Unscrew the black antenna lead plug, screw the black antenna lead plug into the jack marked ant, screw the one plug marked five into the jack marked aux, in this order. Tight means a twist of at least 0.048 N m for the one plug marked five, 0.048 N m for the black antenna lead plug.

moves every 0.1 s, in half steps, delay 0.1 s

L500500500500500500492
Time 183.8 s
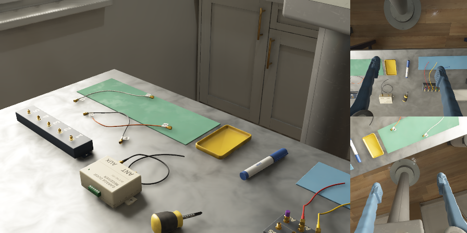C529 R520545498500600500441500581124e492498574 L579544454500600500559500419124e622509388

L486506495500488500500
L468516485500468500481
L442530475500446500500
L423540465502428500469
L407550459502412500500
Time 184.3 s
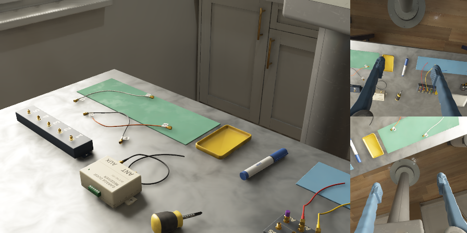C529 R521545498500600500441500581124e492498574 L573547451500600500574500432097e621510388

L396558456504400499486e459554502
L387566452504390499500e454566505
L378574450506382499486e449578509
L372580449509374502500
L366586449509370504488
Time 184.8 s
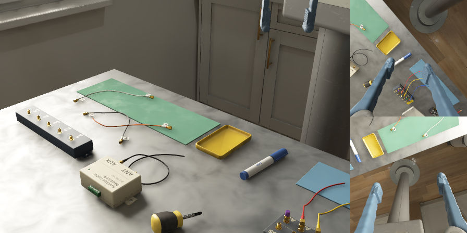C529 R521545498500600500441500581124e492498574 L550560442501600505600499501064e612521389

L362592450510366506500
L358596451512366507489
L357598453516366508500
L359600455523366511490e460606537
L359602457531368515500e474608535
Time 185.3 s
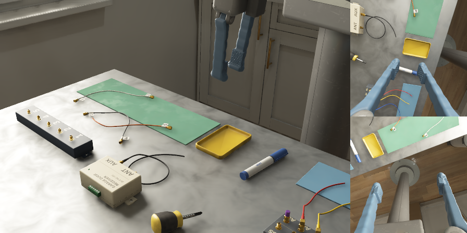C529 R521545498500600500441500581124e492498574 L522579432491599511558496582036e601540394

L362602460536370522493e488610534
L367600461538376530500e501610531
L372596464538380538495e514612532
L380588466533388543500e521600526
L391580467528396545497e524582521
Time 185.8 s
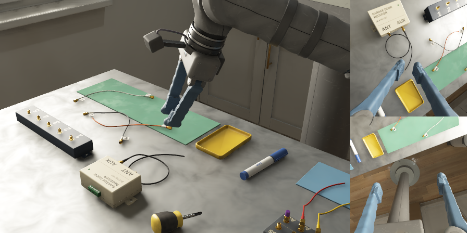C529 R520545498500600500441500581124e492498574 L494599424462591515476474593019e597562401

L404568472521410544500e519560518
L416558478516422541500e511548518
L439540486510444533500e504534516
L466522494505468521500e502520510
hold
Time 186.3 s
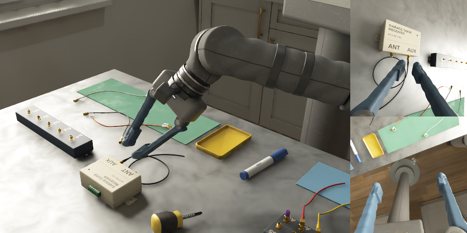C529 R520545498500600500441500581124e492498574 L477613419436577497439452563016e600574405

hold
hold
hold
L494512500500496500500
L488522501500494500500e489500507
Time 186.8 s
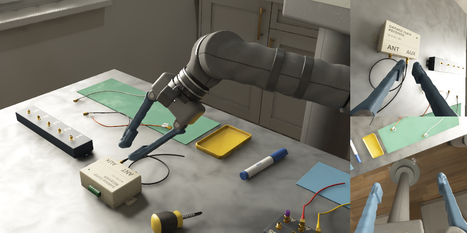C529 R521545498500600500441500581124e492498574 L476613418434575495439450561016e600575406

L484530502e485494508
L484530502e487494507
L484530504e487496507
L485526506e487496507
L488518503e489494505
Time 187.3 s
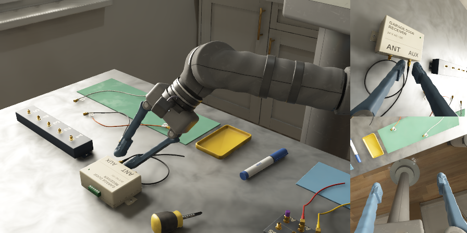C529 R521545498500600500441500581124e492498574 L472619419434575493437450559016e598575407

L492512502500500500484e492492500
L496506499
L498504500
hold
hold
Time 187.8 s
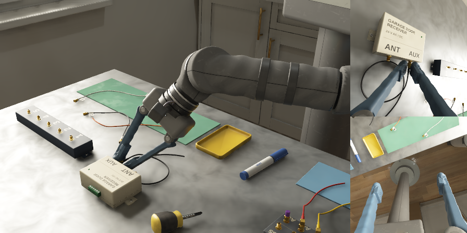C529 R521545498500600500441500581124e492498574 L471621419434575493437450559007e596573408

hold
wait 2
L500500500506500507500
L500498500512500514500
L500498502519500520500
L499498502522500523500
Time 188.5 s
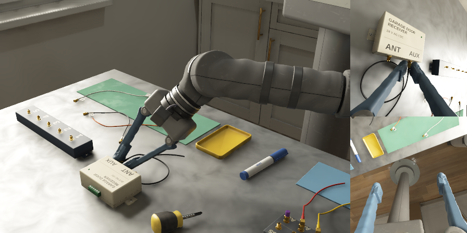C529 R520545498500600500441500581124e492498574 L471621419431572496439445557006e598575407

L500498500522500523500
L500498500519498520510
L500498500512498514509
hold
L500500500503500503500
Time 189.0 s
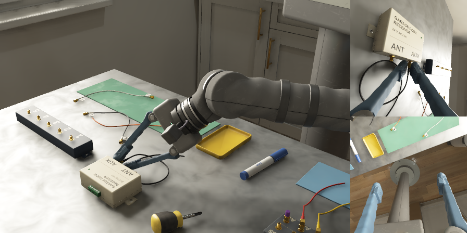C529 R520545498500600500441500581124e492498574 L471620419421562505448430549013e605582408

L501506498499500496500
L501506498485500481500
L503506497466500463500
L504506499447500445500e400384504
L506506499436500431500e368338524
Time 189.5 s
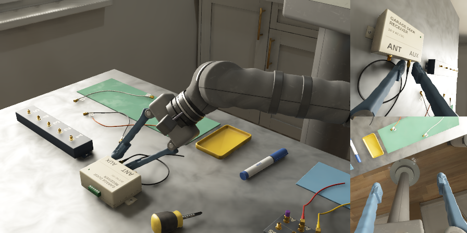C529 R521545498500600500441500581124e492498574 L471621420429570499442441556015e602579407

L507506494430498425500e345314563
L509500485427498423500e342332611
L508496482433498430500e360384648
L506490482439498439485
L504488491459498459500
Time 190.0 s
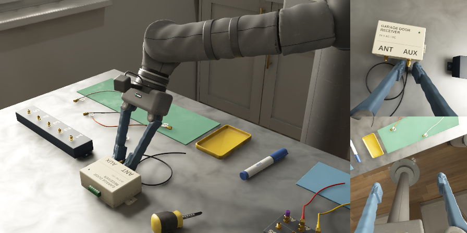C529 R520545498500600500441500581124e492498574 L472623418470587460428507569015e573548421

hold
hold
hold
hold
hold
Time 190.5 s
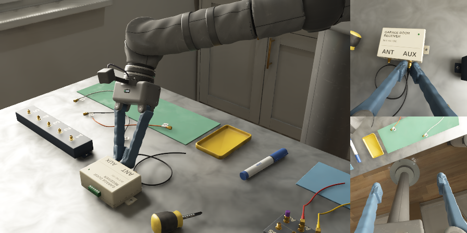C529 R520545498500600500441500581124e492498574 L472621418482584448430526566006e564545437

hold
L499500502517500518500
L497498505536500536500
L495498505555500556500
L496498507566500566500
L496496507570500573500
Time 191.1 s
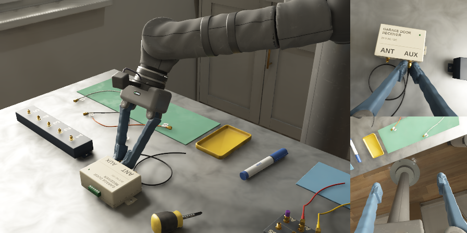C529 R521545498500600500441500581124e492498574 L472621418464586465428497569006e572546422

L496496507572498573500
L495496505566498568500
L497496505558498560510
L499496502539498542509
hold
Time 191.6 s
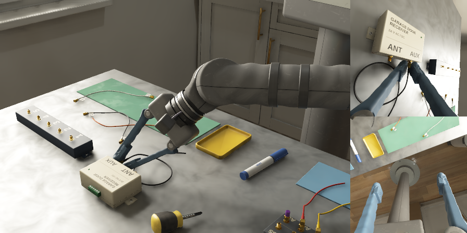C529 R521545498500600500441500581124e492498574 L471621419425566503445435553006e600567402

hold
hold
hold
L500500500495500495500
L502502500475500473500
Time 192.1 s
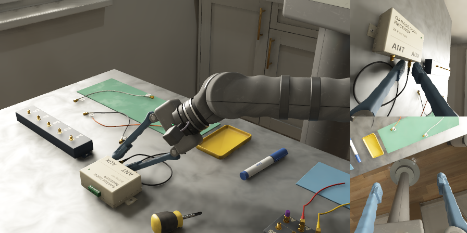C529 R521545498500600500441500581124e492498574 L471621419421561506449429548015e604572401

L503502497452500448500
L503504497429500423500
L506502492414500410500
L509498487413498408500
L511494485420498417485
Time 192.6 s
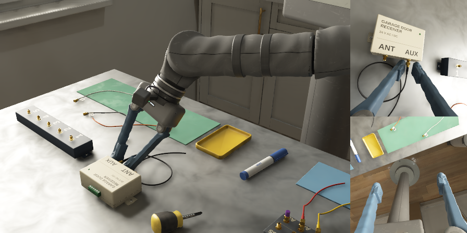C529 R520545498500600500441500581124e492498574 L471623419453585477430480568015e585555409

L508486490442498440500
L505486497465498465500
hold
hold
hold
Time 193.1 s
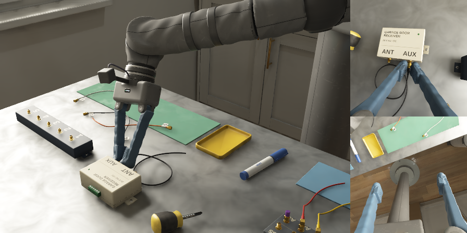C529 R520545498500600500441500581124e492498574 L472621418482584449430526566007e564545436

L500498500500500502500
L499500502515500517500
L497500503536500538500
L495500505558500560500
L494498508577500580500
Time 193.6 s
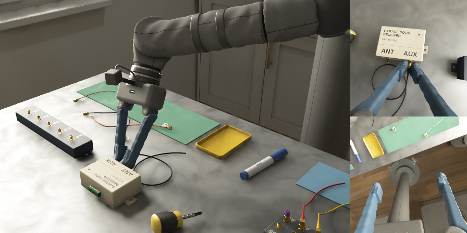C529 R521545498500600500441500581124e492498574 L472621418471586458428510569006e568545429

L494496508588500589500
L494496508588498589500
L495496505572498573510
L499496502542496545509
hold
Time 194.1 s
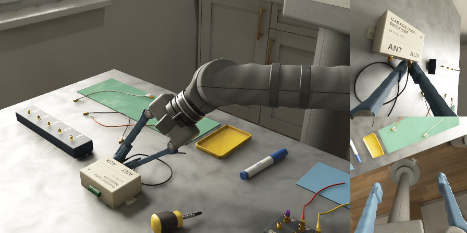C529 R521545498500600500441500581124e492498574 L471621419425566504446435552006e600567402

L500500500506498507500
hold
hold
L500502500489500488500
L502502500466500463500e436428510
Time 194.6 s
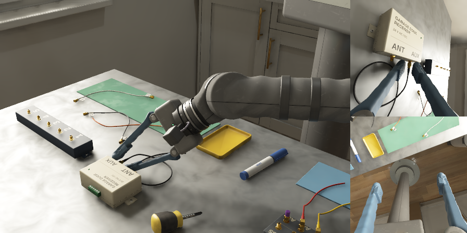C529 R521545498500600500441500581124e492498574 L471621419421561506449429549015e604572401

L503502497441500436500
L507502494421500414500
L510500489413498408500
L511496487416498412500
L510490489428498425484
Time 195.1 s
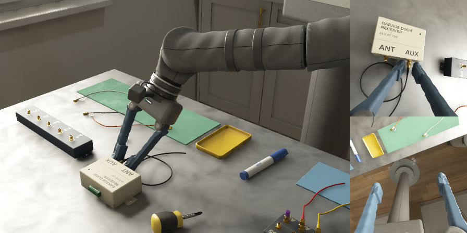C529 R520545498500600500441500581124e492498574 L472623419457586472429487569015e582552411

L505488495451498450500
L502488500473498474500
hold
hold
L500496502
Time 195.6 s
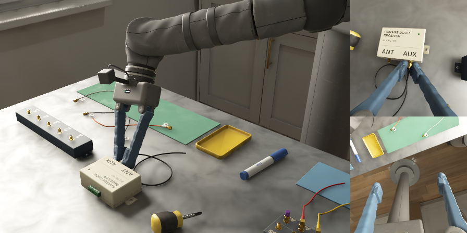C529 R520545498500600500441500581124e492498574 L473622418482584449430526566006e564545436

L499496502503500505500
L499498502523500525500
L495496505545500547500
L494498508567500570500
L494496510583500585500
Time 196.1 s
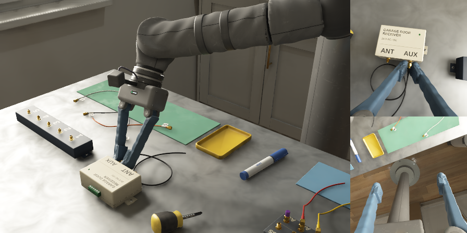C529 R521545498500600500441500581124e492498574 L472622418468586461428504569006e569545426

L494494510588500589500
L494494508583498586500
L497494505559498564500
L500496502533498535500
L502496500514498513500
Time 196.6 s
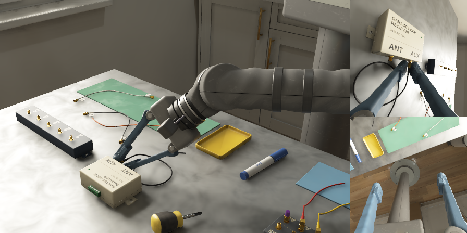C529 R521545498500600500441500581124e492498574 L471621419423564504447433551006e601568402

L502498500
hold
L502498500
L502498500500500500510
L502498500500500500509
hold
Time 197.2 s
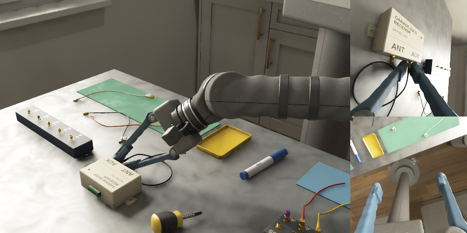C529 R520545498500600500441500581124e492498574 L471621419421562506448429549006e604571401

hold
hold
hold
L500502500492500492500
L502502500469500466500
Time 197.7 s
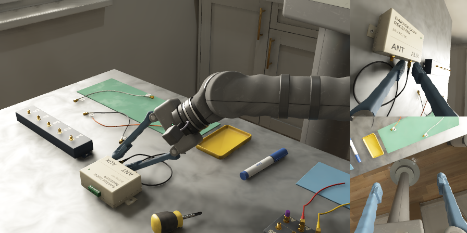C529 R521545498500600500441500581124e492498574 L471620419421562506448430549015e604571401

L503502497444500440500
L505502495422500418500
L508500490411498409500
L509496487414498412500
L509490487425498422485
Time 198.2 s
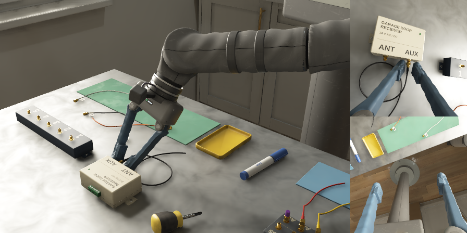C529 R521545498500600500441500581124e492498574 L471623419456586473429485569015e583553411

L506486492450498447500
L504486499472498472500
hold
L502498500
hold
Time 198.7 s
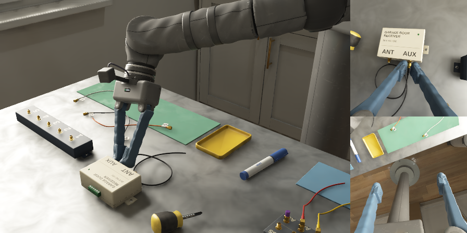C529 R520545498500600500441500581124e492498574 L472621418482584449430525566007e564545436

L500500500503500503500
L498502500520500522500
L497500503542500543500
L495502505564500567500
L494500508583500585500
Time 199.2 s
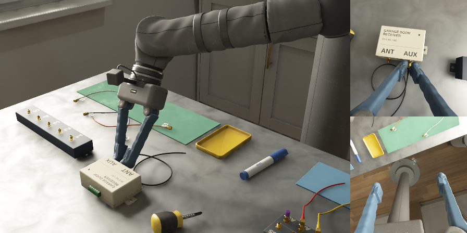C529 R521545498500600500441500581124e492498574 L472621418469586460428506569006e569545427

L494498508588500589500
L494498508586498588510
L497498505561496565509
L499498502536496536500
L498498500514498515500
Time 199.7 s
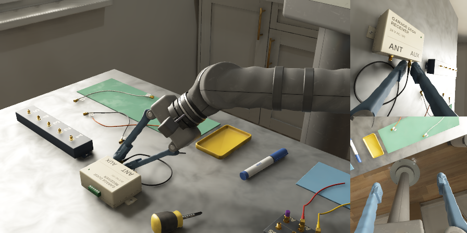C529 R521545498500600500441500581124e492498574 L471621420424564504446433551015e601568401

hold
L501502498484500483500e471464501
R500500500 L503502497460500456500e423414513
L503502497433500430500
L506502492416500412500
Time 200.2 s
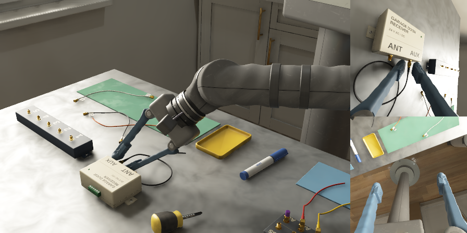C529 R521545498500600500441500581124e492498574 L471621420430571498441443557015e600567401

L509498487411498407500
L511494485417498414500
L508488492434496432484
L505486497459498459500
hold
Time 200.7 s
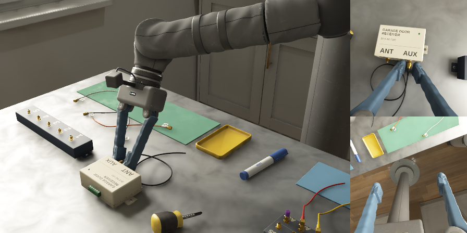C529 R520545498500600500441500581124e492498574 L472622418477585453429518568015e568545428

L502496500492498492500
hold
R500500500
L500502502511500510500
L499502502530500530500
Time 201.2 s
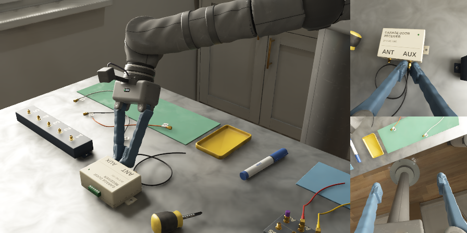C529 R520545498500600500441500581124e492498574 L472621418482583448429526566006e563545437

L497502505552500553500
L496502507572500575500
L494500508586500588500
L494498510588500589500
L496498507577498580510
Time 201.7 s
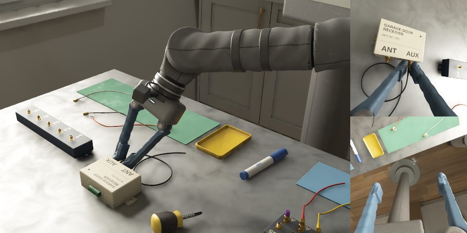C529 R521545498500600500441500581124e492498574 L471621419443581485433464565006e584552409

L497498505552498553509
L499500502
L499500502511498510500
hold
hold
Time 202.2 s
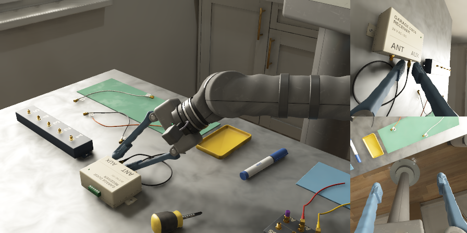C529 R520545498500600500441500581124e492498574 L471620420421561506449429549015e604570401

R500500500 L502502500494500493500
L502502500472500472500
L503502497447500445500
L503502495425500422500
L506500490413500408500
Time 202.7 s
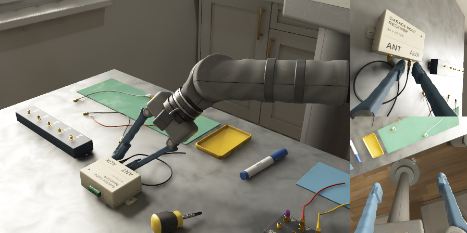C529 R521545498500600500441500581124e492498574 L471621420433574495438449559015e598565402

L509496487414498410500
L509492487422498418485
L508488492444496442500
L504486499
L502490500486498487500
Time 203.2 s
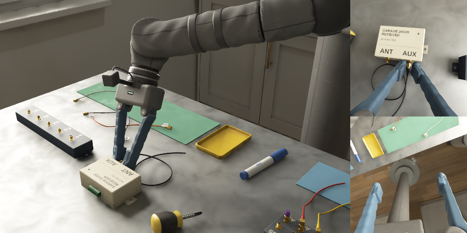C529 R520545498500600500441500581124e492498574 L473622418479585452429521567007e566545431

L499492502496500499500
L499492502513500517500
L497492505535500541500
L494492508559500564500
L494492510580500583500
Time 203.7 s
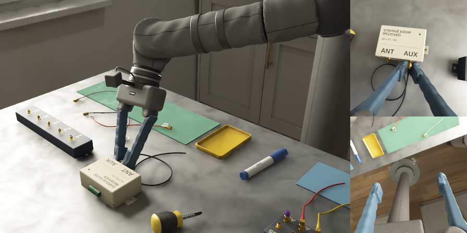C529 R520545498500600500441500581124e492498574 L472622418471586458427509568006e568545429

L494490510589500591500
L494488510586500590500
L499482502566496574500
L501484498541496548500
L505486495
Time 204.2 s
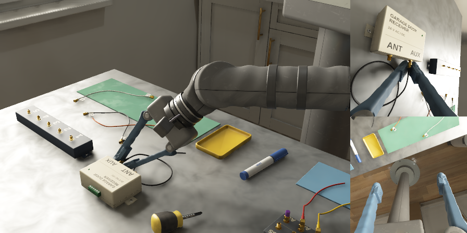C529 R520545498500600500441500581124e492498574 L470622420425566504445435552002e599567402

hold
hold
hold
L502498500500500500500
hold
hold
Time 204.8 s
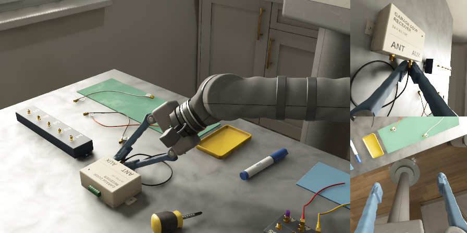C529 R520545498500600500441500581124e492498574 L470622420422562507449429548002e603571402

hold
L500500500
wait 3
L500498500500500500510
hold
hold
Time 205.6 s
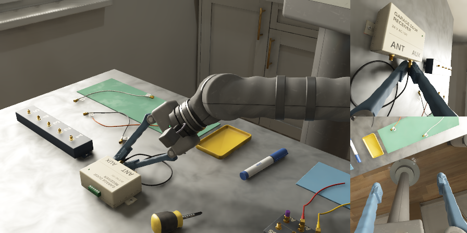C529 R520545498500600500441500581124e492498574 L470622421422562507448430549001e603571402

hold
hold
hold
hold
L506508492485498487500
L511502487465498467500
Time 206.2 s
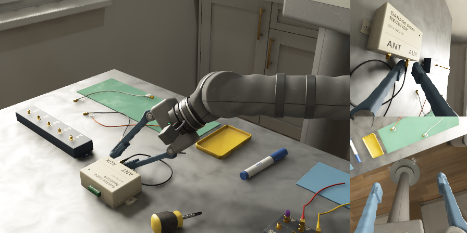C529 R521545498500600500441500581124e492498574 L469621421422562508449429548015e602571402

L515502484448498449500
L514502482439498439485
L513498485446498448500
hold
L503496495484500483500
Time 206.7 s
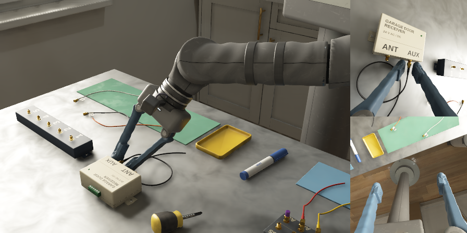C529 R521545498500600500441500581124e492498574 L471621419443581485432464564016e588556407

hold
R500500500
hold
L498496500512500514500
L499496502531500534500
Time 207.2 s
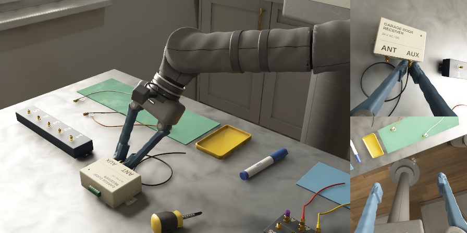C529 R520545498500600500441500581124e492498574 L472621419449584479430474566006e584553409

L497496503550500552500
L497494505559500562510e615604455
L499494502548498552509e592588473
L500496500531498532500
hold
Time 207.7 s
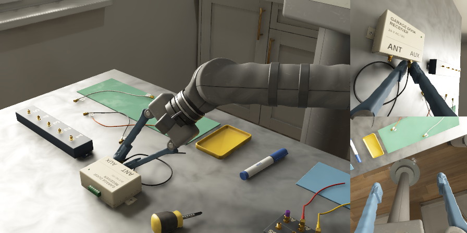C529 R521545498500600500441500581124e492498574 L471621419425566503445436553006e601568401

L500498500
hold
hold
L500502500484500485500
L504502499461500460500
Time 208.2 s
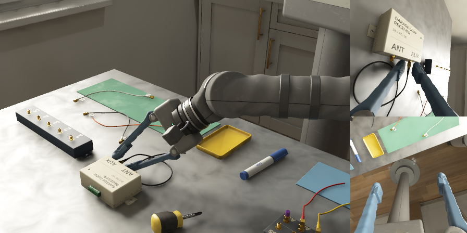C529 R521545498500600500441500581124e492498574 L471620419421562506448429549015e604571401

L503502497436500433500
L507502494417500414500
L508498490413498406500
L509496487416498412500
L508488490431496431484
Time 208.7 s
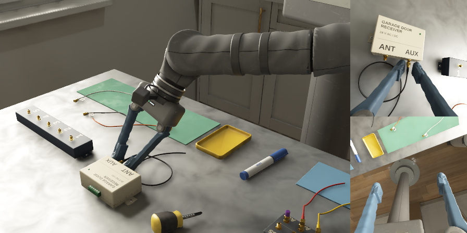C529 R521545498500600500441500581124e492498574 L471623419454585475429482569015e580551413

L505486495456498455500
L504488499
hold
hold
hold
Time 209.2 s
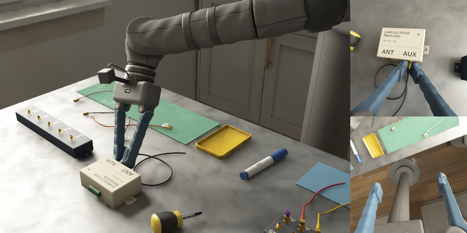C529 R520545497500600500441500581124e492498574 L472621418482584449430525567006e564545437

L500498502506500509500
L499498502528500528500
L497498505550500552500
L496498507572500573500
L494496510584498588500
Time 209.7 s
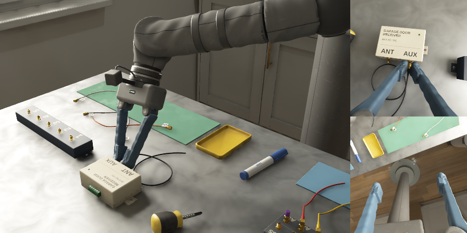C529 R520545498500600500441500581124e492498574 L472621418471586459428508569006e570545425

L494494510588498589500
L496494507580498583510
L499494504555498556509
L500496502528498530500
hold
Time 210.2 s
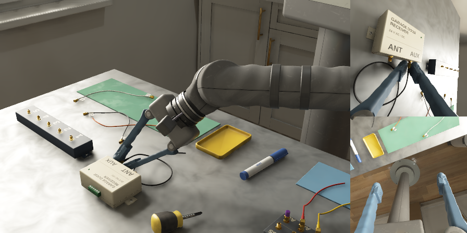C529 R521545498500600500441500581124e492498574 L471621419424565504446434552006e602569401

hold
R500500500
L500502498497500497500
L502502500477500475500e456450505
R500500500 L501502498452500448500e407402523
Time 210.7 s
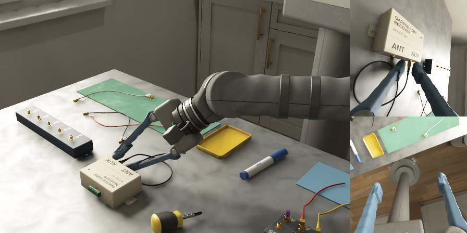C529 R521545498500600500441500581124e492498574 L471620419422562506448430549015e604571401

L503502497427500423500e353362563
L506500490413500408500
L509498487411498409500
L511492487420498417485
L508486492442498440500
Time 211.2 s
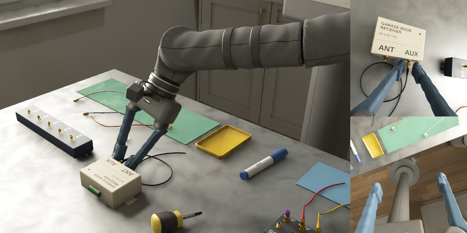C529 R521545498500600500441500581124e492498574 L471623419459586471429489569015e577549416

L504486499467498465500
L502490500484498485500
hold
L499494502512500516500
L497494505534500539500
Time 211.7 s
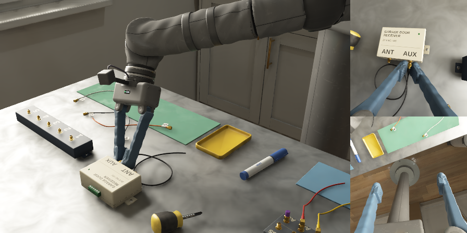C529 R520545498500600500441500581124e492498574 L473622417482584449430526566006e564545437

L496494507559500562500
L494494510578500582500
L494492510586500590500
L494490510586498590500
L497490505570498573500
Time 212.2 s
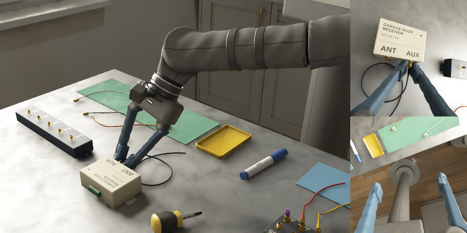C529 R521545498500600500441500581124e492498574 L471622419445582483432468566006e586554408

L500492502545498547500
hold
hold
hold
L504496499
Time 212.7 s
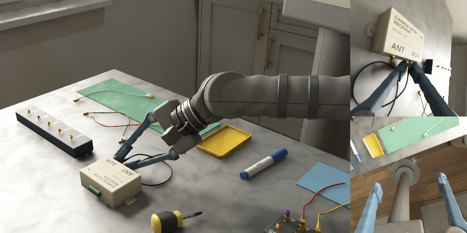C529 R520545498500600500441500581124e492498574 L470621420421562506448430549006e604570401

L500500500500500500500
hold
hold
L502500500
L502500500500500500510
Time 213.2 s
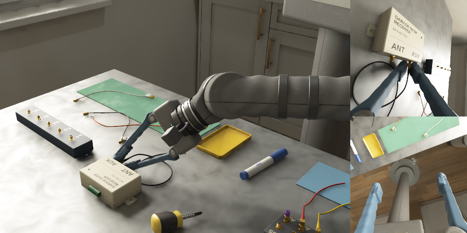C529 R520545498500600500441500581124e492498574 L470621420421561506449429549006e604570401

hold
hold
hold
hold
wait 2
L502502500483500482500
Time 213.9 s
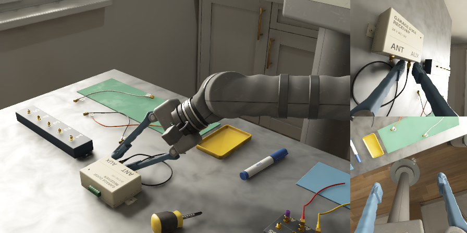C529 R521545498500600500441500581124e492498574 L470620420421561506449429549016e604570401

L505502497458500457500
L507502496433500430500
L508502492416498412500
L509498487413498408500
L509494487417498415500
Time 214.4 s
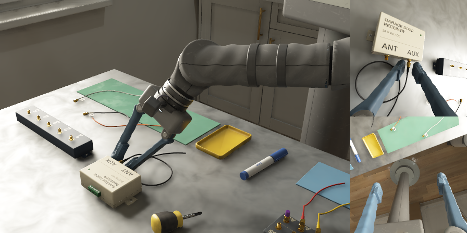C529 R521545498500600500441500581124e492498574 L471622420444582485432466565016e587555407

L508488492434498434483
L503486497459498459500
hold
hold
L500500502
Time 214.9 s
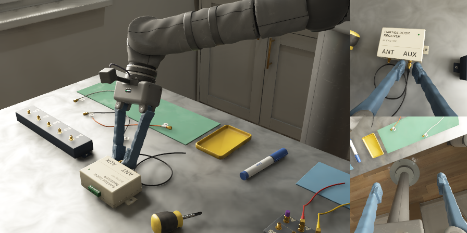C529 R520545498500600500441500581124e492498574 L472621418481584449430524567016e564544436

R500500500
L500502502509500510500
L499502502530500530500
L497502505552500553500
L496502507572500575500
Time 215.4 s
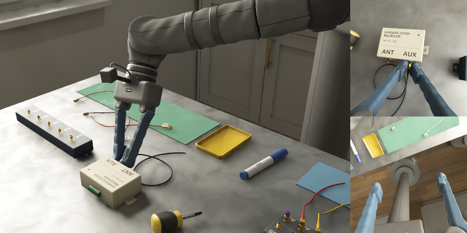C529 R520545498500600500441500581124e492498574 L472621418477585452428518567006e566544431

L496500507586500588500
L496498509588500589500
L496498507577498580510
L499498504552498553509
hold
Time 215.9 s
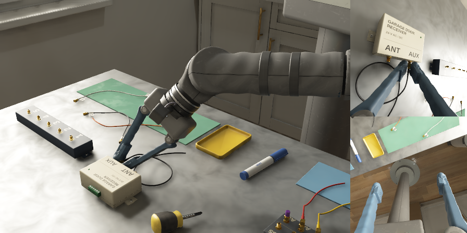C529 R521545498500600500441500581124e492498574 L471620419429570499442442557006e598564402

hold
L498500499497498497500
R500500500 L500502498475498473500e452446506
L501502498450500447500
L503502495425500422500
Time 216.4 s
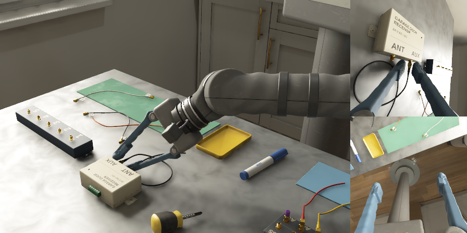C529 R521545498500600500441500581124e492498574 L471621419424565504446434551015e602568401

L508500490413500408500
R500500500 L509496487414498410500
L509492487422498418484
L507488494444498442500
L504486499467498467500
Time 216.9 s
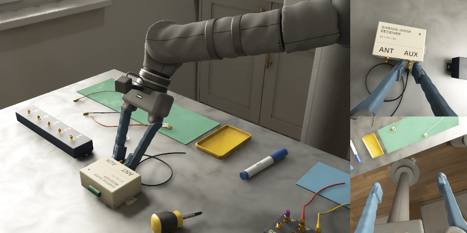C529 R521545498500600500441500581124e492498574 L472623418469587461428506569015e571546424

hold
hold
hold
L499492504500500502500
L499494504515500519500
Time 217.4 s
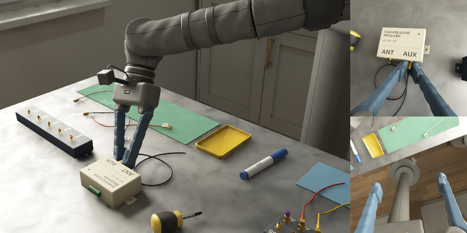C529 R520545498500600500441500581124e492498574 L473622417482584449430526566006e564545437

L498494507537500540500
L496494509559500564500
L494492510580500583500
L494490510589500591500
L496490509586500590500
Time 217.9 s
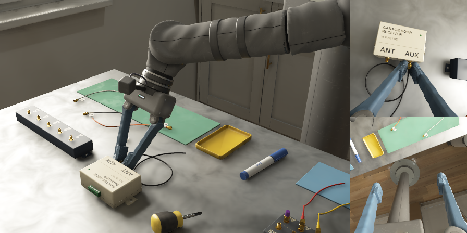C529 R520545498500600500441500581124e492498574 L472622418456586473428485568006e579548414

L500490506567498572510
L502492501540496544500
hold
L503496497
L500502498488500486500
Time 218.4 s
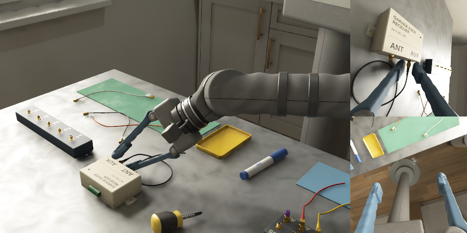C529 R521545498500600500441500581124e492498574 L471620420421562505448430549016e604570401

L501502498466500461500
L503502497439500435500
L505502497419500415500
L508500490413500408500
L509496487416498412500
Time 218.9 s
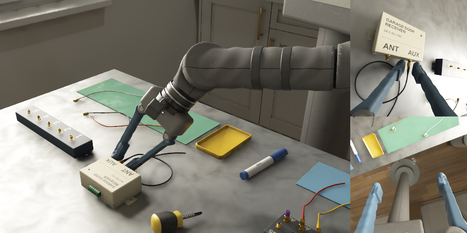C529 R521545498500600500441500581124e492498574 L471622420442580487433462564016e589556406

L508490490430498427483
L505486497453498452500
hold
hold
hold
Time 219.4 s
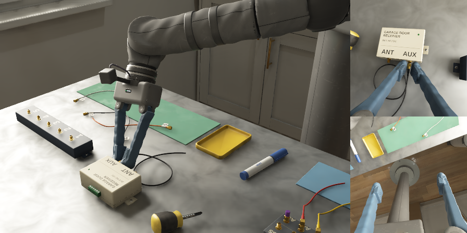C529 R520545498500600500441500581124e492498574 L472621418481584450430524567007e564544436

hold
L500500502506500507500
L499500502525500527500
L497500505547500548500
L496500507569500571500
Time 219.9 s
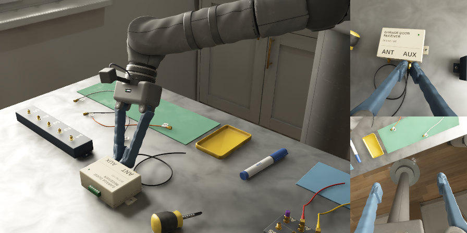C529 R520545498500600500441500581124e492498574 L472621418478585452429520567006e566544432

L496498509583500586500
L496496509588498589500
L496496507580498583500e658638422
L499496504558498558500
L500498502531498532500
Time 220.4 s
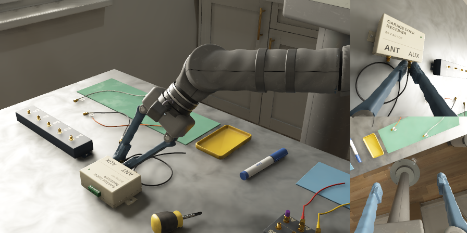C529 R521545498500600500441500581124e492498574 L471621419431572497440444558006e597562402

hold
L500500502
hold
hold
L502500501500500500510
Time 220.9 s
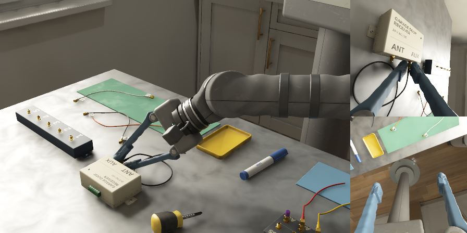C529 R520545498500600500441500581124e492498574 L471620419421561506449430549006e604569400

L502500501500500500509
hold
hold
hold
hold
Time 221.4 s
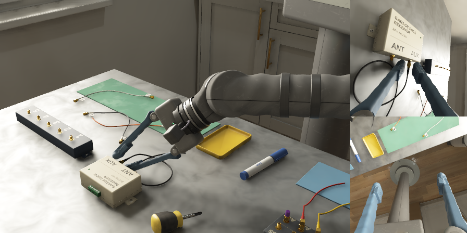C529 R521545498500600500441500581124e492498574 L471620419421561506449429549015e604569400

L500502500489500488500
L500502500467500465500
L501502498441500438500
L503502495422500416500
L508500490413498406500
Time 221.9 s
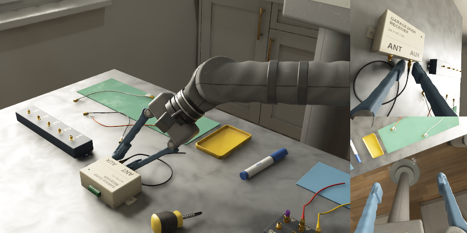C529 R521545498500600500441500581124e492498574 L471621420431573496439446558015e596562402

L509496487416498412500
L510490489428498425484
L507486496451498450500
hold
hold
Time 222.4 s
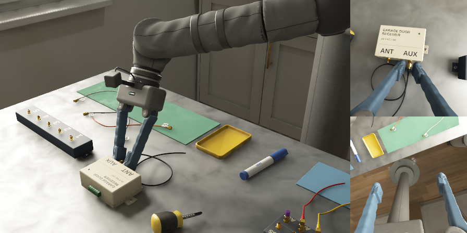C529 R520545498500600500441500581124e492498574 L472622418478585453429519568015e566544432

L500498500
hold
L500500500505500505500
L498500500522500523500
L497500503544500545500
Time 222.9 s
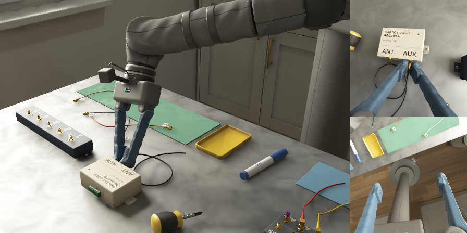C529 R520545498500600500441500581124e492498574 L473621418481584449430525567006e564544436

L495500505566500568500
L494498508583500586500
L494496508589498591500
L494496508583498586510
L497496503561498561509
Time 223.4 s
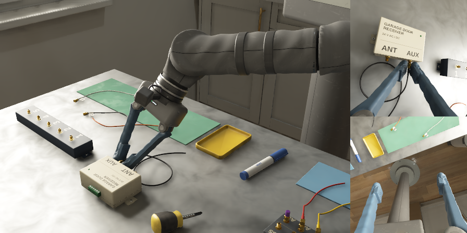C529 R521545498500600500441500581124e492498574 L471621419441580487434461564006e590556405

L498498500533498535500e560558485
hold
hold
L500500500
L500500500498500499500
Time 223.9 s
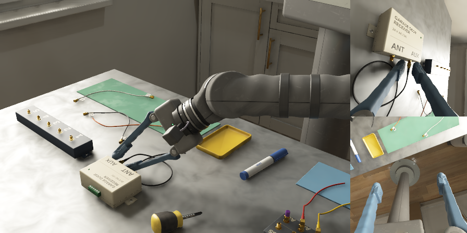C529 R520545498500600500441500581124e492498574 L471620419421561506449429549015e604569400

L500502500480500478500
L502502500457500453500
L503502497432500426500
L506502492416500410500
L510498489411498409500
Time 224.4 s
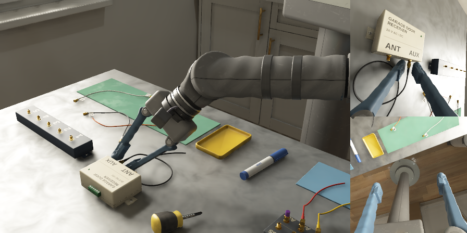C529 R521545498500600500441500581124e492498574 L471621420435576494437451560015e593559403

L511494487417498415500
L508488492437498435484
L505486497461498460500
hold
hold
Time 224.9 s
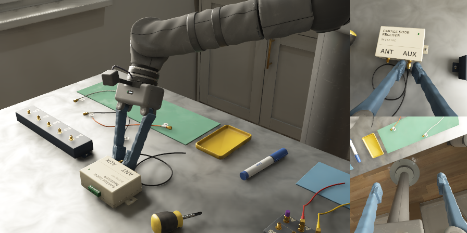C529 R520545498500600500441500581124e492498574 L472622418479585451430522568015e565544434

hold
hold
L498500500511500512500
L497500503531500534500
L495500505553500557500
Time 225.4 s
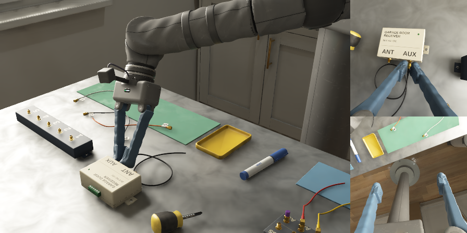C529 R520545498500600500441500581124e492498574 L472621418481584449429524567006e564544436

L494500508575500576500
L494498508586500588500
L494496508588498589500
L495496505575498578510
L499496502550498552509
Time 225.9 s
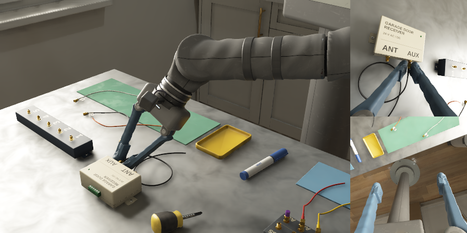C529 R521545498500600500441500581124e492498574 L471621419437577491436455562006e592557404

hold
L500498500
L500500500495498495500
L501502498472498470500e447440509
L501502498447500443500
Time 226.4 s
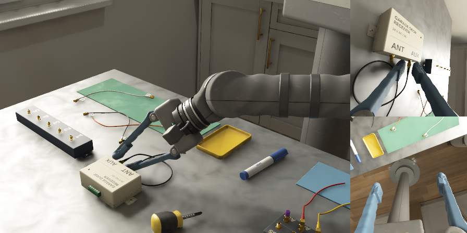C529 R521545498500600500441500581124e492498574 L471620419422562505448430549015e604569400

L503502495424500418500
L508500490413500406500
L511496487414498410500
L510492489423498420484
L507488494445498446500
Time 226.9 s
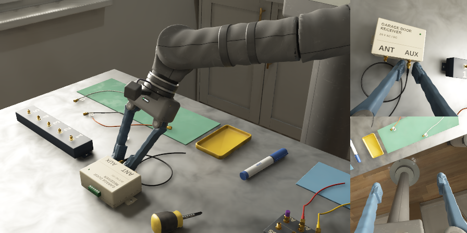C529 R520545498500600500441500581124e492498574 L472623419461587469428492569015e576547417

hold
L502490500487498489500
hold
R500500500
L500498502502500501500
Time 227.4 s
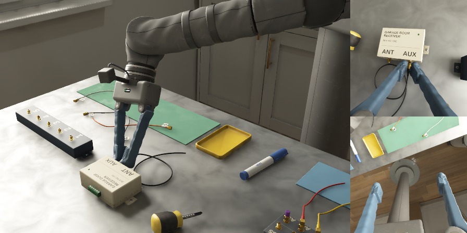C529 R520545498500600500441500581124e492498574 L472621418482584448430525566006e564544437

L499500502519500520500
L497498505539500542500
L495500505561500565500
L494498508580500583500
L494496510588500589500
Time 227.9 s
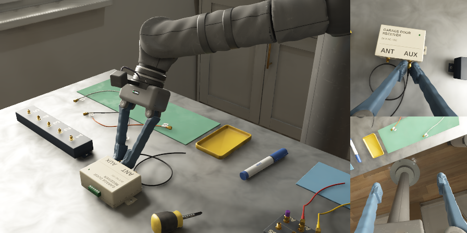C529 R521545498500600500441500581124e492498574 L472621418465586464428500569006e573544420

L494496508586500588500
L497496505564498569500
L499496502539498540500
hold
hold
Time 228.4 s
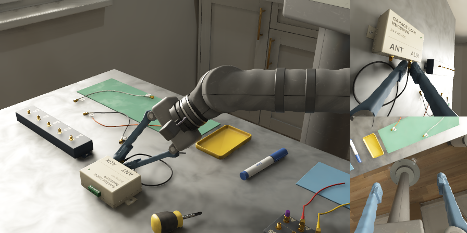C529 R520545498500600500441500581124e492498574 L471621419422563505448431551006e603568400

hold
R500500500
L502500500500498500510
L502500500500498500509
hold
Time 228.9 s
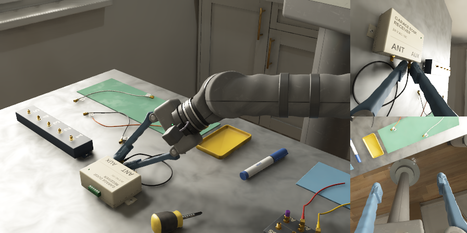C529 R520545498500600500441500581124e492498574 L471620419421561506449429549006e604569400

L502500500500500500500
hold
hold
L500502500495500495500
L500502500474500471500
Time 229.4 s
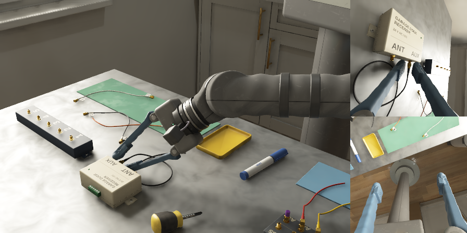C529 R520545498500600500441500581124e492498574 L471620419421561506449429549015e604569400

L502502500450500447500
L503502497425500422500e348362575
L508500492413500408500
L509496487414498410500
L509492485422498418485
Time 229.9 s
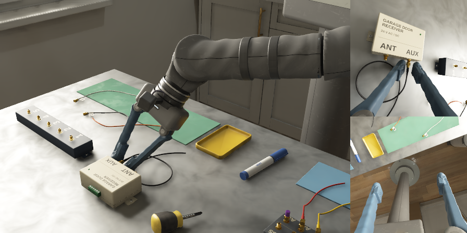C529 R521545498500600500441500581124e492498574 L471622420448583481431473567015e583551409

L506488492444498442500
L504486499467498467500
hold
hold
hold
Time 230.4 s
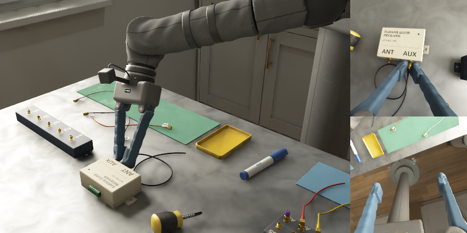C529 R520545498500600500441500581124e492498574 L473621418482584449430525567007e564543437

L500498502500500502500
L499498502517500518500
L497498505537500540500
L495498505561500563500
L494498508580500581500
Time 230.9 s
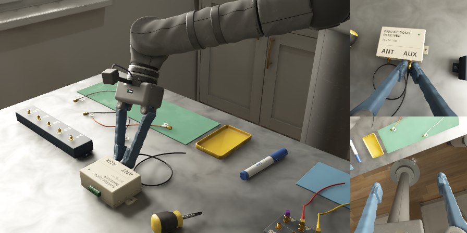C529 R520545498500600500441500581124e492498574 L472621418475585455428515568006e567543429

L494496510588500589500
L494494510586498590500
L497494505569498571510
L499496502542498543509
hold
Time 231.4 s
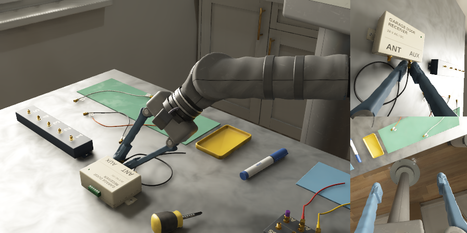C529 R521545498500600500441500581124e492498574 L471621419427568501443438554006e599564401

hold
hold
hold
L502500500488498486500
L503502497464500462500
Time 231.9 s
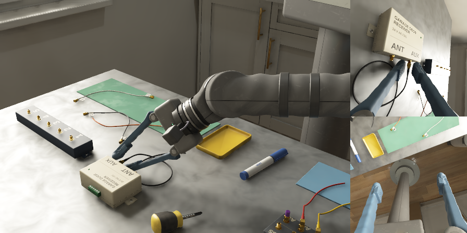C529 R520545498500600500441500581124e492498574 L471620420421561506449429549015e604568400

L503502497439500435500
L505502495419500413500
L508498492413498408500
L509496487416498412500
L508490490428498427484
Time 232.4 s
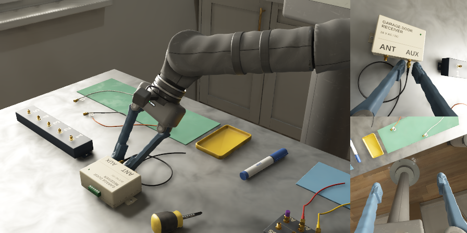C529 R520545498500600500441500581124e492498574 L471622419453585476429480568015e581549412

L505488497453498452500
hold
hold
L500498502
hold
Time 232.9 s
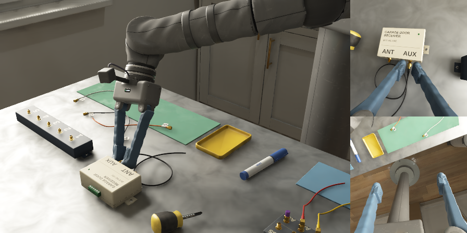C529 R521545498500600500441500581124e492498574 L473621418482584449430526566007e563544437

L500500500506500507500
L499500502525500527500
L497500505547500548500
L495500505569500571500
L494498508583500586500
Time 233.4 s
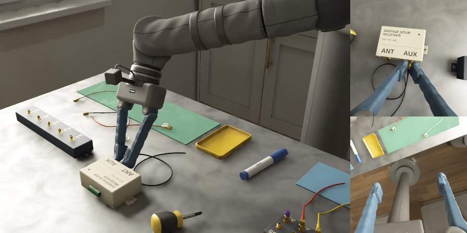C529 R520545498500600500441500581124e492498574 L472621418471586458428510569006e569543426

L494496508588498589500
L496496507583498585510
L497496503558498560509e610602460
hold
L500498500511498512500
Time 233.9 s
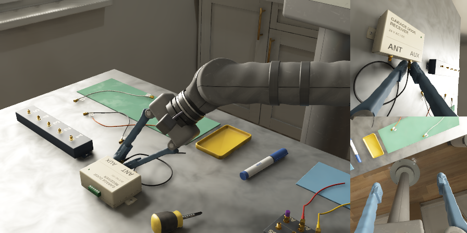C529 R521545498500600500441500581124e492498574 L471621419424565503446434552006e601566400

L500500500500498500500
L501502498478498479500
R500500500 L503502497455500451500
L503502497430500425500
L506502492413500408500
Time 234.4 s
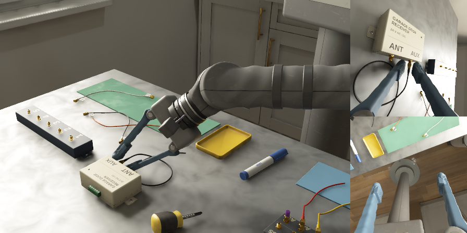C529 R521545498500600500441500581124e492498574 L471621419428569500442440555015e598563401

L510498489413498408500
L511494487419498415484
L508488492439498437500
L504486499464498462500
hold
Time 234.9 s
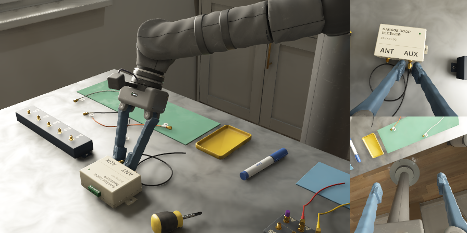C529 R521545498500600500441500581124e492498574 L472622418475586455429516569015e567543430

hold
hold
hold
L500500502512500516500
L499500502531500535500
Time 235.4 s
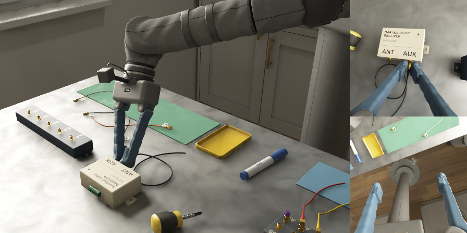C529 R520545498500600500441500581124e492498574 L473621418482584449430526566006e563543438

L497500505556500558500
L496500507577500578500
L494498508588500589500
L494498510588498589500
L496496507572498575500
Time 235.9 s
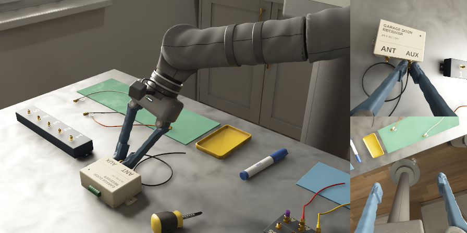C529 R521545498500600500441500581124e492498574 L472621419446582482431470566006e585551408

L499498502547498548500
L499498502522498523500
L500500502
hold
hold
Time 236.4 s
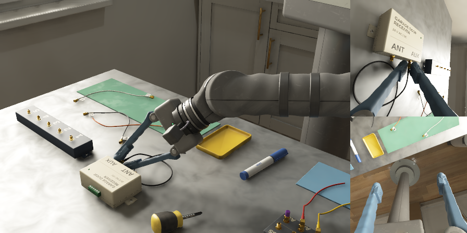C529 R520545498500600500441500581124e492498574 L471620419421561506449430549006e604568400

hold
hold
L500500502500500500510
L500500502500500500509e498494499
hold
hold
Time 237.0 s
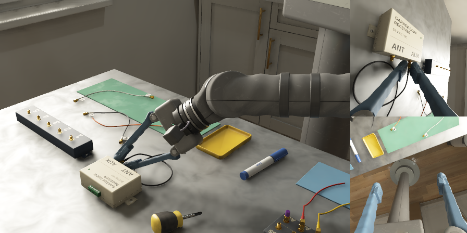C529 R521545498500600500441500581124e492498574 L471620419421561506449429549006e604568400

hold
L501502498
L501502498491500490500
L501504498469500466500
L501502498444500440500
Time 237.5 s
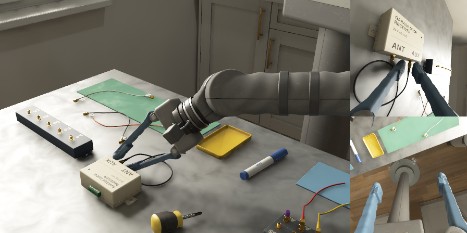C529 R521545498500600500441500581124e492498574 L471621419423563504447432550015e603567400

L503502497422500418500
L508500492413498406500
L509496487414498410500
L510490489425498422484
L507486496450498448500
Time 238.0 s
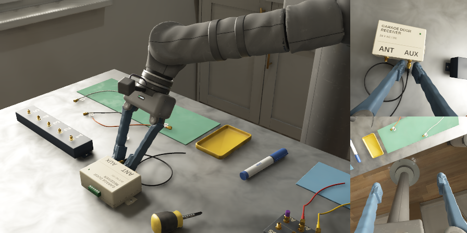C529 R520545498500600500441500581124e492498574 L472623418467587463428502569015e575546418

L504488501472498472500
hold
L500498500
hold
L500500500503500505500
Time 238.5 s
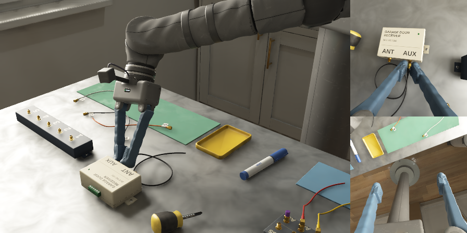C529 R520545498500600500441500581124e492498574 L473621418482584448430526566006e563543437

L498500500523500525500
L497500503545500547500
L495500505567500570500
L494498508583500585500
L494498508588500589500
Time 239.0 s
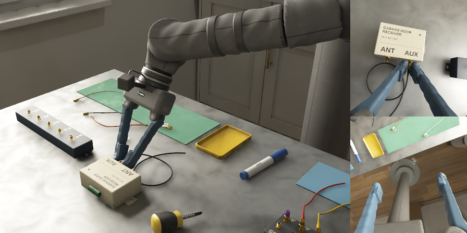C529 R521545498500600500441500581124e492498574 L472621419458586470428488569006e574544419

L494496508585498586510
L497496503561498563509e615608457
hold
hold
L498498500
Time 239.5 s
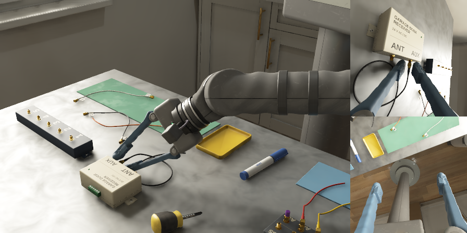C529 R520545498500600500441500581124e492498574 L471620420422562506449430550016e603566400

hold
hold
L502502500481500480500
L503502497457500453500
L503502497432500426500
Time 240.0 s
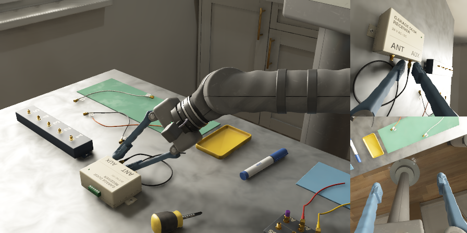C529 R521545498500600500441500581124e492498574 L471621419425566503445435552015e602566400

L506502492416500410500
L510498489411498409500
L511494487417498414485
L508488492437498435500
L504486499461498460500
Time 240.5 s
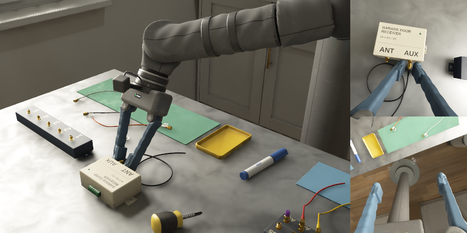C529 R521545498500600500441500581124e492498574 L472623418471586459428509569015e572544422

hold
hold
hold
hold
L499498502514500515500
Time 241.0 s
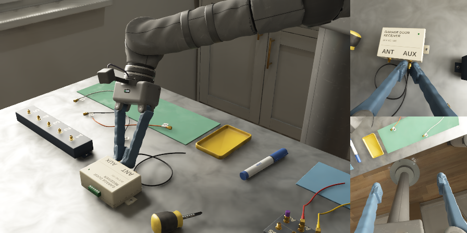C529 R520545498500600500441500581124e492498574 L473621418482584448430526566006e563543438

L497498505534500539500
L495498505559500562500
L494498508578500582500
L494496510588500589500
L494494510588500589500
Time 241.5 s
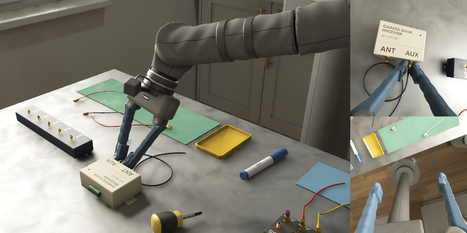C529 R521545498500600500441500581124e492498574 L472621419451584477430477567006e578545414

L498494507572498573510
L499496502544498545509
L500496502520498522500
L500498500506498507500
L501504498491498490500e484478500
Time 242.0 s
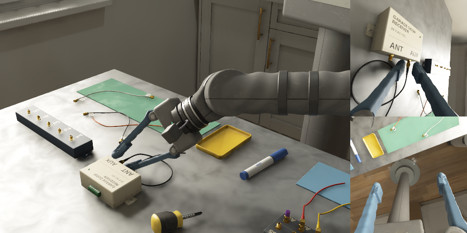C529 R520545498500600500441500581124e492498574 L471620420421561506449429549016e603567400

L503504497467500465500e437428513
L503502497441500436500
L505502495419500415500
L508500490411498407500
L511496487414498410500
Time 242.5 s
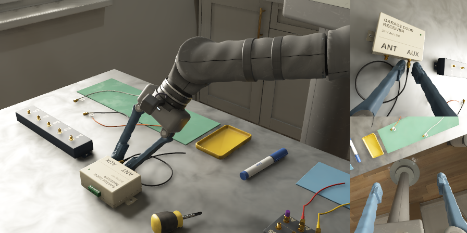C529 R521545498500600500441500581124e492498574 L471622420446582483432469566015e588553405

L510490489427498423484
L507488496453498450500
hold
L502494501489498490500
hold
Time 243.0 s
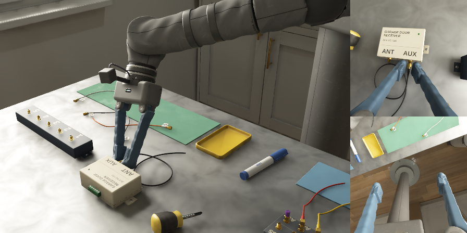C529 R521545498500600500441500581124e492498574 L473621418481584449430525567007e564542436

R500500500
L500500500506500507500
L499500502526500529500
L497500505550500552500
L496500507572500575500
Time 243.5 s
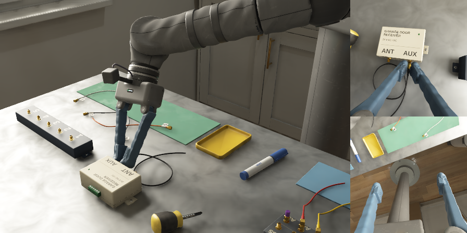C529 R520545498500600500441500581124e492498574 L472621418475585454428515568006e565542433

L494498508586500588500
L494498508588500589500
L496496507580498581500
L497496505555498556500
L499498502
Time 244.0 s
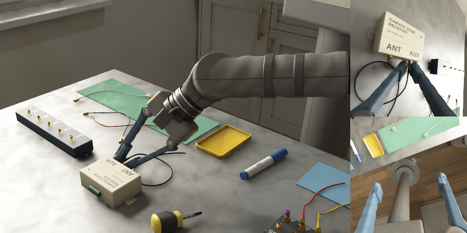C529 R521545498500600500441500581124e492498574 L471621419427568501444438554006e597559401

hold
hold
hold
hold
hold
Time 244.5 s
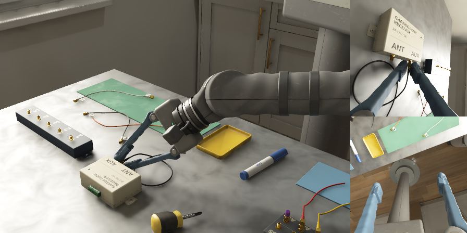C529 R521545498500600500441500581124e492498574 L471620419421562506448430549006e603566399

L500500500500500500510
L500500500500500500509
hold
hold
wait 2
L502502500488500486500
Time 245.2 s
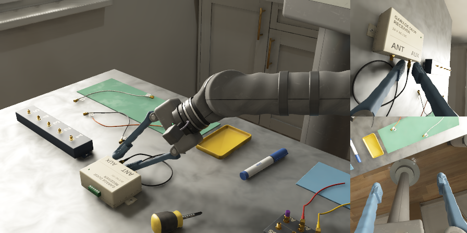C529 R520545498500600500441500581124e492498574 L471620420421562506449430549015e603566399

L502502500464500462500
L503502497439500435500
L505502495419500415500
L510500489413498408500
L511496487414498412500
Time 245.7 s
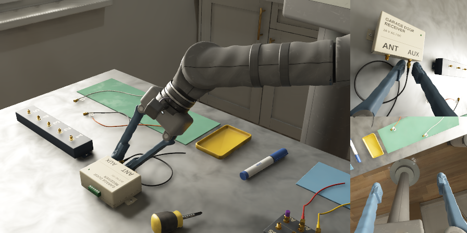C529 R521545498500600500441500581124e492498574 L471622420442580487433462564015e588553406

L510490489428498427484
L505486497454498454500
hold
L500492502492498492500
hold
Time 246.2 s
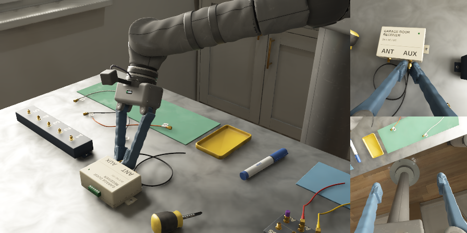C529 R520545498500600500441500581124e492498574 L473622418481584449430524567006e564543436

hold
L499494502506500509500
L497494505528500530500
L495494505550500553500
L494494508573500577500
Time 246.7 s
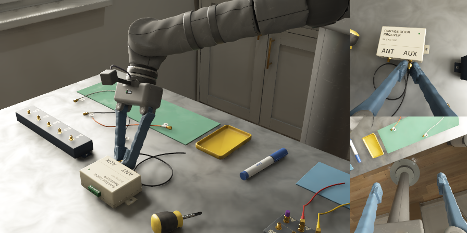C529 R520545498500600500441500581124e492498574 L473622418478585452428519567006e566542432

L494492510586500590500
L494490510589500591500
L496490507578498582510e653630421
L499492502553498555500
hold
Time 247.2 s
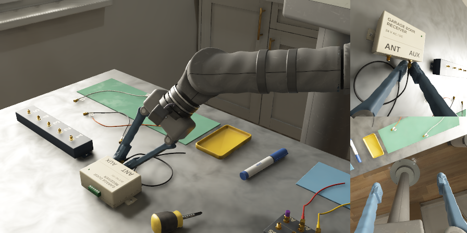C529 R521545498500600500441500581124e492498574 L471621420429571499441442557006e597560401

L501496498
L502502500497498497500
L502502500474500471500
L503502497449500445500
L505504495425500422500
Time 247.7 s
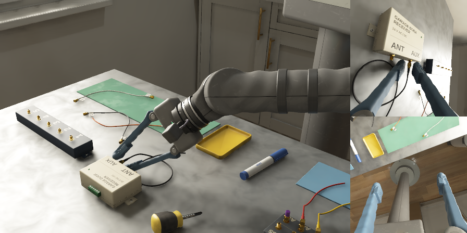C529 R521545497500600500441500581124e492498574 L471621420424565504446433551016e601564399

L508502492411500409500
L509498487411498409500
L509494487420498417484
L507488494445496444500
L504486501469498468500
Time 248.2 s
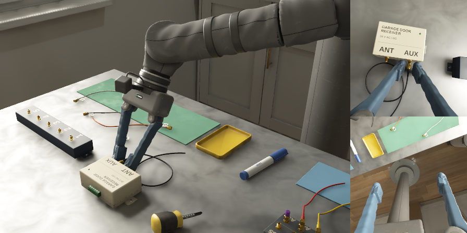C529 R520545498500600500441500581124e492498574 L472623418470587460428507569016e570543425

hold
L501492504498500499500
L499494504517500520500
L496492507540500544500
L494494510564500569500
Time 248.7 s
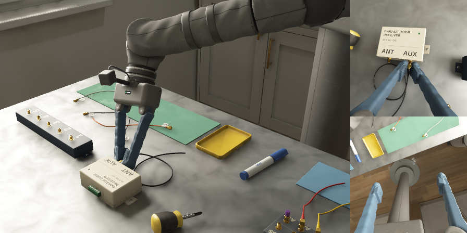C529 R520545498500600500441500581124e492498574 L473622418480585451429522567006e564542435

L495490512583500586500
L494484510589498593500
L496482507584498590500
L500482502562496569500
L504484499535496541500
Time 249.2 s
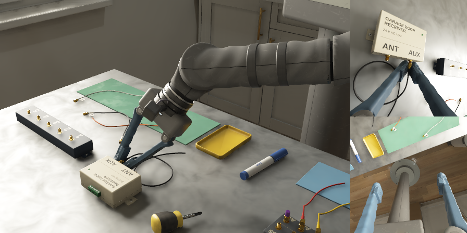C529 R520545498500600500441500581124e492498574 L471622420434575496438448559002e594558402

hold
hold
L507488494501498504500
hold
hold
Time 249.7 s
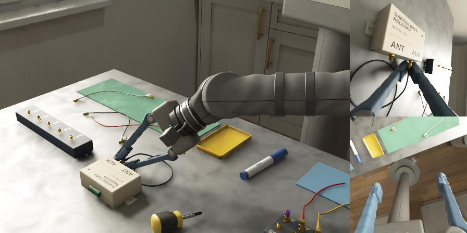C529 R520545498500600500441500581124e492498574 L470622420422562506448430549002e602566400

L502498500500500500500
hold
hold
hold
L500500500
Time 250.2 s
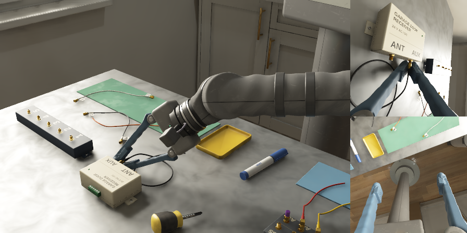C529 R520545498500600500441500581124e492498574 L470622421422562507448430549001e602566400

hold
hold
hold
L500500500500500500510
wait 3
L505510495
L508506492482498484500
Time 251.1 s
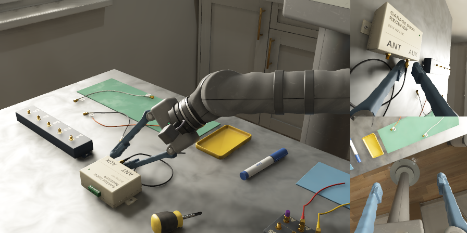C529 R520545498500600500441500581124e492498574 L469621421422562507449429549014e601566400

L513502486462498464500
L515502486445498446500
L515502484439498439500
L513498486451498450500
L505496495470500470484
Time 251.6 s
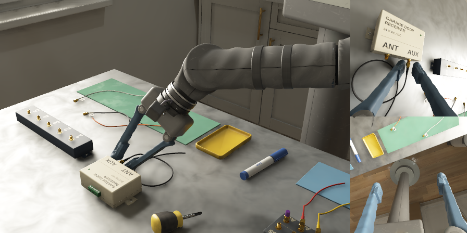C529 R521545498500600500441500581124e492498574 L471622420439578490434457562016e590554404

hold
L501500498
hold
L500500500
hold
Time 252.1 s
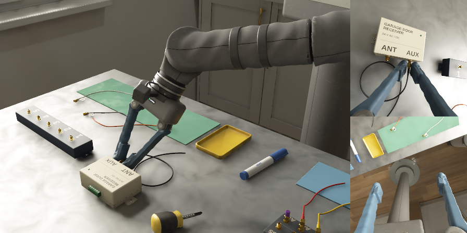C529 R520545498500600500441500581124e492498574 L472621419449584479430474567007e583548409

hold
L500498500505500505500
L499498502511500512500
L499498502519500520500
L499498502523498525500
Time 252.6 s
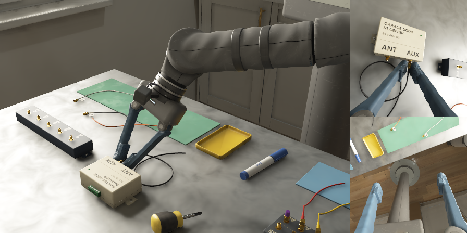C529 R520545498500600500441500581124e492498574 L472621419447583481431471566006e585549408

L499498502528498528500e553540466
L499498502528500530500
L499498502528500530500
L499498502528500528500
L499498502525498525500
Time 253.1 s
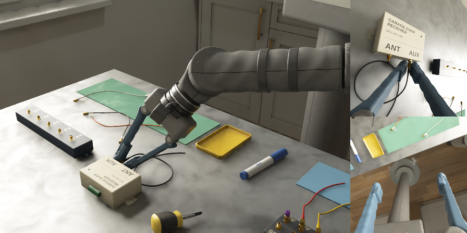C529 R520545498500600500441500581124e492498574 L471621419431573496439446558006e596558401

L500498502522498523500
L500498500516500517500
hold
hold
hold
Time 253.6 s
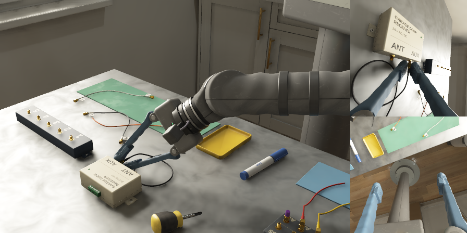C529 R521545498500600500441500581124e492498574 L471621420421561506449429549006e603566399

hold
L502500501
L503500503
L503500505
L505500505
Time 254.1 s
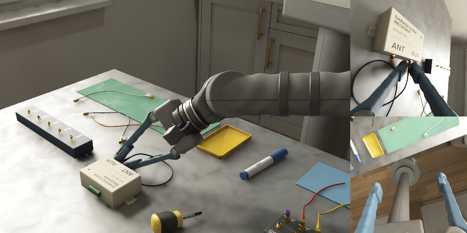C529 R520545498500600500441500581124e492498574 L471620420421561506449429549006e603567399

hold
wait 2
L503500503
L500500500500500500510
L500500500500500500509
hold
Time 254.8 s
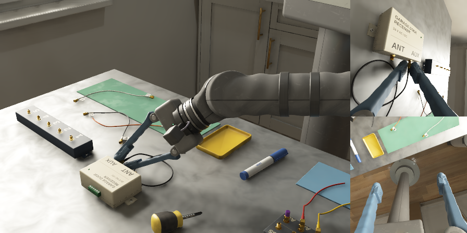C529 R520545498500600500441500581124e492498574 L471620420421561506449429549006e603567399

hold
L500500498497500497500
L501502498483500482500
L502502500466500463500
L504502499449500445500e398396538
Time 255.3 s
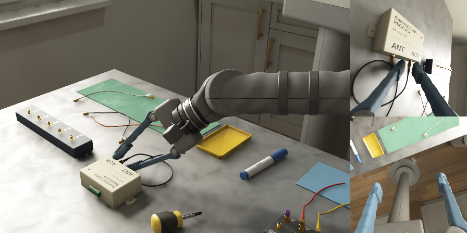C529 R521545498500600500441500581124e492498574 L471621419423563504447432550015e602566400

L505502497436500433500
L506500492430498425500
L508498490427498423500
L506494492433498428500
L507492494441498436500
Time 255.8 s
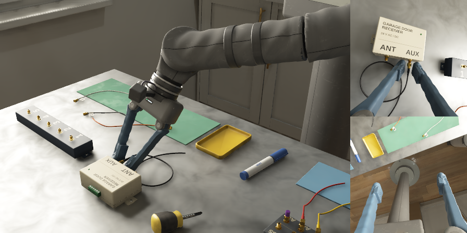C529 R521545498500600500441500581124e492498574 L472622419457586472429486569015e578545414

L504490499458498457500
L502490501476498477484
hold
hold
hold
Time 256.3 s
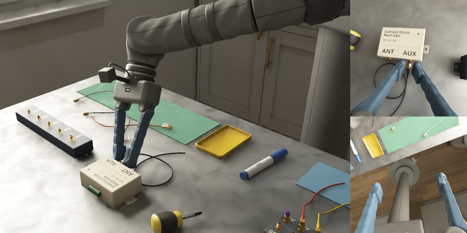C529 R521545498500600500441500581124e492498574 L473621418482584449430525566015e563542437

hold
hold
L500500500502500501500
L499502502514500513500
L499502502528500528500
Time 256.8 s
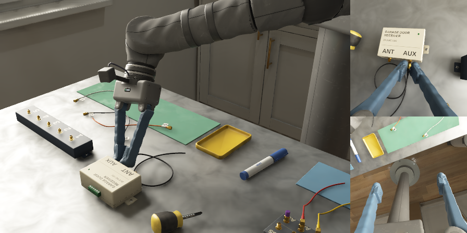C529 R520545498500600500441500581124e492498574 L473621418482584448429525566006e563542438

L497502503539502542500
L497502505549500550500
L495500505555500556500
L495500505558500560500
L495500505558500560500
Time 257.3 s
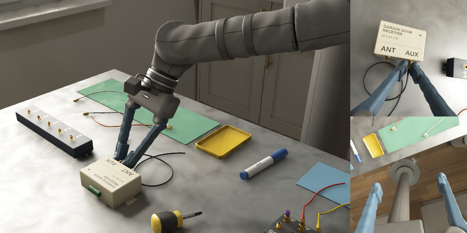C529 R521545498500600500441500581124e492498574 L472621419453585475429481568006e578544414

L495498505556498558500
L497498505552498551500
L497498505544500545500
L499500502530500530500
L499500502
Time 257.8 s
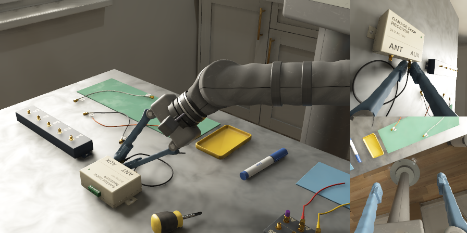C529 R521545498500600500441500581124e492498574 L471620419424565504446434552006e600562400

hold
hold
hold
hold
L500500502
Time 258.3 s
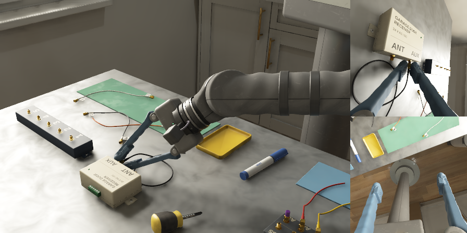C529 R521545498500600500441500581124e492498574 L471620419421562506448430549006e603566399

L503500503
hold
L505500505
hold
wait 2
L503500503
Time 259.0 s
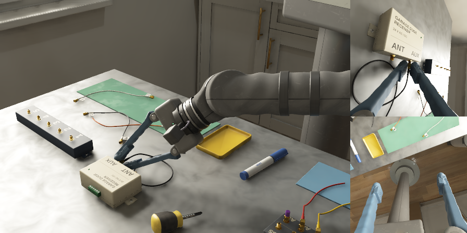C529 R520545498500600500441500581124e492498574 L471620419421561506448430549006e603566399

L500500500500500500510
L500500500500500500509
hold
hold
hold
hold
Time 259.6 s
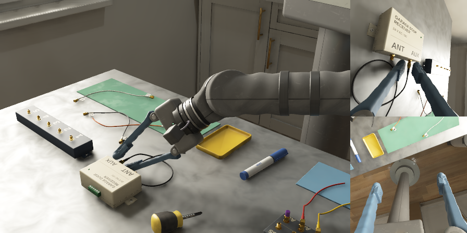C529 R521545498500600500441500581124e492498574 L471620420421561506448429549015e603566399

L500500498498500499500
L500502498484500483500
L502502500466500463500e434428516
L502502500449500445500e396394538
L505502497436500433500
L506500492430498427500
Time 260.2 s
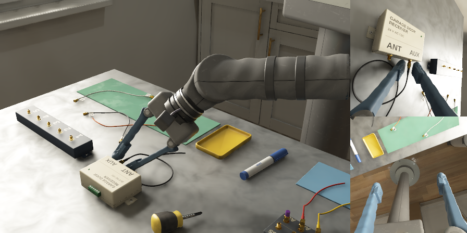C529 R521545498500600500441500581124e492498574 L471621420432573496439446558015e595558401

L508498490427498423500
L506494492430498427500
L507492494439498437500
L504490499458498457500
L502492501478498477484
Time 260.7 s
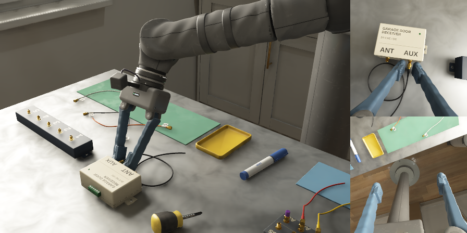C529 R520545498500600500441500581124e492498574 L472622418473586457428512569015e568542428

hold
hold
L500500500
hold
hold
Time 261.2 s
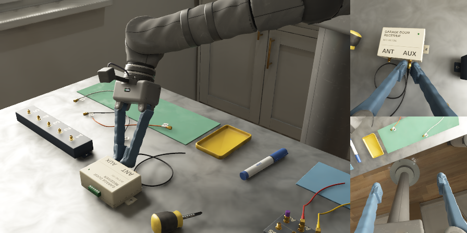C529 R520545498500600500441500581124e492498574 L473621418482584448430526566007e563542438

L500500500503500503500
L499500502512500514500
L499500502526500529500
L497500503539500542500
L497500505549500550500
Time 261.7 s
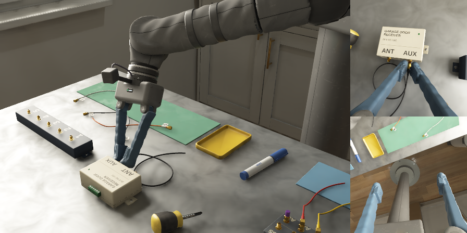C529 R521545498500600500441500581124e492498574 L473621418476585453428517567006e566541431

L495500505555500556500
L495500505558500560500
L495498505558500560500
L495498505555498556500
L497498505550498552500
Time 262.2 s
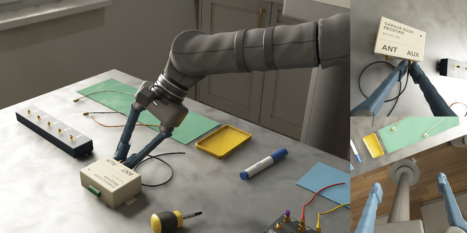C529 R521545498500600500441500581124e492498574 L472621419442580486433463564006e588550405

L497498505544498545500
L499498502531500532500
hold
hold
hold
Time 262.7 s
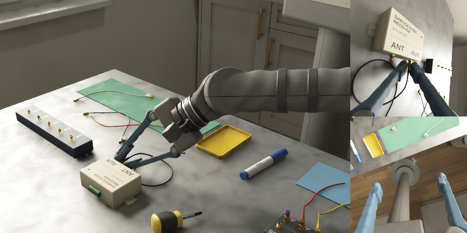C529 R521545498500600500441500581124e492498574 L471620420422562506448430549006e603565399

hold
L500500500
L503500503
hold
L505500505
hold
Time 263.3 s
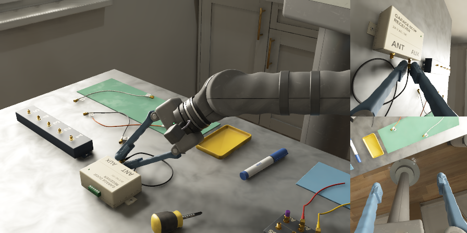C529 R520545498500600500441500581124e492498574 L471620420421561506449429549006e603566399

hold
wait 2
L504500501
L511500501
L519500495
L528500487
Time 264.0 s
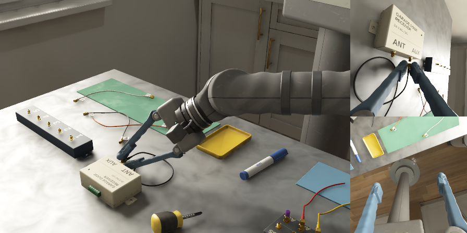C529 R520545498500600500441500581124e492498574 L473620421421561506448429549006e604566399

L535500475e534492479
L537500466e537490476
L533500467e534490479
L526500471e527492485
L516500480e518494489
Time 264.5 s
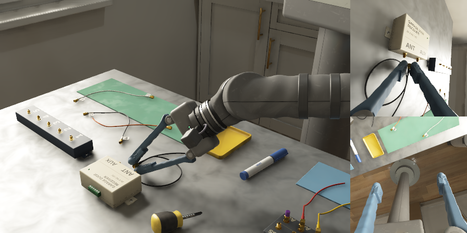C529 R521545498500600500441500581124e492498574 L479620416421561506448429549006e611565395

L509500485e509496494
Le503498497
hold
hold
hold
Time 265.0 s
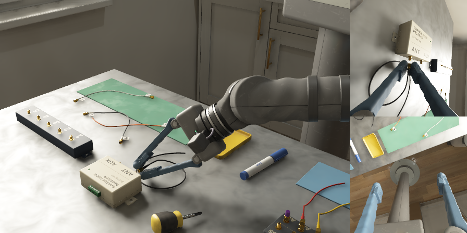C529 R520545498500600500441500581124e492498574 L481620413421561506448429549006e613565393

L498500499
L495502497
L495502495
hold
L497500495
L495500497
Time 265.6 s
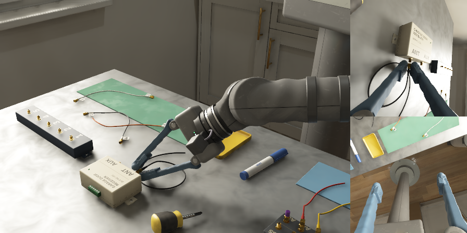C529 R521545498500600500441500581124e492498574 L481621412421561506448429549006e613565394

L495500495
hold
L497498495
hold
hold
hold
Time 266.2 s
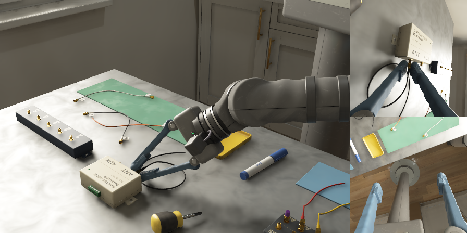C529 R521545498500600500441500581124e492498574 L480621412421562506448429549006e612564394

L499498496
L502496500
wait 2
L500500500
hold
L497502497
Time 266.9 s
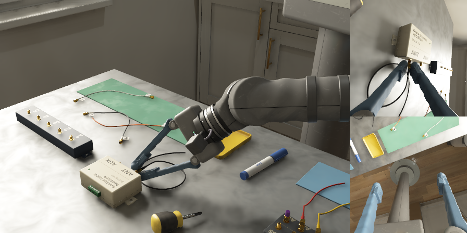C529 R520545498500600500441500581124e492498574 L480620412421561506448429549006e613564394

L497500497
L497500497
L497500497
hold
hold
hold
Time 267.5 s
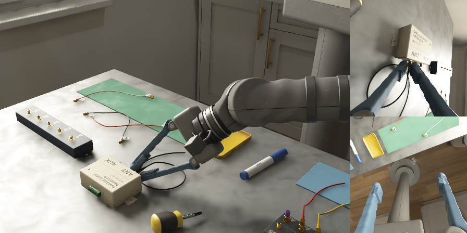C529 R521545498500600500441500581124e492498574 L480620411421561506449429549006e612564394

L497502497486500485500
L499504496472500470500
L499504496456500455500e414418519
L501506496447500445500
L501506496441500438500
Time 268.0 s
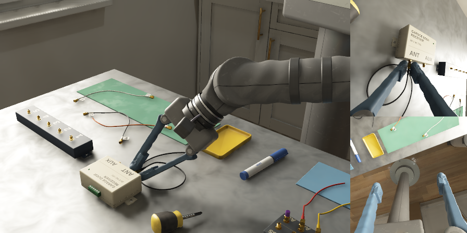C529 R521545498500600500441500581124e492498574 L480621411433574494438448559006e606558395

L502504493439500435500
L502504493439502435500
L502502493441502436500
L502502493444502442500
L502500493453502450500
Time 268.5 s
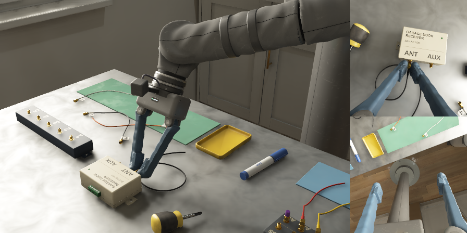C529 R521545498500600500441500581124e492498574 L481621410472587459427509568006e579540413

L501500498467502467500
L502500501
L502500501
hold
hold
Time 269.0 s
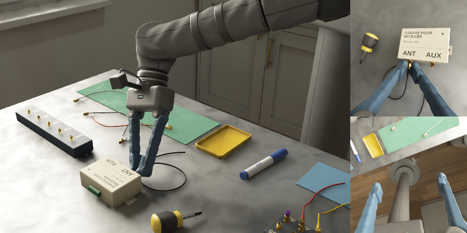C529 R520545498500600500441500581124e492498574 L482621410487581443432534565006e566538430

L503500503500500500510
L503500503500500500509
hold
hold
hold
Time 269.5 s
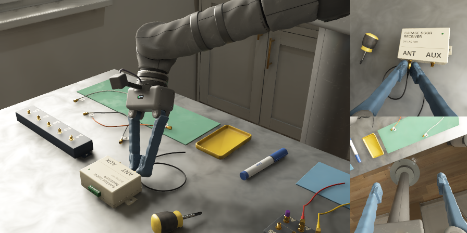C529 R520545498500600500441500581124e492498574 L482621410487581443432534565010e566538430

hold
L498500499505500505500
L496500499528500528500e545480425
L494500500553500557500e599482360
L495500503578500584500e656518315
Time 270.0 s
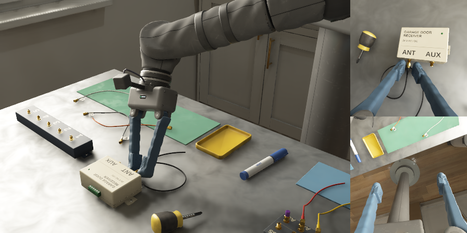C529 R520545498500600500441500581124e492498574 L481621410480584449429524567015e568538427

L494498510594500598500
L494492510591500593500
L497488505575500578484
L498490500550500553500
hold
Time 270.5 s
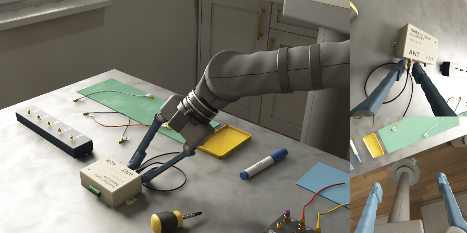C529 R520545498500600500441500581124e492498574 L480621412432573496438446557015e601550396

hold
hold
L501498498484500485500
L503500497459500459500e420422528
L505502495433500430500e361380570
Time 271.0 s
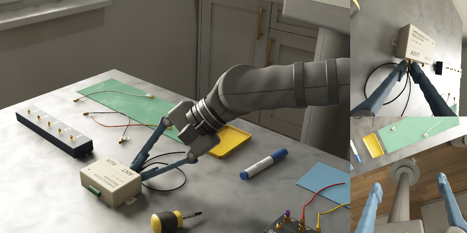C529 R521545498500600500441500581124e492498574 L480621411429570499441441555006e607556394

L506502492416502412500
L508500492413502406500
L508500490416502412510
L505496495437502435509
hold
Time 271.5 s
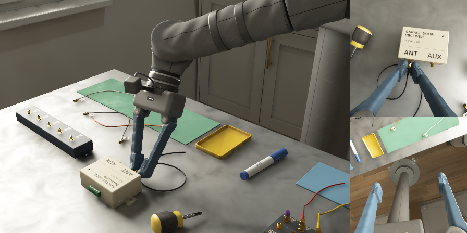C529 R521545498500600500441500581124e492498574 L482621410479585452429520567006e574535418

hold
hold
L498500500517500518500
L496502501545500549500e584484372
L497500503573500577500
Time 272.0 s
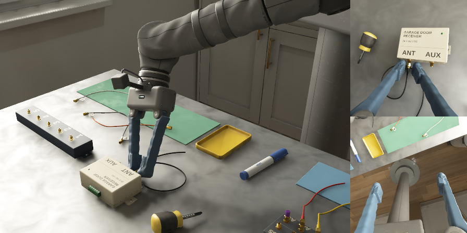C529 R520545498500600500441500581124e492498574 L481621410483583447430527566015e567535429

L494498510592500595500
L493492512594500596500
L494488508581500585500
L496488501557500562484
L500492498532500537500
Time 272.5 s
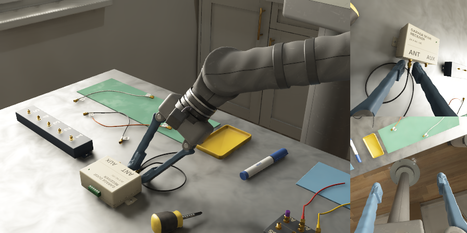C529 R521545498500600500441500581124e492498574 L480621411434575495437448558015e598547396

hold
hold
L500500500
hold
L500500500489500488500
L502502500467502465500e434432523
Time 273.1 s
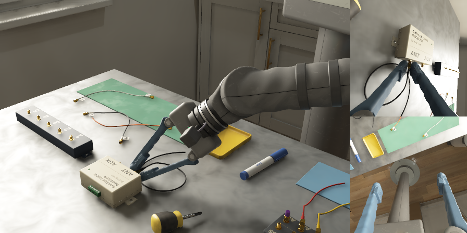C529 R521545498500600500441500581124e492498574 L480621411425567501444436552006e607555393

L503502497441502438500e379390559
L507504494422502416500e330374612
L506502492413500408500
L508502492414500410500
L507500494430502427510
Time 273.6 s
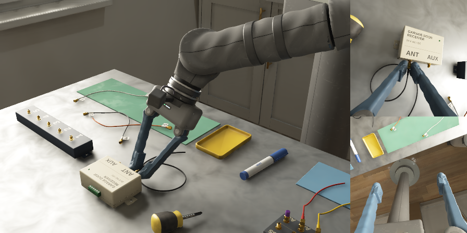C529 R521545498500600500441500581124e492498574 L481621410459586470427489568006e583536408

L503498497456502455509
hold
hold
L498500500511500512500
L497500503539500540500e566480393
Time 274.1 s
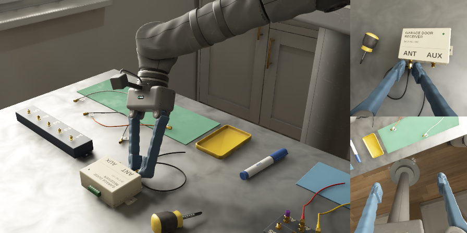C529 R521545498500600500441500581124e492498574 L482621409487581443431534564015e565535432

L495500503564500569500e623494329
L494498508586500590500
L493494512594502598500
L494488510584502588500
L497486503565500570484
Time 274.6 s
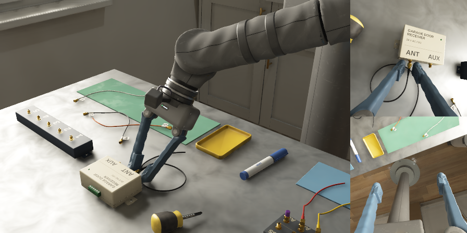C529 R520545498500600500441500581124e492498574 L480622411450584479429474566015e588538403

L498492500540500544500
L500496498520500524500
hold
L500500500
hold
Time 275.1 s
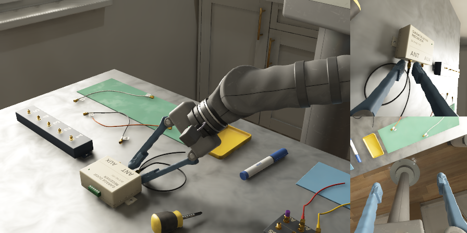C529 R521545498500600500441500581124e492498574 L480621411425567502444436552015e607553393

hold
hold
L500500500494500493500
L502500500472500472500e447442517
L503502497450502447500e393400549
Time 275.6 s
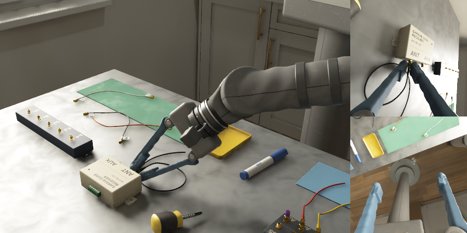C529 R521545498500600500441500581124e492498574 L480621411426567501444436553006e607553393

L505504495427502421500
L506502492413502408500
L508502492411502409500
L506500492422502418500
L503498495450500447500
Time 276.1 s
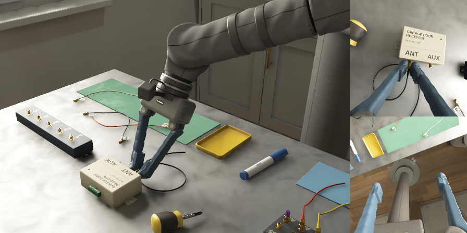C529 R521545498500600500441500581124e492498574 L481621410467587462427502568006e577532414

L501498498475500473500
hold
hold
hold
L500500500498500500510
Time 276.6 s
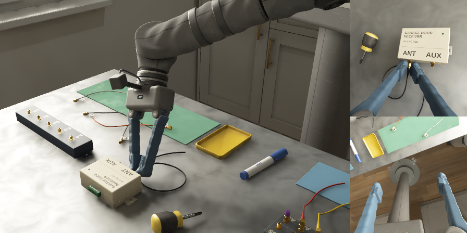C529 R520545498500600500441500581124e492498574 L482621410487582444431534564006e565534433

L500500500498500500509
hold
hold
hold
hold
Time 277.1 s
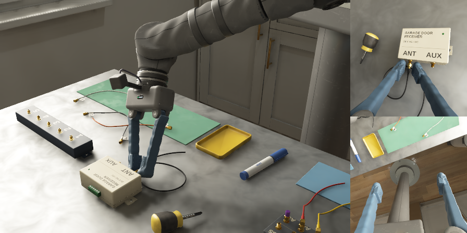C529 R521545498500600500441500581124e492498574 L482621410488581443431534564015e565534433

hold
L498500500517502518500
L496500501545502547500e578474374
L494498501570500573500
L494498510591500593500
L493496512594500596500
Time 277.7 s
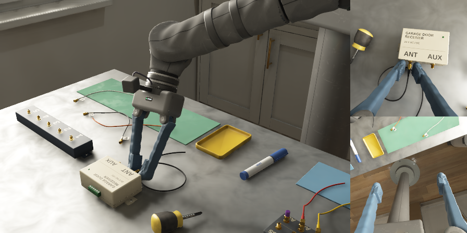C529 R521545498500600500441500581124e492498574 L481621409470586458427508568015e574531418

L496490509583500586500
L499488502561500565484
L500492500535502541500
L500496500517502520500
L500498500
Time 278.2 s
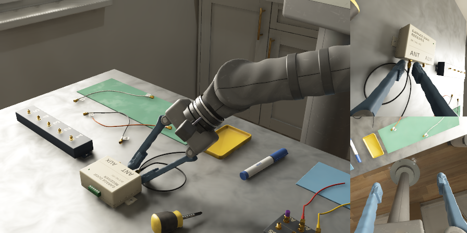C529 R520545498500600500441500581124e492498574 L480621411428569500442439554012e604550393

hold
hold
L500500500491500490500
L501500498469500466500e436434526
L503502497444500442500e383392562
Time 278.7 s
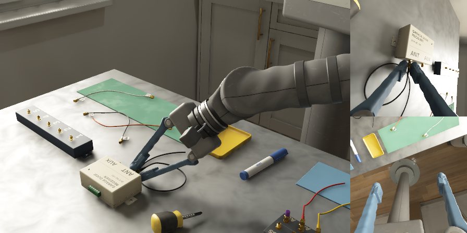C529 R521545498500600500441500581124e492498574 L480621411426567502444437553006e606551393

L505502495424500420500
L506502492414502410500
L508500490414502410500
L506498492425502424510
L503498497451502450509
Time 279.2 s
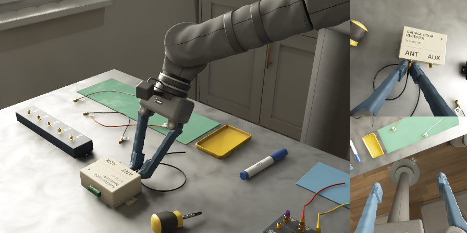C529 R521545498500600500441500581124e492498574 L481621410469587461427504568006e575531416

hold
L500498500
hold
hold
L498502500508500508500
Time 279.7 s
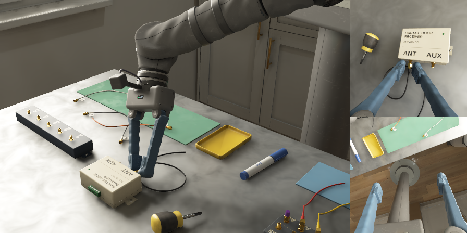C529 R520545498500600500441500581124e492498574 L482621409487581443432534564015e565533433

L498502500533500535500
L496500501559500564500
L495498505583500586500
L493492512594500598500
L492488510587500592500
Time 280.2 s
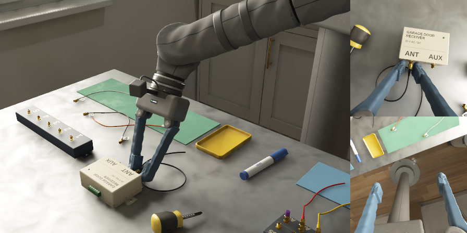C529 R521545498500600500441500581124e492498574 L481622410464586465427497568015e578532413

L495486503570500575484
L498490500545502549500
L500494500523502527500
hold
hold
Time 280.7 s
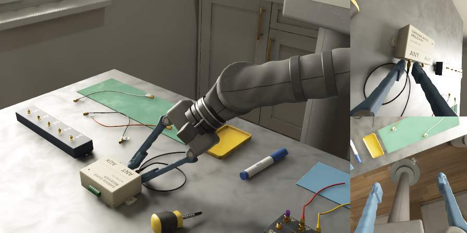C529 R521545498500600500441500581124e492498574 L480620411427568501443438553009e605550393

L500500500
L500500500498500499500
L502500500480500476500e457452517
L503502497455500451500e404406546
L505502495430500427500
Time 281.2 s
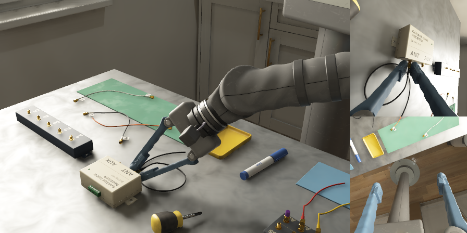C529 R521545498500600500441500581124e492498574 L480621411427569500442439554006e605549393

L507502494417500414500
L506502492414502410500
L506500492419502415510
L505498495441502438509
L501498498467500465500
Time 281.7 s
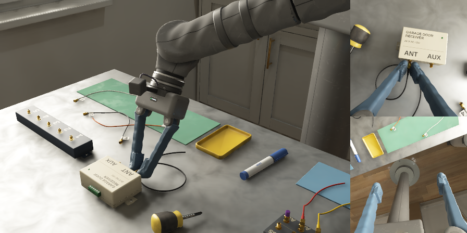C529 R521545498500600500441500581124e492498574 L481621410475586456428514568006e572530421

hold
L500498502498502499500
L498502500520502524500e540488428
L496500501548500554500
L495498503576500580500
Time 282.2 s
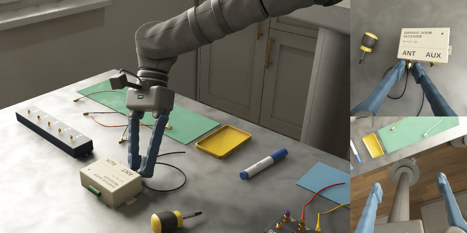C529 R520545498500600500441500581124e492498574 L481621410485583446431531566016e566532431

L492494510592500597500
L493490512592500597500
L496486507578500584500
L499490502556502558484
L498494499531502535500
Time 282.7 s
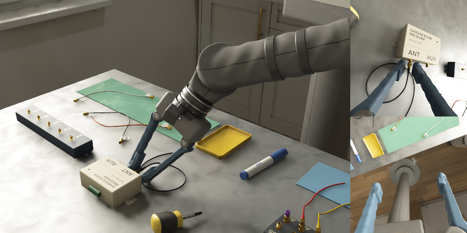C529 R521545498500600500441500581124e492498574 L480621411436577492435453560015e598544396

hold
hold
L501498496489498488500
L503498495464498462500e427424530
L504498493439500435500e373384569
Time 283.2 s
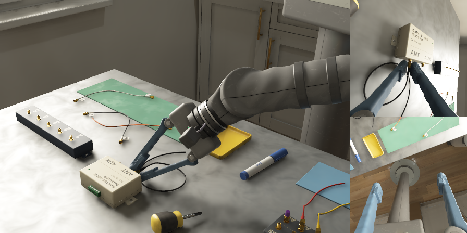C529 R521545498500600500441500581124e492498574 L480621412426567502444437554006e606551393

L506500490420500417500e332376620
L508498490414502410500
L507498488414502412500
L504494491431500429500
L501494496456500457500
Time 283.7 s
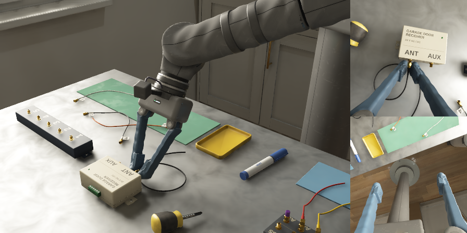C529 R521545498500600500441500581124e492498574 L481622410471587460427508568006e574531418

hold
hold
hold
L498496499
hold
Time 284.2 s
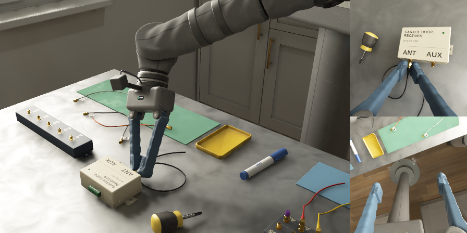C529 R520545498500600500441500581124e492498574 L482622410487582444431534564006e565533433

L500500500500500500500
hold
hold
hold
L500500500500500500510
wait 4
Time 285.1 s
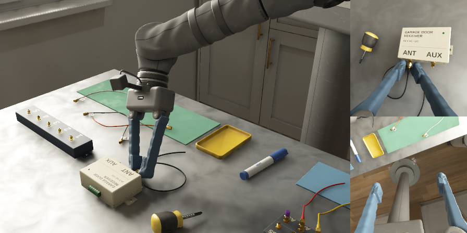C529 R521545498500600500441500581124e492498574 L482621410488582444431534564016e565533433

L498500500517500520500
L496498501543502547500
L494494501570500573500
L492494508589500591500
L490490511592500597500
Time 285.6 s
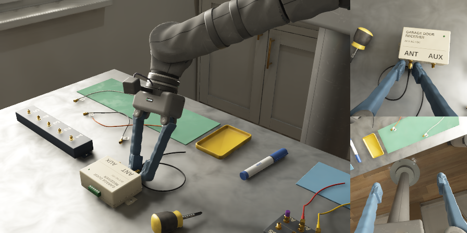C529 R521545498500600500441500581124e492498574 L481622409470586459427508568016e574531417

L496488507581500585500
L499488502560502566483
L500492500535502541500
hold
hold
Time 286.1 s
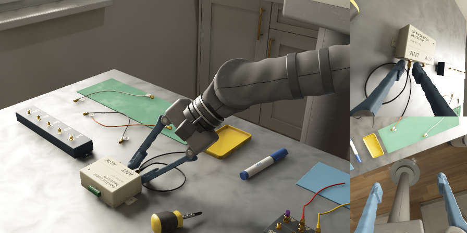C529 R521545498500600500441500581124e492498574 L480621411428569500442439554011e604549393

L500498500503500503500
hold
L502500500491500490500
L501500498469500466500e436434526
L503500497444500442500e383392560
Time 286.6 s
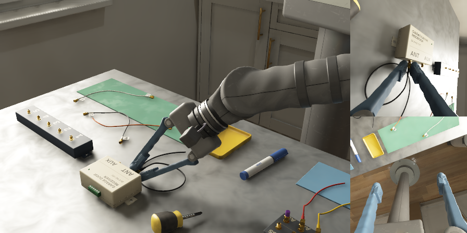C529 R521545498500600500441500581124e492498574 L480621411426567501444437553006e606551393

L505502495424500420500
L506500492416502410500
L506500492414502410500
L504498493425502424510
L503498497451502450509
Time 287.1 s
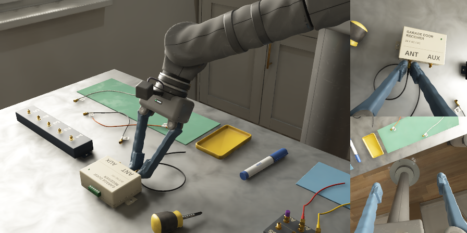C529 R521545498500600500441500581124e492498574 L481621410469587462427504568006e575531416

hold
L500498500
L500500500506500507500
L496500501531500534500
L497500503556500560500
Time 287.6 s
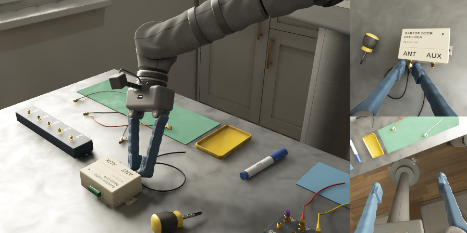C529 R520545498500600500441500581124e492498574 L482621410487582444431533565015e565532433

L495498505579500586500
L493494512592500599500
L494490510589500593500
L497488505573502577484
L498488500548502552500
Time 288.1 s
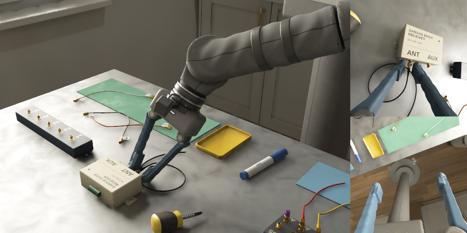C529 R521545498500600500441500581124e492498574 L480622411442580486432462563015e593540399

hold
hold
hold
hold
L500500500498500499500
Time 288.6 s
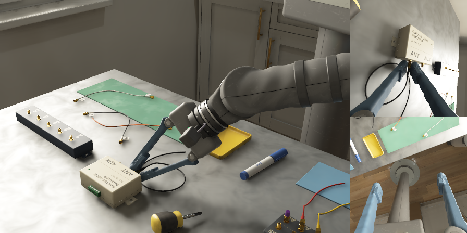C529 R521545498500600500441500581124e492498574 L480621411425567502444436553006e606551393

L502500500481500480500e460456514
L503500497458500455500e411412541
L505502495433500428500e357380587
L504502493417500414500
L506502492414502410500
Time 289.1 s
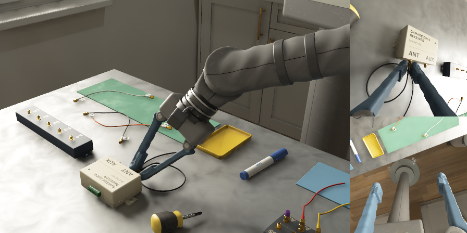C529 R521545498500600500441500581124e492498574 L480621411441580488433460562006e594539398

L506500490417502414510
L505498495439502437509
L501498498464500464500
hold
hold
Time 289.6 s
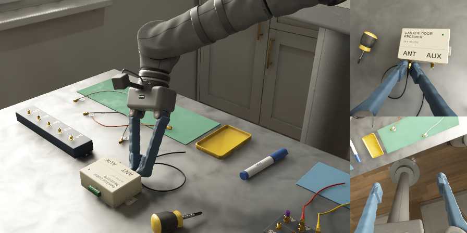C529 R520545498500600500441500581124e492498574 L482621410487582445431532565006e565532432

hold
L500500500500502502500
L500502500519502520500
L496502501545500549500e584486364
L495500503570500573500e638508309
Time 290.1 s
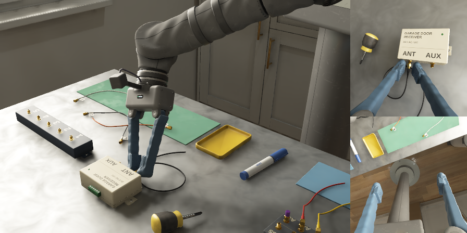C529 R520545498500600500441500581124e492498574 L481621410485582445431532565015e565532432

L492496508589500593500
L492490510592500597500
L496486507581500585500
L499486502560500566484
L500492500535502541500
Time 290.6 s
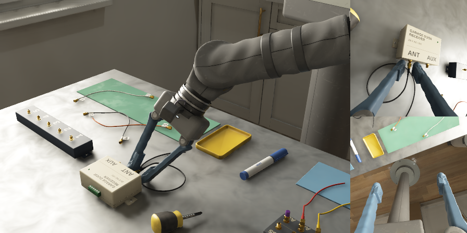C529 R521545498500600500441500581124e492498574 L480622411438578490434455561015e597543397

L501496498517502520500
L500498498
hold
hold
hold
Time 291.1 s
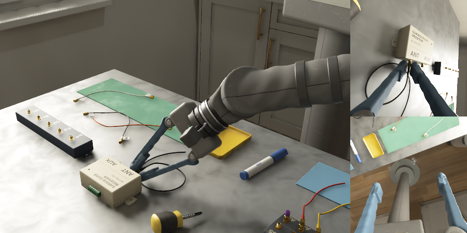C529 R521545498500600500441500581124e492498574 L480620411425566502444436553006e607551393

L500500500
L500500500491500490500
L501502498469500466500e436434526
L503502497444500442500e383394560
L505504495424500420500
L504502493414502410500
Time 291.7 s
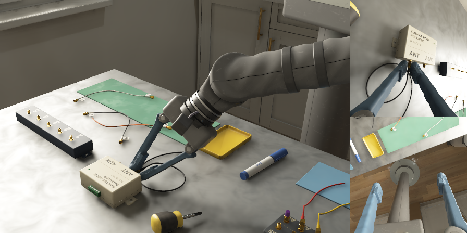C529 R521545498500600500441500581124e492498574 L480621411436577492435453560006e598543396

L506502492416502410500
L504500493425502424500
L503500495453500450500
L501500498
hold
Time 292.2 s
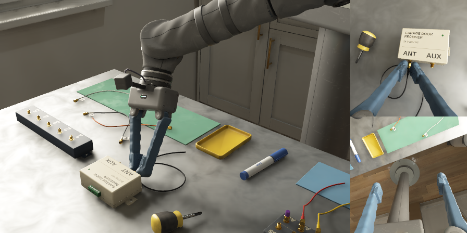C529 R520545498500600500441500581124e492498574 L482621410485583446430530565006e566532430

L500500498498502499500
hold
L500500500498502500510
L500500500498500500509
hold
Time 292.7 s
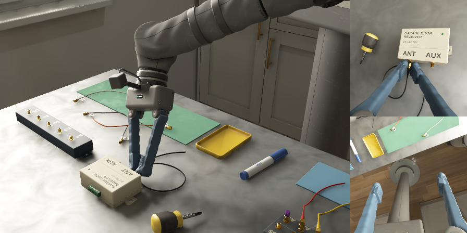C529 R520545498500600500441500581124e492498574 L482621410487582444432534565006e565533433

L500500500500500500500
hold
L498502500519500520500
L496502501545500547500
L496498501570500573500
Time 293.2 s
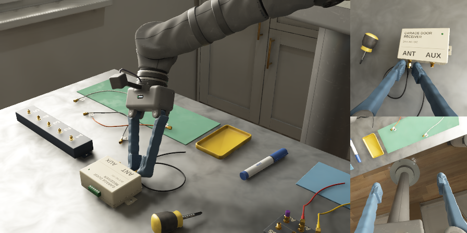C529 R520545498500600500441500581124e492498574 L481621410485582445431532565015e565532432

L494496508589500593500
L493492512592500597500
L494490508581500585500
L499488502560502566484
L498492500537502540500
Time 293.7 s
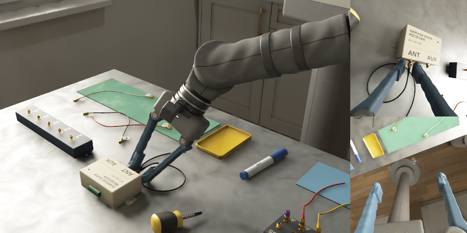C529 R521545498500600500441500581124e492498574 L480621411438578490434456561015e596542397

hold
hold
hold
hold
L501498498492500492500
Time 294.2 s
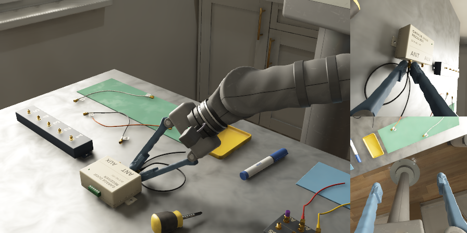C529 R521545498500600500441500581124e492498574 L480621411425567502444436553006e606551393

L503500497469500466500e438434526
L505500495444500442500e383392560
L505502495423500420500
L506500492414502412500
L506500490414502410500
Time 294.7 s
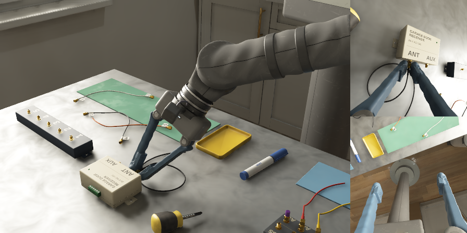C529 R521545498500600500441500581124e492498574 L480621411446582483431468564006e591537401

L504498493425502424510
L503496495451500450509
hold
hold
L500498500498502499500
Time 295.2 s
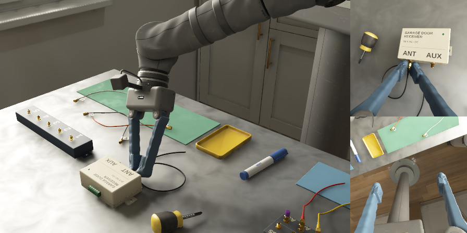C529 R520545498500600500441500581124e492498574 L482621410487582444431533564007e565533433

hold
L499502502508502508500
L498502500531500534500
L496500501558500560500
L495498503580500583500
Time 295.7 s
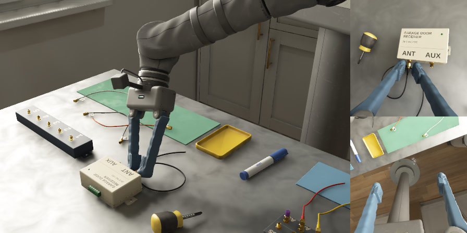C529 R520545498500600500441500581124e492498574 L481621410483583447430527566015e567532429

L492494510594500598500
L494490510587500592500
L497490505573500577484
L499490502546502552500
L500496498526502529500
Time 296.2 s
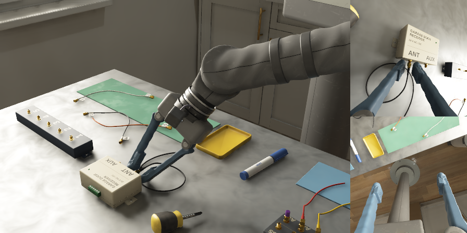C529 R521545498500600500441500581124e492498574 L480621411434575494437449559015e599544396

hold
hold
hold
L500500498498498499500
L501500498481500480500e460456514
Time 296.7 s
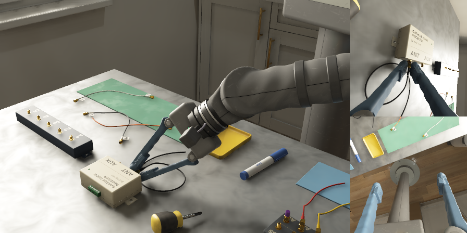C529 R521545498500600500441500581124e492498574 L480621411425567502444436553006e606551393

L503500497456500455500e409410541
L505502495433500428500
L504502493417500414500
L506502490414502410500
L506500490417502414510
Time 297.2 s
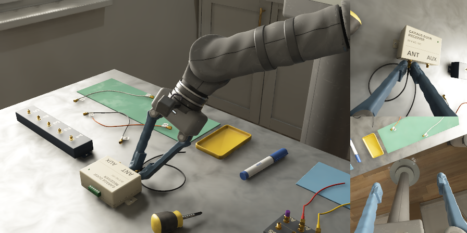C529 R521545498500600500441500581124e492498574 L481621410452585477429477566006e587534404

L505498495439502437509
L501498498464500464500
hold
hold
hold
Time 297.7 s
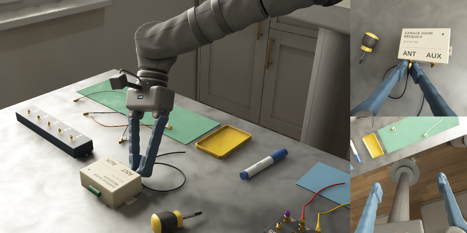C529 R521545498500600500441500581124e492498574 L482621409488581443431534564015e564533434

L500500500500502502500
L498502500519502520500
L496500501545500547500e584486364
L495498503570500573500e638508309
L494496508589500593500e684556294
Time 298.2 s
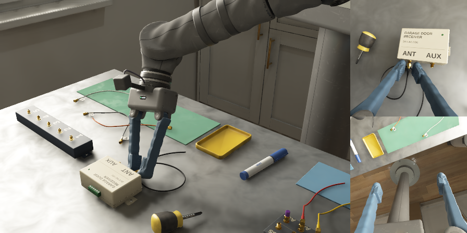C529 R520545498500600500441500581124e492498574 L481622410480584450429522567015e569531426

L492492510592500597500
L496488507581500585500
L497486503560500566484
L498492500537502540500
hold
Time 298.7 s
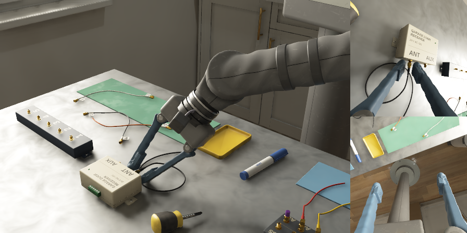C529 R521545498500600500441500581124e492498574 L480621411432573496438445557015e601547395

hold
hold
hold
L502500500489498490500
L501500498469500466500
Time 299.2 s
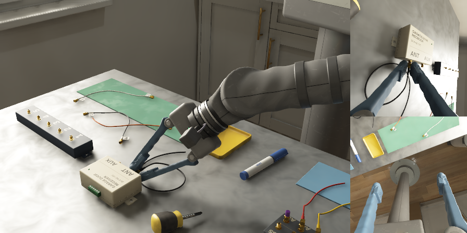C529 R521545498500600500441500581124e492498574 L480621411425566502444436553006e606551393

L503502497444500442500e383394560
L505502495424500420500
L506502492414502410500
L506500490416502410500
L504498493427502423500
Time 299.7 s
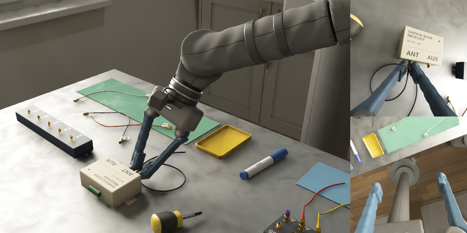C529 R521545498500600500441500581124e492498574 L481621410458586472427486567006e583533408

L503498495453502450500
L501498498476502477500
hold
hold
hold
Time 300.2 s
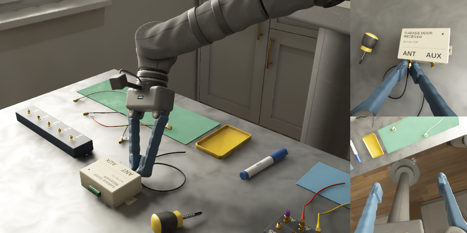C529 R521545498500600500441500581124e492498574 L482621410487582444432534565006e565533433

hold
hold
L500498500498500500510
L500498500500500500509
hold
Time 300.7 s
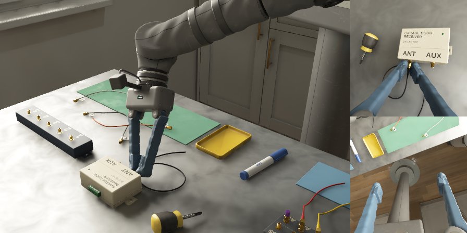C529 R520545498500600500441500581124e492498574 L482621410487582444432534565006e565533433

L500498500500500500500
hold
hold
L498502500509500510500
L496502501534500537500
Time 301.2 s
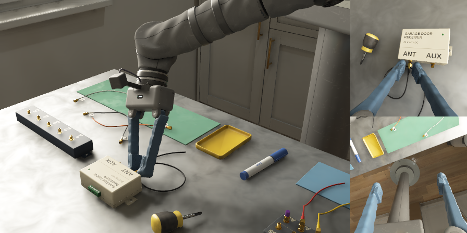C529 R520545498500600500441500581124e492498574 L482621409487581443432534565015e565533433

L496500501559500564500
L495498505581500585500
L494496510594500596500
L494492510586500590500
L497488505570500575484
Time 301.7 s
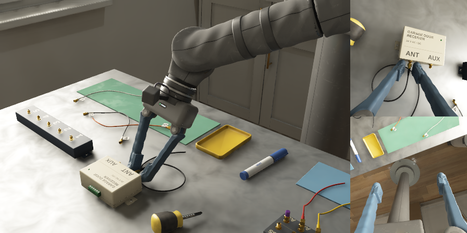C529 R520545498500600500441500581124e492498574 L480622410452585477429478567015e586535405

L499490502545502549500
L500494498523502527500
hold
L500498498500500502500
L501498498480500478500
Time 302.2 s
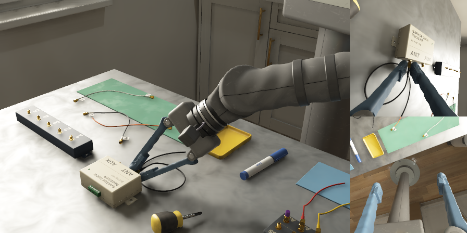C529 R520545498500600500441500581124e492498574 L480621411426567502444436553006e606551393

L503500495455500451500e408408543
L504500493431500429500e353378590
L506500492417500414500
L506500490414502410500
L506498490417502415510
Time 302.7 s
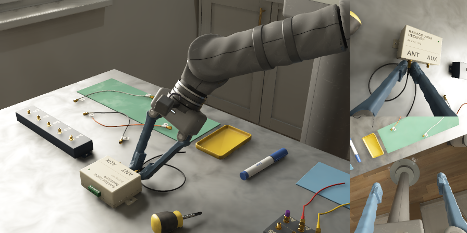C529 R521545498500600500441500581124e492498574 L481621411453585477429478567006e586535405

L502496493439502439509
L501496498
L500496498
hold
hold
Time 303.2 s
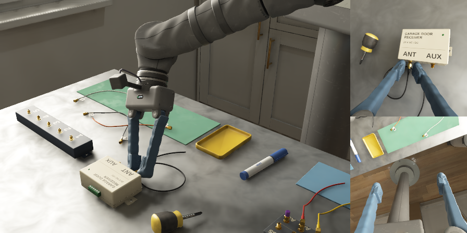C529 R521545498500600500441500581124e492498574 L482621409487582444431534564016e565532433

hold
L498502500520500522500
L496500501547500550500
L495498503573500577500
L494496508591500593500
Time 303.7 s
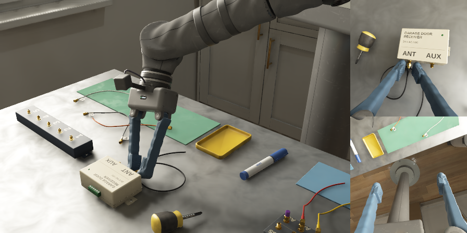C529 R520545498500600500441500581124e492498574 L481622409479584451429521567015e569531425

L492494510592500595500
L496490507578500584500
L499488502557500564484
L500492500534502539500
hold
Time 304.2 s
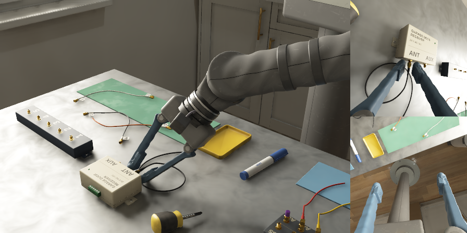C529 R521545498500600500441500581124e492498574 L480621411431572496439444556015e602546394

hold
hold
hold
L500502500489500488500
L502502500466500463500e429428530
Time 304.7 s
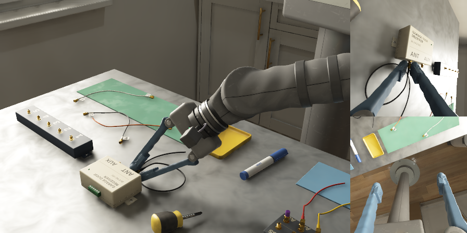C529 R521545498500600500441500581124e492498574 L480620411425566502445435552006e606551393

L503504497441500438500e375388568
L505504495424500418500
L507504494414502410500
L506504492416502410500
L505502495428502425510
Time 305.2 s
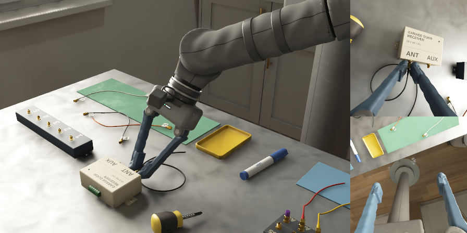C529 R521545498500600500441500581124e492498574 L481621410458586471427488568006e582532409

L503500497455500453509
L502500500478500479500
hold
hold
L500500500
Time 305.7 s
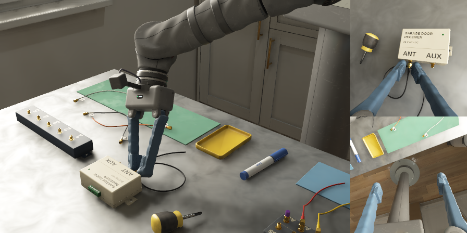C529 R521545498500600500441500581124e492498574 L482621409488581443431534564015e564532434

L498500499509502510500e518496465
L498502499533500535500
L496500501559500564500
L493498506583500586500
L493492512594502598500
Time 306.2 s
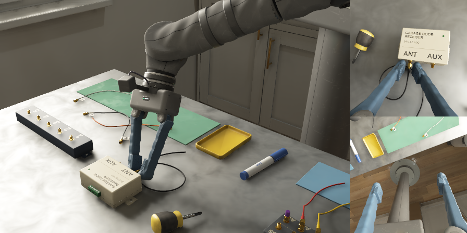C529 R520545498500600500441500581124e492498574 L481622409475586455428514568015e572531421

L494488510587502592500
L497486503570500575484
L498490500545500549500
hold
hold
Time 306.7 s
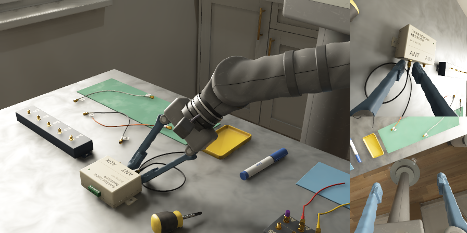C529 R521545498500600500441500581124e492498574 L480621411429570499441441555013e604549394

hold
hold
L500500500498500499500
L501500498478500479500
L503500497455500451500e406410544
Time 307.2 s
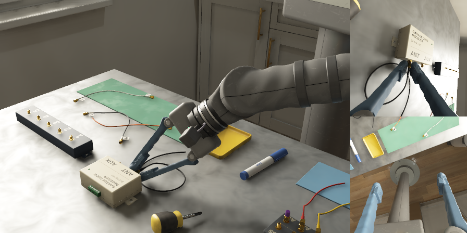C529 R521545498500600500441500581124e492498574 L480621411426567502444436553006e606551393

L505502495430500427500e353378590
L506502492417502414500e321384643
L506500490414502410500
L506500490419502415500
L505498495441502438500
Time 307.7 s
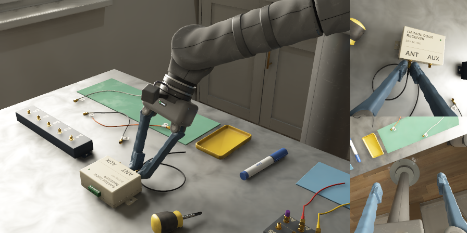C529 R521545498500600500441500581124e492498574 L481621410464587466427497568006e578531413

L501498498467502467500
hold
hold
L500498498498500499500
hold
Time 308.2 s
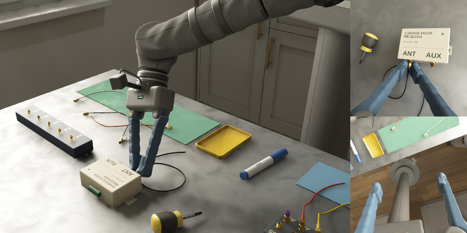C529 R520545498500600500441500581124e492498574 L482621410487582444432534565006e565533433

hold
hold
L500498500500500500510
L500498500500500500509
hold
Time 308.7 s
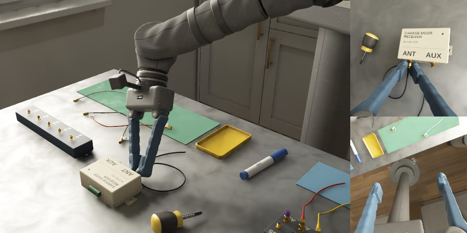C529 R520545498500600500441500581124e492498574 L482621410488582443432534564006e564533434

hold
hold
hold
L498502500509500510500e518498465
L496502501534500537500e561482396
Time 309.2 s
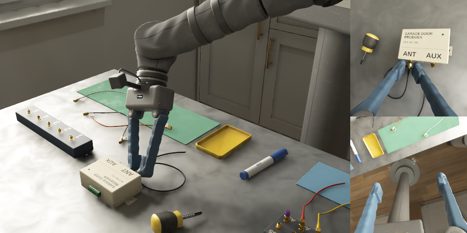C529 R520545498500600500441500581124e492498574 L482621409487582444432534564015e565533434

L496500501559500564500
L495498505581500587500
L492496510594500598500
L494494510586502590500
L497488503570502573484
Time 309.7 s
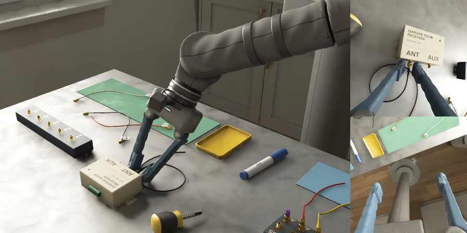C529 R520545498500600500441500581124e492498574 L480622411446582482430468565015e586536404

L498492500545502549500
L500494498
hold
hold
hold
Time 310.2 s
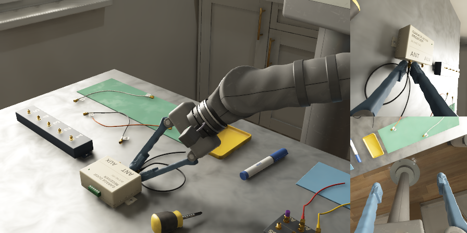C529 R521545498500600500441500581124e492498574 L480621411426567502444436553006e606551393

L502500500498500499500
L502500500478500479500e456452515
L503500497455500451500e406406544
L505502495430500427500e352378592
L506502492417500414500
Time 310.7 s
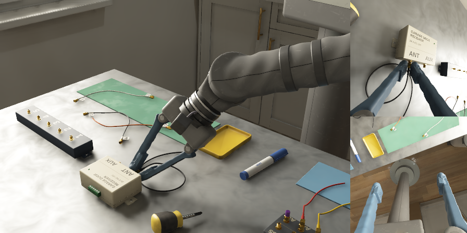C529 R521545498500600500441500581124e492498574 L480621411437577491435454561006e600545395

L506502492414502410500
L506500492419502415510
L505498495441500438509
L501498498467500467500
hold
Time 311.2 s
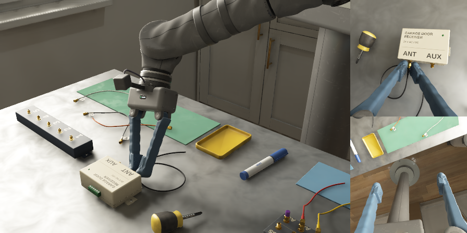C529 R520545498500600500441500581124e492498574 L481621410485583446430530565006e567531429

hold
hold
L500500502502502501500
L498500500520502522500
L496500501547500550500
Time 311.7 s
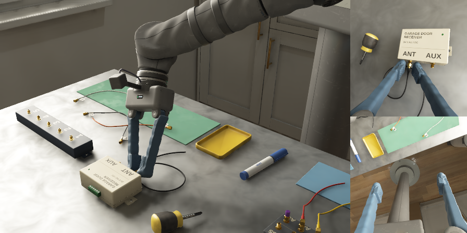C529 R520545498500600500441500581124e492498574 L481621410486582444431533565015e565533433

L495500503572500575500
L494496508589500593500
L492494510592500597500
L496488507581500585500
L499488502559500562484
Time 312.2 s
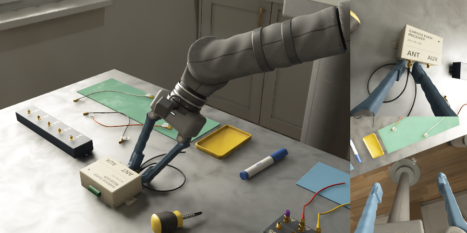C529 R521545498500600500441500581124e492498574 L480622411441580487433461563015e590537402

L500492498532502537500
L500496498515502519500
hold
hold
hold
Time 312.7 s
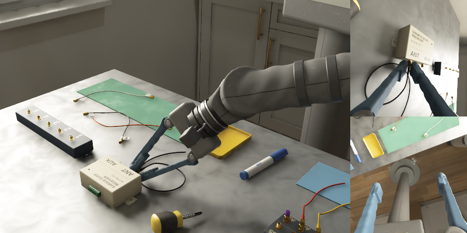C529 R521545498500600500441500581124e492498574 L480621411425566502444436553006e606550393

L502500500489500488500e477472508
L501500498467500465500e431426529
L503502495441500438500
L505502495422500418500
L506500492414500410500
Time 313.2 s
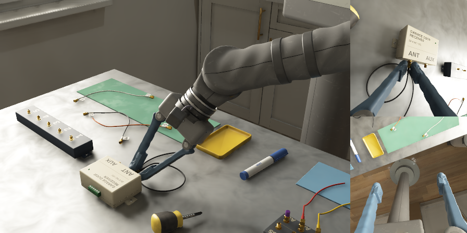C529 R521545498500600500441500581124e492498574 L480621411442580487433461563006e597541397

L506500490416502412500
L504498493428502425510
L503498495454502454509
hold
L500498500
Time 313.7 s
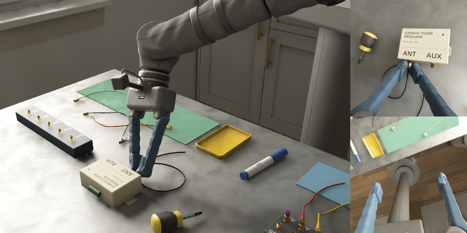C529 R520545498500600500441500581124e492498574 L482621410486582445431532565006e566532431

hold
L499500502500500500500
L498502500511500510500
L498502500535500535500e561486396
L497500503559500562500e614494329
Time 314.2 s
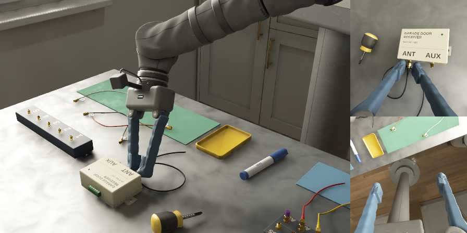C529 R520545498500600500441500581124e492498574 L481621410485582446431530565015e565532433

L495498505581500585500
L492494510592500599500
L494490510587500592500
L497486505570502575484
L499490502545502549500
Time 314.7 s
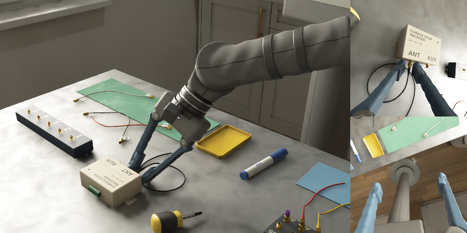C529 R521545498500600500441500581124e492498574 L480622411437577491435454560015e594541399

L500494498523502527500
hold
hold
hold
L500500498497498497500
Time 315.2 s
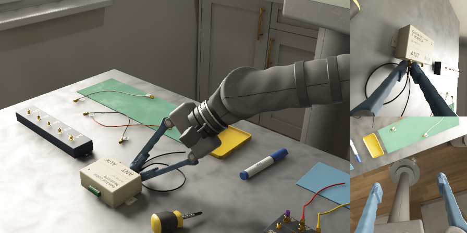C529 R521545498500600500441500581124e492498574 L480621411425566502445436553006e606551393

L501500498478500477500e454450515
L503500497455500451500e404406544
L505502495432500426500
L504502493417500414500
L506502490414502410500
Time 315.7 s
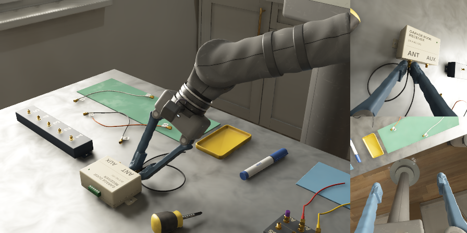C529 R521545498500600500441500581124e492498574 L481621411447583482430470565006e594540399

L506500490417502415500
L503498495441502438500
L501498498467502467500
L500498498
hold
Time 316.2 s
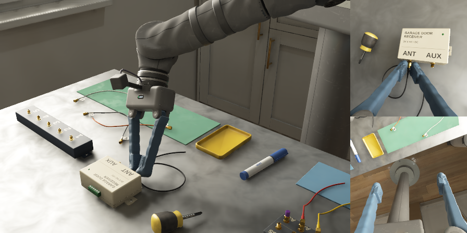C529 R520545498500600500441500581124e492498574 L482621410487582444431533565006e565532432

L500498498498500499500
hold
hold
hold
L500500500500500500500
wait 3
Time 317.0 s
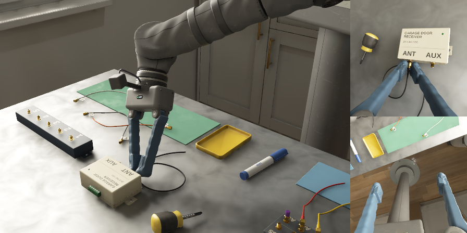C529 R520545498500600500441500581124e492498574 L482621410488582443432534564006e565533434

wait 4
L500500500500500500510
L500500500500500500509
hold
hold
L500500500503500503500
L498502500520500524500
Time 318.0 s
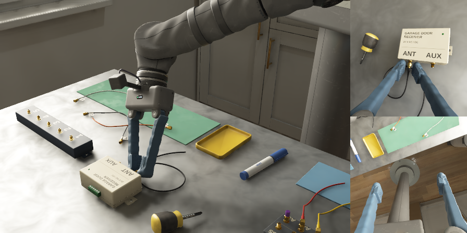C529 R521545498500600500441500581124e492498574 L482621409488582444432534564015e565533434

L496500501545500549500
L496498501567500572500
L494496508586500590500
L492492510592502595500
L496488507581502585500
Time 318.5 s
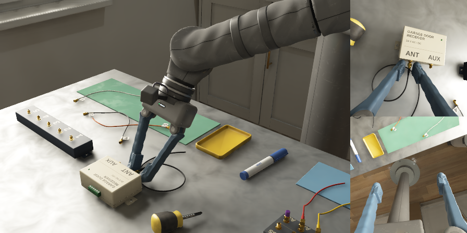C529 R520545498500600500441500581124e492498574 L480622410453585476428480567015e581533409

L498488500560500566484
L500492500535500541500
hold
hold
hold
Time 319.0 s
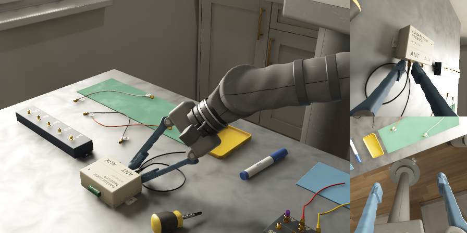C529 R521545498500600500441500581124e492498574 L480620411425567501444436553007e606551393

hold
L500502500491500490500
L502502500469500466500e434432527
L503504497446500439500
L505504495424502420500
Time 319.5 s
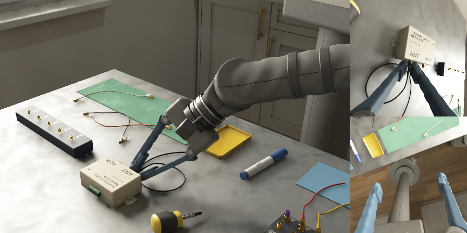C529 R521545498500600500441500581124e492498574 L480621411432573495438447558006e603548394

L504504493416502410500
L506504492416502412500
L504502493427500423510
L503500495453500450509
L501500498475502475500
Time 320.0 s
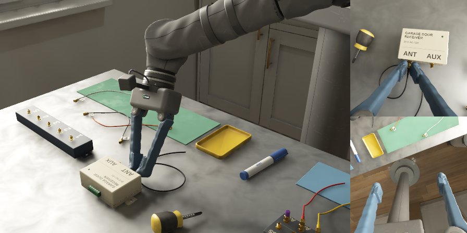C529 R521545498500600500441500581124e492498574 L481621410482584449429525566006e570531424

hold
hold
hold
L498500500508500508500
L498500500531500534500
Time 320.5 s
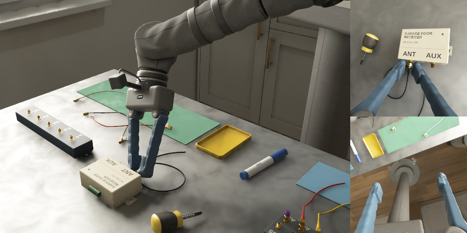C529 R520545498500600500441500581124e492498574 L481621409487581443432534565015e565533433

L497500503556500560500
L495498505581500585500
L492496510594500598500
L494490510589500591500
L497488505573500577484
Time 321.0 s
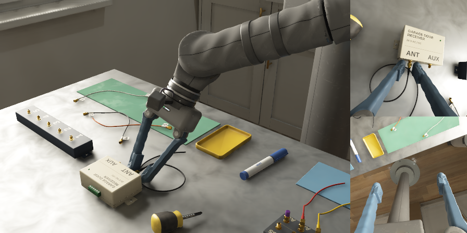C529 R520545498500600500441500581124e492498574 L480622411447583481430470565015e586535405

L498490500548500552500e601580448
Le554544476
L500496498
L500498498501502504500
L501498498481500480500
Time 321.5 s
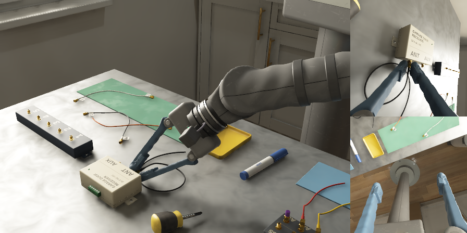C529 R520545498500600500441500581124e492498574 L480621411426567502444436552006e605550393

L503500497456500455500
L505500495433500428500e359382587
L506500492419502413500e327384640
L506500490414502410500
L506498490417502414510
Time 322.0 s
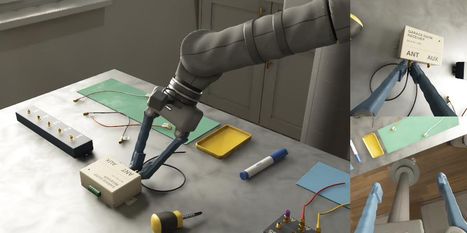C529 R521545498500600500441500581124e492498574 L481621410458586472428486568006e587535404

L505496495437502437509
L501496498464502464500
hold
hold
hold
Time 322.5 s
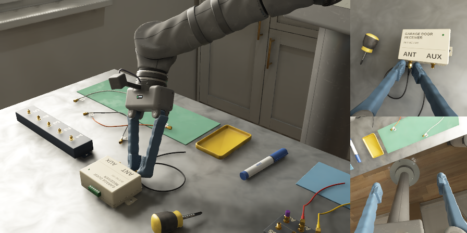C529 R521545498500600500441500581124e492498574 L482621409488582444432534564015e565532434

L500502500500500502500
L498502500517500520500e534490436
L496502501545500547500
L495498503570500573500
L494496508589500593500
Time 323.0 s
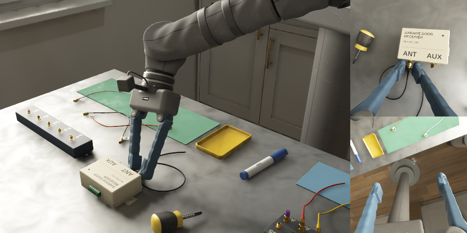C529 R520545498500600500441500581124e492498574 L481622409476586454428516568015e569531426

L492492510592500597500
L496488507581500585500
L497486503560500566484
L498492500537500540500
L500496498
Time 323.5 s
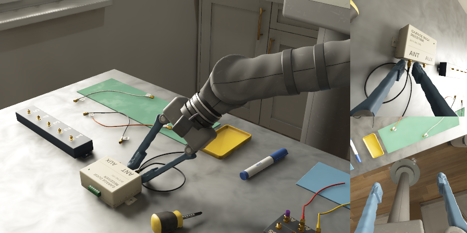C529 R520545498500600500441500581124e492498574 L480621411429571498440442555015e601547395

hold
hold
hold
L500500500491500490500
L502502500469500466500e436434526
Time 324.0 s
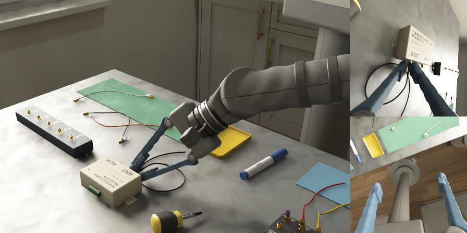C529 R521545498500600500441500581124e492498574 L480620411425566502444436552006e607552393

L503502497444502442500e383392560
L505504495424502420500
L506502492414502410500
L506502492414502410500
L504500493425502424500
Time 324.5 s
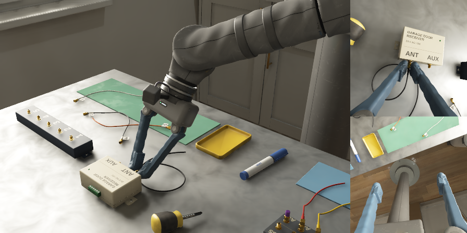C529 R521545498500600500441500581124e492498574 L481621410463587467427495568006e583533408

L503498497453502450500
hold
hold
L500500500498500499500
hold
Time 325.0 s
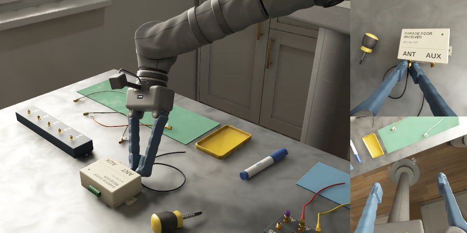C529 R520545498500600500441500581124e492498574 L481621409487582444432534565006e565533433

hold
hold
L500500500500500500510
L500500500500500500509
hold
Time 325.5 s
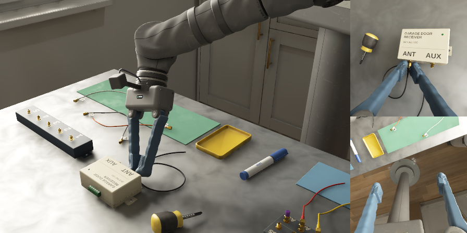C529 R520545498500600500441500581124e492498574 L481621409487582444431534564006e565533433

hold
hold
L498502500517500520500
L496500501545500547500
L496498501570500573500
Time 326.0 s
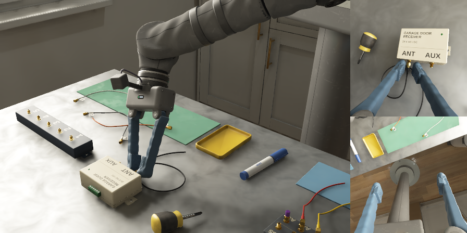C529 R520545498500600500441500581124e492498574 L481621410483583447430527566015e565532432

L494496508589500591500
L492494510592502597500
L496490507581500585500
L499488502560500566484
L500492500535500541500
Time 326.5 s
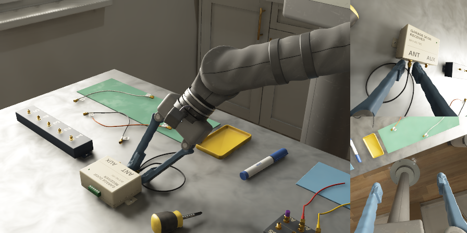C529 R521545498500600500441500581124e492498574 L480621411434575494437450559015e596542397

hold
L500498498
L500498498
hold
L501498498491500490500
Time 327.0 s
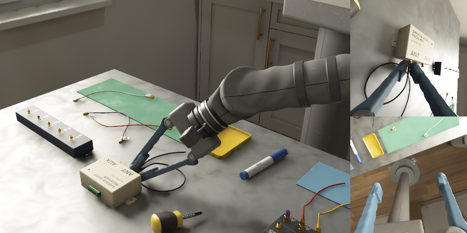C529 R521545498500600500441500581124e492498574 L480621411425566502444436553006e606551393

L501500496469500466500e436432526
L503500495444500442500e383390562
L504500493424500420500
L506500490416502410500
L506500490416502412500
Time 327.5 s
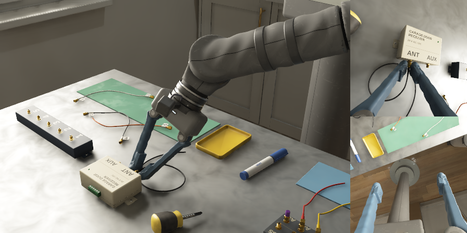C529 R521545498500600500441500581124e492498574 L481621411452585477429477566006e591537401

L504498491425502424500
L503496495451502450500
hold
hold
hold
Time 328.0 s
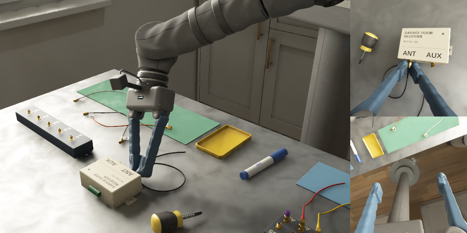C529 R520545498500600500441500581124e492498574 L482621410487582444431533565006e565533433

hold
L500500500500500500500
hold
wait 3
L500500500500500500510
hold
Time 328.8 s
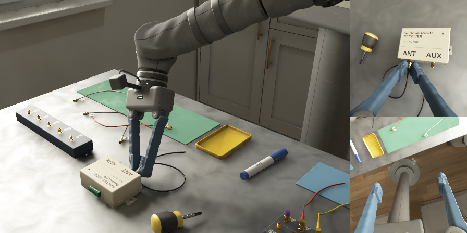C529 R520545498500600500441500581124e492498574 L482621410488582444431534565006e565533433

hold
hold
hold
hold
L500500500507500511500
L496498501523500527500
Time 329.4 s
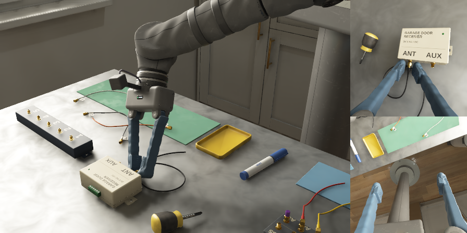C529 R520545498500600500441500581124e492498574 L482621410487582444431534565016e565533433

L496498501542500545500
L495498503559500562500
L493496506567500572500
L494494508573500577500
L496492507572502575500
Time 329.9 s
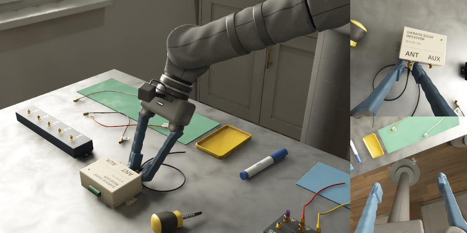C529 R520545498500600500441500581124e492498574 L481622410457586472428486567016e580532411

L497492505567502570500
L498494500551502555500
L500496498
L500496498515500517483
hold
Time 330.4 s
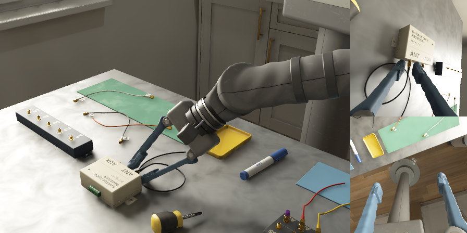C529 R521545498500600500441500581124e492498574 L480621411426568501443437553016e605549393

hold
hold
hold
hold
L500502500492500494500
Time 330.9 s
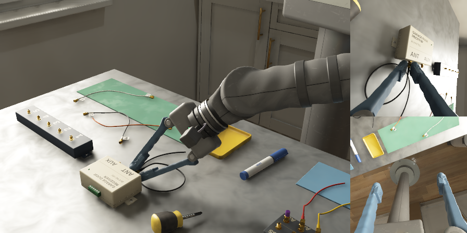C529 R521545498500600500441500581124e492498574 L480620411425566502444435552006e606551393

L502502500481500480500e462458514
L502502500469500466500e434432527
L502502500460500456500
L503502497453502450500
L503502497447502445500
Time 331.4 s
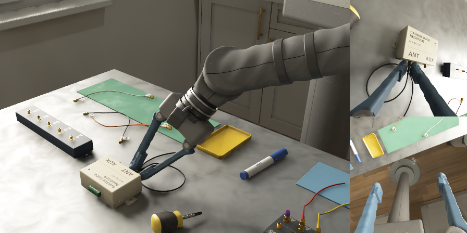C529 R521545498500600500441500581124e492498574 L480621411439579489434457562006e598542396

L503502497444502442500
L505502495444500440500
L505500495444500442500
L503500495447500443500
L503498495450502447500e416536642
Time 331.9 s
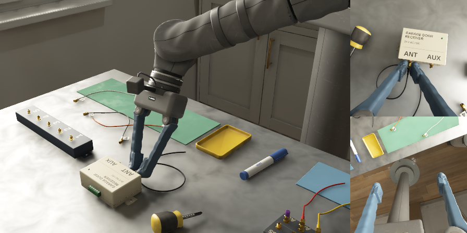C529 R521545498500600500441500581124e492498574 L481621410475586455428514568006e574530418

L503498495455502453500e436564631
L501498498465502465500e458566603
L501500498478502479500
hold
hold
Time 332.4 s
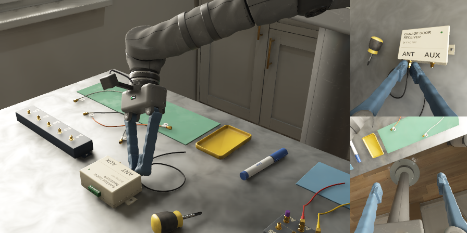C529 R520545498500600500441500581124e492498574 L482621409496576435436549560006e561540443

hold
hold
L502502500500500500510
L500502500500500500509
hold
hold
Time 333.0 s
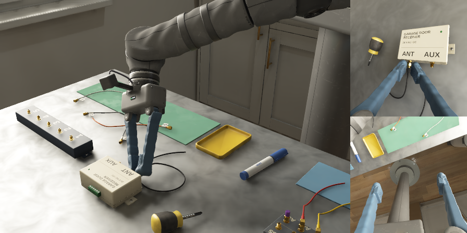C529 R521545498500600500441500581124e492498574 L482621409497575434437550560016e561540443

hold
hold
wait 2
L500488506
L497478513e500494500
L495466520e499488502
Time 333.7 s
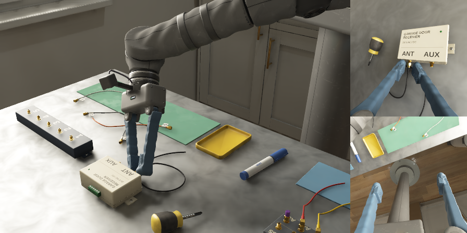C529 R520545498500600500441500581124e492498574 L482620410497575434437550560015e561540444

L494462526500498500500
L498458532505492503500
L502458541512480505500
L508460548526460514500
L512458557538436521500
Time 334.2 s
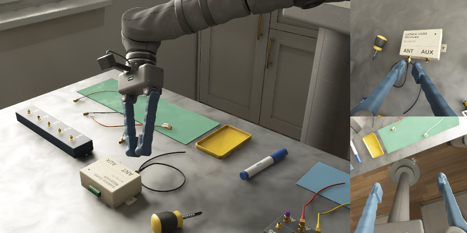C529 R521545498500600500441500581124e492498574 L481612416499578437432546557015e560536444

L518460564547414534500
L522464571554398542500
L526468572551388547500
L527472574546386544503
L525482576539390534500
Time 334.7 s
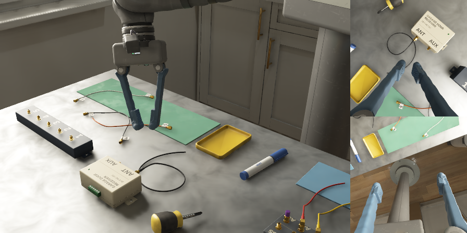C529 R521545498500600500441500581124e492498574 L485605430506595469401510510015e562530440

L523492575534396522500
L520506573531404515500
L520518573526408514500
L518526572522414515500
L517532570520418516500
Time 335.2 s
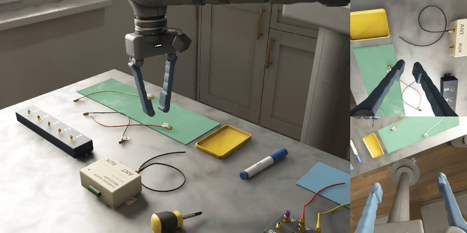C529 R520545498500600500441500581124e492498574 L489604445503600494418499443018e568532428

L516536564518424516500e529562458
L517538560514430515500e528564464
L515536552512440514500
L511532543507450513500
L507522529506468509500
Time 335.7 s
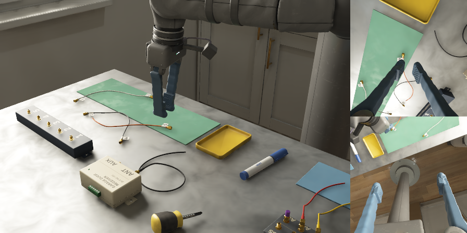C529 R521545498500600500441500581124e492498574 L493612458492600503456499410018e573543420

L503512514503482505500
hold
hold
hold
hold
L502518501500508500500
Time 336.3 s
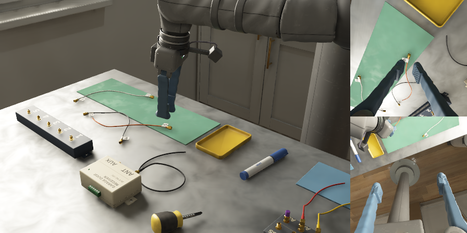C529 R520545498500600500441500581124e492498574 L493614460488599504467500406018e575547418

L505534503500514500497
L505544503500514500500
L502542501
L502534500
L502526500
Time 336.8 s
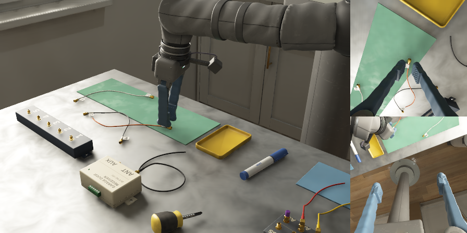C529 R520545498500600500441500581124e492498574 L494621461489599505460500408015e575550418

L500520500
L500516500
hold
L500508500500500500493
hold
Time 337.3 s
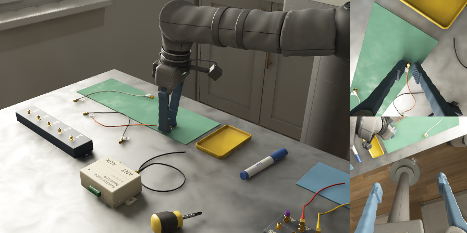C529 R521545498500600500441500581124e492498574 L494624461488599505460500408015e576553419

hold
hold
hold
hold
L500506502500500500497
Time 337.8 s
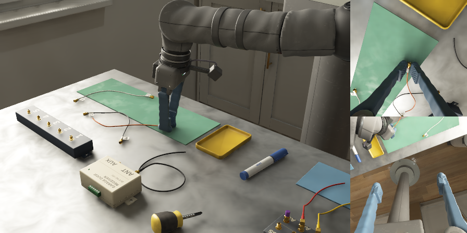C529 R521545498500600500441500581124e492498574 L494624460488599505460500408007e576553419

hold
hold
hold
L500502502
L500498502
L500492502
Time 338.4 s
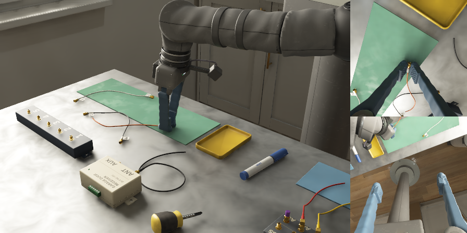C529 R521545498500600500441500581124e492498574 L494624460488599505460500408006e576553419

L500488502
L500486500
hold
hold
hold
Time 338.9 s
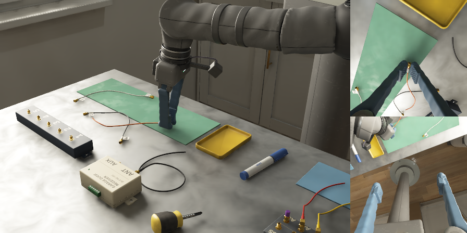C529 R520545498500600500441500581124e492498574 L494622461488599505460500408006e576552419

hold
L500490500500504500500
L500478500500510500500
L500470500500518500500
L499470496498526499500
L495472487494542500500
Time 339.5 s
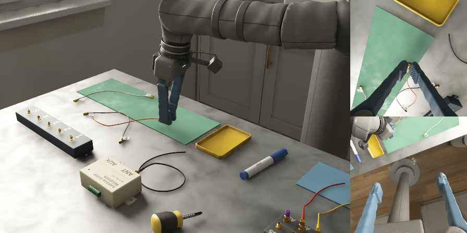C529 R521545498500600500441500581124e492498574 L494618461489599506454500411006e575550418

L490472476488560501500
L481474457483580506500
L475478442478594512500
L470484429478602520500
L469488423480606526500
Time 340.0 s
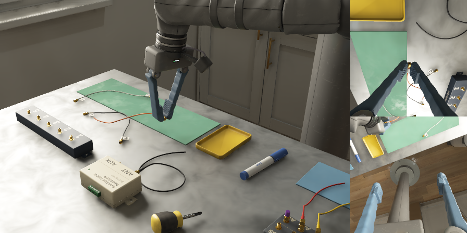C529 R520545498500600500441500581124e492498574 L491613453487599501417489445006e575543417

L466496420486606536500
L463502418492604543500
L463508416500600549500
L463512416507596554500
L462516421513586550500
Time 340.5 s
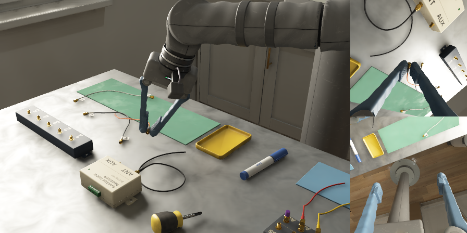C529 R521545498500600500441500581124e492498574 L484613437464592513409462515006e585545406

L463518427515576546500
L467520440517562537500
L470522454515550527500
L475524467511536520500
L482520478508526515500
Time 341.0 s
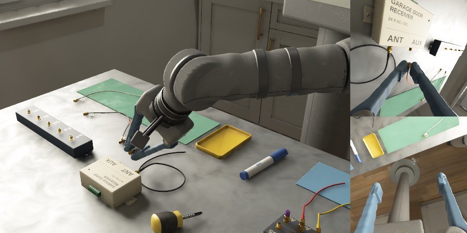C529 R521545498500600500441500581124e492498574 L477617424455578543438438548006e590557405

L489516488504516509500
hold
hold
L500500500
hold
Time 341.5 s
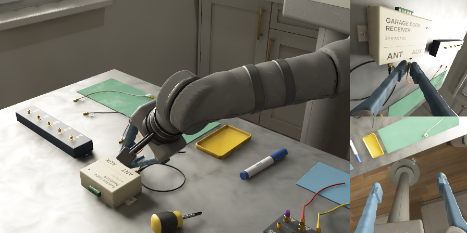C529 R521545498500600500441500581124e492498574 L475619422455574550446433551006e584558412

hold
L494500493
L491500488
L491498490
L494498491
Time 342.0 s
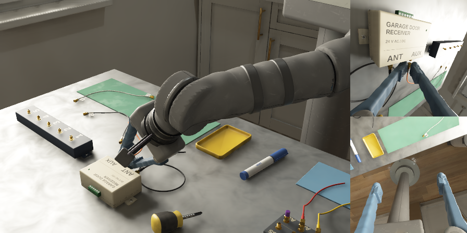C529 R520545498500600500441500581124e492498574 L474619421455574550446433551006e582558413

L495500495
L495500495
L495500497
L497500497
L497500497
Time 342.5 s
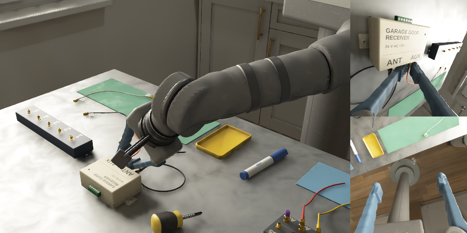C529 R520545498500600500441500581124e492498574 L473619420455574550446433551006e580557415

L497500497
hold
hold
hold
L498500499484498485500
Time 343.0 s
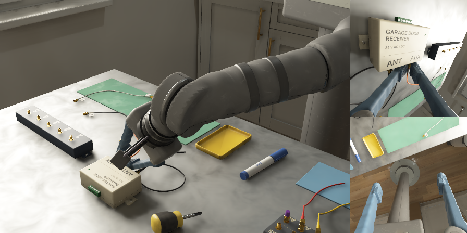C529 R521545498500600500441500581124e492498574 L473619419455574550446433551006e579557416

L498502499466496471500
L498502499447494460500
L499502496434492457500
L499502496428492460500
L499502496430492468500
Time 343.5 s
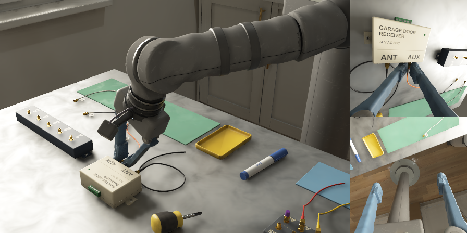C529 R521545498500600500441500581124e492498574 L473619419473594523432465564005e572548423

L500502500450494480500
L502502501
hold
hold
hold
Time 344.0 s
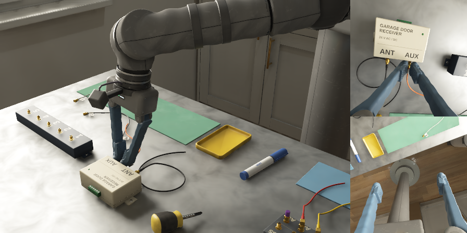C529 R520545498500600500441500581124e492498574 L473620419484599496427492568004e565543434

hold
L500500500500500500500
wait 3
L500500500500500500510
hold
hold
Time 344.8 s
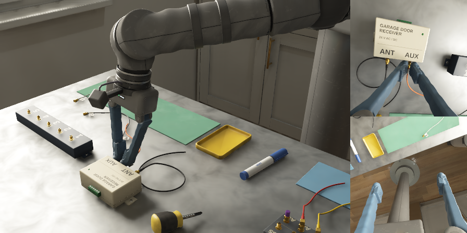C529 R520545498500600500441500581124e492498574 L473620419484599495427492568004e565543434

hold
hold
hold
L500502498501500504500
L500504498502500516500
L498504499503498530500
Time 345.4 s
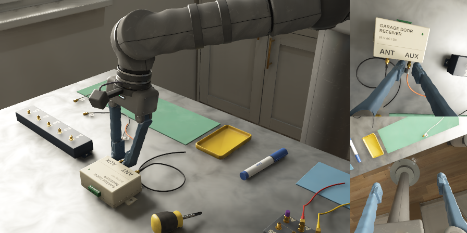C529 R520545498500600500441500581124e492498574 L473620419483598496427491568016e565543433

L498504500507494546500
L497502503510492557500
L497502503512488565500
L495500505512486567500
L495498505513486561500
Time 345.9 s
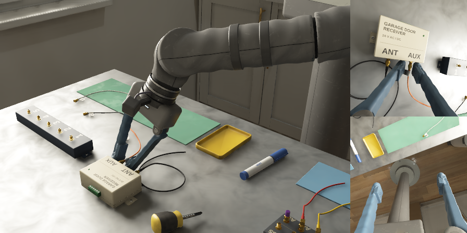C529 R520545498500600500441500581124e492498574 L472621419451587497431464563016e582546409

L495496505512488549484
L497498505508494531500
hold
hold
hold
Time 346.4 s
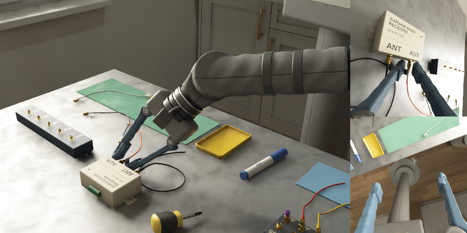C529 R521545498500600500441500581124e492498574 L471621419430571498440443556012e596557400

hold
L500500500497498497500
L501498498483500482500
L503498497466500463500
L503500495450500447500
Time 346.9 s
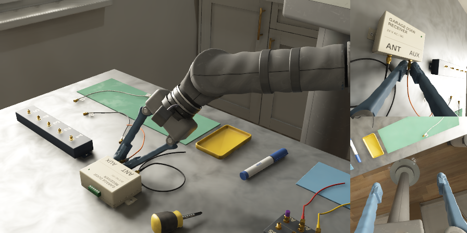C529 R521545498500600500441500581124e492498574 L471621419434575494438449559006e595556401

L505500495439500437500
L505500495434500432500
L504498493434500432500
L504498493439502437500
L503496495448502447500
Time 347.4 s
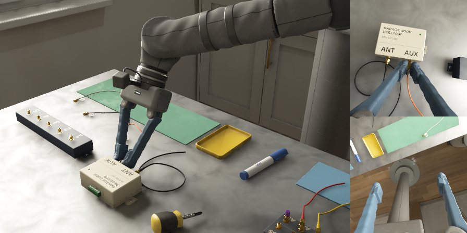C529 R521545498500600500441500581124e492498574 L473621418473586458427510568006e570540423

L501496498464502464500
hold
hold
hold
L500496500
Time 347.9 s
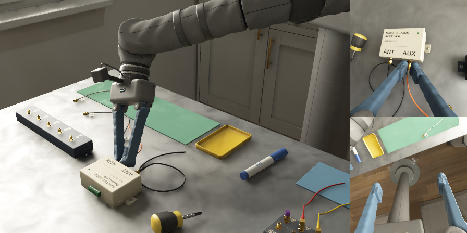C529 R520545498500600500441500581124e492498574 L473621418490581442433537564006e560545448

hold
hold
hold
L500500500
hold
hold
hold
L500500500500500500510
L500500500500500500509
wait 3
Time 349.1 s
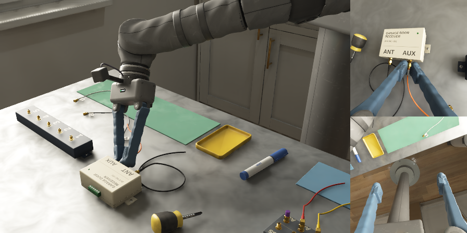C529 R520545498500600500441500581124e492498574 L473621418489580441433537564007e560545448

hold
L500500500505500505500
L498500500517500518500
L498498500531500534500
L497496503542500543500
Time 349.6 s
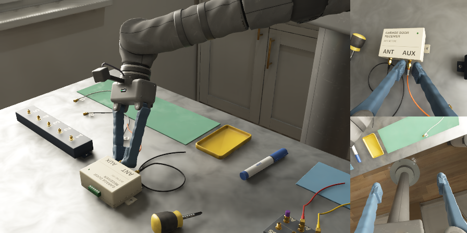C529 R520545498500600500441500581124e492498574 L473621418487582444432534565015e561543445

L495494505549500550500e580474348
L494496508563500565500e613508332
L494498508580500581500e652558324
L498498507580500583500e660594349
L497492505570500573484
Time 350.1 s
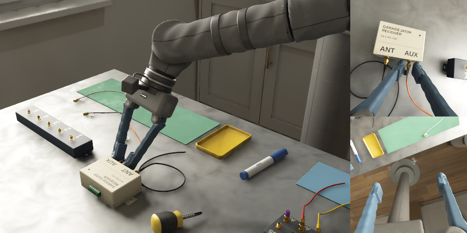C529 R520545498500600500441500581124e492498574 L472622419454585475428481567015e578541413

L499492502546502551500
hold
L500498498511500512500
hold
L500498500
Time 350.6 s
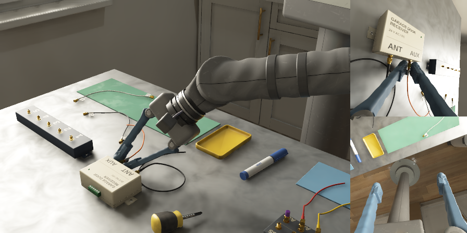C529 R521545498500600500441500581124e492498574 L471621419427568500443439554006e597556399

L500498500498500499500
L502500500481500480500
L503500497456500455500
L505502495433500428500
L506500492419502413500
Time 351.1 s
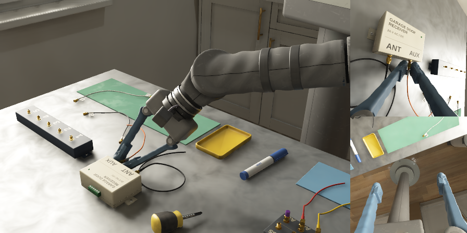C529 R521545498500600500441500581124e492498574 L471621419434575493437450559006e592551402

L504498493422502416500
L504498493433502430500e379488687
L503498495443502444500e411530683
L503498497457502459510
L501498498473502476509
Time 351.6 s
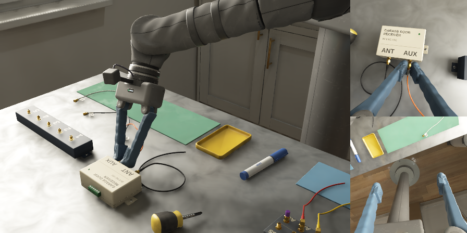C529 R521545498500600500441500581124e492498574 L473621418481585451429522567006e564540436

hold
L500498500
hold
L498500500500500500500
L498500499508500508500
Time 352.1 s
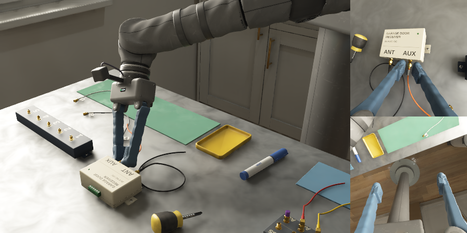C529 R520545498500600500441500581124e492498574 L473621418489580441433537564015e560544448

L498502500522500523500
L498500500536500538500
L499498502545500547500
L495494505555500556500e594484339
L494498510572500573500e629524324
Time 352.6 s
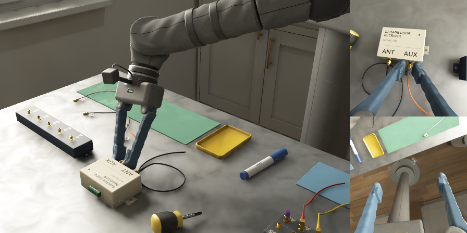C529 R521545498500600500441500581124e492498574 L472621418475585454428516568015e566539431

L494498510583500585500
L498498509577502580500
L497492505561502563484
L499492502537502540500
hold
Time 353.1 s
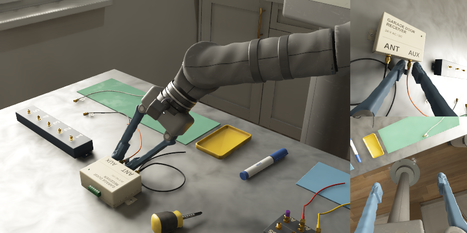C529 R521545498500600500441500581124e492498574 L471621419433574494437449559015e592551401

hold
L500498500503500503500
hold
L500500500494500493500
L502500500472500470500
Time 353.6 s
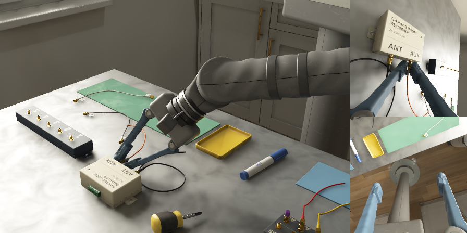C529 R520545498500600500441500581124e492498574 L471621419427568500443438554006e597555399

L503500497447500443500e389400569
L505502495425500422500e346382627
L506500492417502414500e336412677
L504498493425502422500e359466689
L505498495437502435500e393512685
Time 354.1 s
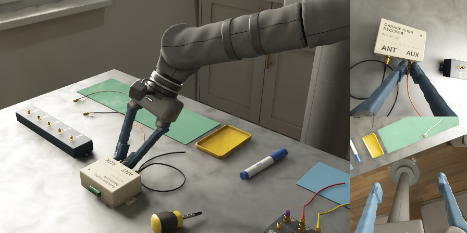C529 R521545498500600500441500581124e492498574 L472621419458586471428487568006e576539416

L503498495448502447510
L501498498464502464509
hold
L500498500
hold
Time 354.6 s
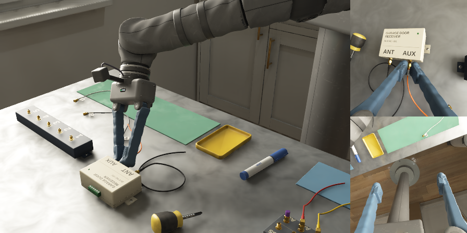C529 R520545498500600500441500581124e492498574 L473621418489581442432537564007e560544448

hold
L500500498500500502500
L498502499514500515500
L498500500528500530500
L498498500542500543500
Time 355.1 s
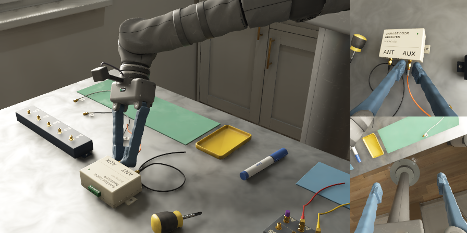C529 R520545498500600500441500581124e492498574 L473621418488581443432535564015e560543447

L497494505547500550500
L494496508561500563500e607496333
L492498508577500580500e643542322
L496498507582500583500
L500496506572500575484
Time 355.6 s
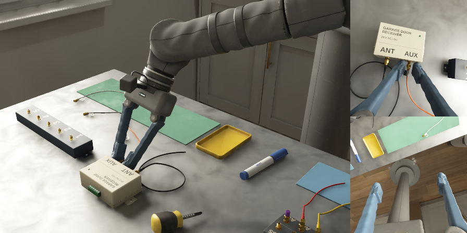C529 R520545498500600500441500581124e492498574 L471621418455585473428484568015e577539414

L499492504550502553500
L500494502529502532500
hold
hold
L500498498486500485500
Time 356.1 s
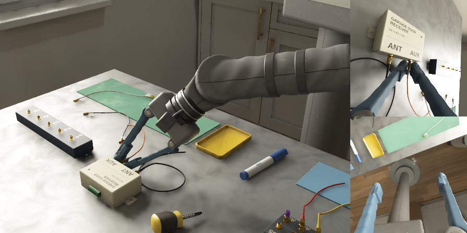C529 R520545498500600500441500581124e492498574 L471621419427569500442439554006e597554399

L501498498461500460500
L503500495436500433500
L504500493420500417500
L504498491419500415500
L504496493430502427500e374482688
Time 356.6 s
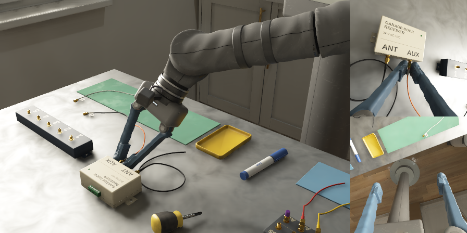C529 R521545498500600500441500581124e492498574 L472621419451585477429477566006e580541411

L502498493442502440500
L503496495454502454500
hold
hold
hold
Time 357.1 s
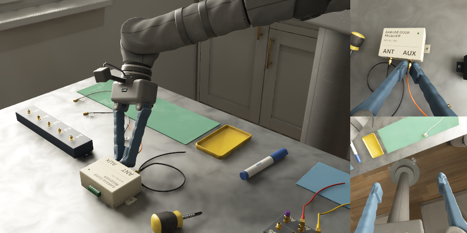C529 R520545498500600500441500581124e492498574 L473621418488581443432535564006e560543447

L498496499498500499500
hold
hold
hold
L500500500500500500500
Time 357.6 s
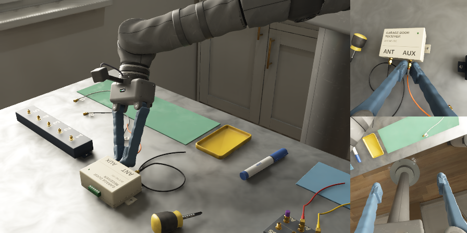C529 R521545498500600500441500581124e492498574 L473621418490581442432537563006e559544449

hold
hold
hold
L500500500500500500510
L500500500500500500509
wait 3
L500502500508500508500
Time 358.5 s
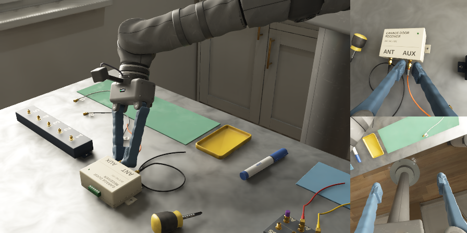C529 R520545498500600500441500581124e492498574 L473621418490581442432537563015e559544449

L498500500520502524500
L496498501531502535500
L497494503540500544500
L495492505546500546500e574476360
L493496506561500563500e607502340
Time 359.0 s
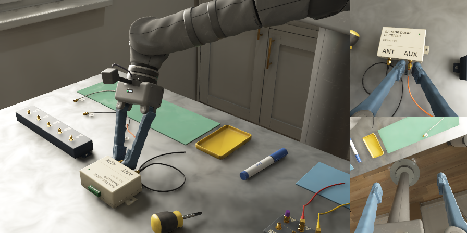C529 R521545498500600500441500581124e492498574 L473621418476585453428517567015e565538432

L494498508577502580500
L496498507580502581500
L498494507569502571484
L499492504547500550500
hold
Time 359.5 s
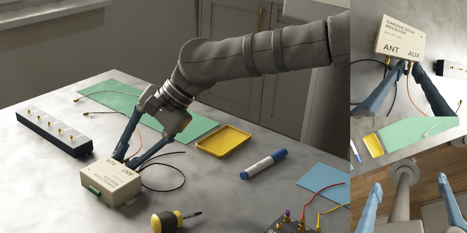C529 R521545498500600500441500581124e492498574 L471621419436576492436452560015e590547402

hold
hold
hold
L500500500498502499500
L500500500481502480500
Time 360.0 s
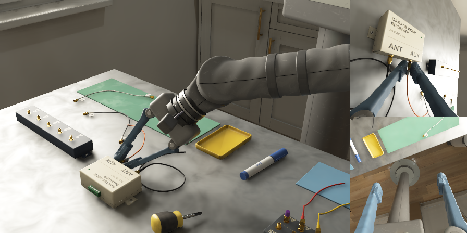C529 R521545498500600500441500581124e492498574 L471620419427568500442438554006e597553399

L501500498455500453500
L503502495433500428500e362386606
L504502493417500414500e335402665
L504498493422502418500e351450687
L504498493433502430500e383498686
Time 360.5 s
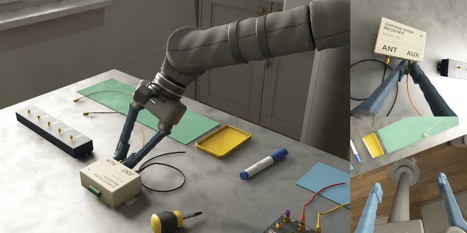C529 R521545498500600500441500581124e492498574 L472621419454585475428481567006e578538413

L502500493445502444500
L501498496458502457510
L501498498473500476509
hold
L500498500495502497500
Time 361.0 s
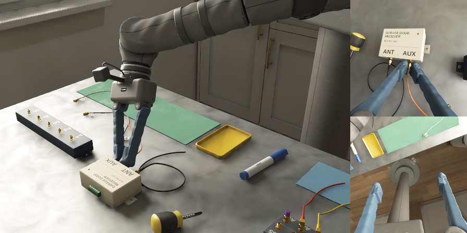C529 R520545498500600500441500581124e492498574 L473621418489581443432535564006e560543448

hold
hold
L498502499506500507500
L498502499520500522500
L498500499534500537500
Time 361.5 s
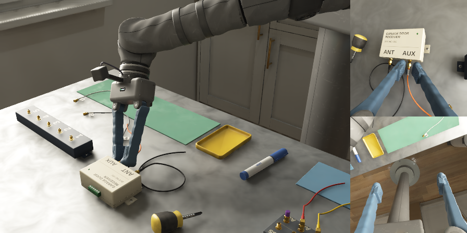C529 R520545498500600500441500581124e492498574 L473621418489581442433537564015e559543449

L499496502545500547500
L495494505552500553500e585474343
L494496508568500568500e618508328
L494498510580500583500e652556324
L498498507580500581500
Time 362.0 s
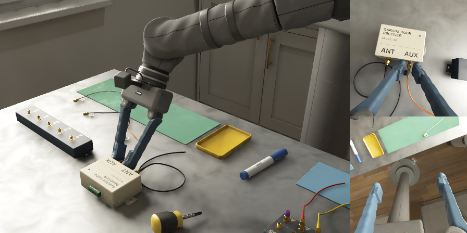C529 R520545498500600500441500581124e492498574 L472621418461586467427494568015e573536419

L498494507566502568484
L499492504542502545500
L500494500
hold
L500500500
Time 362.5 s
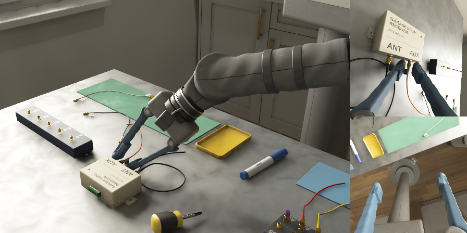C529 R521545498500600500441500581124e492498574 L471620419428569499442440555015e596551399

hold
L500500500497500495500
L500502500477500475500
L501502498452500448500
L503504495427500423500
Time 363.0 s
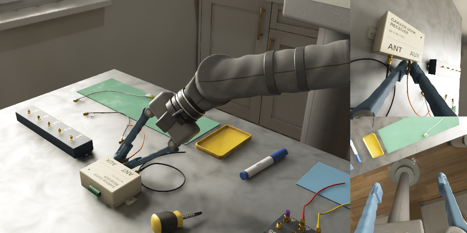C529 R521545498500600500441500581124e492498574 L471620419430571498440442556006e595550400

L504502493414502412500
L504500493422502418500e355466695
L505500495436502433500
L503500495447502445510
L501500498462502462509
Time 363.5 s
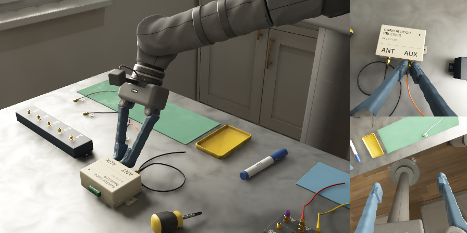C529 R520545498500600500441500581124e492498574 L472621418475586455428515568006e566537431

hold
L500498500
L500496500498500499500
L498500500509500510500
L498502500525500527500e534466397
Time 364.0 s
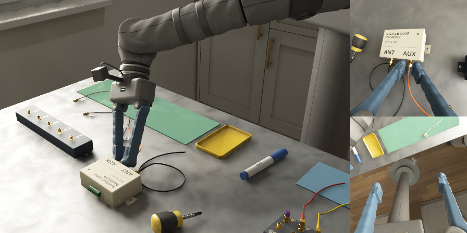C529 R521545498500600500441500581124e492498574 L473621418489580442433537564015e559543449

L498498499537500540500e556460352
L497494503545500547500e573470344
L493494506556500558500e594484339
L494498508572500575500e631524323
L496498507583502585500e657568329
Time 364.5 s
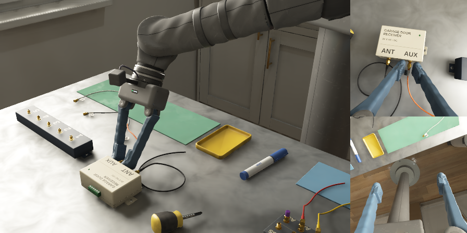C529 R520545498500600500441500581124e492498574 L472621418468586461427504568015e570537424

L498498507577502578500
L498492507559502562484
L499492502534500539500
hold
hold
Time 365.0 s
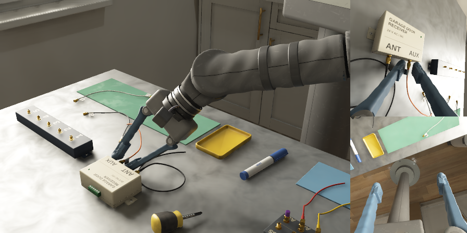C529 R521545498500600500441500581124e492498574 L471621419429571498441442556015e595551400

hold
L500500502500500500500
L500500502491500490500
L502500500469500466500
L503502497444500440500
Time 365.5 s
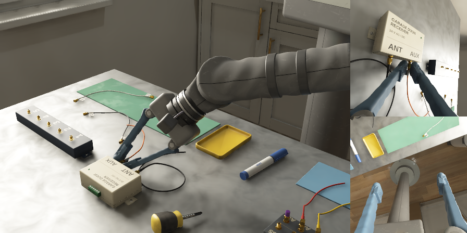C529 R521545498500600500441500581124e492498574 L471620419427569499442439555006e596552399

L505502495422502418500
L504500493416502412500e338432685
L505500495427502421500
L505500495441500436500
L503498497453502450500
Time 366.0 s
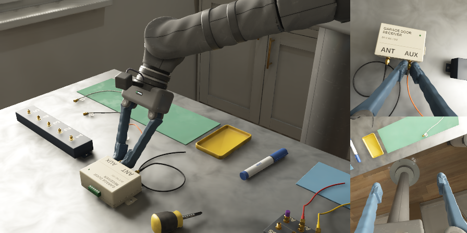C529 R521545498500600500441500581124e492498574 L472621418470587460427506568006e568537426

L501498498467502467500
hold
hold
hold
hold
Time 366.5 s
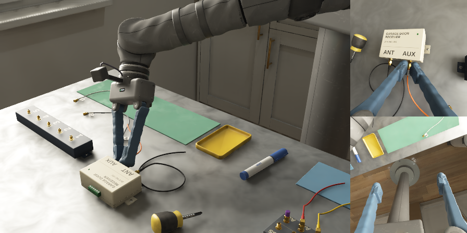C529 R521545498500600500441500581124e492498574 L473621418489580442432537564006e559543450

hold
hold
L500498500500500500510
L500498500500500500509
hold
hold
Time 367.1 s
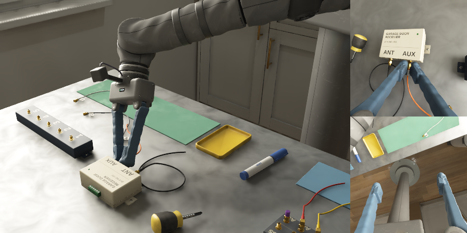C529 R520545498500600500441500581124e492498574 L473621418490580442433537564006e559543450

hold
hold
L500502500508500508500
L498502500522500523500e531468402
L498500500536500538500
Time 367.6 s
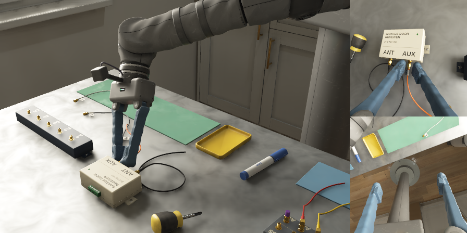C529 R520545498500600500441500581124e492498574 L473621418488581443432535564015e559543449

L497496503543500547500
L495494505551500555500e589480342
L494498508567500570500e622516328
L494498510580502583500e655562326
L496498507579502579500e655594359
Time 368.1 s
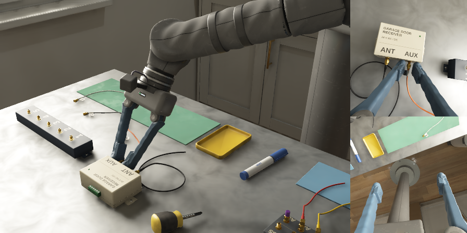C529 R520545498500600500441500581124e492498574 L472621418456585472428484567015e574538418

L498494507564502567484e629596404
L499492502539502542500e582568449
L500496500520500522500e544538477
hold
L500500500503500503500
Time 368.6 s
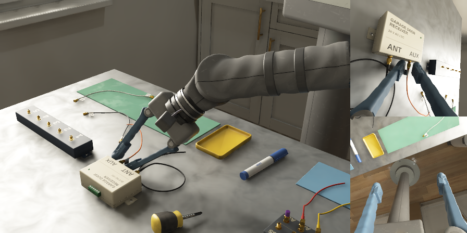C529 R521545498500600500441500581124e492498574 L471620419428569500442439554009e596552399

L500500502
L500500502494500493500
L502502500474500471500
L504502499450500447500
L505504497427500423500
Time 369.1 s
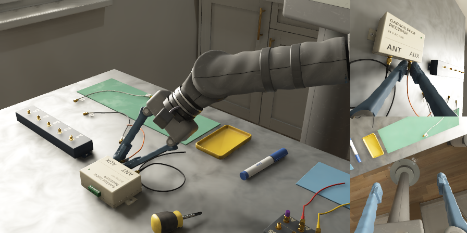C529 R521545498500600500441500581124e492498574 L471621419433574495438448558006e594551400

L505500495417502414500
L505500495424502420500e359466689
L505500495438502433500
L503500495450500447510
L503500497464500462509
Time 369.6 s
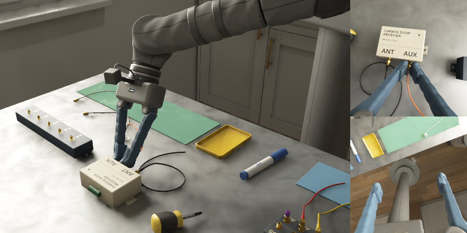C529 R521545498500600500441500581124e492498574 L472621418479585452429520567006e566537431

L502500500
L500498500
hold
L498500500509502510500
L498500500523502527500
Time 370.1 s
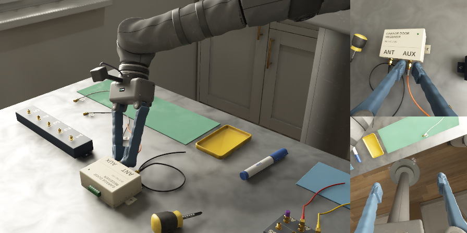C529 R520545498500600500441500581124e492498574 L473621418490581442432537564015e559544450

L498498499537500540500
L497494503545500549500
L495496505556500558500e594482339
L494498508572500575500e631522323
L494498508580502583500
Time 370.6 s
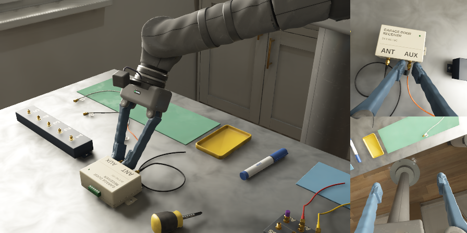C529 R521545498500600500441500581124e492498574 L472621418463586465427497568015e570537424

L496498507577502578500
L498492507561502561484
L500492502536500538500
L500496500
hold
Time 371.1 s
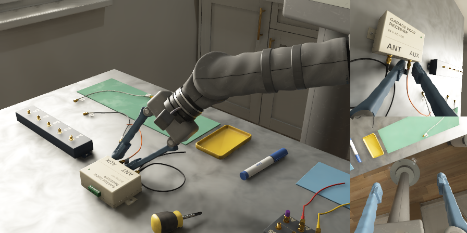C529 R521545498500600500441500581124e492498574 L471620419428570499441440555010e595551400

hold
hold
L500500500491500490500
L502500500469500466500
L503502497444500440500e384398580
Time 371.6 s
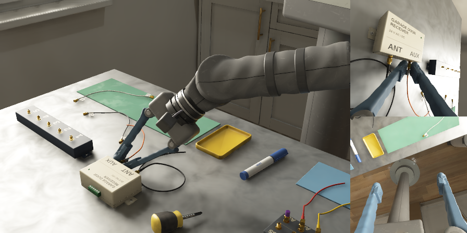C529 R521545498500600500441500581124e492498574 L471620419429570498441442555006e596552399

L504502493422502418500e344392642
L504500493416502412500e340432686
L504500493425502424500e366482692
L505500495439502437500
L503498495453502450510
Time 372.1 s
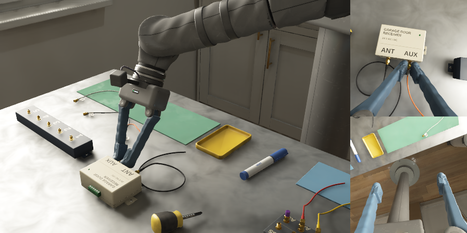C529 R520545498500600500441500581124e492498574 L472621418474586456428513568006e568536426

L501498498467500467509
hold
hold
hold
hold
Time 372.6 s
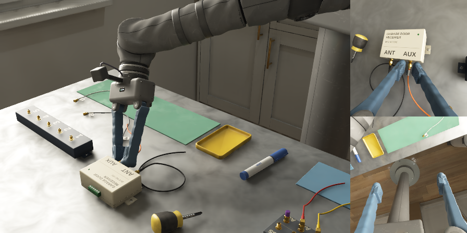C529 R521545498500600500441500581124e492498574 L473621417490580441432538563015e559543450

L498502500503502503500
L498502500516500515500
L498500500530500530500e541460376
L498498500541500541500
L497494503546500551500
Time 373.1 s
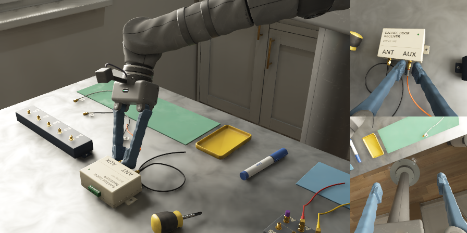C529 R520545498500600500441500581124e492498574 L473621418482584449429525566015e561540442

L493496506559500564500e607492331
L494496508576500580500e643536320
L496496507580502583500e657576337
L498496507574502574484e645600379
L497492505553502555500
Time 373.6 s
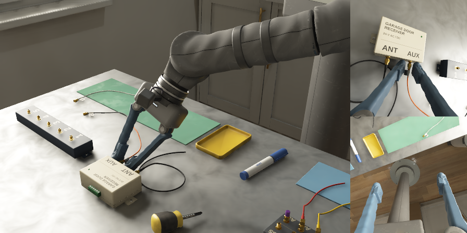C529 R521545497500600500441500581124e492498574 L471621419441579487433461563015e583542408

hold
hold
hold
hold
hold
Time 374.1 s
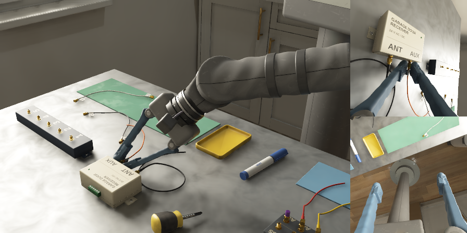C529 R520545498500600500441500581124e492498574 L471621419427568500442439554006e596553399

L500500500486500485500
L501500498461500460500
L503502495436500431500
L504500493417500414500
L506498492419502413500e345444689
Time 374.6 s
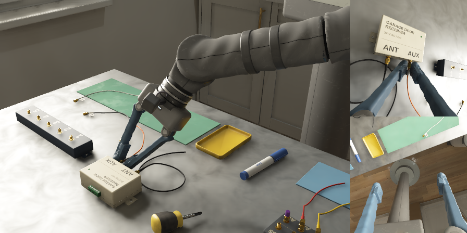C529 R521545498500600500441500581124e492498574 L472621419446582482431469565006e586544405

L504498493430502427500
L503498495444502442500
L501498496456502457500
L501498498471502474500
hold
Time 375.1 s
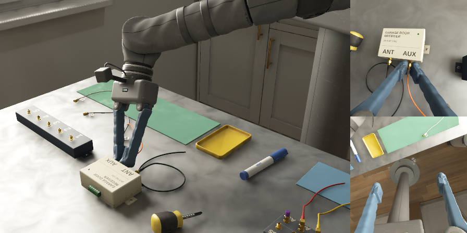C529 R520545498500600500441500581124e492498574 L473621418487582445431533565006e561540443

L500498500495500495500
hold
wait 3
L500498500500500500510
L500498500500500500509
hold
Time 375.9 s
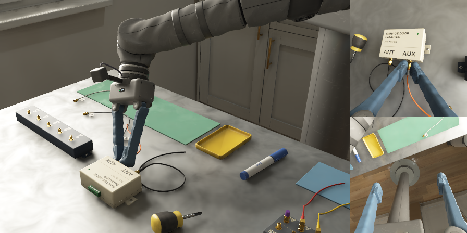C529 R520545498500600500441500581124e492498574 L473621418490580441432538563006e559544450

hold
hold
hold
L500502500500500502500
L498502500512500514500
L498500500526500529500e537462384
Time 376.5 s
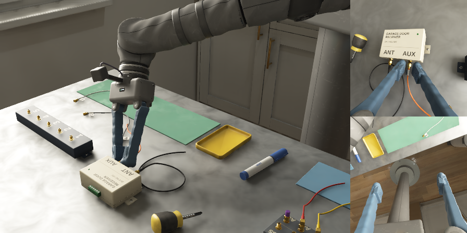C529 R520545498500600500441500581124e492498574 L473621418489580442432537564015e559544450

L498498500539500540500
L497494503545502547500
L493494506556502560500e599488335
L494498508575502576500e637530320
L496496507583500585500e658572333
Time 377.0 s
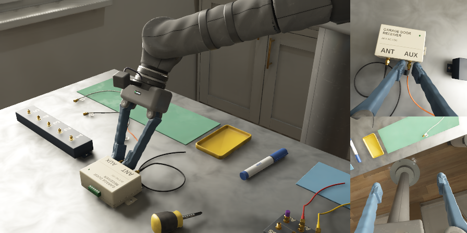C529 R520545498500600500441500581124e492498574 L472621418462586466427496569015e570538423

L498496507577500576500e650600372
L497494505556500558484e613592423
L499494502534502537500e568558460
Le535530483
hold
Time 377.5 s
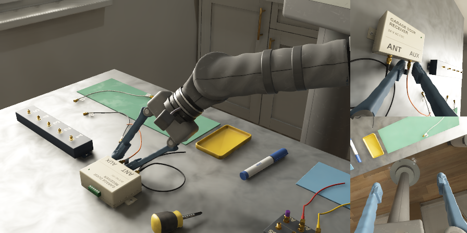C529 R521545498500600500441500581124e492498574 L471620419428570499442440555012e595552400

hold
hold
L500500500489500488500
L502500500466500463500
L503502497441500438500
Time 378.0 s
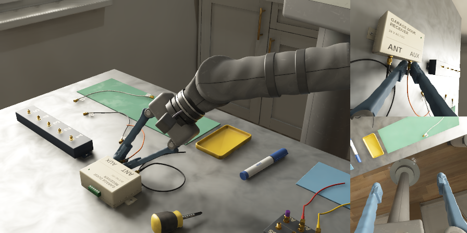C529 R521545498500600500441500581124e492498574 L471621419429570499441442556006e596553399

L505502495422500418500
L504498493417500415500e342434684
L504498493428500425500e370480689
L505498495441502438500
L503498495453502450510
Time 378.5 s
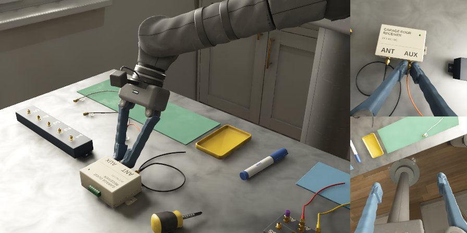C529 R520545498500600500441500581124e492498574 L472621418474586456427512568006e569537426

L501498498467502467509
hold
L500498500
hold
hold
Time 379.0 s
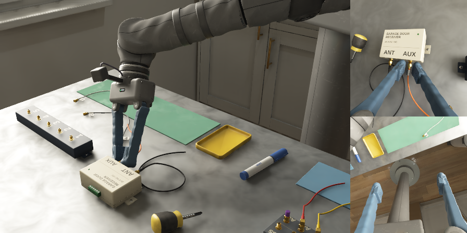C529 R521545498500600500441500581124e492498574 L473621418489581442432537564015e559544449

L500500498502500501500
L498502499514500515500
L498500500528500530500
L499498502540500544500
L497494505547500550500
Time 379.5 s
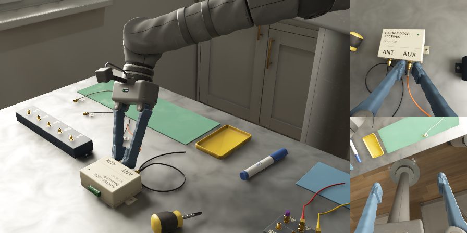C529 R520545498500600500441500581124e492498574 L472621418481584448430525566015e561540442

L495498505561500563500e605494332
L492498508577500580500e641538321
L496498507580502583500
L496496507572502575484
L499492504552502553500
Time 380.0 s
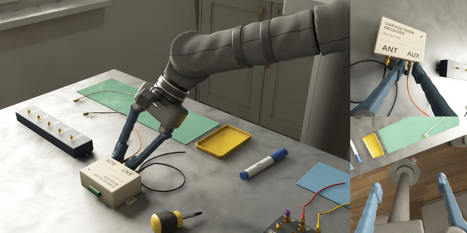C529 R520545497500600500441500581124e492498574 L471621419441579487433460563015e583542408

hold
hold
L500500500503500505500
hold
hold
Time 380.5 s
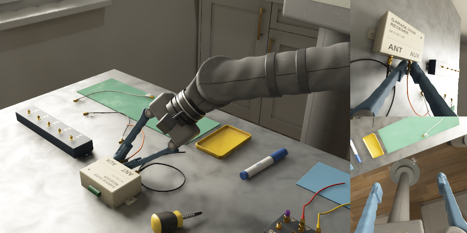C529 R521545498500600500441500581124e492498574 L471620419427568500443439554006e597552399

L500500500486500485500
L502500500463500460500
L503502497436500431500
L504502493417500414500
L504500493417502414500e343446691
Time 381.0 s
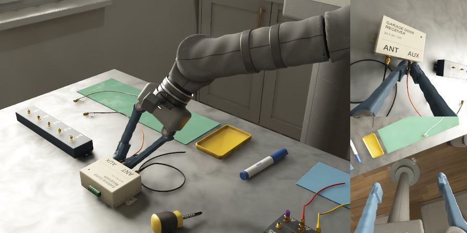C529 R521545498500600500441500581124e492498574 L472621419446582482431469565006e587544405

L505500495430502427500
L503500495444502442500
L501498498458502457510
L501498498473500474509
L500500500486500487500
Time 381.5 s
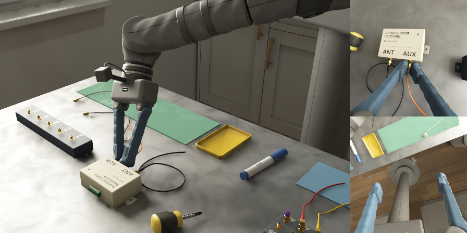C529 R520545498500600500441500581124e492498574 L473621418487582444431533565006e561540443

L500500500
L500500500
hold
L500500498506502507500
L498502500519500520500
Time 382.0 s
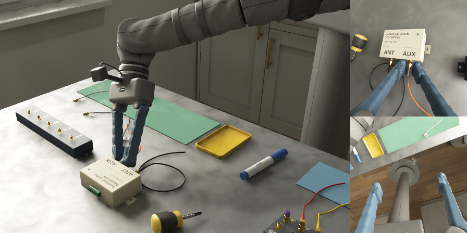C529 R520545498500600500441500581124e492498574 L473621418490580441432538563015e559544450

L498500500533500535500e549460364
L497496503542500545500
L495494505550500552500e584478341
L493496506564500569500e616506327
L494498508580500583500
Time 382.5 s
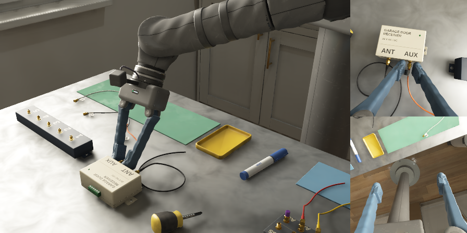C529 R520545498500600500441500581124e492498574 L472621418467586462427502568015e568537427

L496498507580502581500
L497494505567502570484
L499490502543502547500
L500496500523500527500
hold
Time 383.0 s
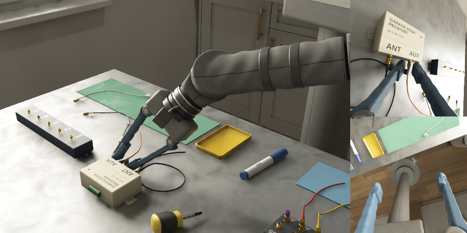C529 R521545498500600500441500581124e492498574 L471620419429570498441442556015e594551400

hold
hold
L500500500497500497500
L500502500478500477500
L501502498454500449500e405408559
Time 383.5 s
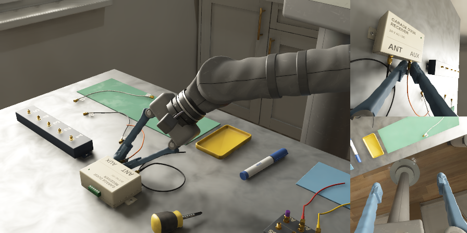C529 R521545498500600500441500581124e492498574 L471620419427569499442439555006e597554399

L503502495432500426500e357384614
L504502493419502413500e336406670
L504500493422502418500e353458689
L504500493434502432500e387506685
L503500495445502444500
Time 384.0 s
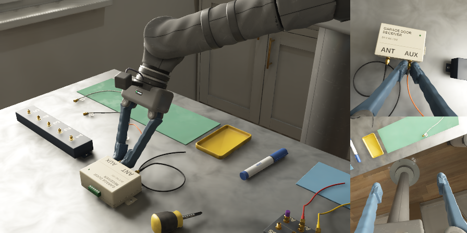C529 R521545498500600500441500581124e492498574 L472621418470587460427506568006e571536422

L501500498459502459500
L501498498
hold
hold
hold
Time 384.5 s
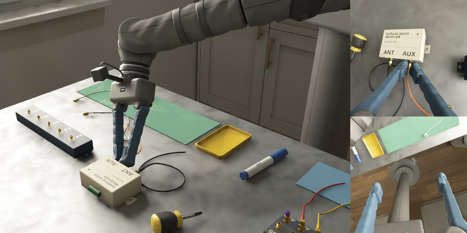C529 R520545498500600500441500581124e492498574 L473621418489581442433537564006e559543448

hold
L500500500500500500510
L500500500500500500509
hold
hold
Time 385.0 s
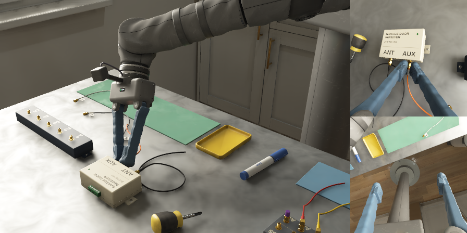C529 R520545498500600500441500581124e492498574 L473621418489581442433537564006e559543449

hold
hold
L500500500500500502500
L498500500514500515500
L498500500528500530500
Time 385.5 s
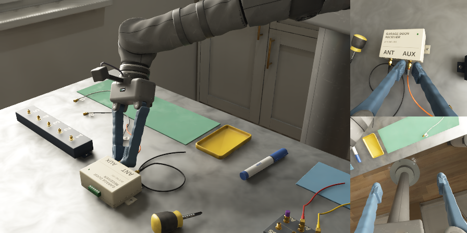C529 R520545498500600500441500581124e492498574 L473621418488581442432536564015e559543448

L498498500541500541500
L497496505547500548500
L493498506561500561500e603492334
L494498508577500580500e641536321
L496498507582500583500
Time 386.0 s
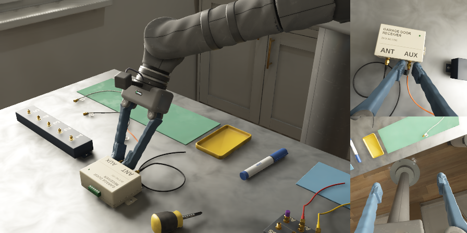C529 R520545498500600500441500581124e492498574 L472621418461586467427493568015e571537422

L497498505574502574484
L497492505553502555500
hold
hold
hold
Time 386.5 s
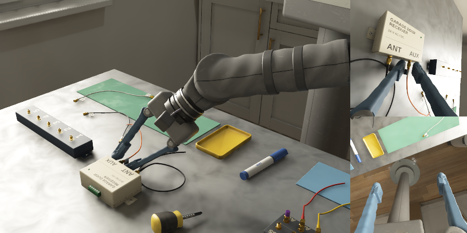C529 R521545498500600500441500581124e492498574 L471620419428569500442440555010e595551399

hold
hold
L500500500486500485500
L502500500461500460500
L505502497436500431500e368390599
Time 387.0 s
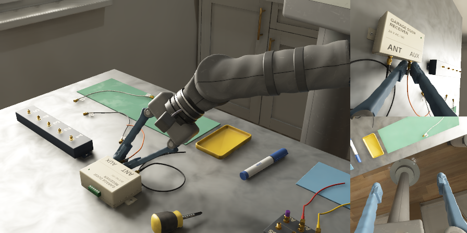C529 R521545498500600500441500581124e492498574 L471621419430571498440443556006e596552399

L504502493417500414500e336402660
L506500492417500414500e343446691
L505500495430500427500
L503500495444502442500
L503498497458502457510
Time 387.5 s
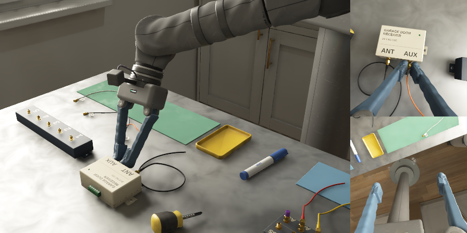C529 R521545498500600500441500581124e492498574 L472621418477586454428516567006e567537429

L501498498473502474509
hold
hold
hold
hold
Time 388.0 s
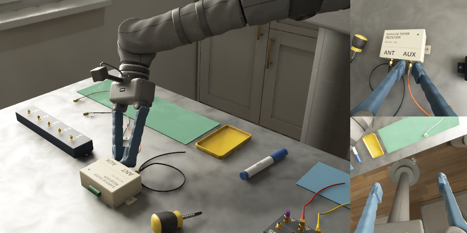C529 R521545498500600500441500581124e492498574 L473621417489580442432537564015e559543449

L500502500505500505500
L498502500519500520500
L498500500533500533500e548462369
L497496503542500545500
L495494505550500552500e583478343
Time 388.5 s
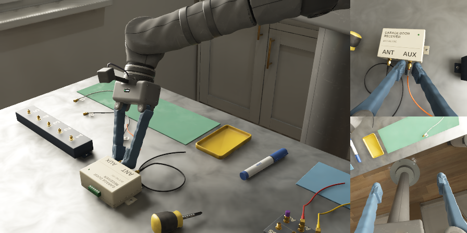C529 R521545498500600500441500581124e492498574 L473621417480584450429522567015e562539439

L494496508564500569500e616504329
L494498508580500581500
L496500507580502581500
L497494505567502570484
L499492504545502547500
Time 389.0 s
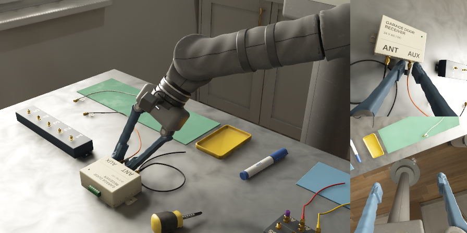C529 R521545497500600500441500581124e492498574 L471621419439578489434457561015e585543406

L500496500
hold
L500500500503500505500
hold
L500500500498500499500
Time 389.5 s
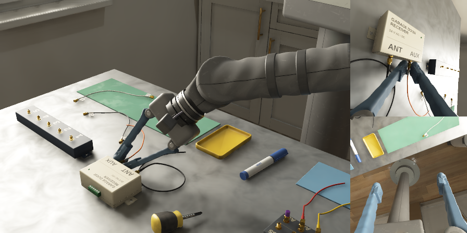C529 R521545498500600500441500581124e492498574 L471621419427568501443438554006e597553399

L502500500478500477500
L503500497453500450500e405408559
L505502495430500425500
L504500493414500412500e335414673
L504498493420500419500e354462693
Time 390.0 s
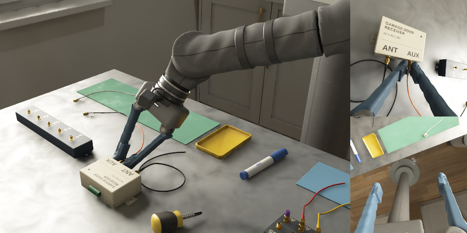C529 R521545498500600500441500581124e492498574 L472621419450584480429474566006e584542407

L504498493434502432500
L503498495447502445510
L501498498461502460509
hold
L500498500
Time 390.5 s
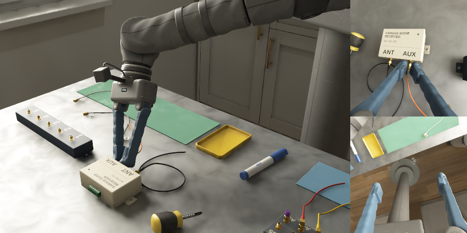C529 R520545498500600500441500581124e492498574 L473621418488582443432534564016e560541445

hold
L498502500508500508500
L498502500522500523500
L498500499536500538500e555462357
L497494503545500547500
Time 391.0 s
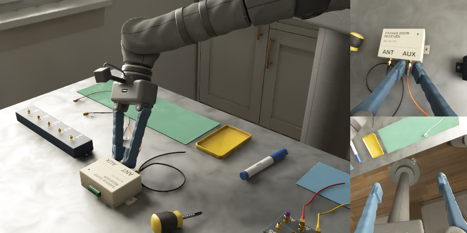C529 R520545498500600500441500581124e492498574 L473621418484583447430528566015e561541444

L495494505553500557500e593484337
L494496508570500573500e629520324
L494498508580500583500
L496498507577502580500
L497494505561502563484
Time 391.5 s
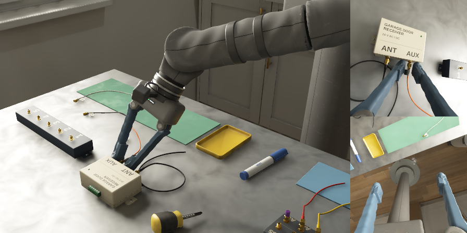C529 R521545498500600500441500581124e492498574 L471622419445582483431466564015e581541410

L499492502537502540500
hold
hold
L500500500503500503500
hold
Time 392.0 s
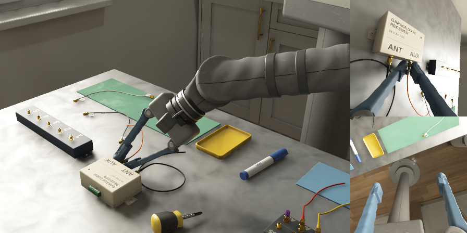C529 R521545498500600500441500581124e492498574 L471621419427569500442439554007e597553399

L500500500494500493500
L502500500472500470500
L503502497447500443500e390400573
L505502495425500422500
L504500493417502414500e338420678
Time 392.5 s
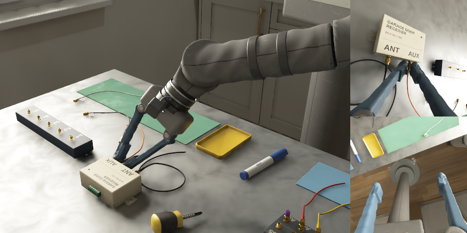C529 R521545498500600500441500581124e492498574 L471621419442580487432462563006e589546403

L505498495425502422500e363472688
L505500495439502435500
L503500495450502448500
L501498498464500464500
hold
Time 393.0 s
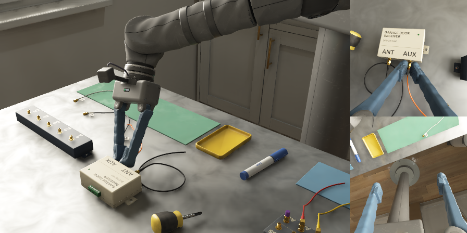C529 R521545498500600500441500581124e492498574 L473621418485583446430530565006e562540439

hold
L500498500498502499500
hold
hold
hold
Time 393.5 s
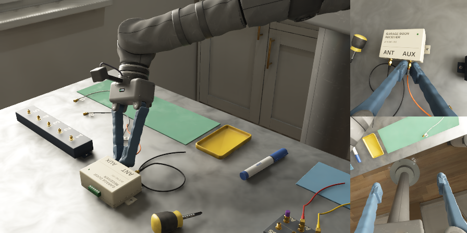C529 R520545498500600500441500581124e492498574 L473621418489580442433537564006e559544450

L500498500500500500510
L500498500500500500509
hold
hold
hold
L500500500
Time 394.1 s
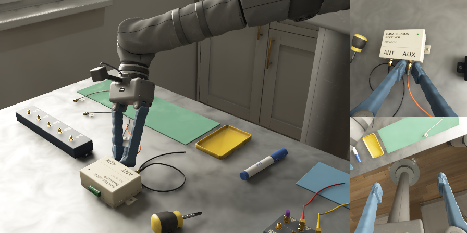C529 R521545498500600500441500581124e492498574 L473621418489581442432537564015e559544450

L500502498505500505500
L498502500517500520500
L498500500531500535500
L499498502542500545500
L497496503550500552500e583474343
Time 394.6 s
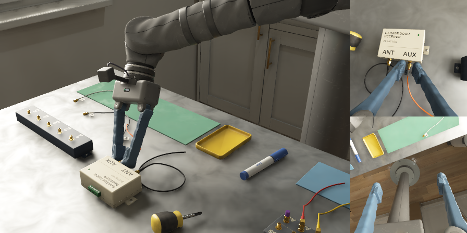C529 R521545498500600500441500581124e492498574 L472621418479584450429523567015e562539440

L493500506566502566500e616506327
L494500508580502583500e650554323
L496500507580502581500
L497498505569500569484
L497494505545502547500
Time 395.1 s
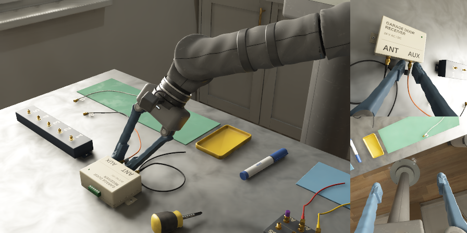C529 R521545497500600500441500581124e492498574 L471621419438578489434457562015e585542406

hold
L500498500
hold
hold
hold
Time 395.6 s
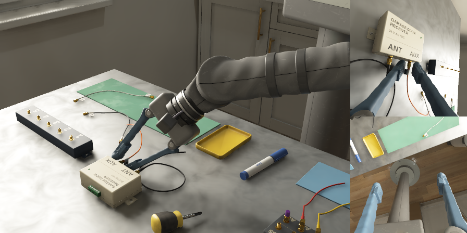C529 R521545498500600500441500581124e492498574 L471620419427568500443439554014e596552399

hold
L500500500500500498500
L500500500480500476500
L501502498455500451500
L505502495428500425500
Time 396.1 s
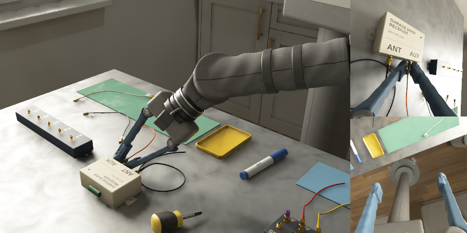C529 R521545497500600500441500581124e492498574 L471621419432573496439446558006e595551400

L504502493414500412500e335418675
L504500493420500419500e352462693
L505500495436500431500
L503500495447502445510
L501498498461502460509
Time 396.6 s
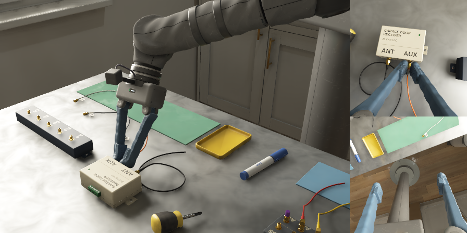C529 R521545498500600500441500581124e492498574 L472621418478585452428519567006e566537431

hold
hold
hold
L500502500508500508500
L498502500522500523500e533468399
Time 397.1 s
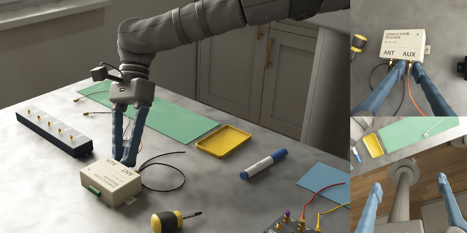C529 R520545498500600500441500581124e492498574 L473621418489581442432537564015e559543449

L498498500536500538500e555460355
L497494503545500547500e572468342
L495494505553500557500e592480339
L493498506570500573500e627518324
L494498508580500583500
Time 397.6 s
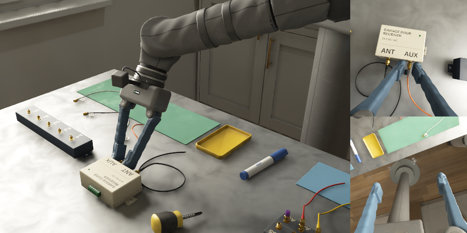C529 R520545498500600500441500581124e492498574 L472621418464586464427498568015e569537425

L496498507577502580500
L497494505561502563484
L499492502537502540500
hold
hold
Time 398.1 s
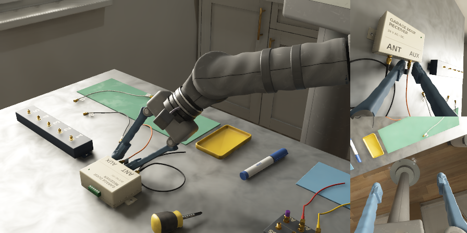C529 R521545498500600500441500581124e492498574 L471621419429570499441441555009e595551400

L500498500503500503500
hold
L500500500494500493500
L502500500472500470500
L503500497447500443500
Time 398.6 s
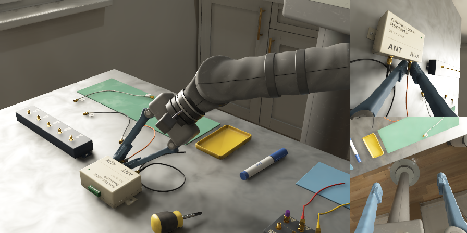C529 R521545498500600500441500581124e492498574 L471621419428570499441441555006e596553399

L505502495425500422500
L504500493417502414500
L504498493425502422500e361468689
L505498495439502435500
L503498495450502448510
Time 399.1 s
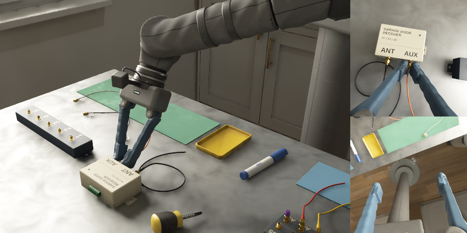C529 R520545498500600500441500581124e492498574 L472621418473586458427510568006e569537425

L501498498464502464509
hold
L500498500
hold
hold
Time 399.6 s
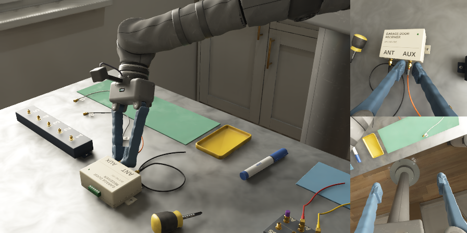C529 R521545498500600500441500581124e492498574 L473621418490581442433537564015e559544450

L500500498500500502500
L500502498512500514500
L498502500526500529500e536466388
L498498500539500540500
L495494505545500547500
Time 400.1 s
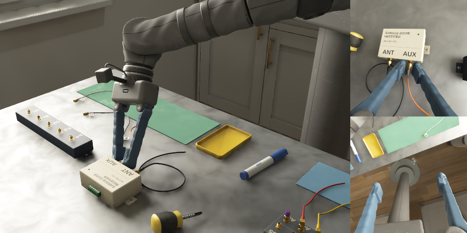C529 R520545498500600500441500581124e492498574 L473621417482583448430526566015e561541442

L493494506556500558500e598490338
L494498508573500577500e635530322
L496498507581500585500
L497496505575502578500
L497494505558502558484
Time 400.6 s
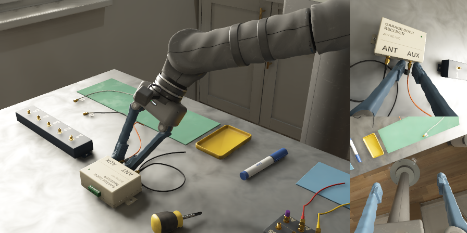C529 R521545498500600500441500581124e492498574 L471621419443580485432463563015e582542409

L499492502533502535500
hold
hold
hold
hold
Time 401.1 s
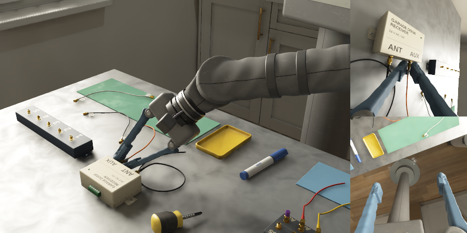C529 R521545498500600500441500581124e492498574 L471620419427569500443439554006e597554399

L500500500489500488500
L502502500467500465500
L503502497441500438500
L505502495424500418500
L504500493419500415500
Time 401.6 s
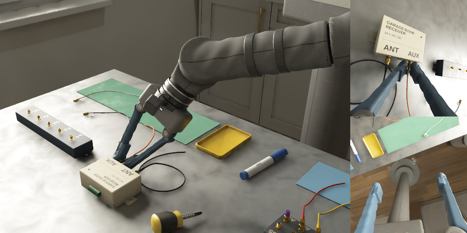C529 R521545498500600500441500581124e492498574 L472621419444581484431465564006e588546404

L504500493428502425500e369478687
L505500495441502438500
L503500495453502450500
L501498498467500467500
hold
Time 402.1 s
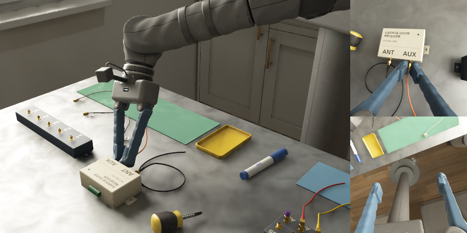C529 R521545498500600500441500581124e492498574 L473621418486583445431531565006e562540441

hold
hold
hold
L500500500
hold
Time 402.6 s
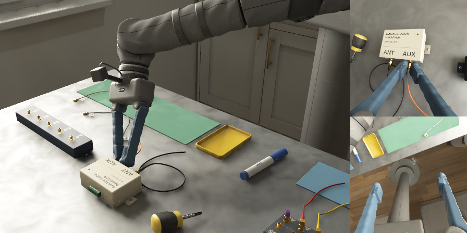C529 R520545498500600500441500581124e492498574 L473621418490580441432537563006e559544450

L500500500500502500510
L500500500500502500509
hold
L500500500500500500500
hold
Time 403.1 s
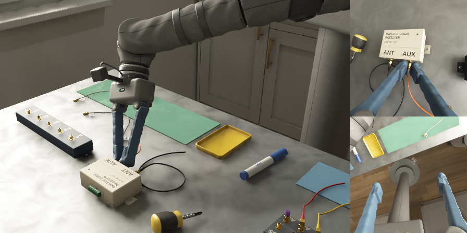C529 R520545498500600500441500581124e492498574 L473621418489580441433537564014e559544449

hold
L500500500502500501500
L500502500514500513500
L498500500528500530500
L498498500539500542500
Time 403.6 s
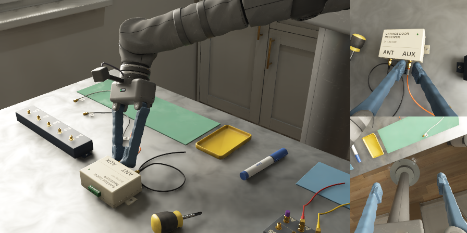C529 R520545498500600500441500581124e492498574 L472621418486582444431533565015e560543447

L497494503545500549500
L495498505558500560500e600490337
L494500508575500578500e639534321
L494498508582502583500e657574335
L496498507575502576500e646600375
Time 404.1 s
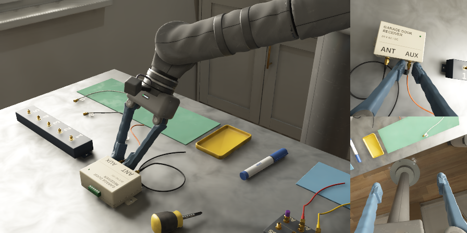C529 R521545498500600500441500581124e492498574 L472621418451584476429477566015e576538415

L497492505555502556484
L500492502531500534500
L500496500
hold
hold
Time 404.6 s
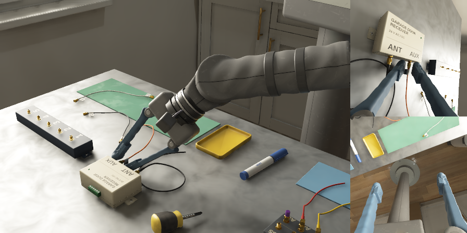C529 R521545498500600500441500581124e492498574 L471620419427569500442439554009e596552399

hold
L500500500488500486500
L502502500464500462500
L503504497439500435500
L504502493419502415500
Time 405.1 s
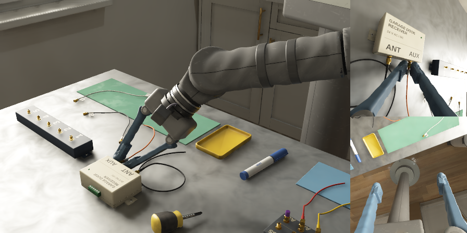C529 R521545498500600500441500581124e492498574 L471621419436576492436452560006e593549401

L504500493419502413500e343442689
L505500495430502425500e373488692
L503500495442502440500e407530682
L503500495455502453510e435552662
L501498498470502470509e464546612
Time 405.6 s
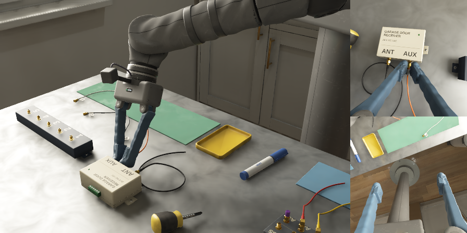C529 R521545498500600500441500581124e492498574 L472621418482584449429525566006e564538435

hold
hold
L500502500503500503500
L498502500517500518500
L498500500531500534500
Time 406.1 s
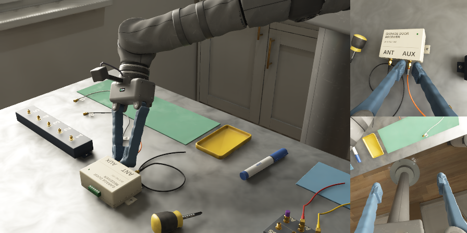C529 R520545498500600500441500581124e492498574 L473621418488581442432536564015e559544449

L497498503542500545500
L495494503550500552500e581472344
L495498505564500567500e612502330
L494498508580500581500e649550321
L496498507580502581500e657586346
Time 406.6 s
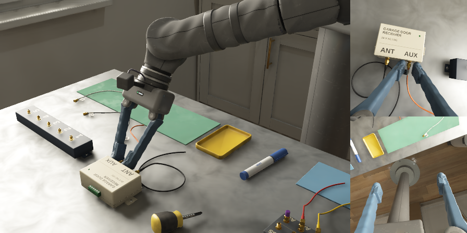C529 R521545498500600500441500581124e492498574 L472621418458586469427489568015e572537421

L497494505569502571484e638602392
L497492503546502551500e594578440
L500496500526500529500
L500498500
L500498500503500503500
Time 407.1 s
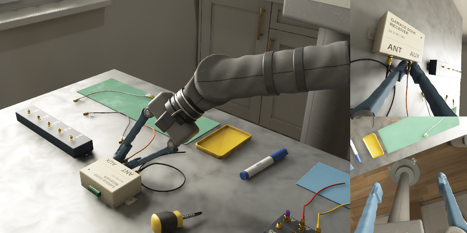C529 R521545498500600500441500581124e492498574 L471621419428569499442439554006e596552399

L500500500481500480500
L503500497457500453500
L505502495433500428500
L504500493419502413500
L504498493422502418500e353452687
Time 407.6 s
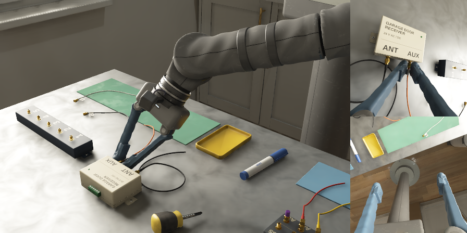C529 R521545498500600500441500581124e492498574 L472621419448583481430472565006e585543406

L505498495433502430500e385498685
L503500495445502444500
L503498497458502457510
L501498498473502474509
L500498500
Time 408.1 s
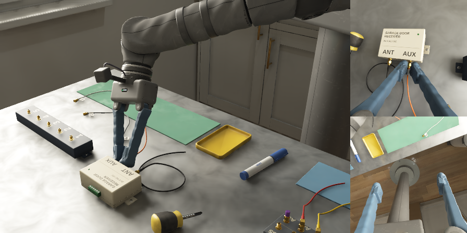C529 R520545498500600500441500581124e492498574 L473621418488582444431534564007e561541443

L500498500
L498500500506500507500
L498500499520500522500
L498500499534500537500
L499498502544500545500
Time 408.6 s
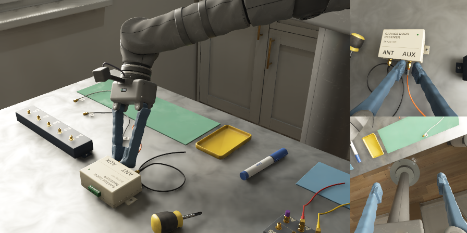C529 R520545498500600500441500581124e492498574 L472621418484583446431530566015e560542445

L495498503550500553500e585474343
L493500506567500570500e618508327
L494500508580500583500
L496500507580502581500
L497496505566502568484
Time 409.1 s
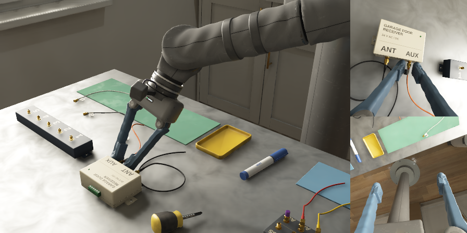C529 R521545498500600500441500581124e492498574 L471621419446582481430469565015e579539412

L499494502542502543500
L500496500522500523500
hold
L500498500500500500500
L501500498477500475500
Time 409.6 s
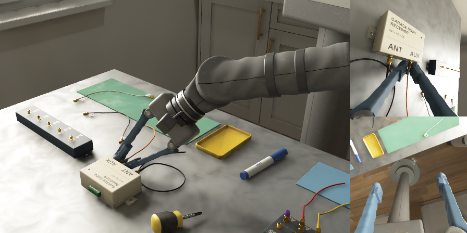C529 R520545498500600500441500581124e492498574 L471621419427569500442439554006e596552399

L503500497452500448500
L504502493427500423500
L504500491414502412500
L504498493422502418500e356464692
L504498493436502433500
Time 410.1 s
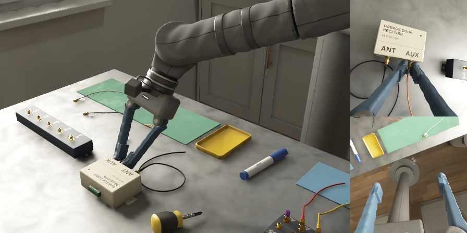C529 R521545498500600500441500581124e492498574 L472621418462587467427494568006e576538415

L502498493448502447500
L501496498462502462500
hold
hold
hold
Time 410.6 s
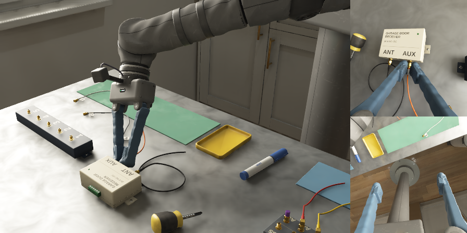C529 R520545498500600500441500581124e492498574 L473621418489581442432536564006e559543448

hold
hold
hold
L500500500500500500500
hold
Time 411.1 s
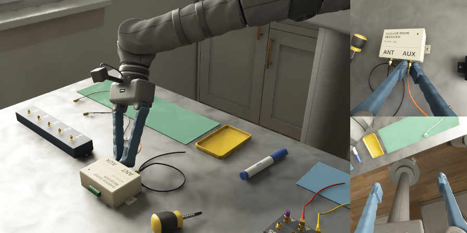C529 R520545498500600500441500581124e492498574 L473621418489581442432537564006e559543450

hold
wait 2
L500500500500500500510
L500500500500500500509
hold
hold
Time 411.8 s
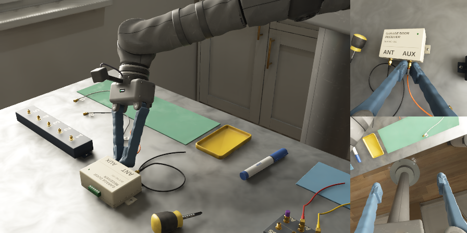C529 R520545498500600500441500581124e492498574 L473621418489581442432537564009e559544450

hold
hold
L500500500506500509500
L498500500520500522500
L498498500534500537500
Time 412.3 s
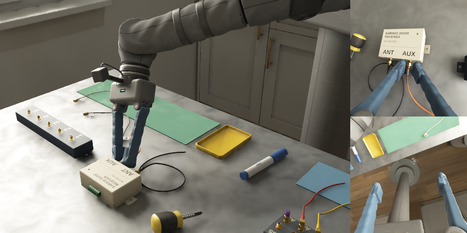C529 R520545498500600500441500581124e492498574 L473621418487581443431534564015e559543448

L497494503542500545500
L495492505550502552500
L494496508564502567500e617512331
L494498508577502580500
L495498505577500580500
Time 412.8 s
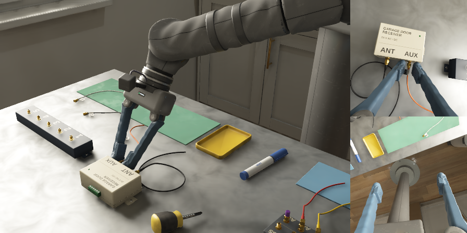C529 R521545498500600500441500581124e492498574 L472621418457585471428486568015e573537419

L497494505566500568484
L499492502545502547500
hold
hold
hold
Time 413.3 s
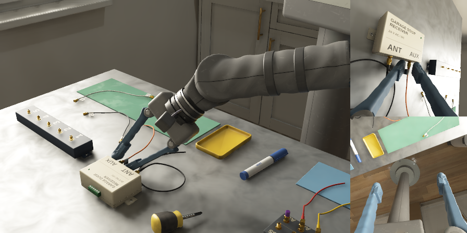C529 R521545498500600500441500581124e492498574 L471620419428569500442439555012e596552399

hold
L500500502497500497500
L500502502478500477500
L502502500455500451500
L505504497430500425500
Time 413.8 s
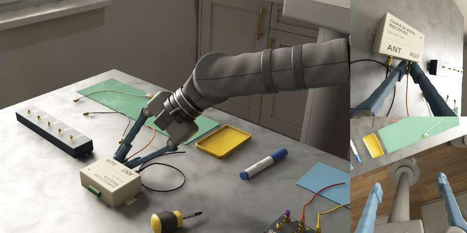C529 R521545497500600500441500581124e492498574 L471620419432573496439446558006e595551400

L504502493416500412500
L505500495420500417500e352458693
L505500495434502432500
L503500495447502445500
L503498497461502460500
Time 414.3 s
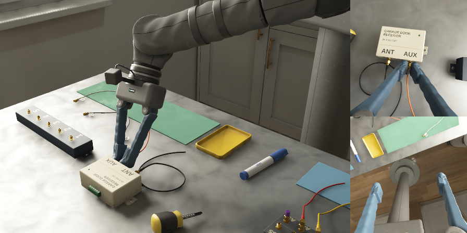C529 R521545498500600500441500581124e492498574 L472621418478585452428519567006e566537431

hold
hold
hold
hold
hold
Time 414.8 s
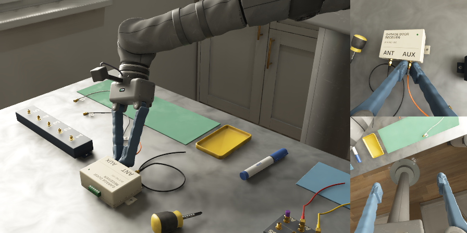C529 R520545498500600500441500581124e492498574 L472621418489580442432537564006e559543449

hold
hold
L500500500500500500510
L500500500500500500509
hold
hold
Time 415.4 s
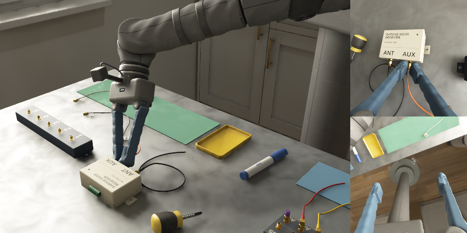C529 R520545498500600500441500581124e492498574 L472621418489580442432537564006e559543449

hold
hold
hold
L500500500509500510500
L498502500523500525500
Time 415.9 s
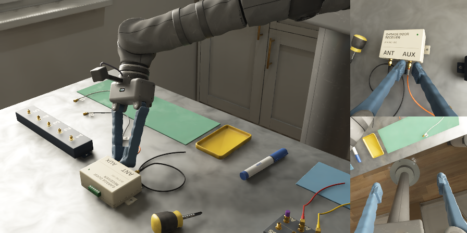C529 R520545498500600500441500581124e492498574 L473621418489580442433537564015e559543449

L498500500539500540500e559462349
L497500503555500556500
L493498506566500568500
L494494508572500575500
L494492508572500575500
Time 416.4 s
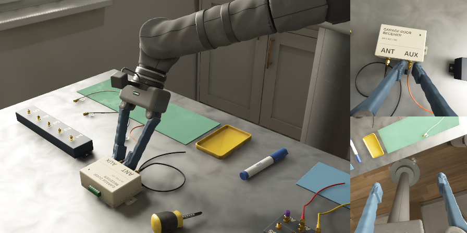C529 R520545498500600500441500581124e492498574 L472622418465586464427499568015e572539421

L496492507567502570500
L497492503556502558500
L498494500534502539500
L500496498517500520484
hold
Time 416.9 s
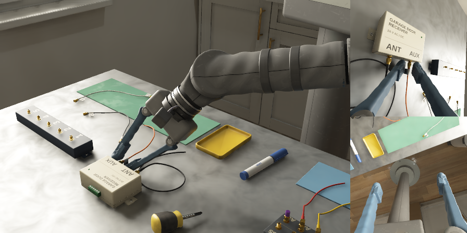C529 R521545498500600500441500581124e492498574 L471621419429571498440442556015e596555400

L500500500
hold
hold
hold
L500500500497500497500
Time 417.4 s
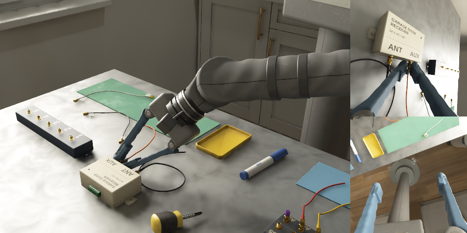C529 R521545498500600500441500581124e492498574 L471620419427568500443438554006e598557399

L500500500489500488500
L502500500480500478500
L502500500472500470500
L501502498466500463500
L501502498461500460500
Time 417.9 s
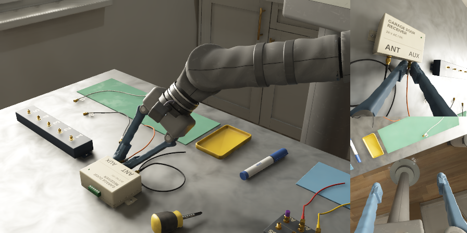C529 R521545498500600500441500581124e492498574 L471621419436577491435453560006e592551402

L501500498461502458500
L503500497461502460500
L501500498464502462500
L501500498467500465500
L501500498472500472500
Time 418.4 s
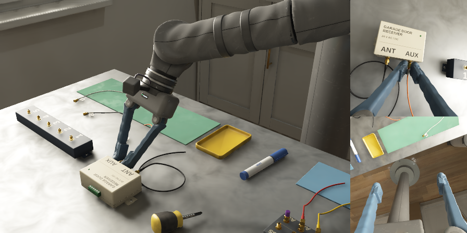C529 R521545498500600500441500581124e492498574 L472621418460586469427491568006e576540415

hold
L500500500492502492500
hold
hold
hold
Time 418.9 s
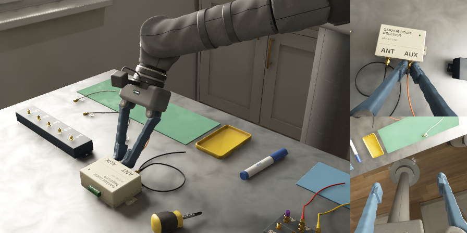C529 R520545498500600500441500581124e492498574 L472621418469587461427505568006e570539424

L500500500498500500510
L500500500498500500509
hold
hold
hold
hold
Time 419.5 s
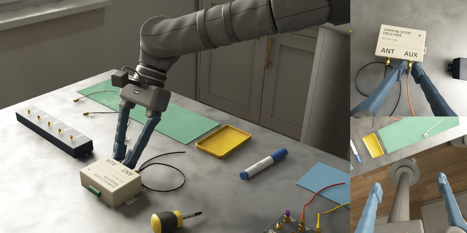C529 R520545498500600500441500581124e492498574 L472621418469586460427505568015e570538425

hold
hold
L500500500500500500484
hold
hold
hold
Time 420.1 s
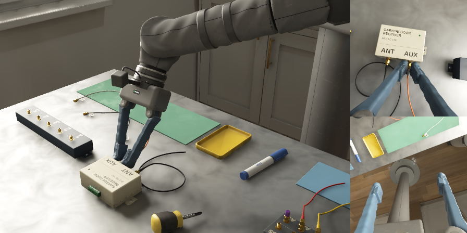C529 R520545498500600500441500581124e492498574 L472621418469586460427505568006e570538425

L500500500497500497500
L500500500491500488500
L501500498483500480500
L501500498475500473500
L501500498470502470500
L501500498470502470500
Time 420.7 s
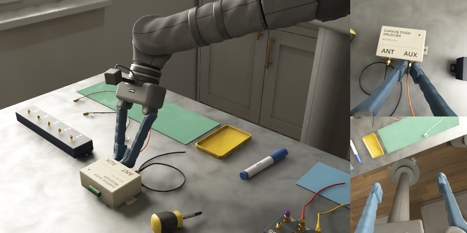C529 R521545498500600500441500581124e492498574 L472621418477586454428517567007e565539432

L501500498475502475500
hold
hold
hold
hold
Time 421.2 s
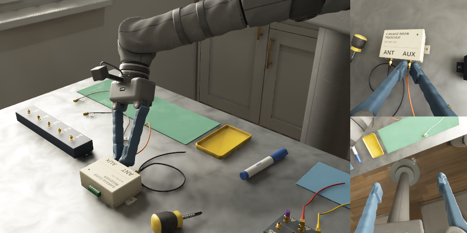C529 R521545498500600500441500581124e492498574 L473620418489580442432537564006e559543449

hold
hold
hold
hold
L500500500
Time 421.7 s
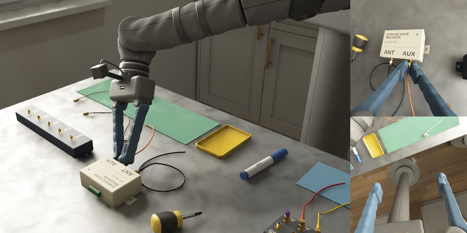C529 R521545498500600500441500581124e492498574 L473620418489580441432537564003e559543449

hold
hold
hold
L500502498500500500510
hold
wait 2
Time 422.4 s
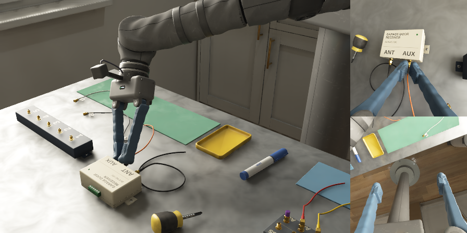C529 R521545498500600500441500581124e492498574 L473620418489580441433537564003e559543449

hold
hold
L500500500503500503500
L500506498511500510500
L499508496519500520500
L500508498528500528500
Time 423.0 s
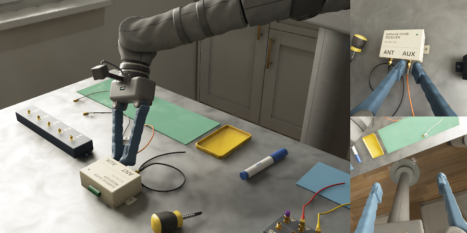C529 R520545498500600500441500581124e492498574 L472620418487581443432535564016e560542447

L498502500533500533500
L497500503533500535500
L497500503530500530500
L499498502519500520500
hold
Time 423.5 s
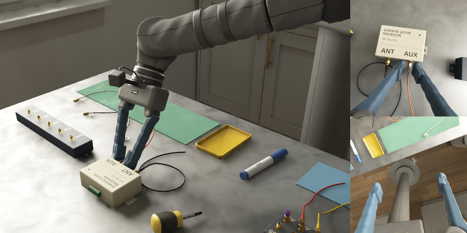C529 R520545498500600500441500581124e492498574 L472621418470586459427507568016e569538426

hold
L498500500502500501500
hold
hold
hold
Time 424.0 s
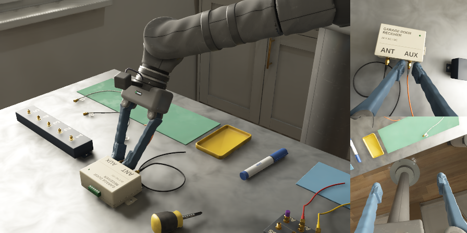C529 R521545498500600500441500581124e492498574 L472621418466587463427500568016e571539422

L500502500502500501484
hold
hold
hold
hold
hold
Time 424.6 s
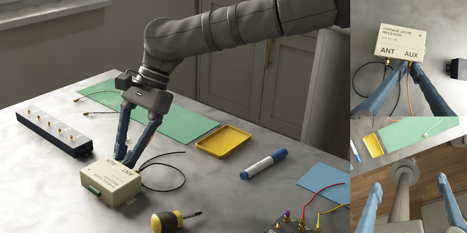C529 R521545498500600500441500581124e492498574 L472621418465587464427499568006e572539421

hold
L500500502497500497500
L502500500492500492500
L502500500484500485500
L502500500481500480500
L502500500478502477500
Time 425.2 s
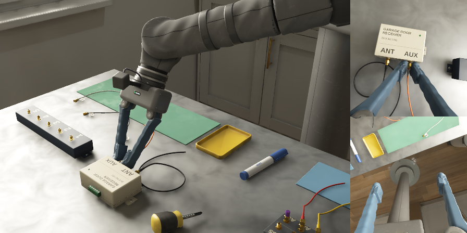C529 R520545498500600500441500581124e492498574 L472621418468587461427504568006e570538424

L502500500480502478500
L502500500484502483500
hold
hold
hold
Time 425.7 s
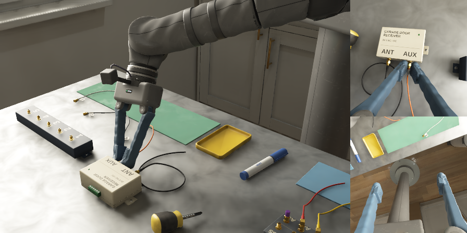C529 R520545498500600500441500581124e492498574 L472621418479585451429522567007e564539436

hold
L500500502500500500510
L500500502500500500509
hold
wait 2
L500498498
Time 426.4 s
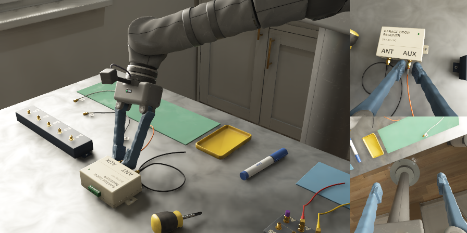C529 R520545498500600500441500581124e492498574 L472621418480585451429522567016e564539436

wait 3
L501472512
L506440525502500500513
L523396542513498501500
L544366551526496504534
L560352557541496506500
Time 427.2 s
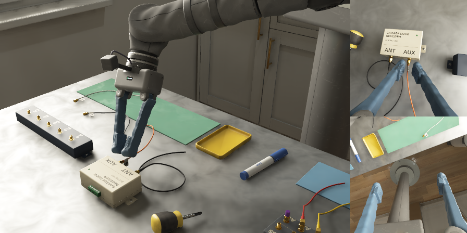C529 R520545498500600500441500581124e492498574 L473613421479585452429521567018e564533434

L566358558547498507500
L550398543538500505500
L529444524
hold
hold
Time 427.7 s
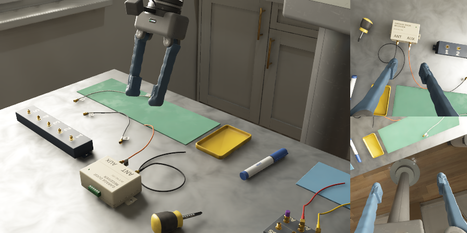C529 R521545498500600500441500581124e492498574 L484589431475593474428500569050e577516418

hold
hold
hold
hold
hold
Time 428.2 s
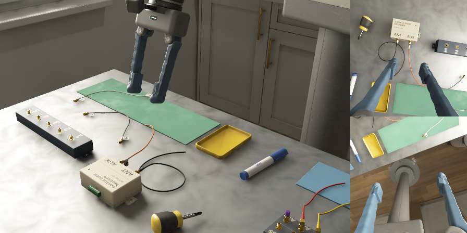C529 R520545498500600500441500581124e492498574 L484588431476594475427500569050e577515417

hold
hold
hold
hold
hold
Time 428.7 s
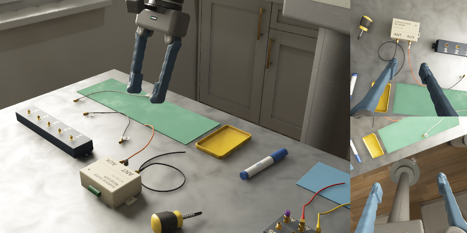C529 R521545498500600500441500581124e492498574 L484588431476594475428500569050e577515417

done
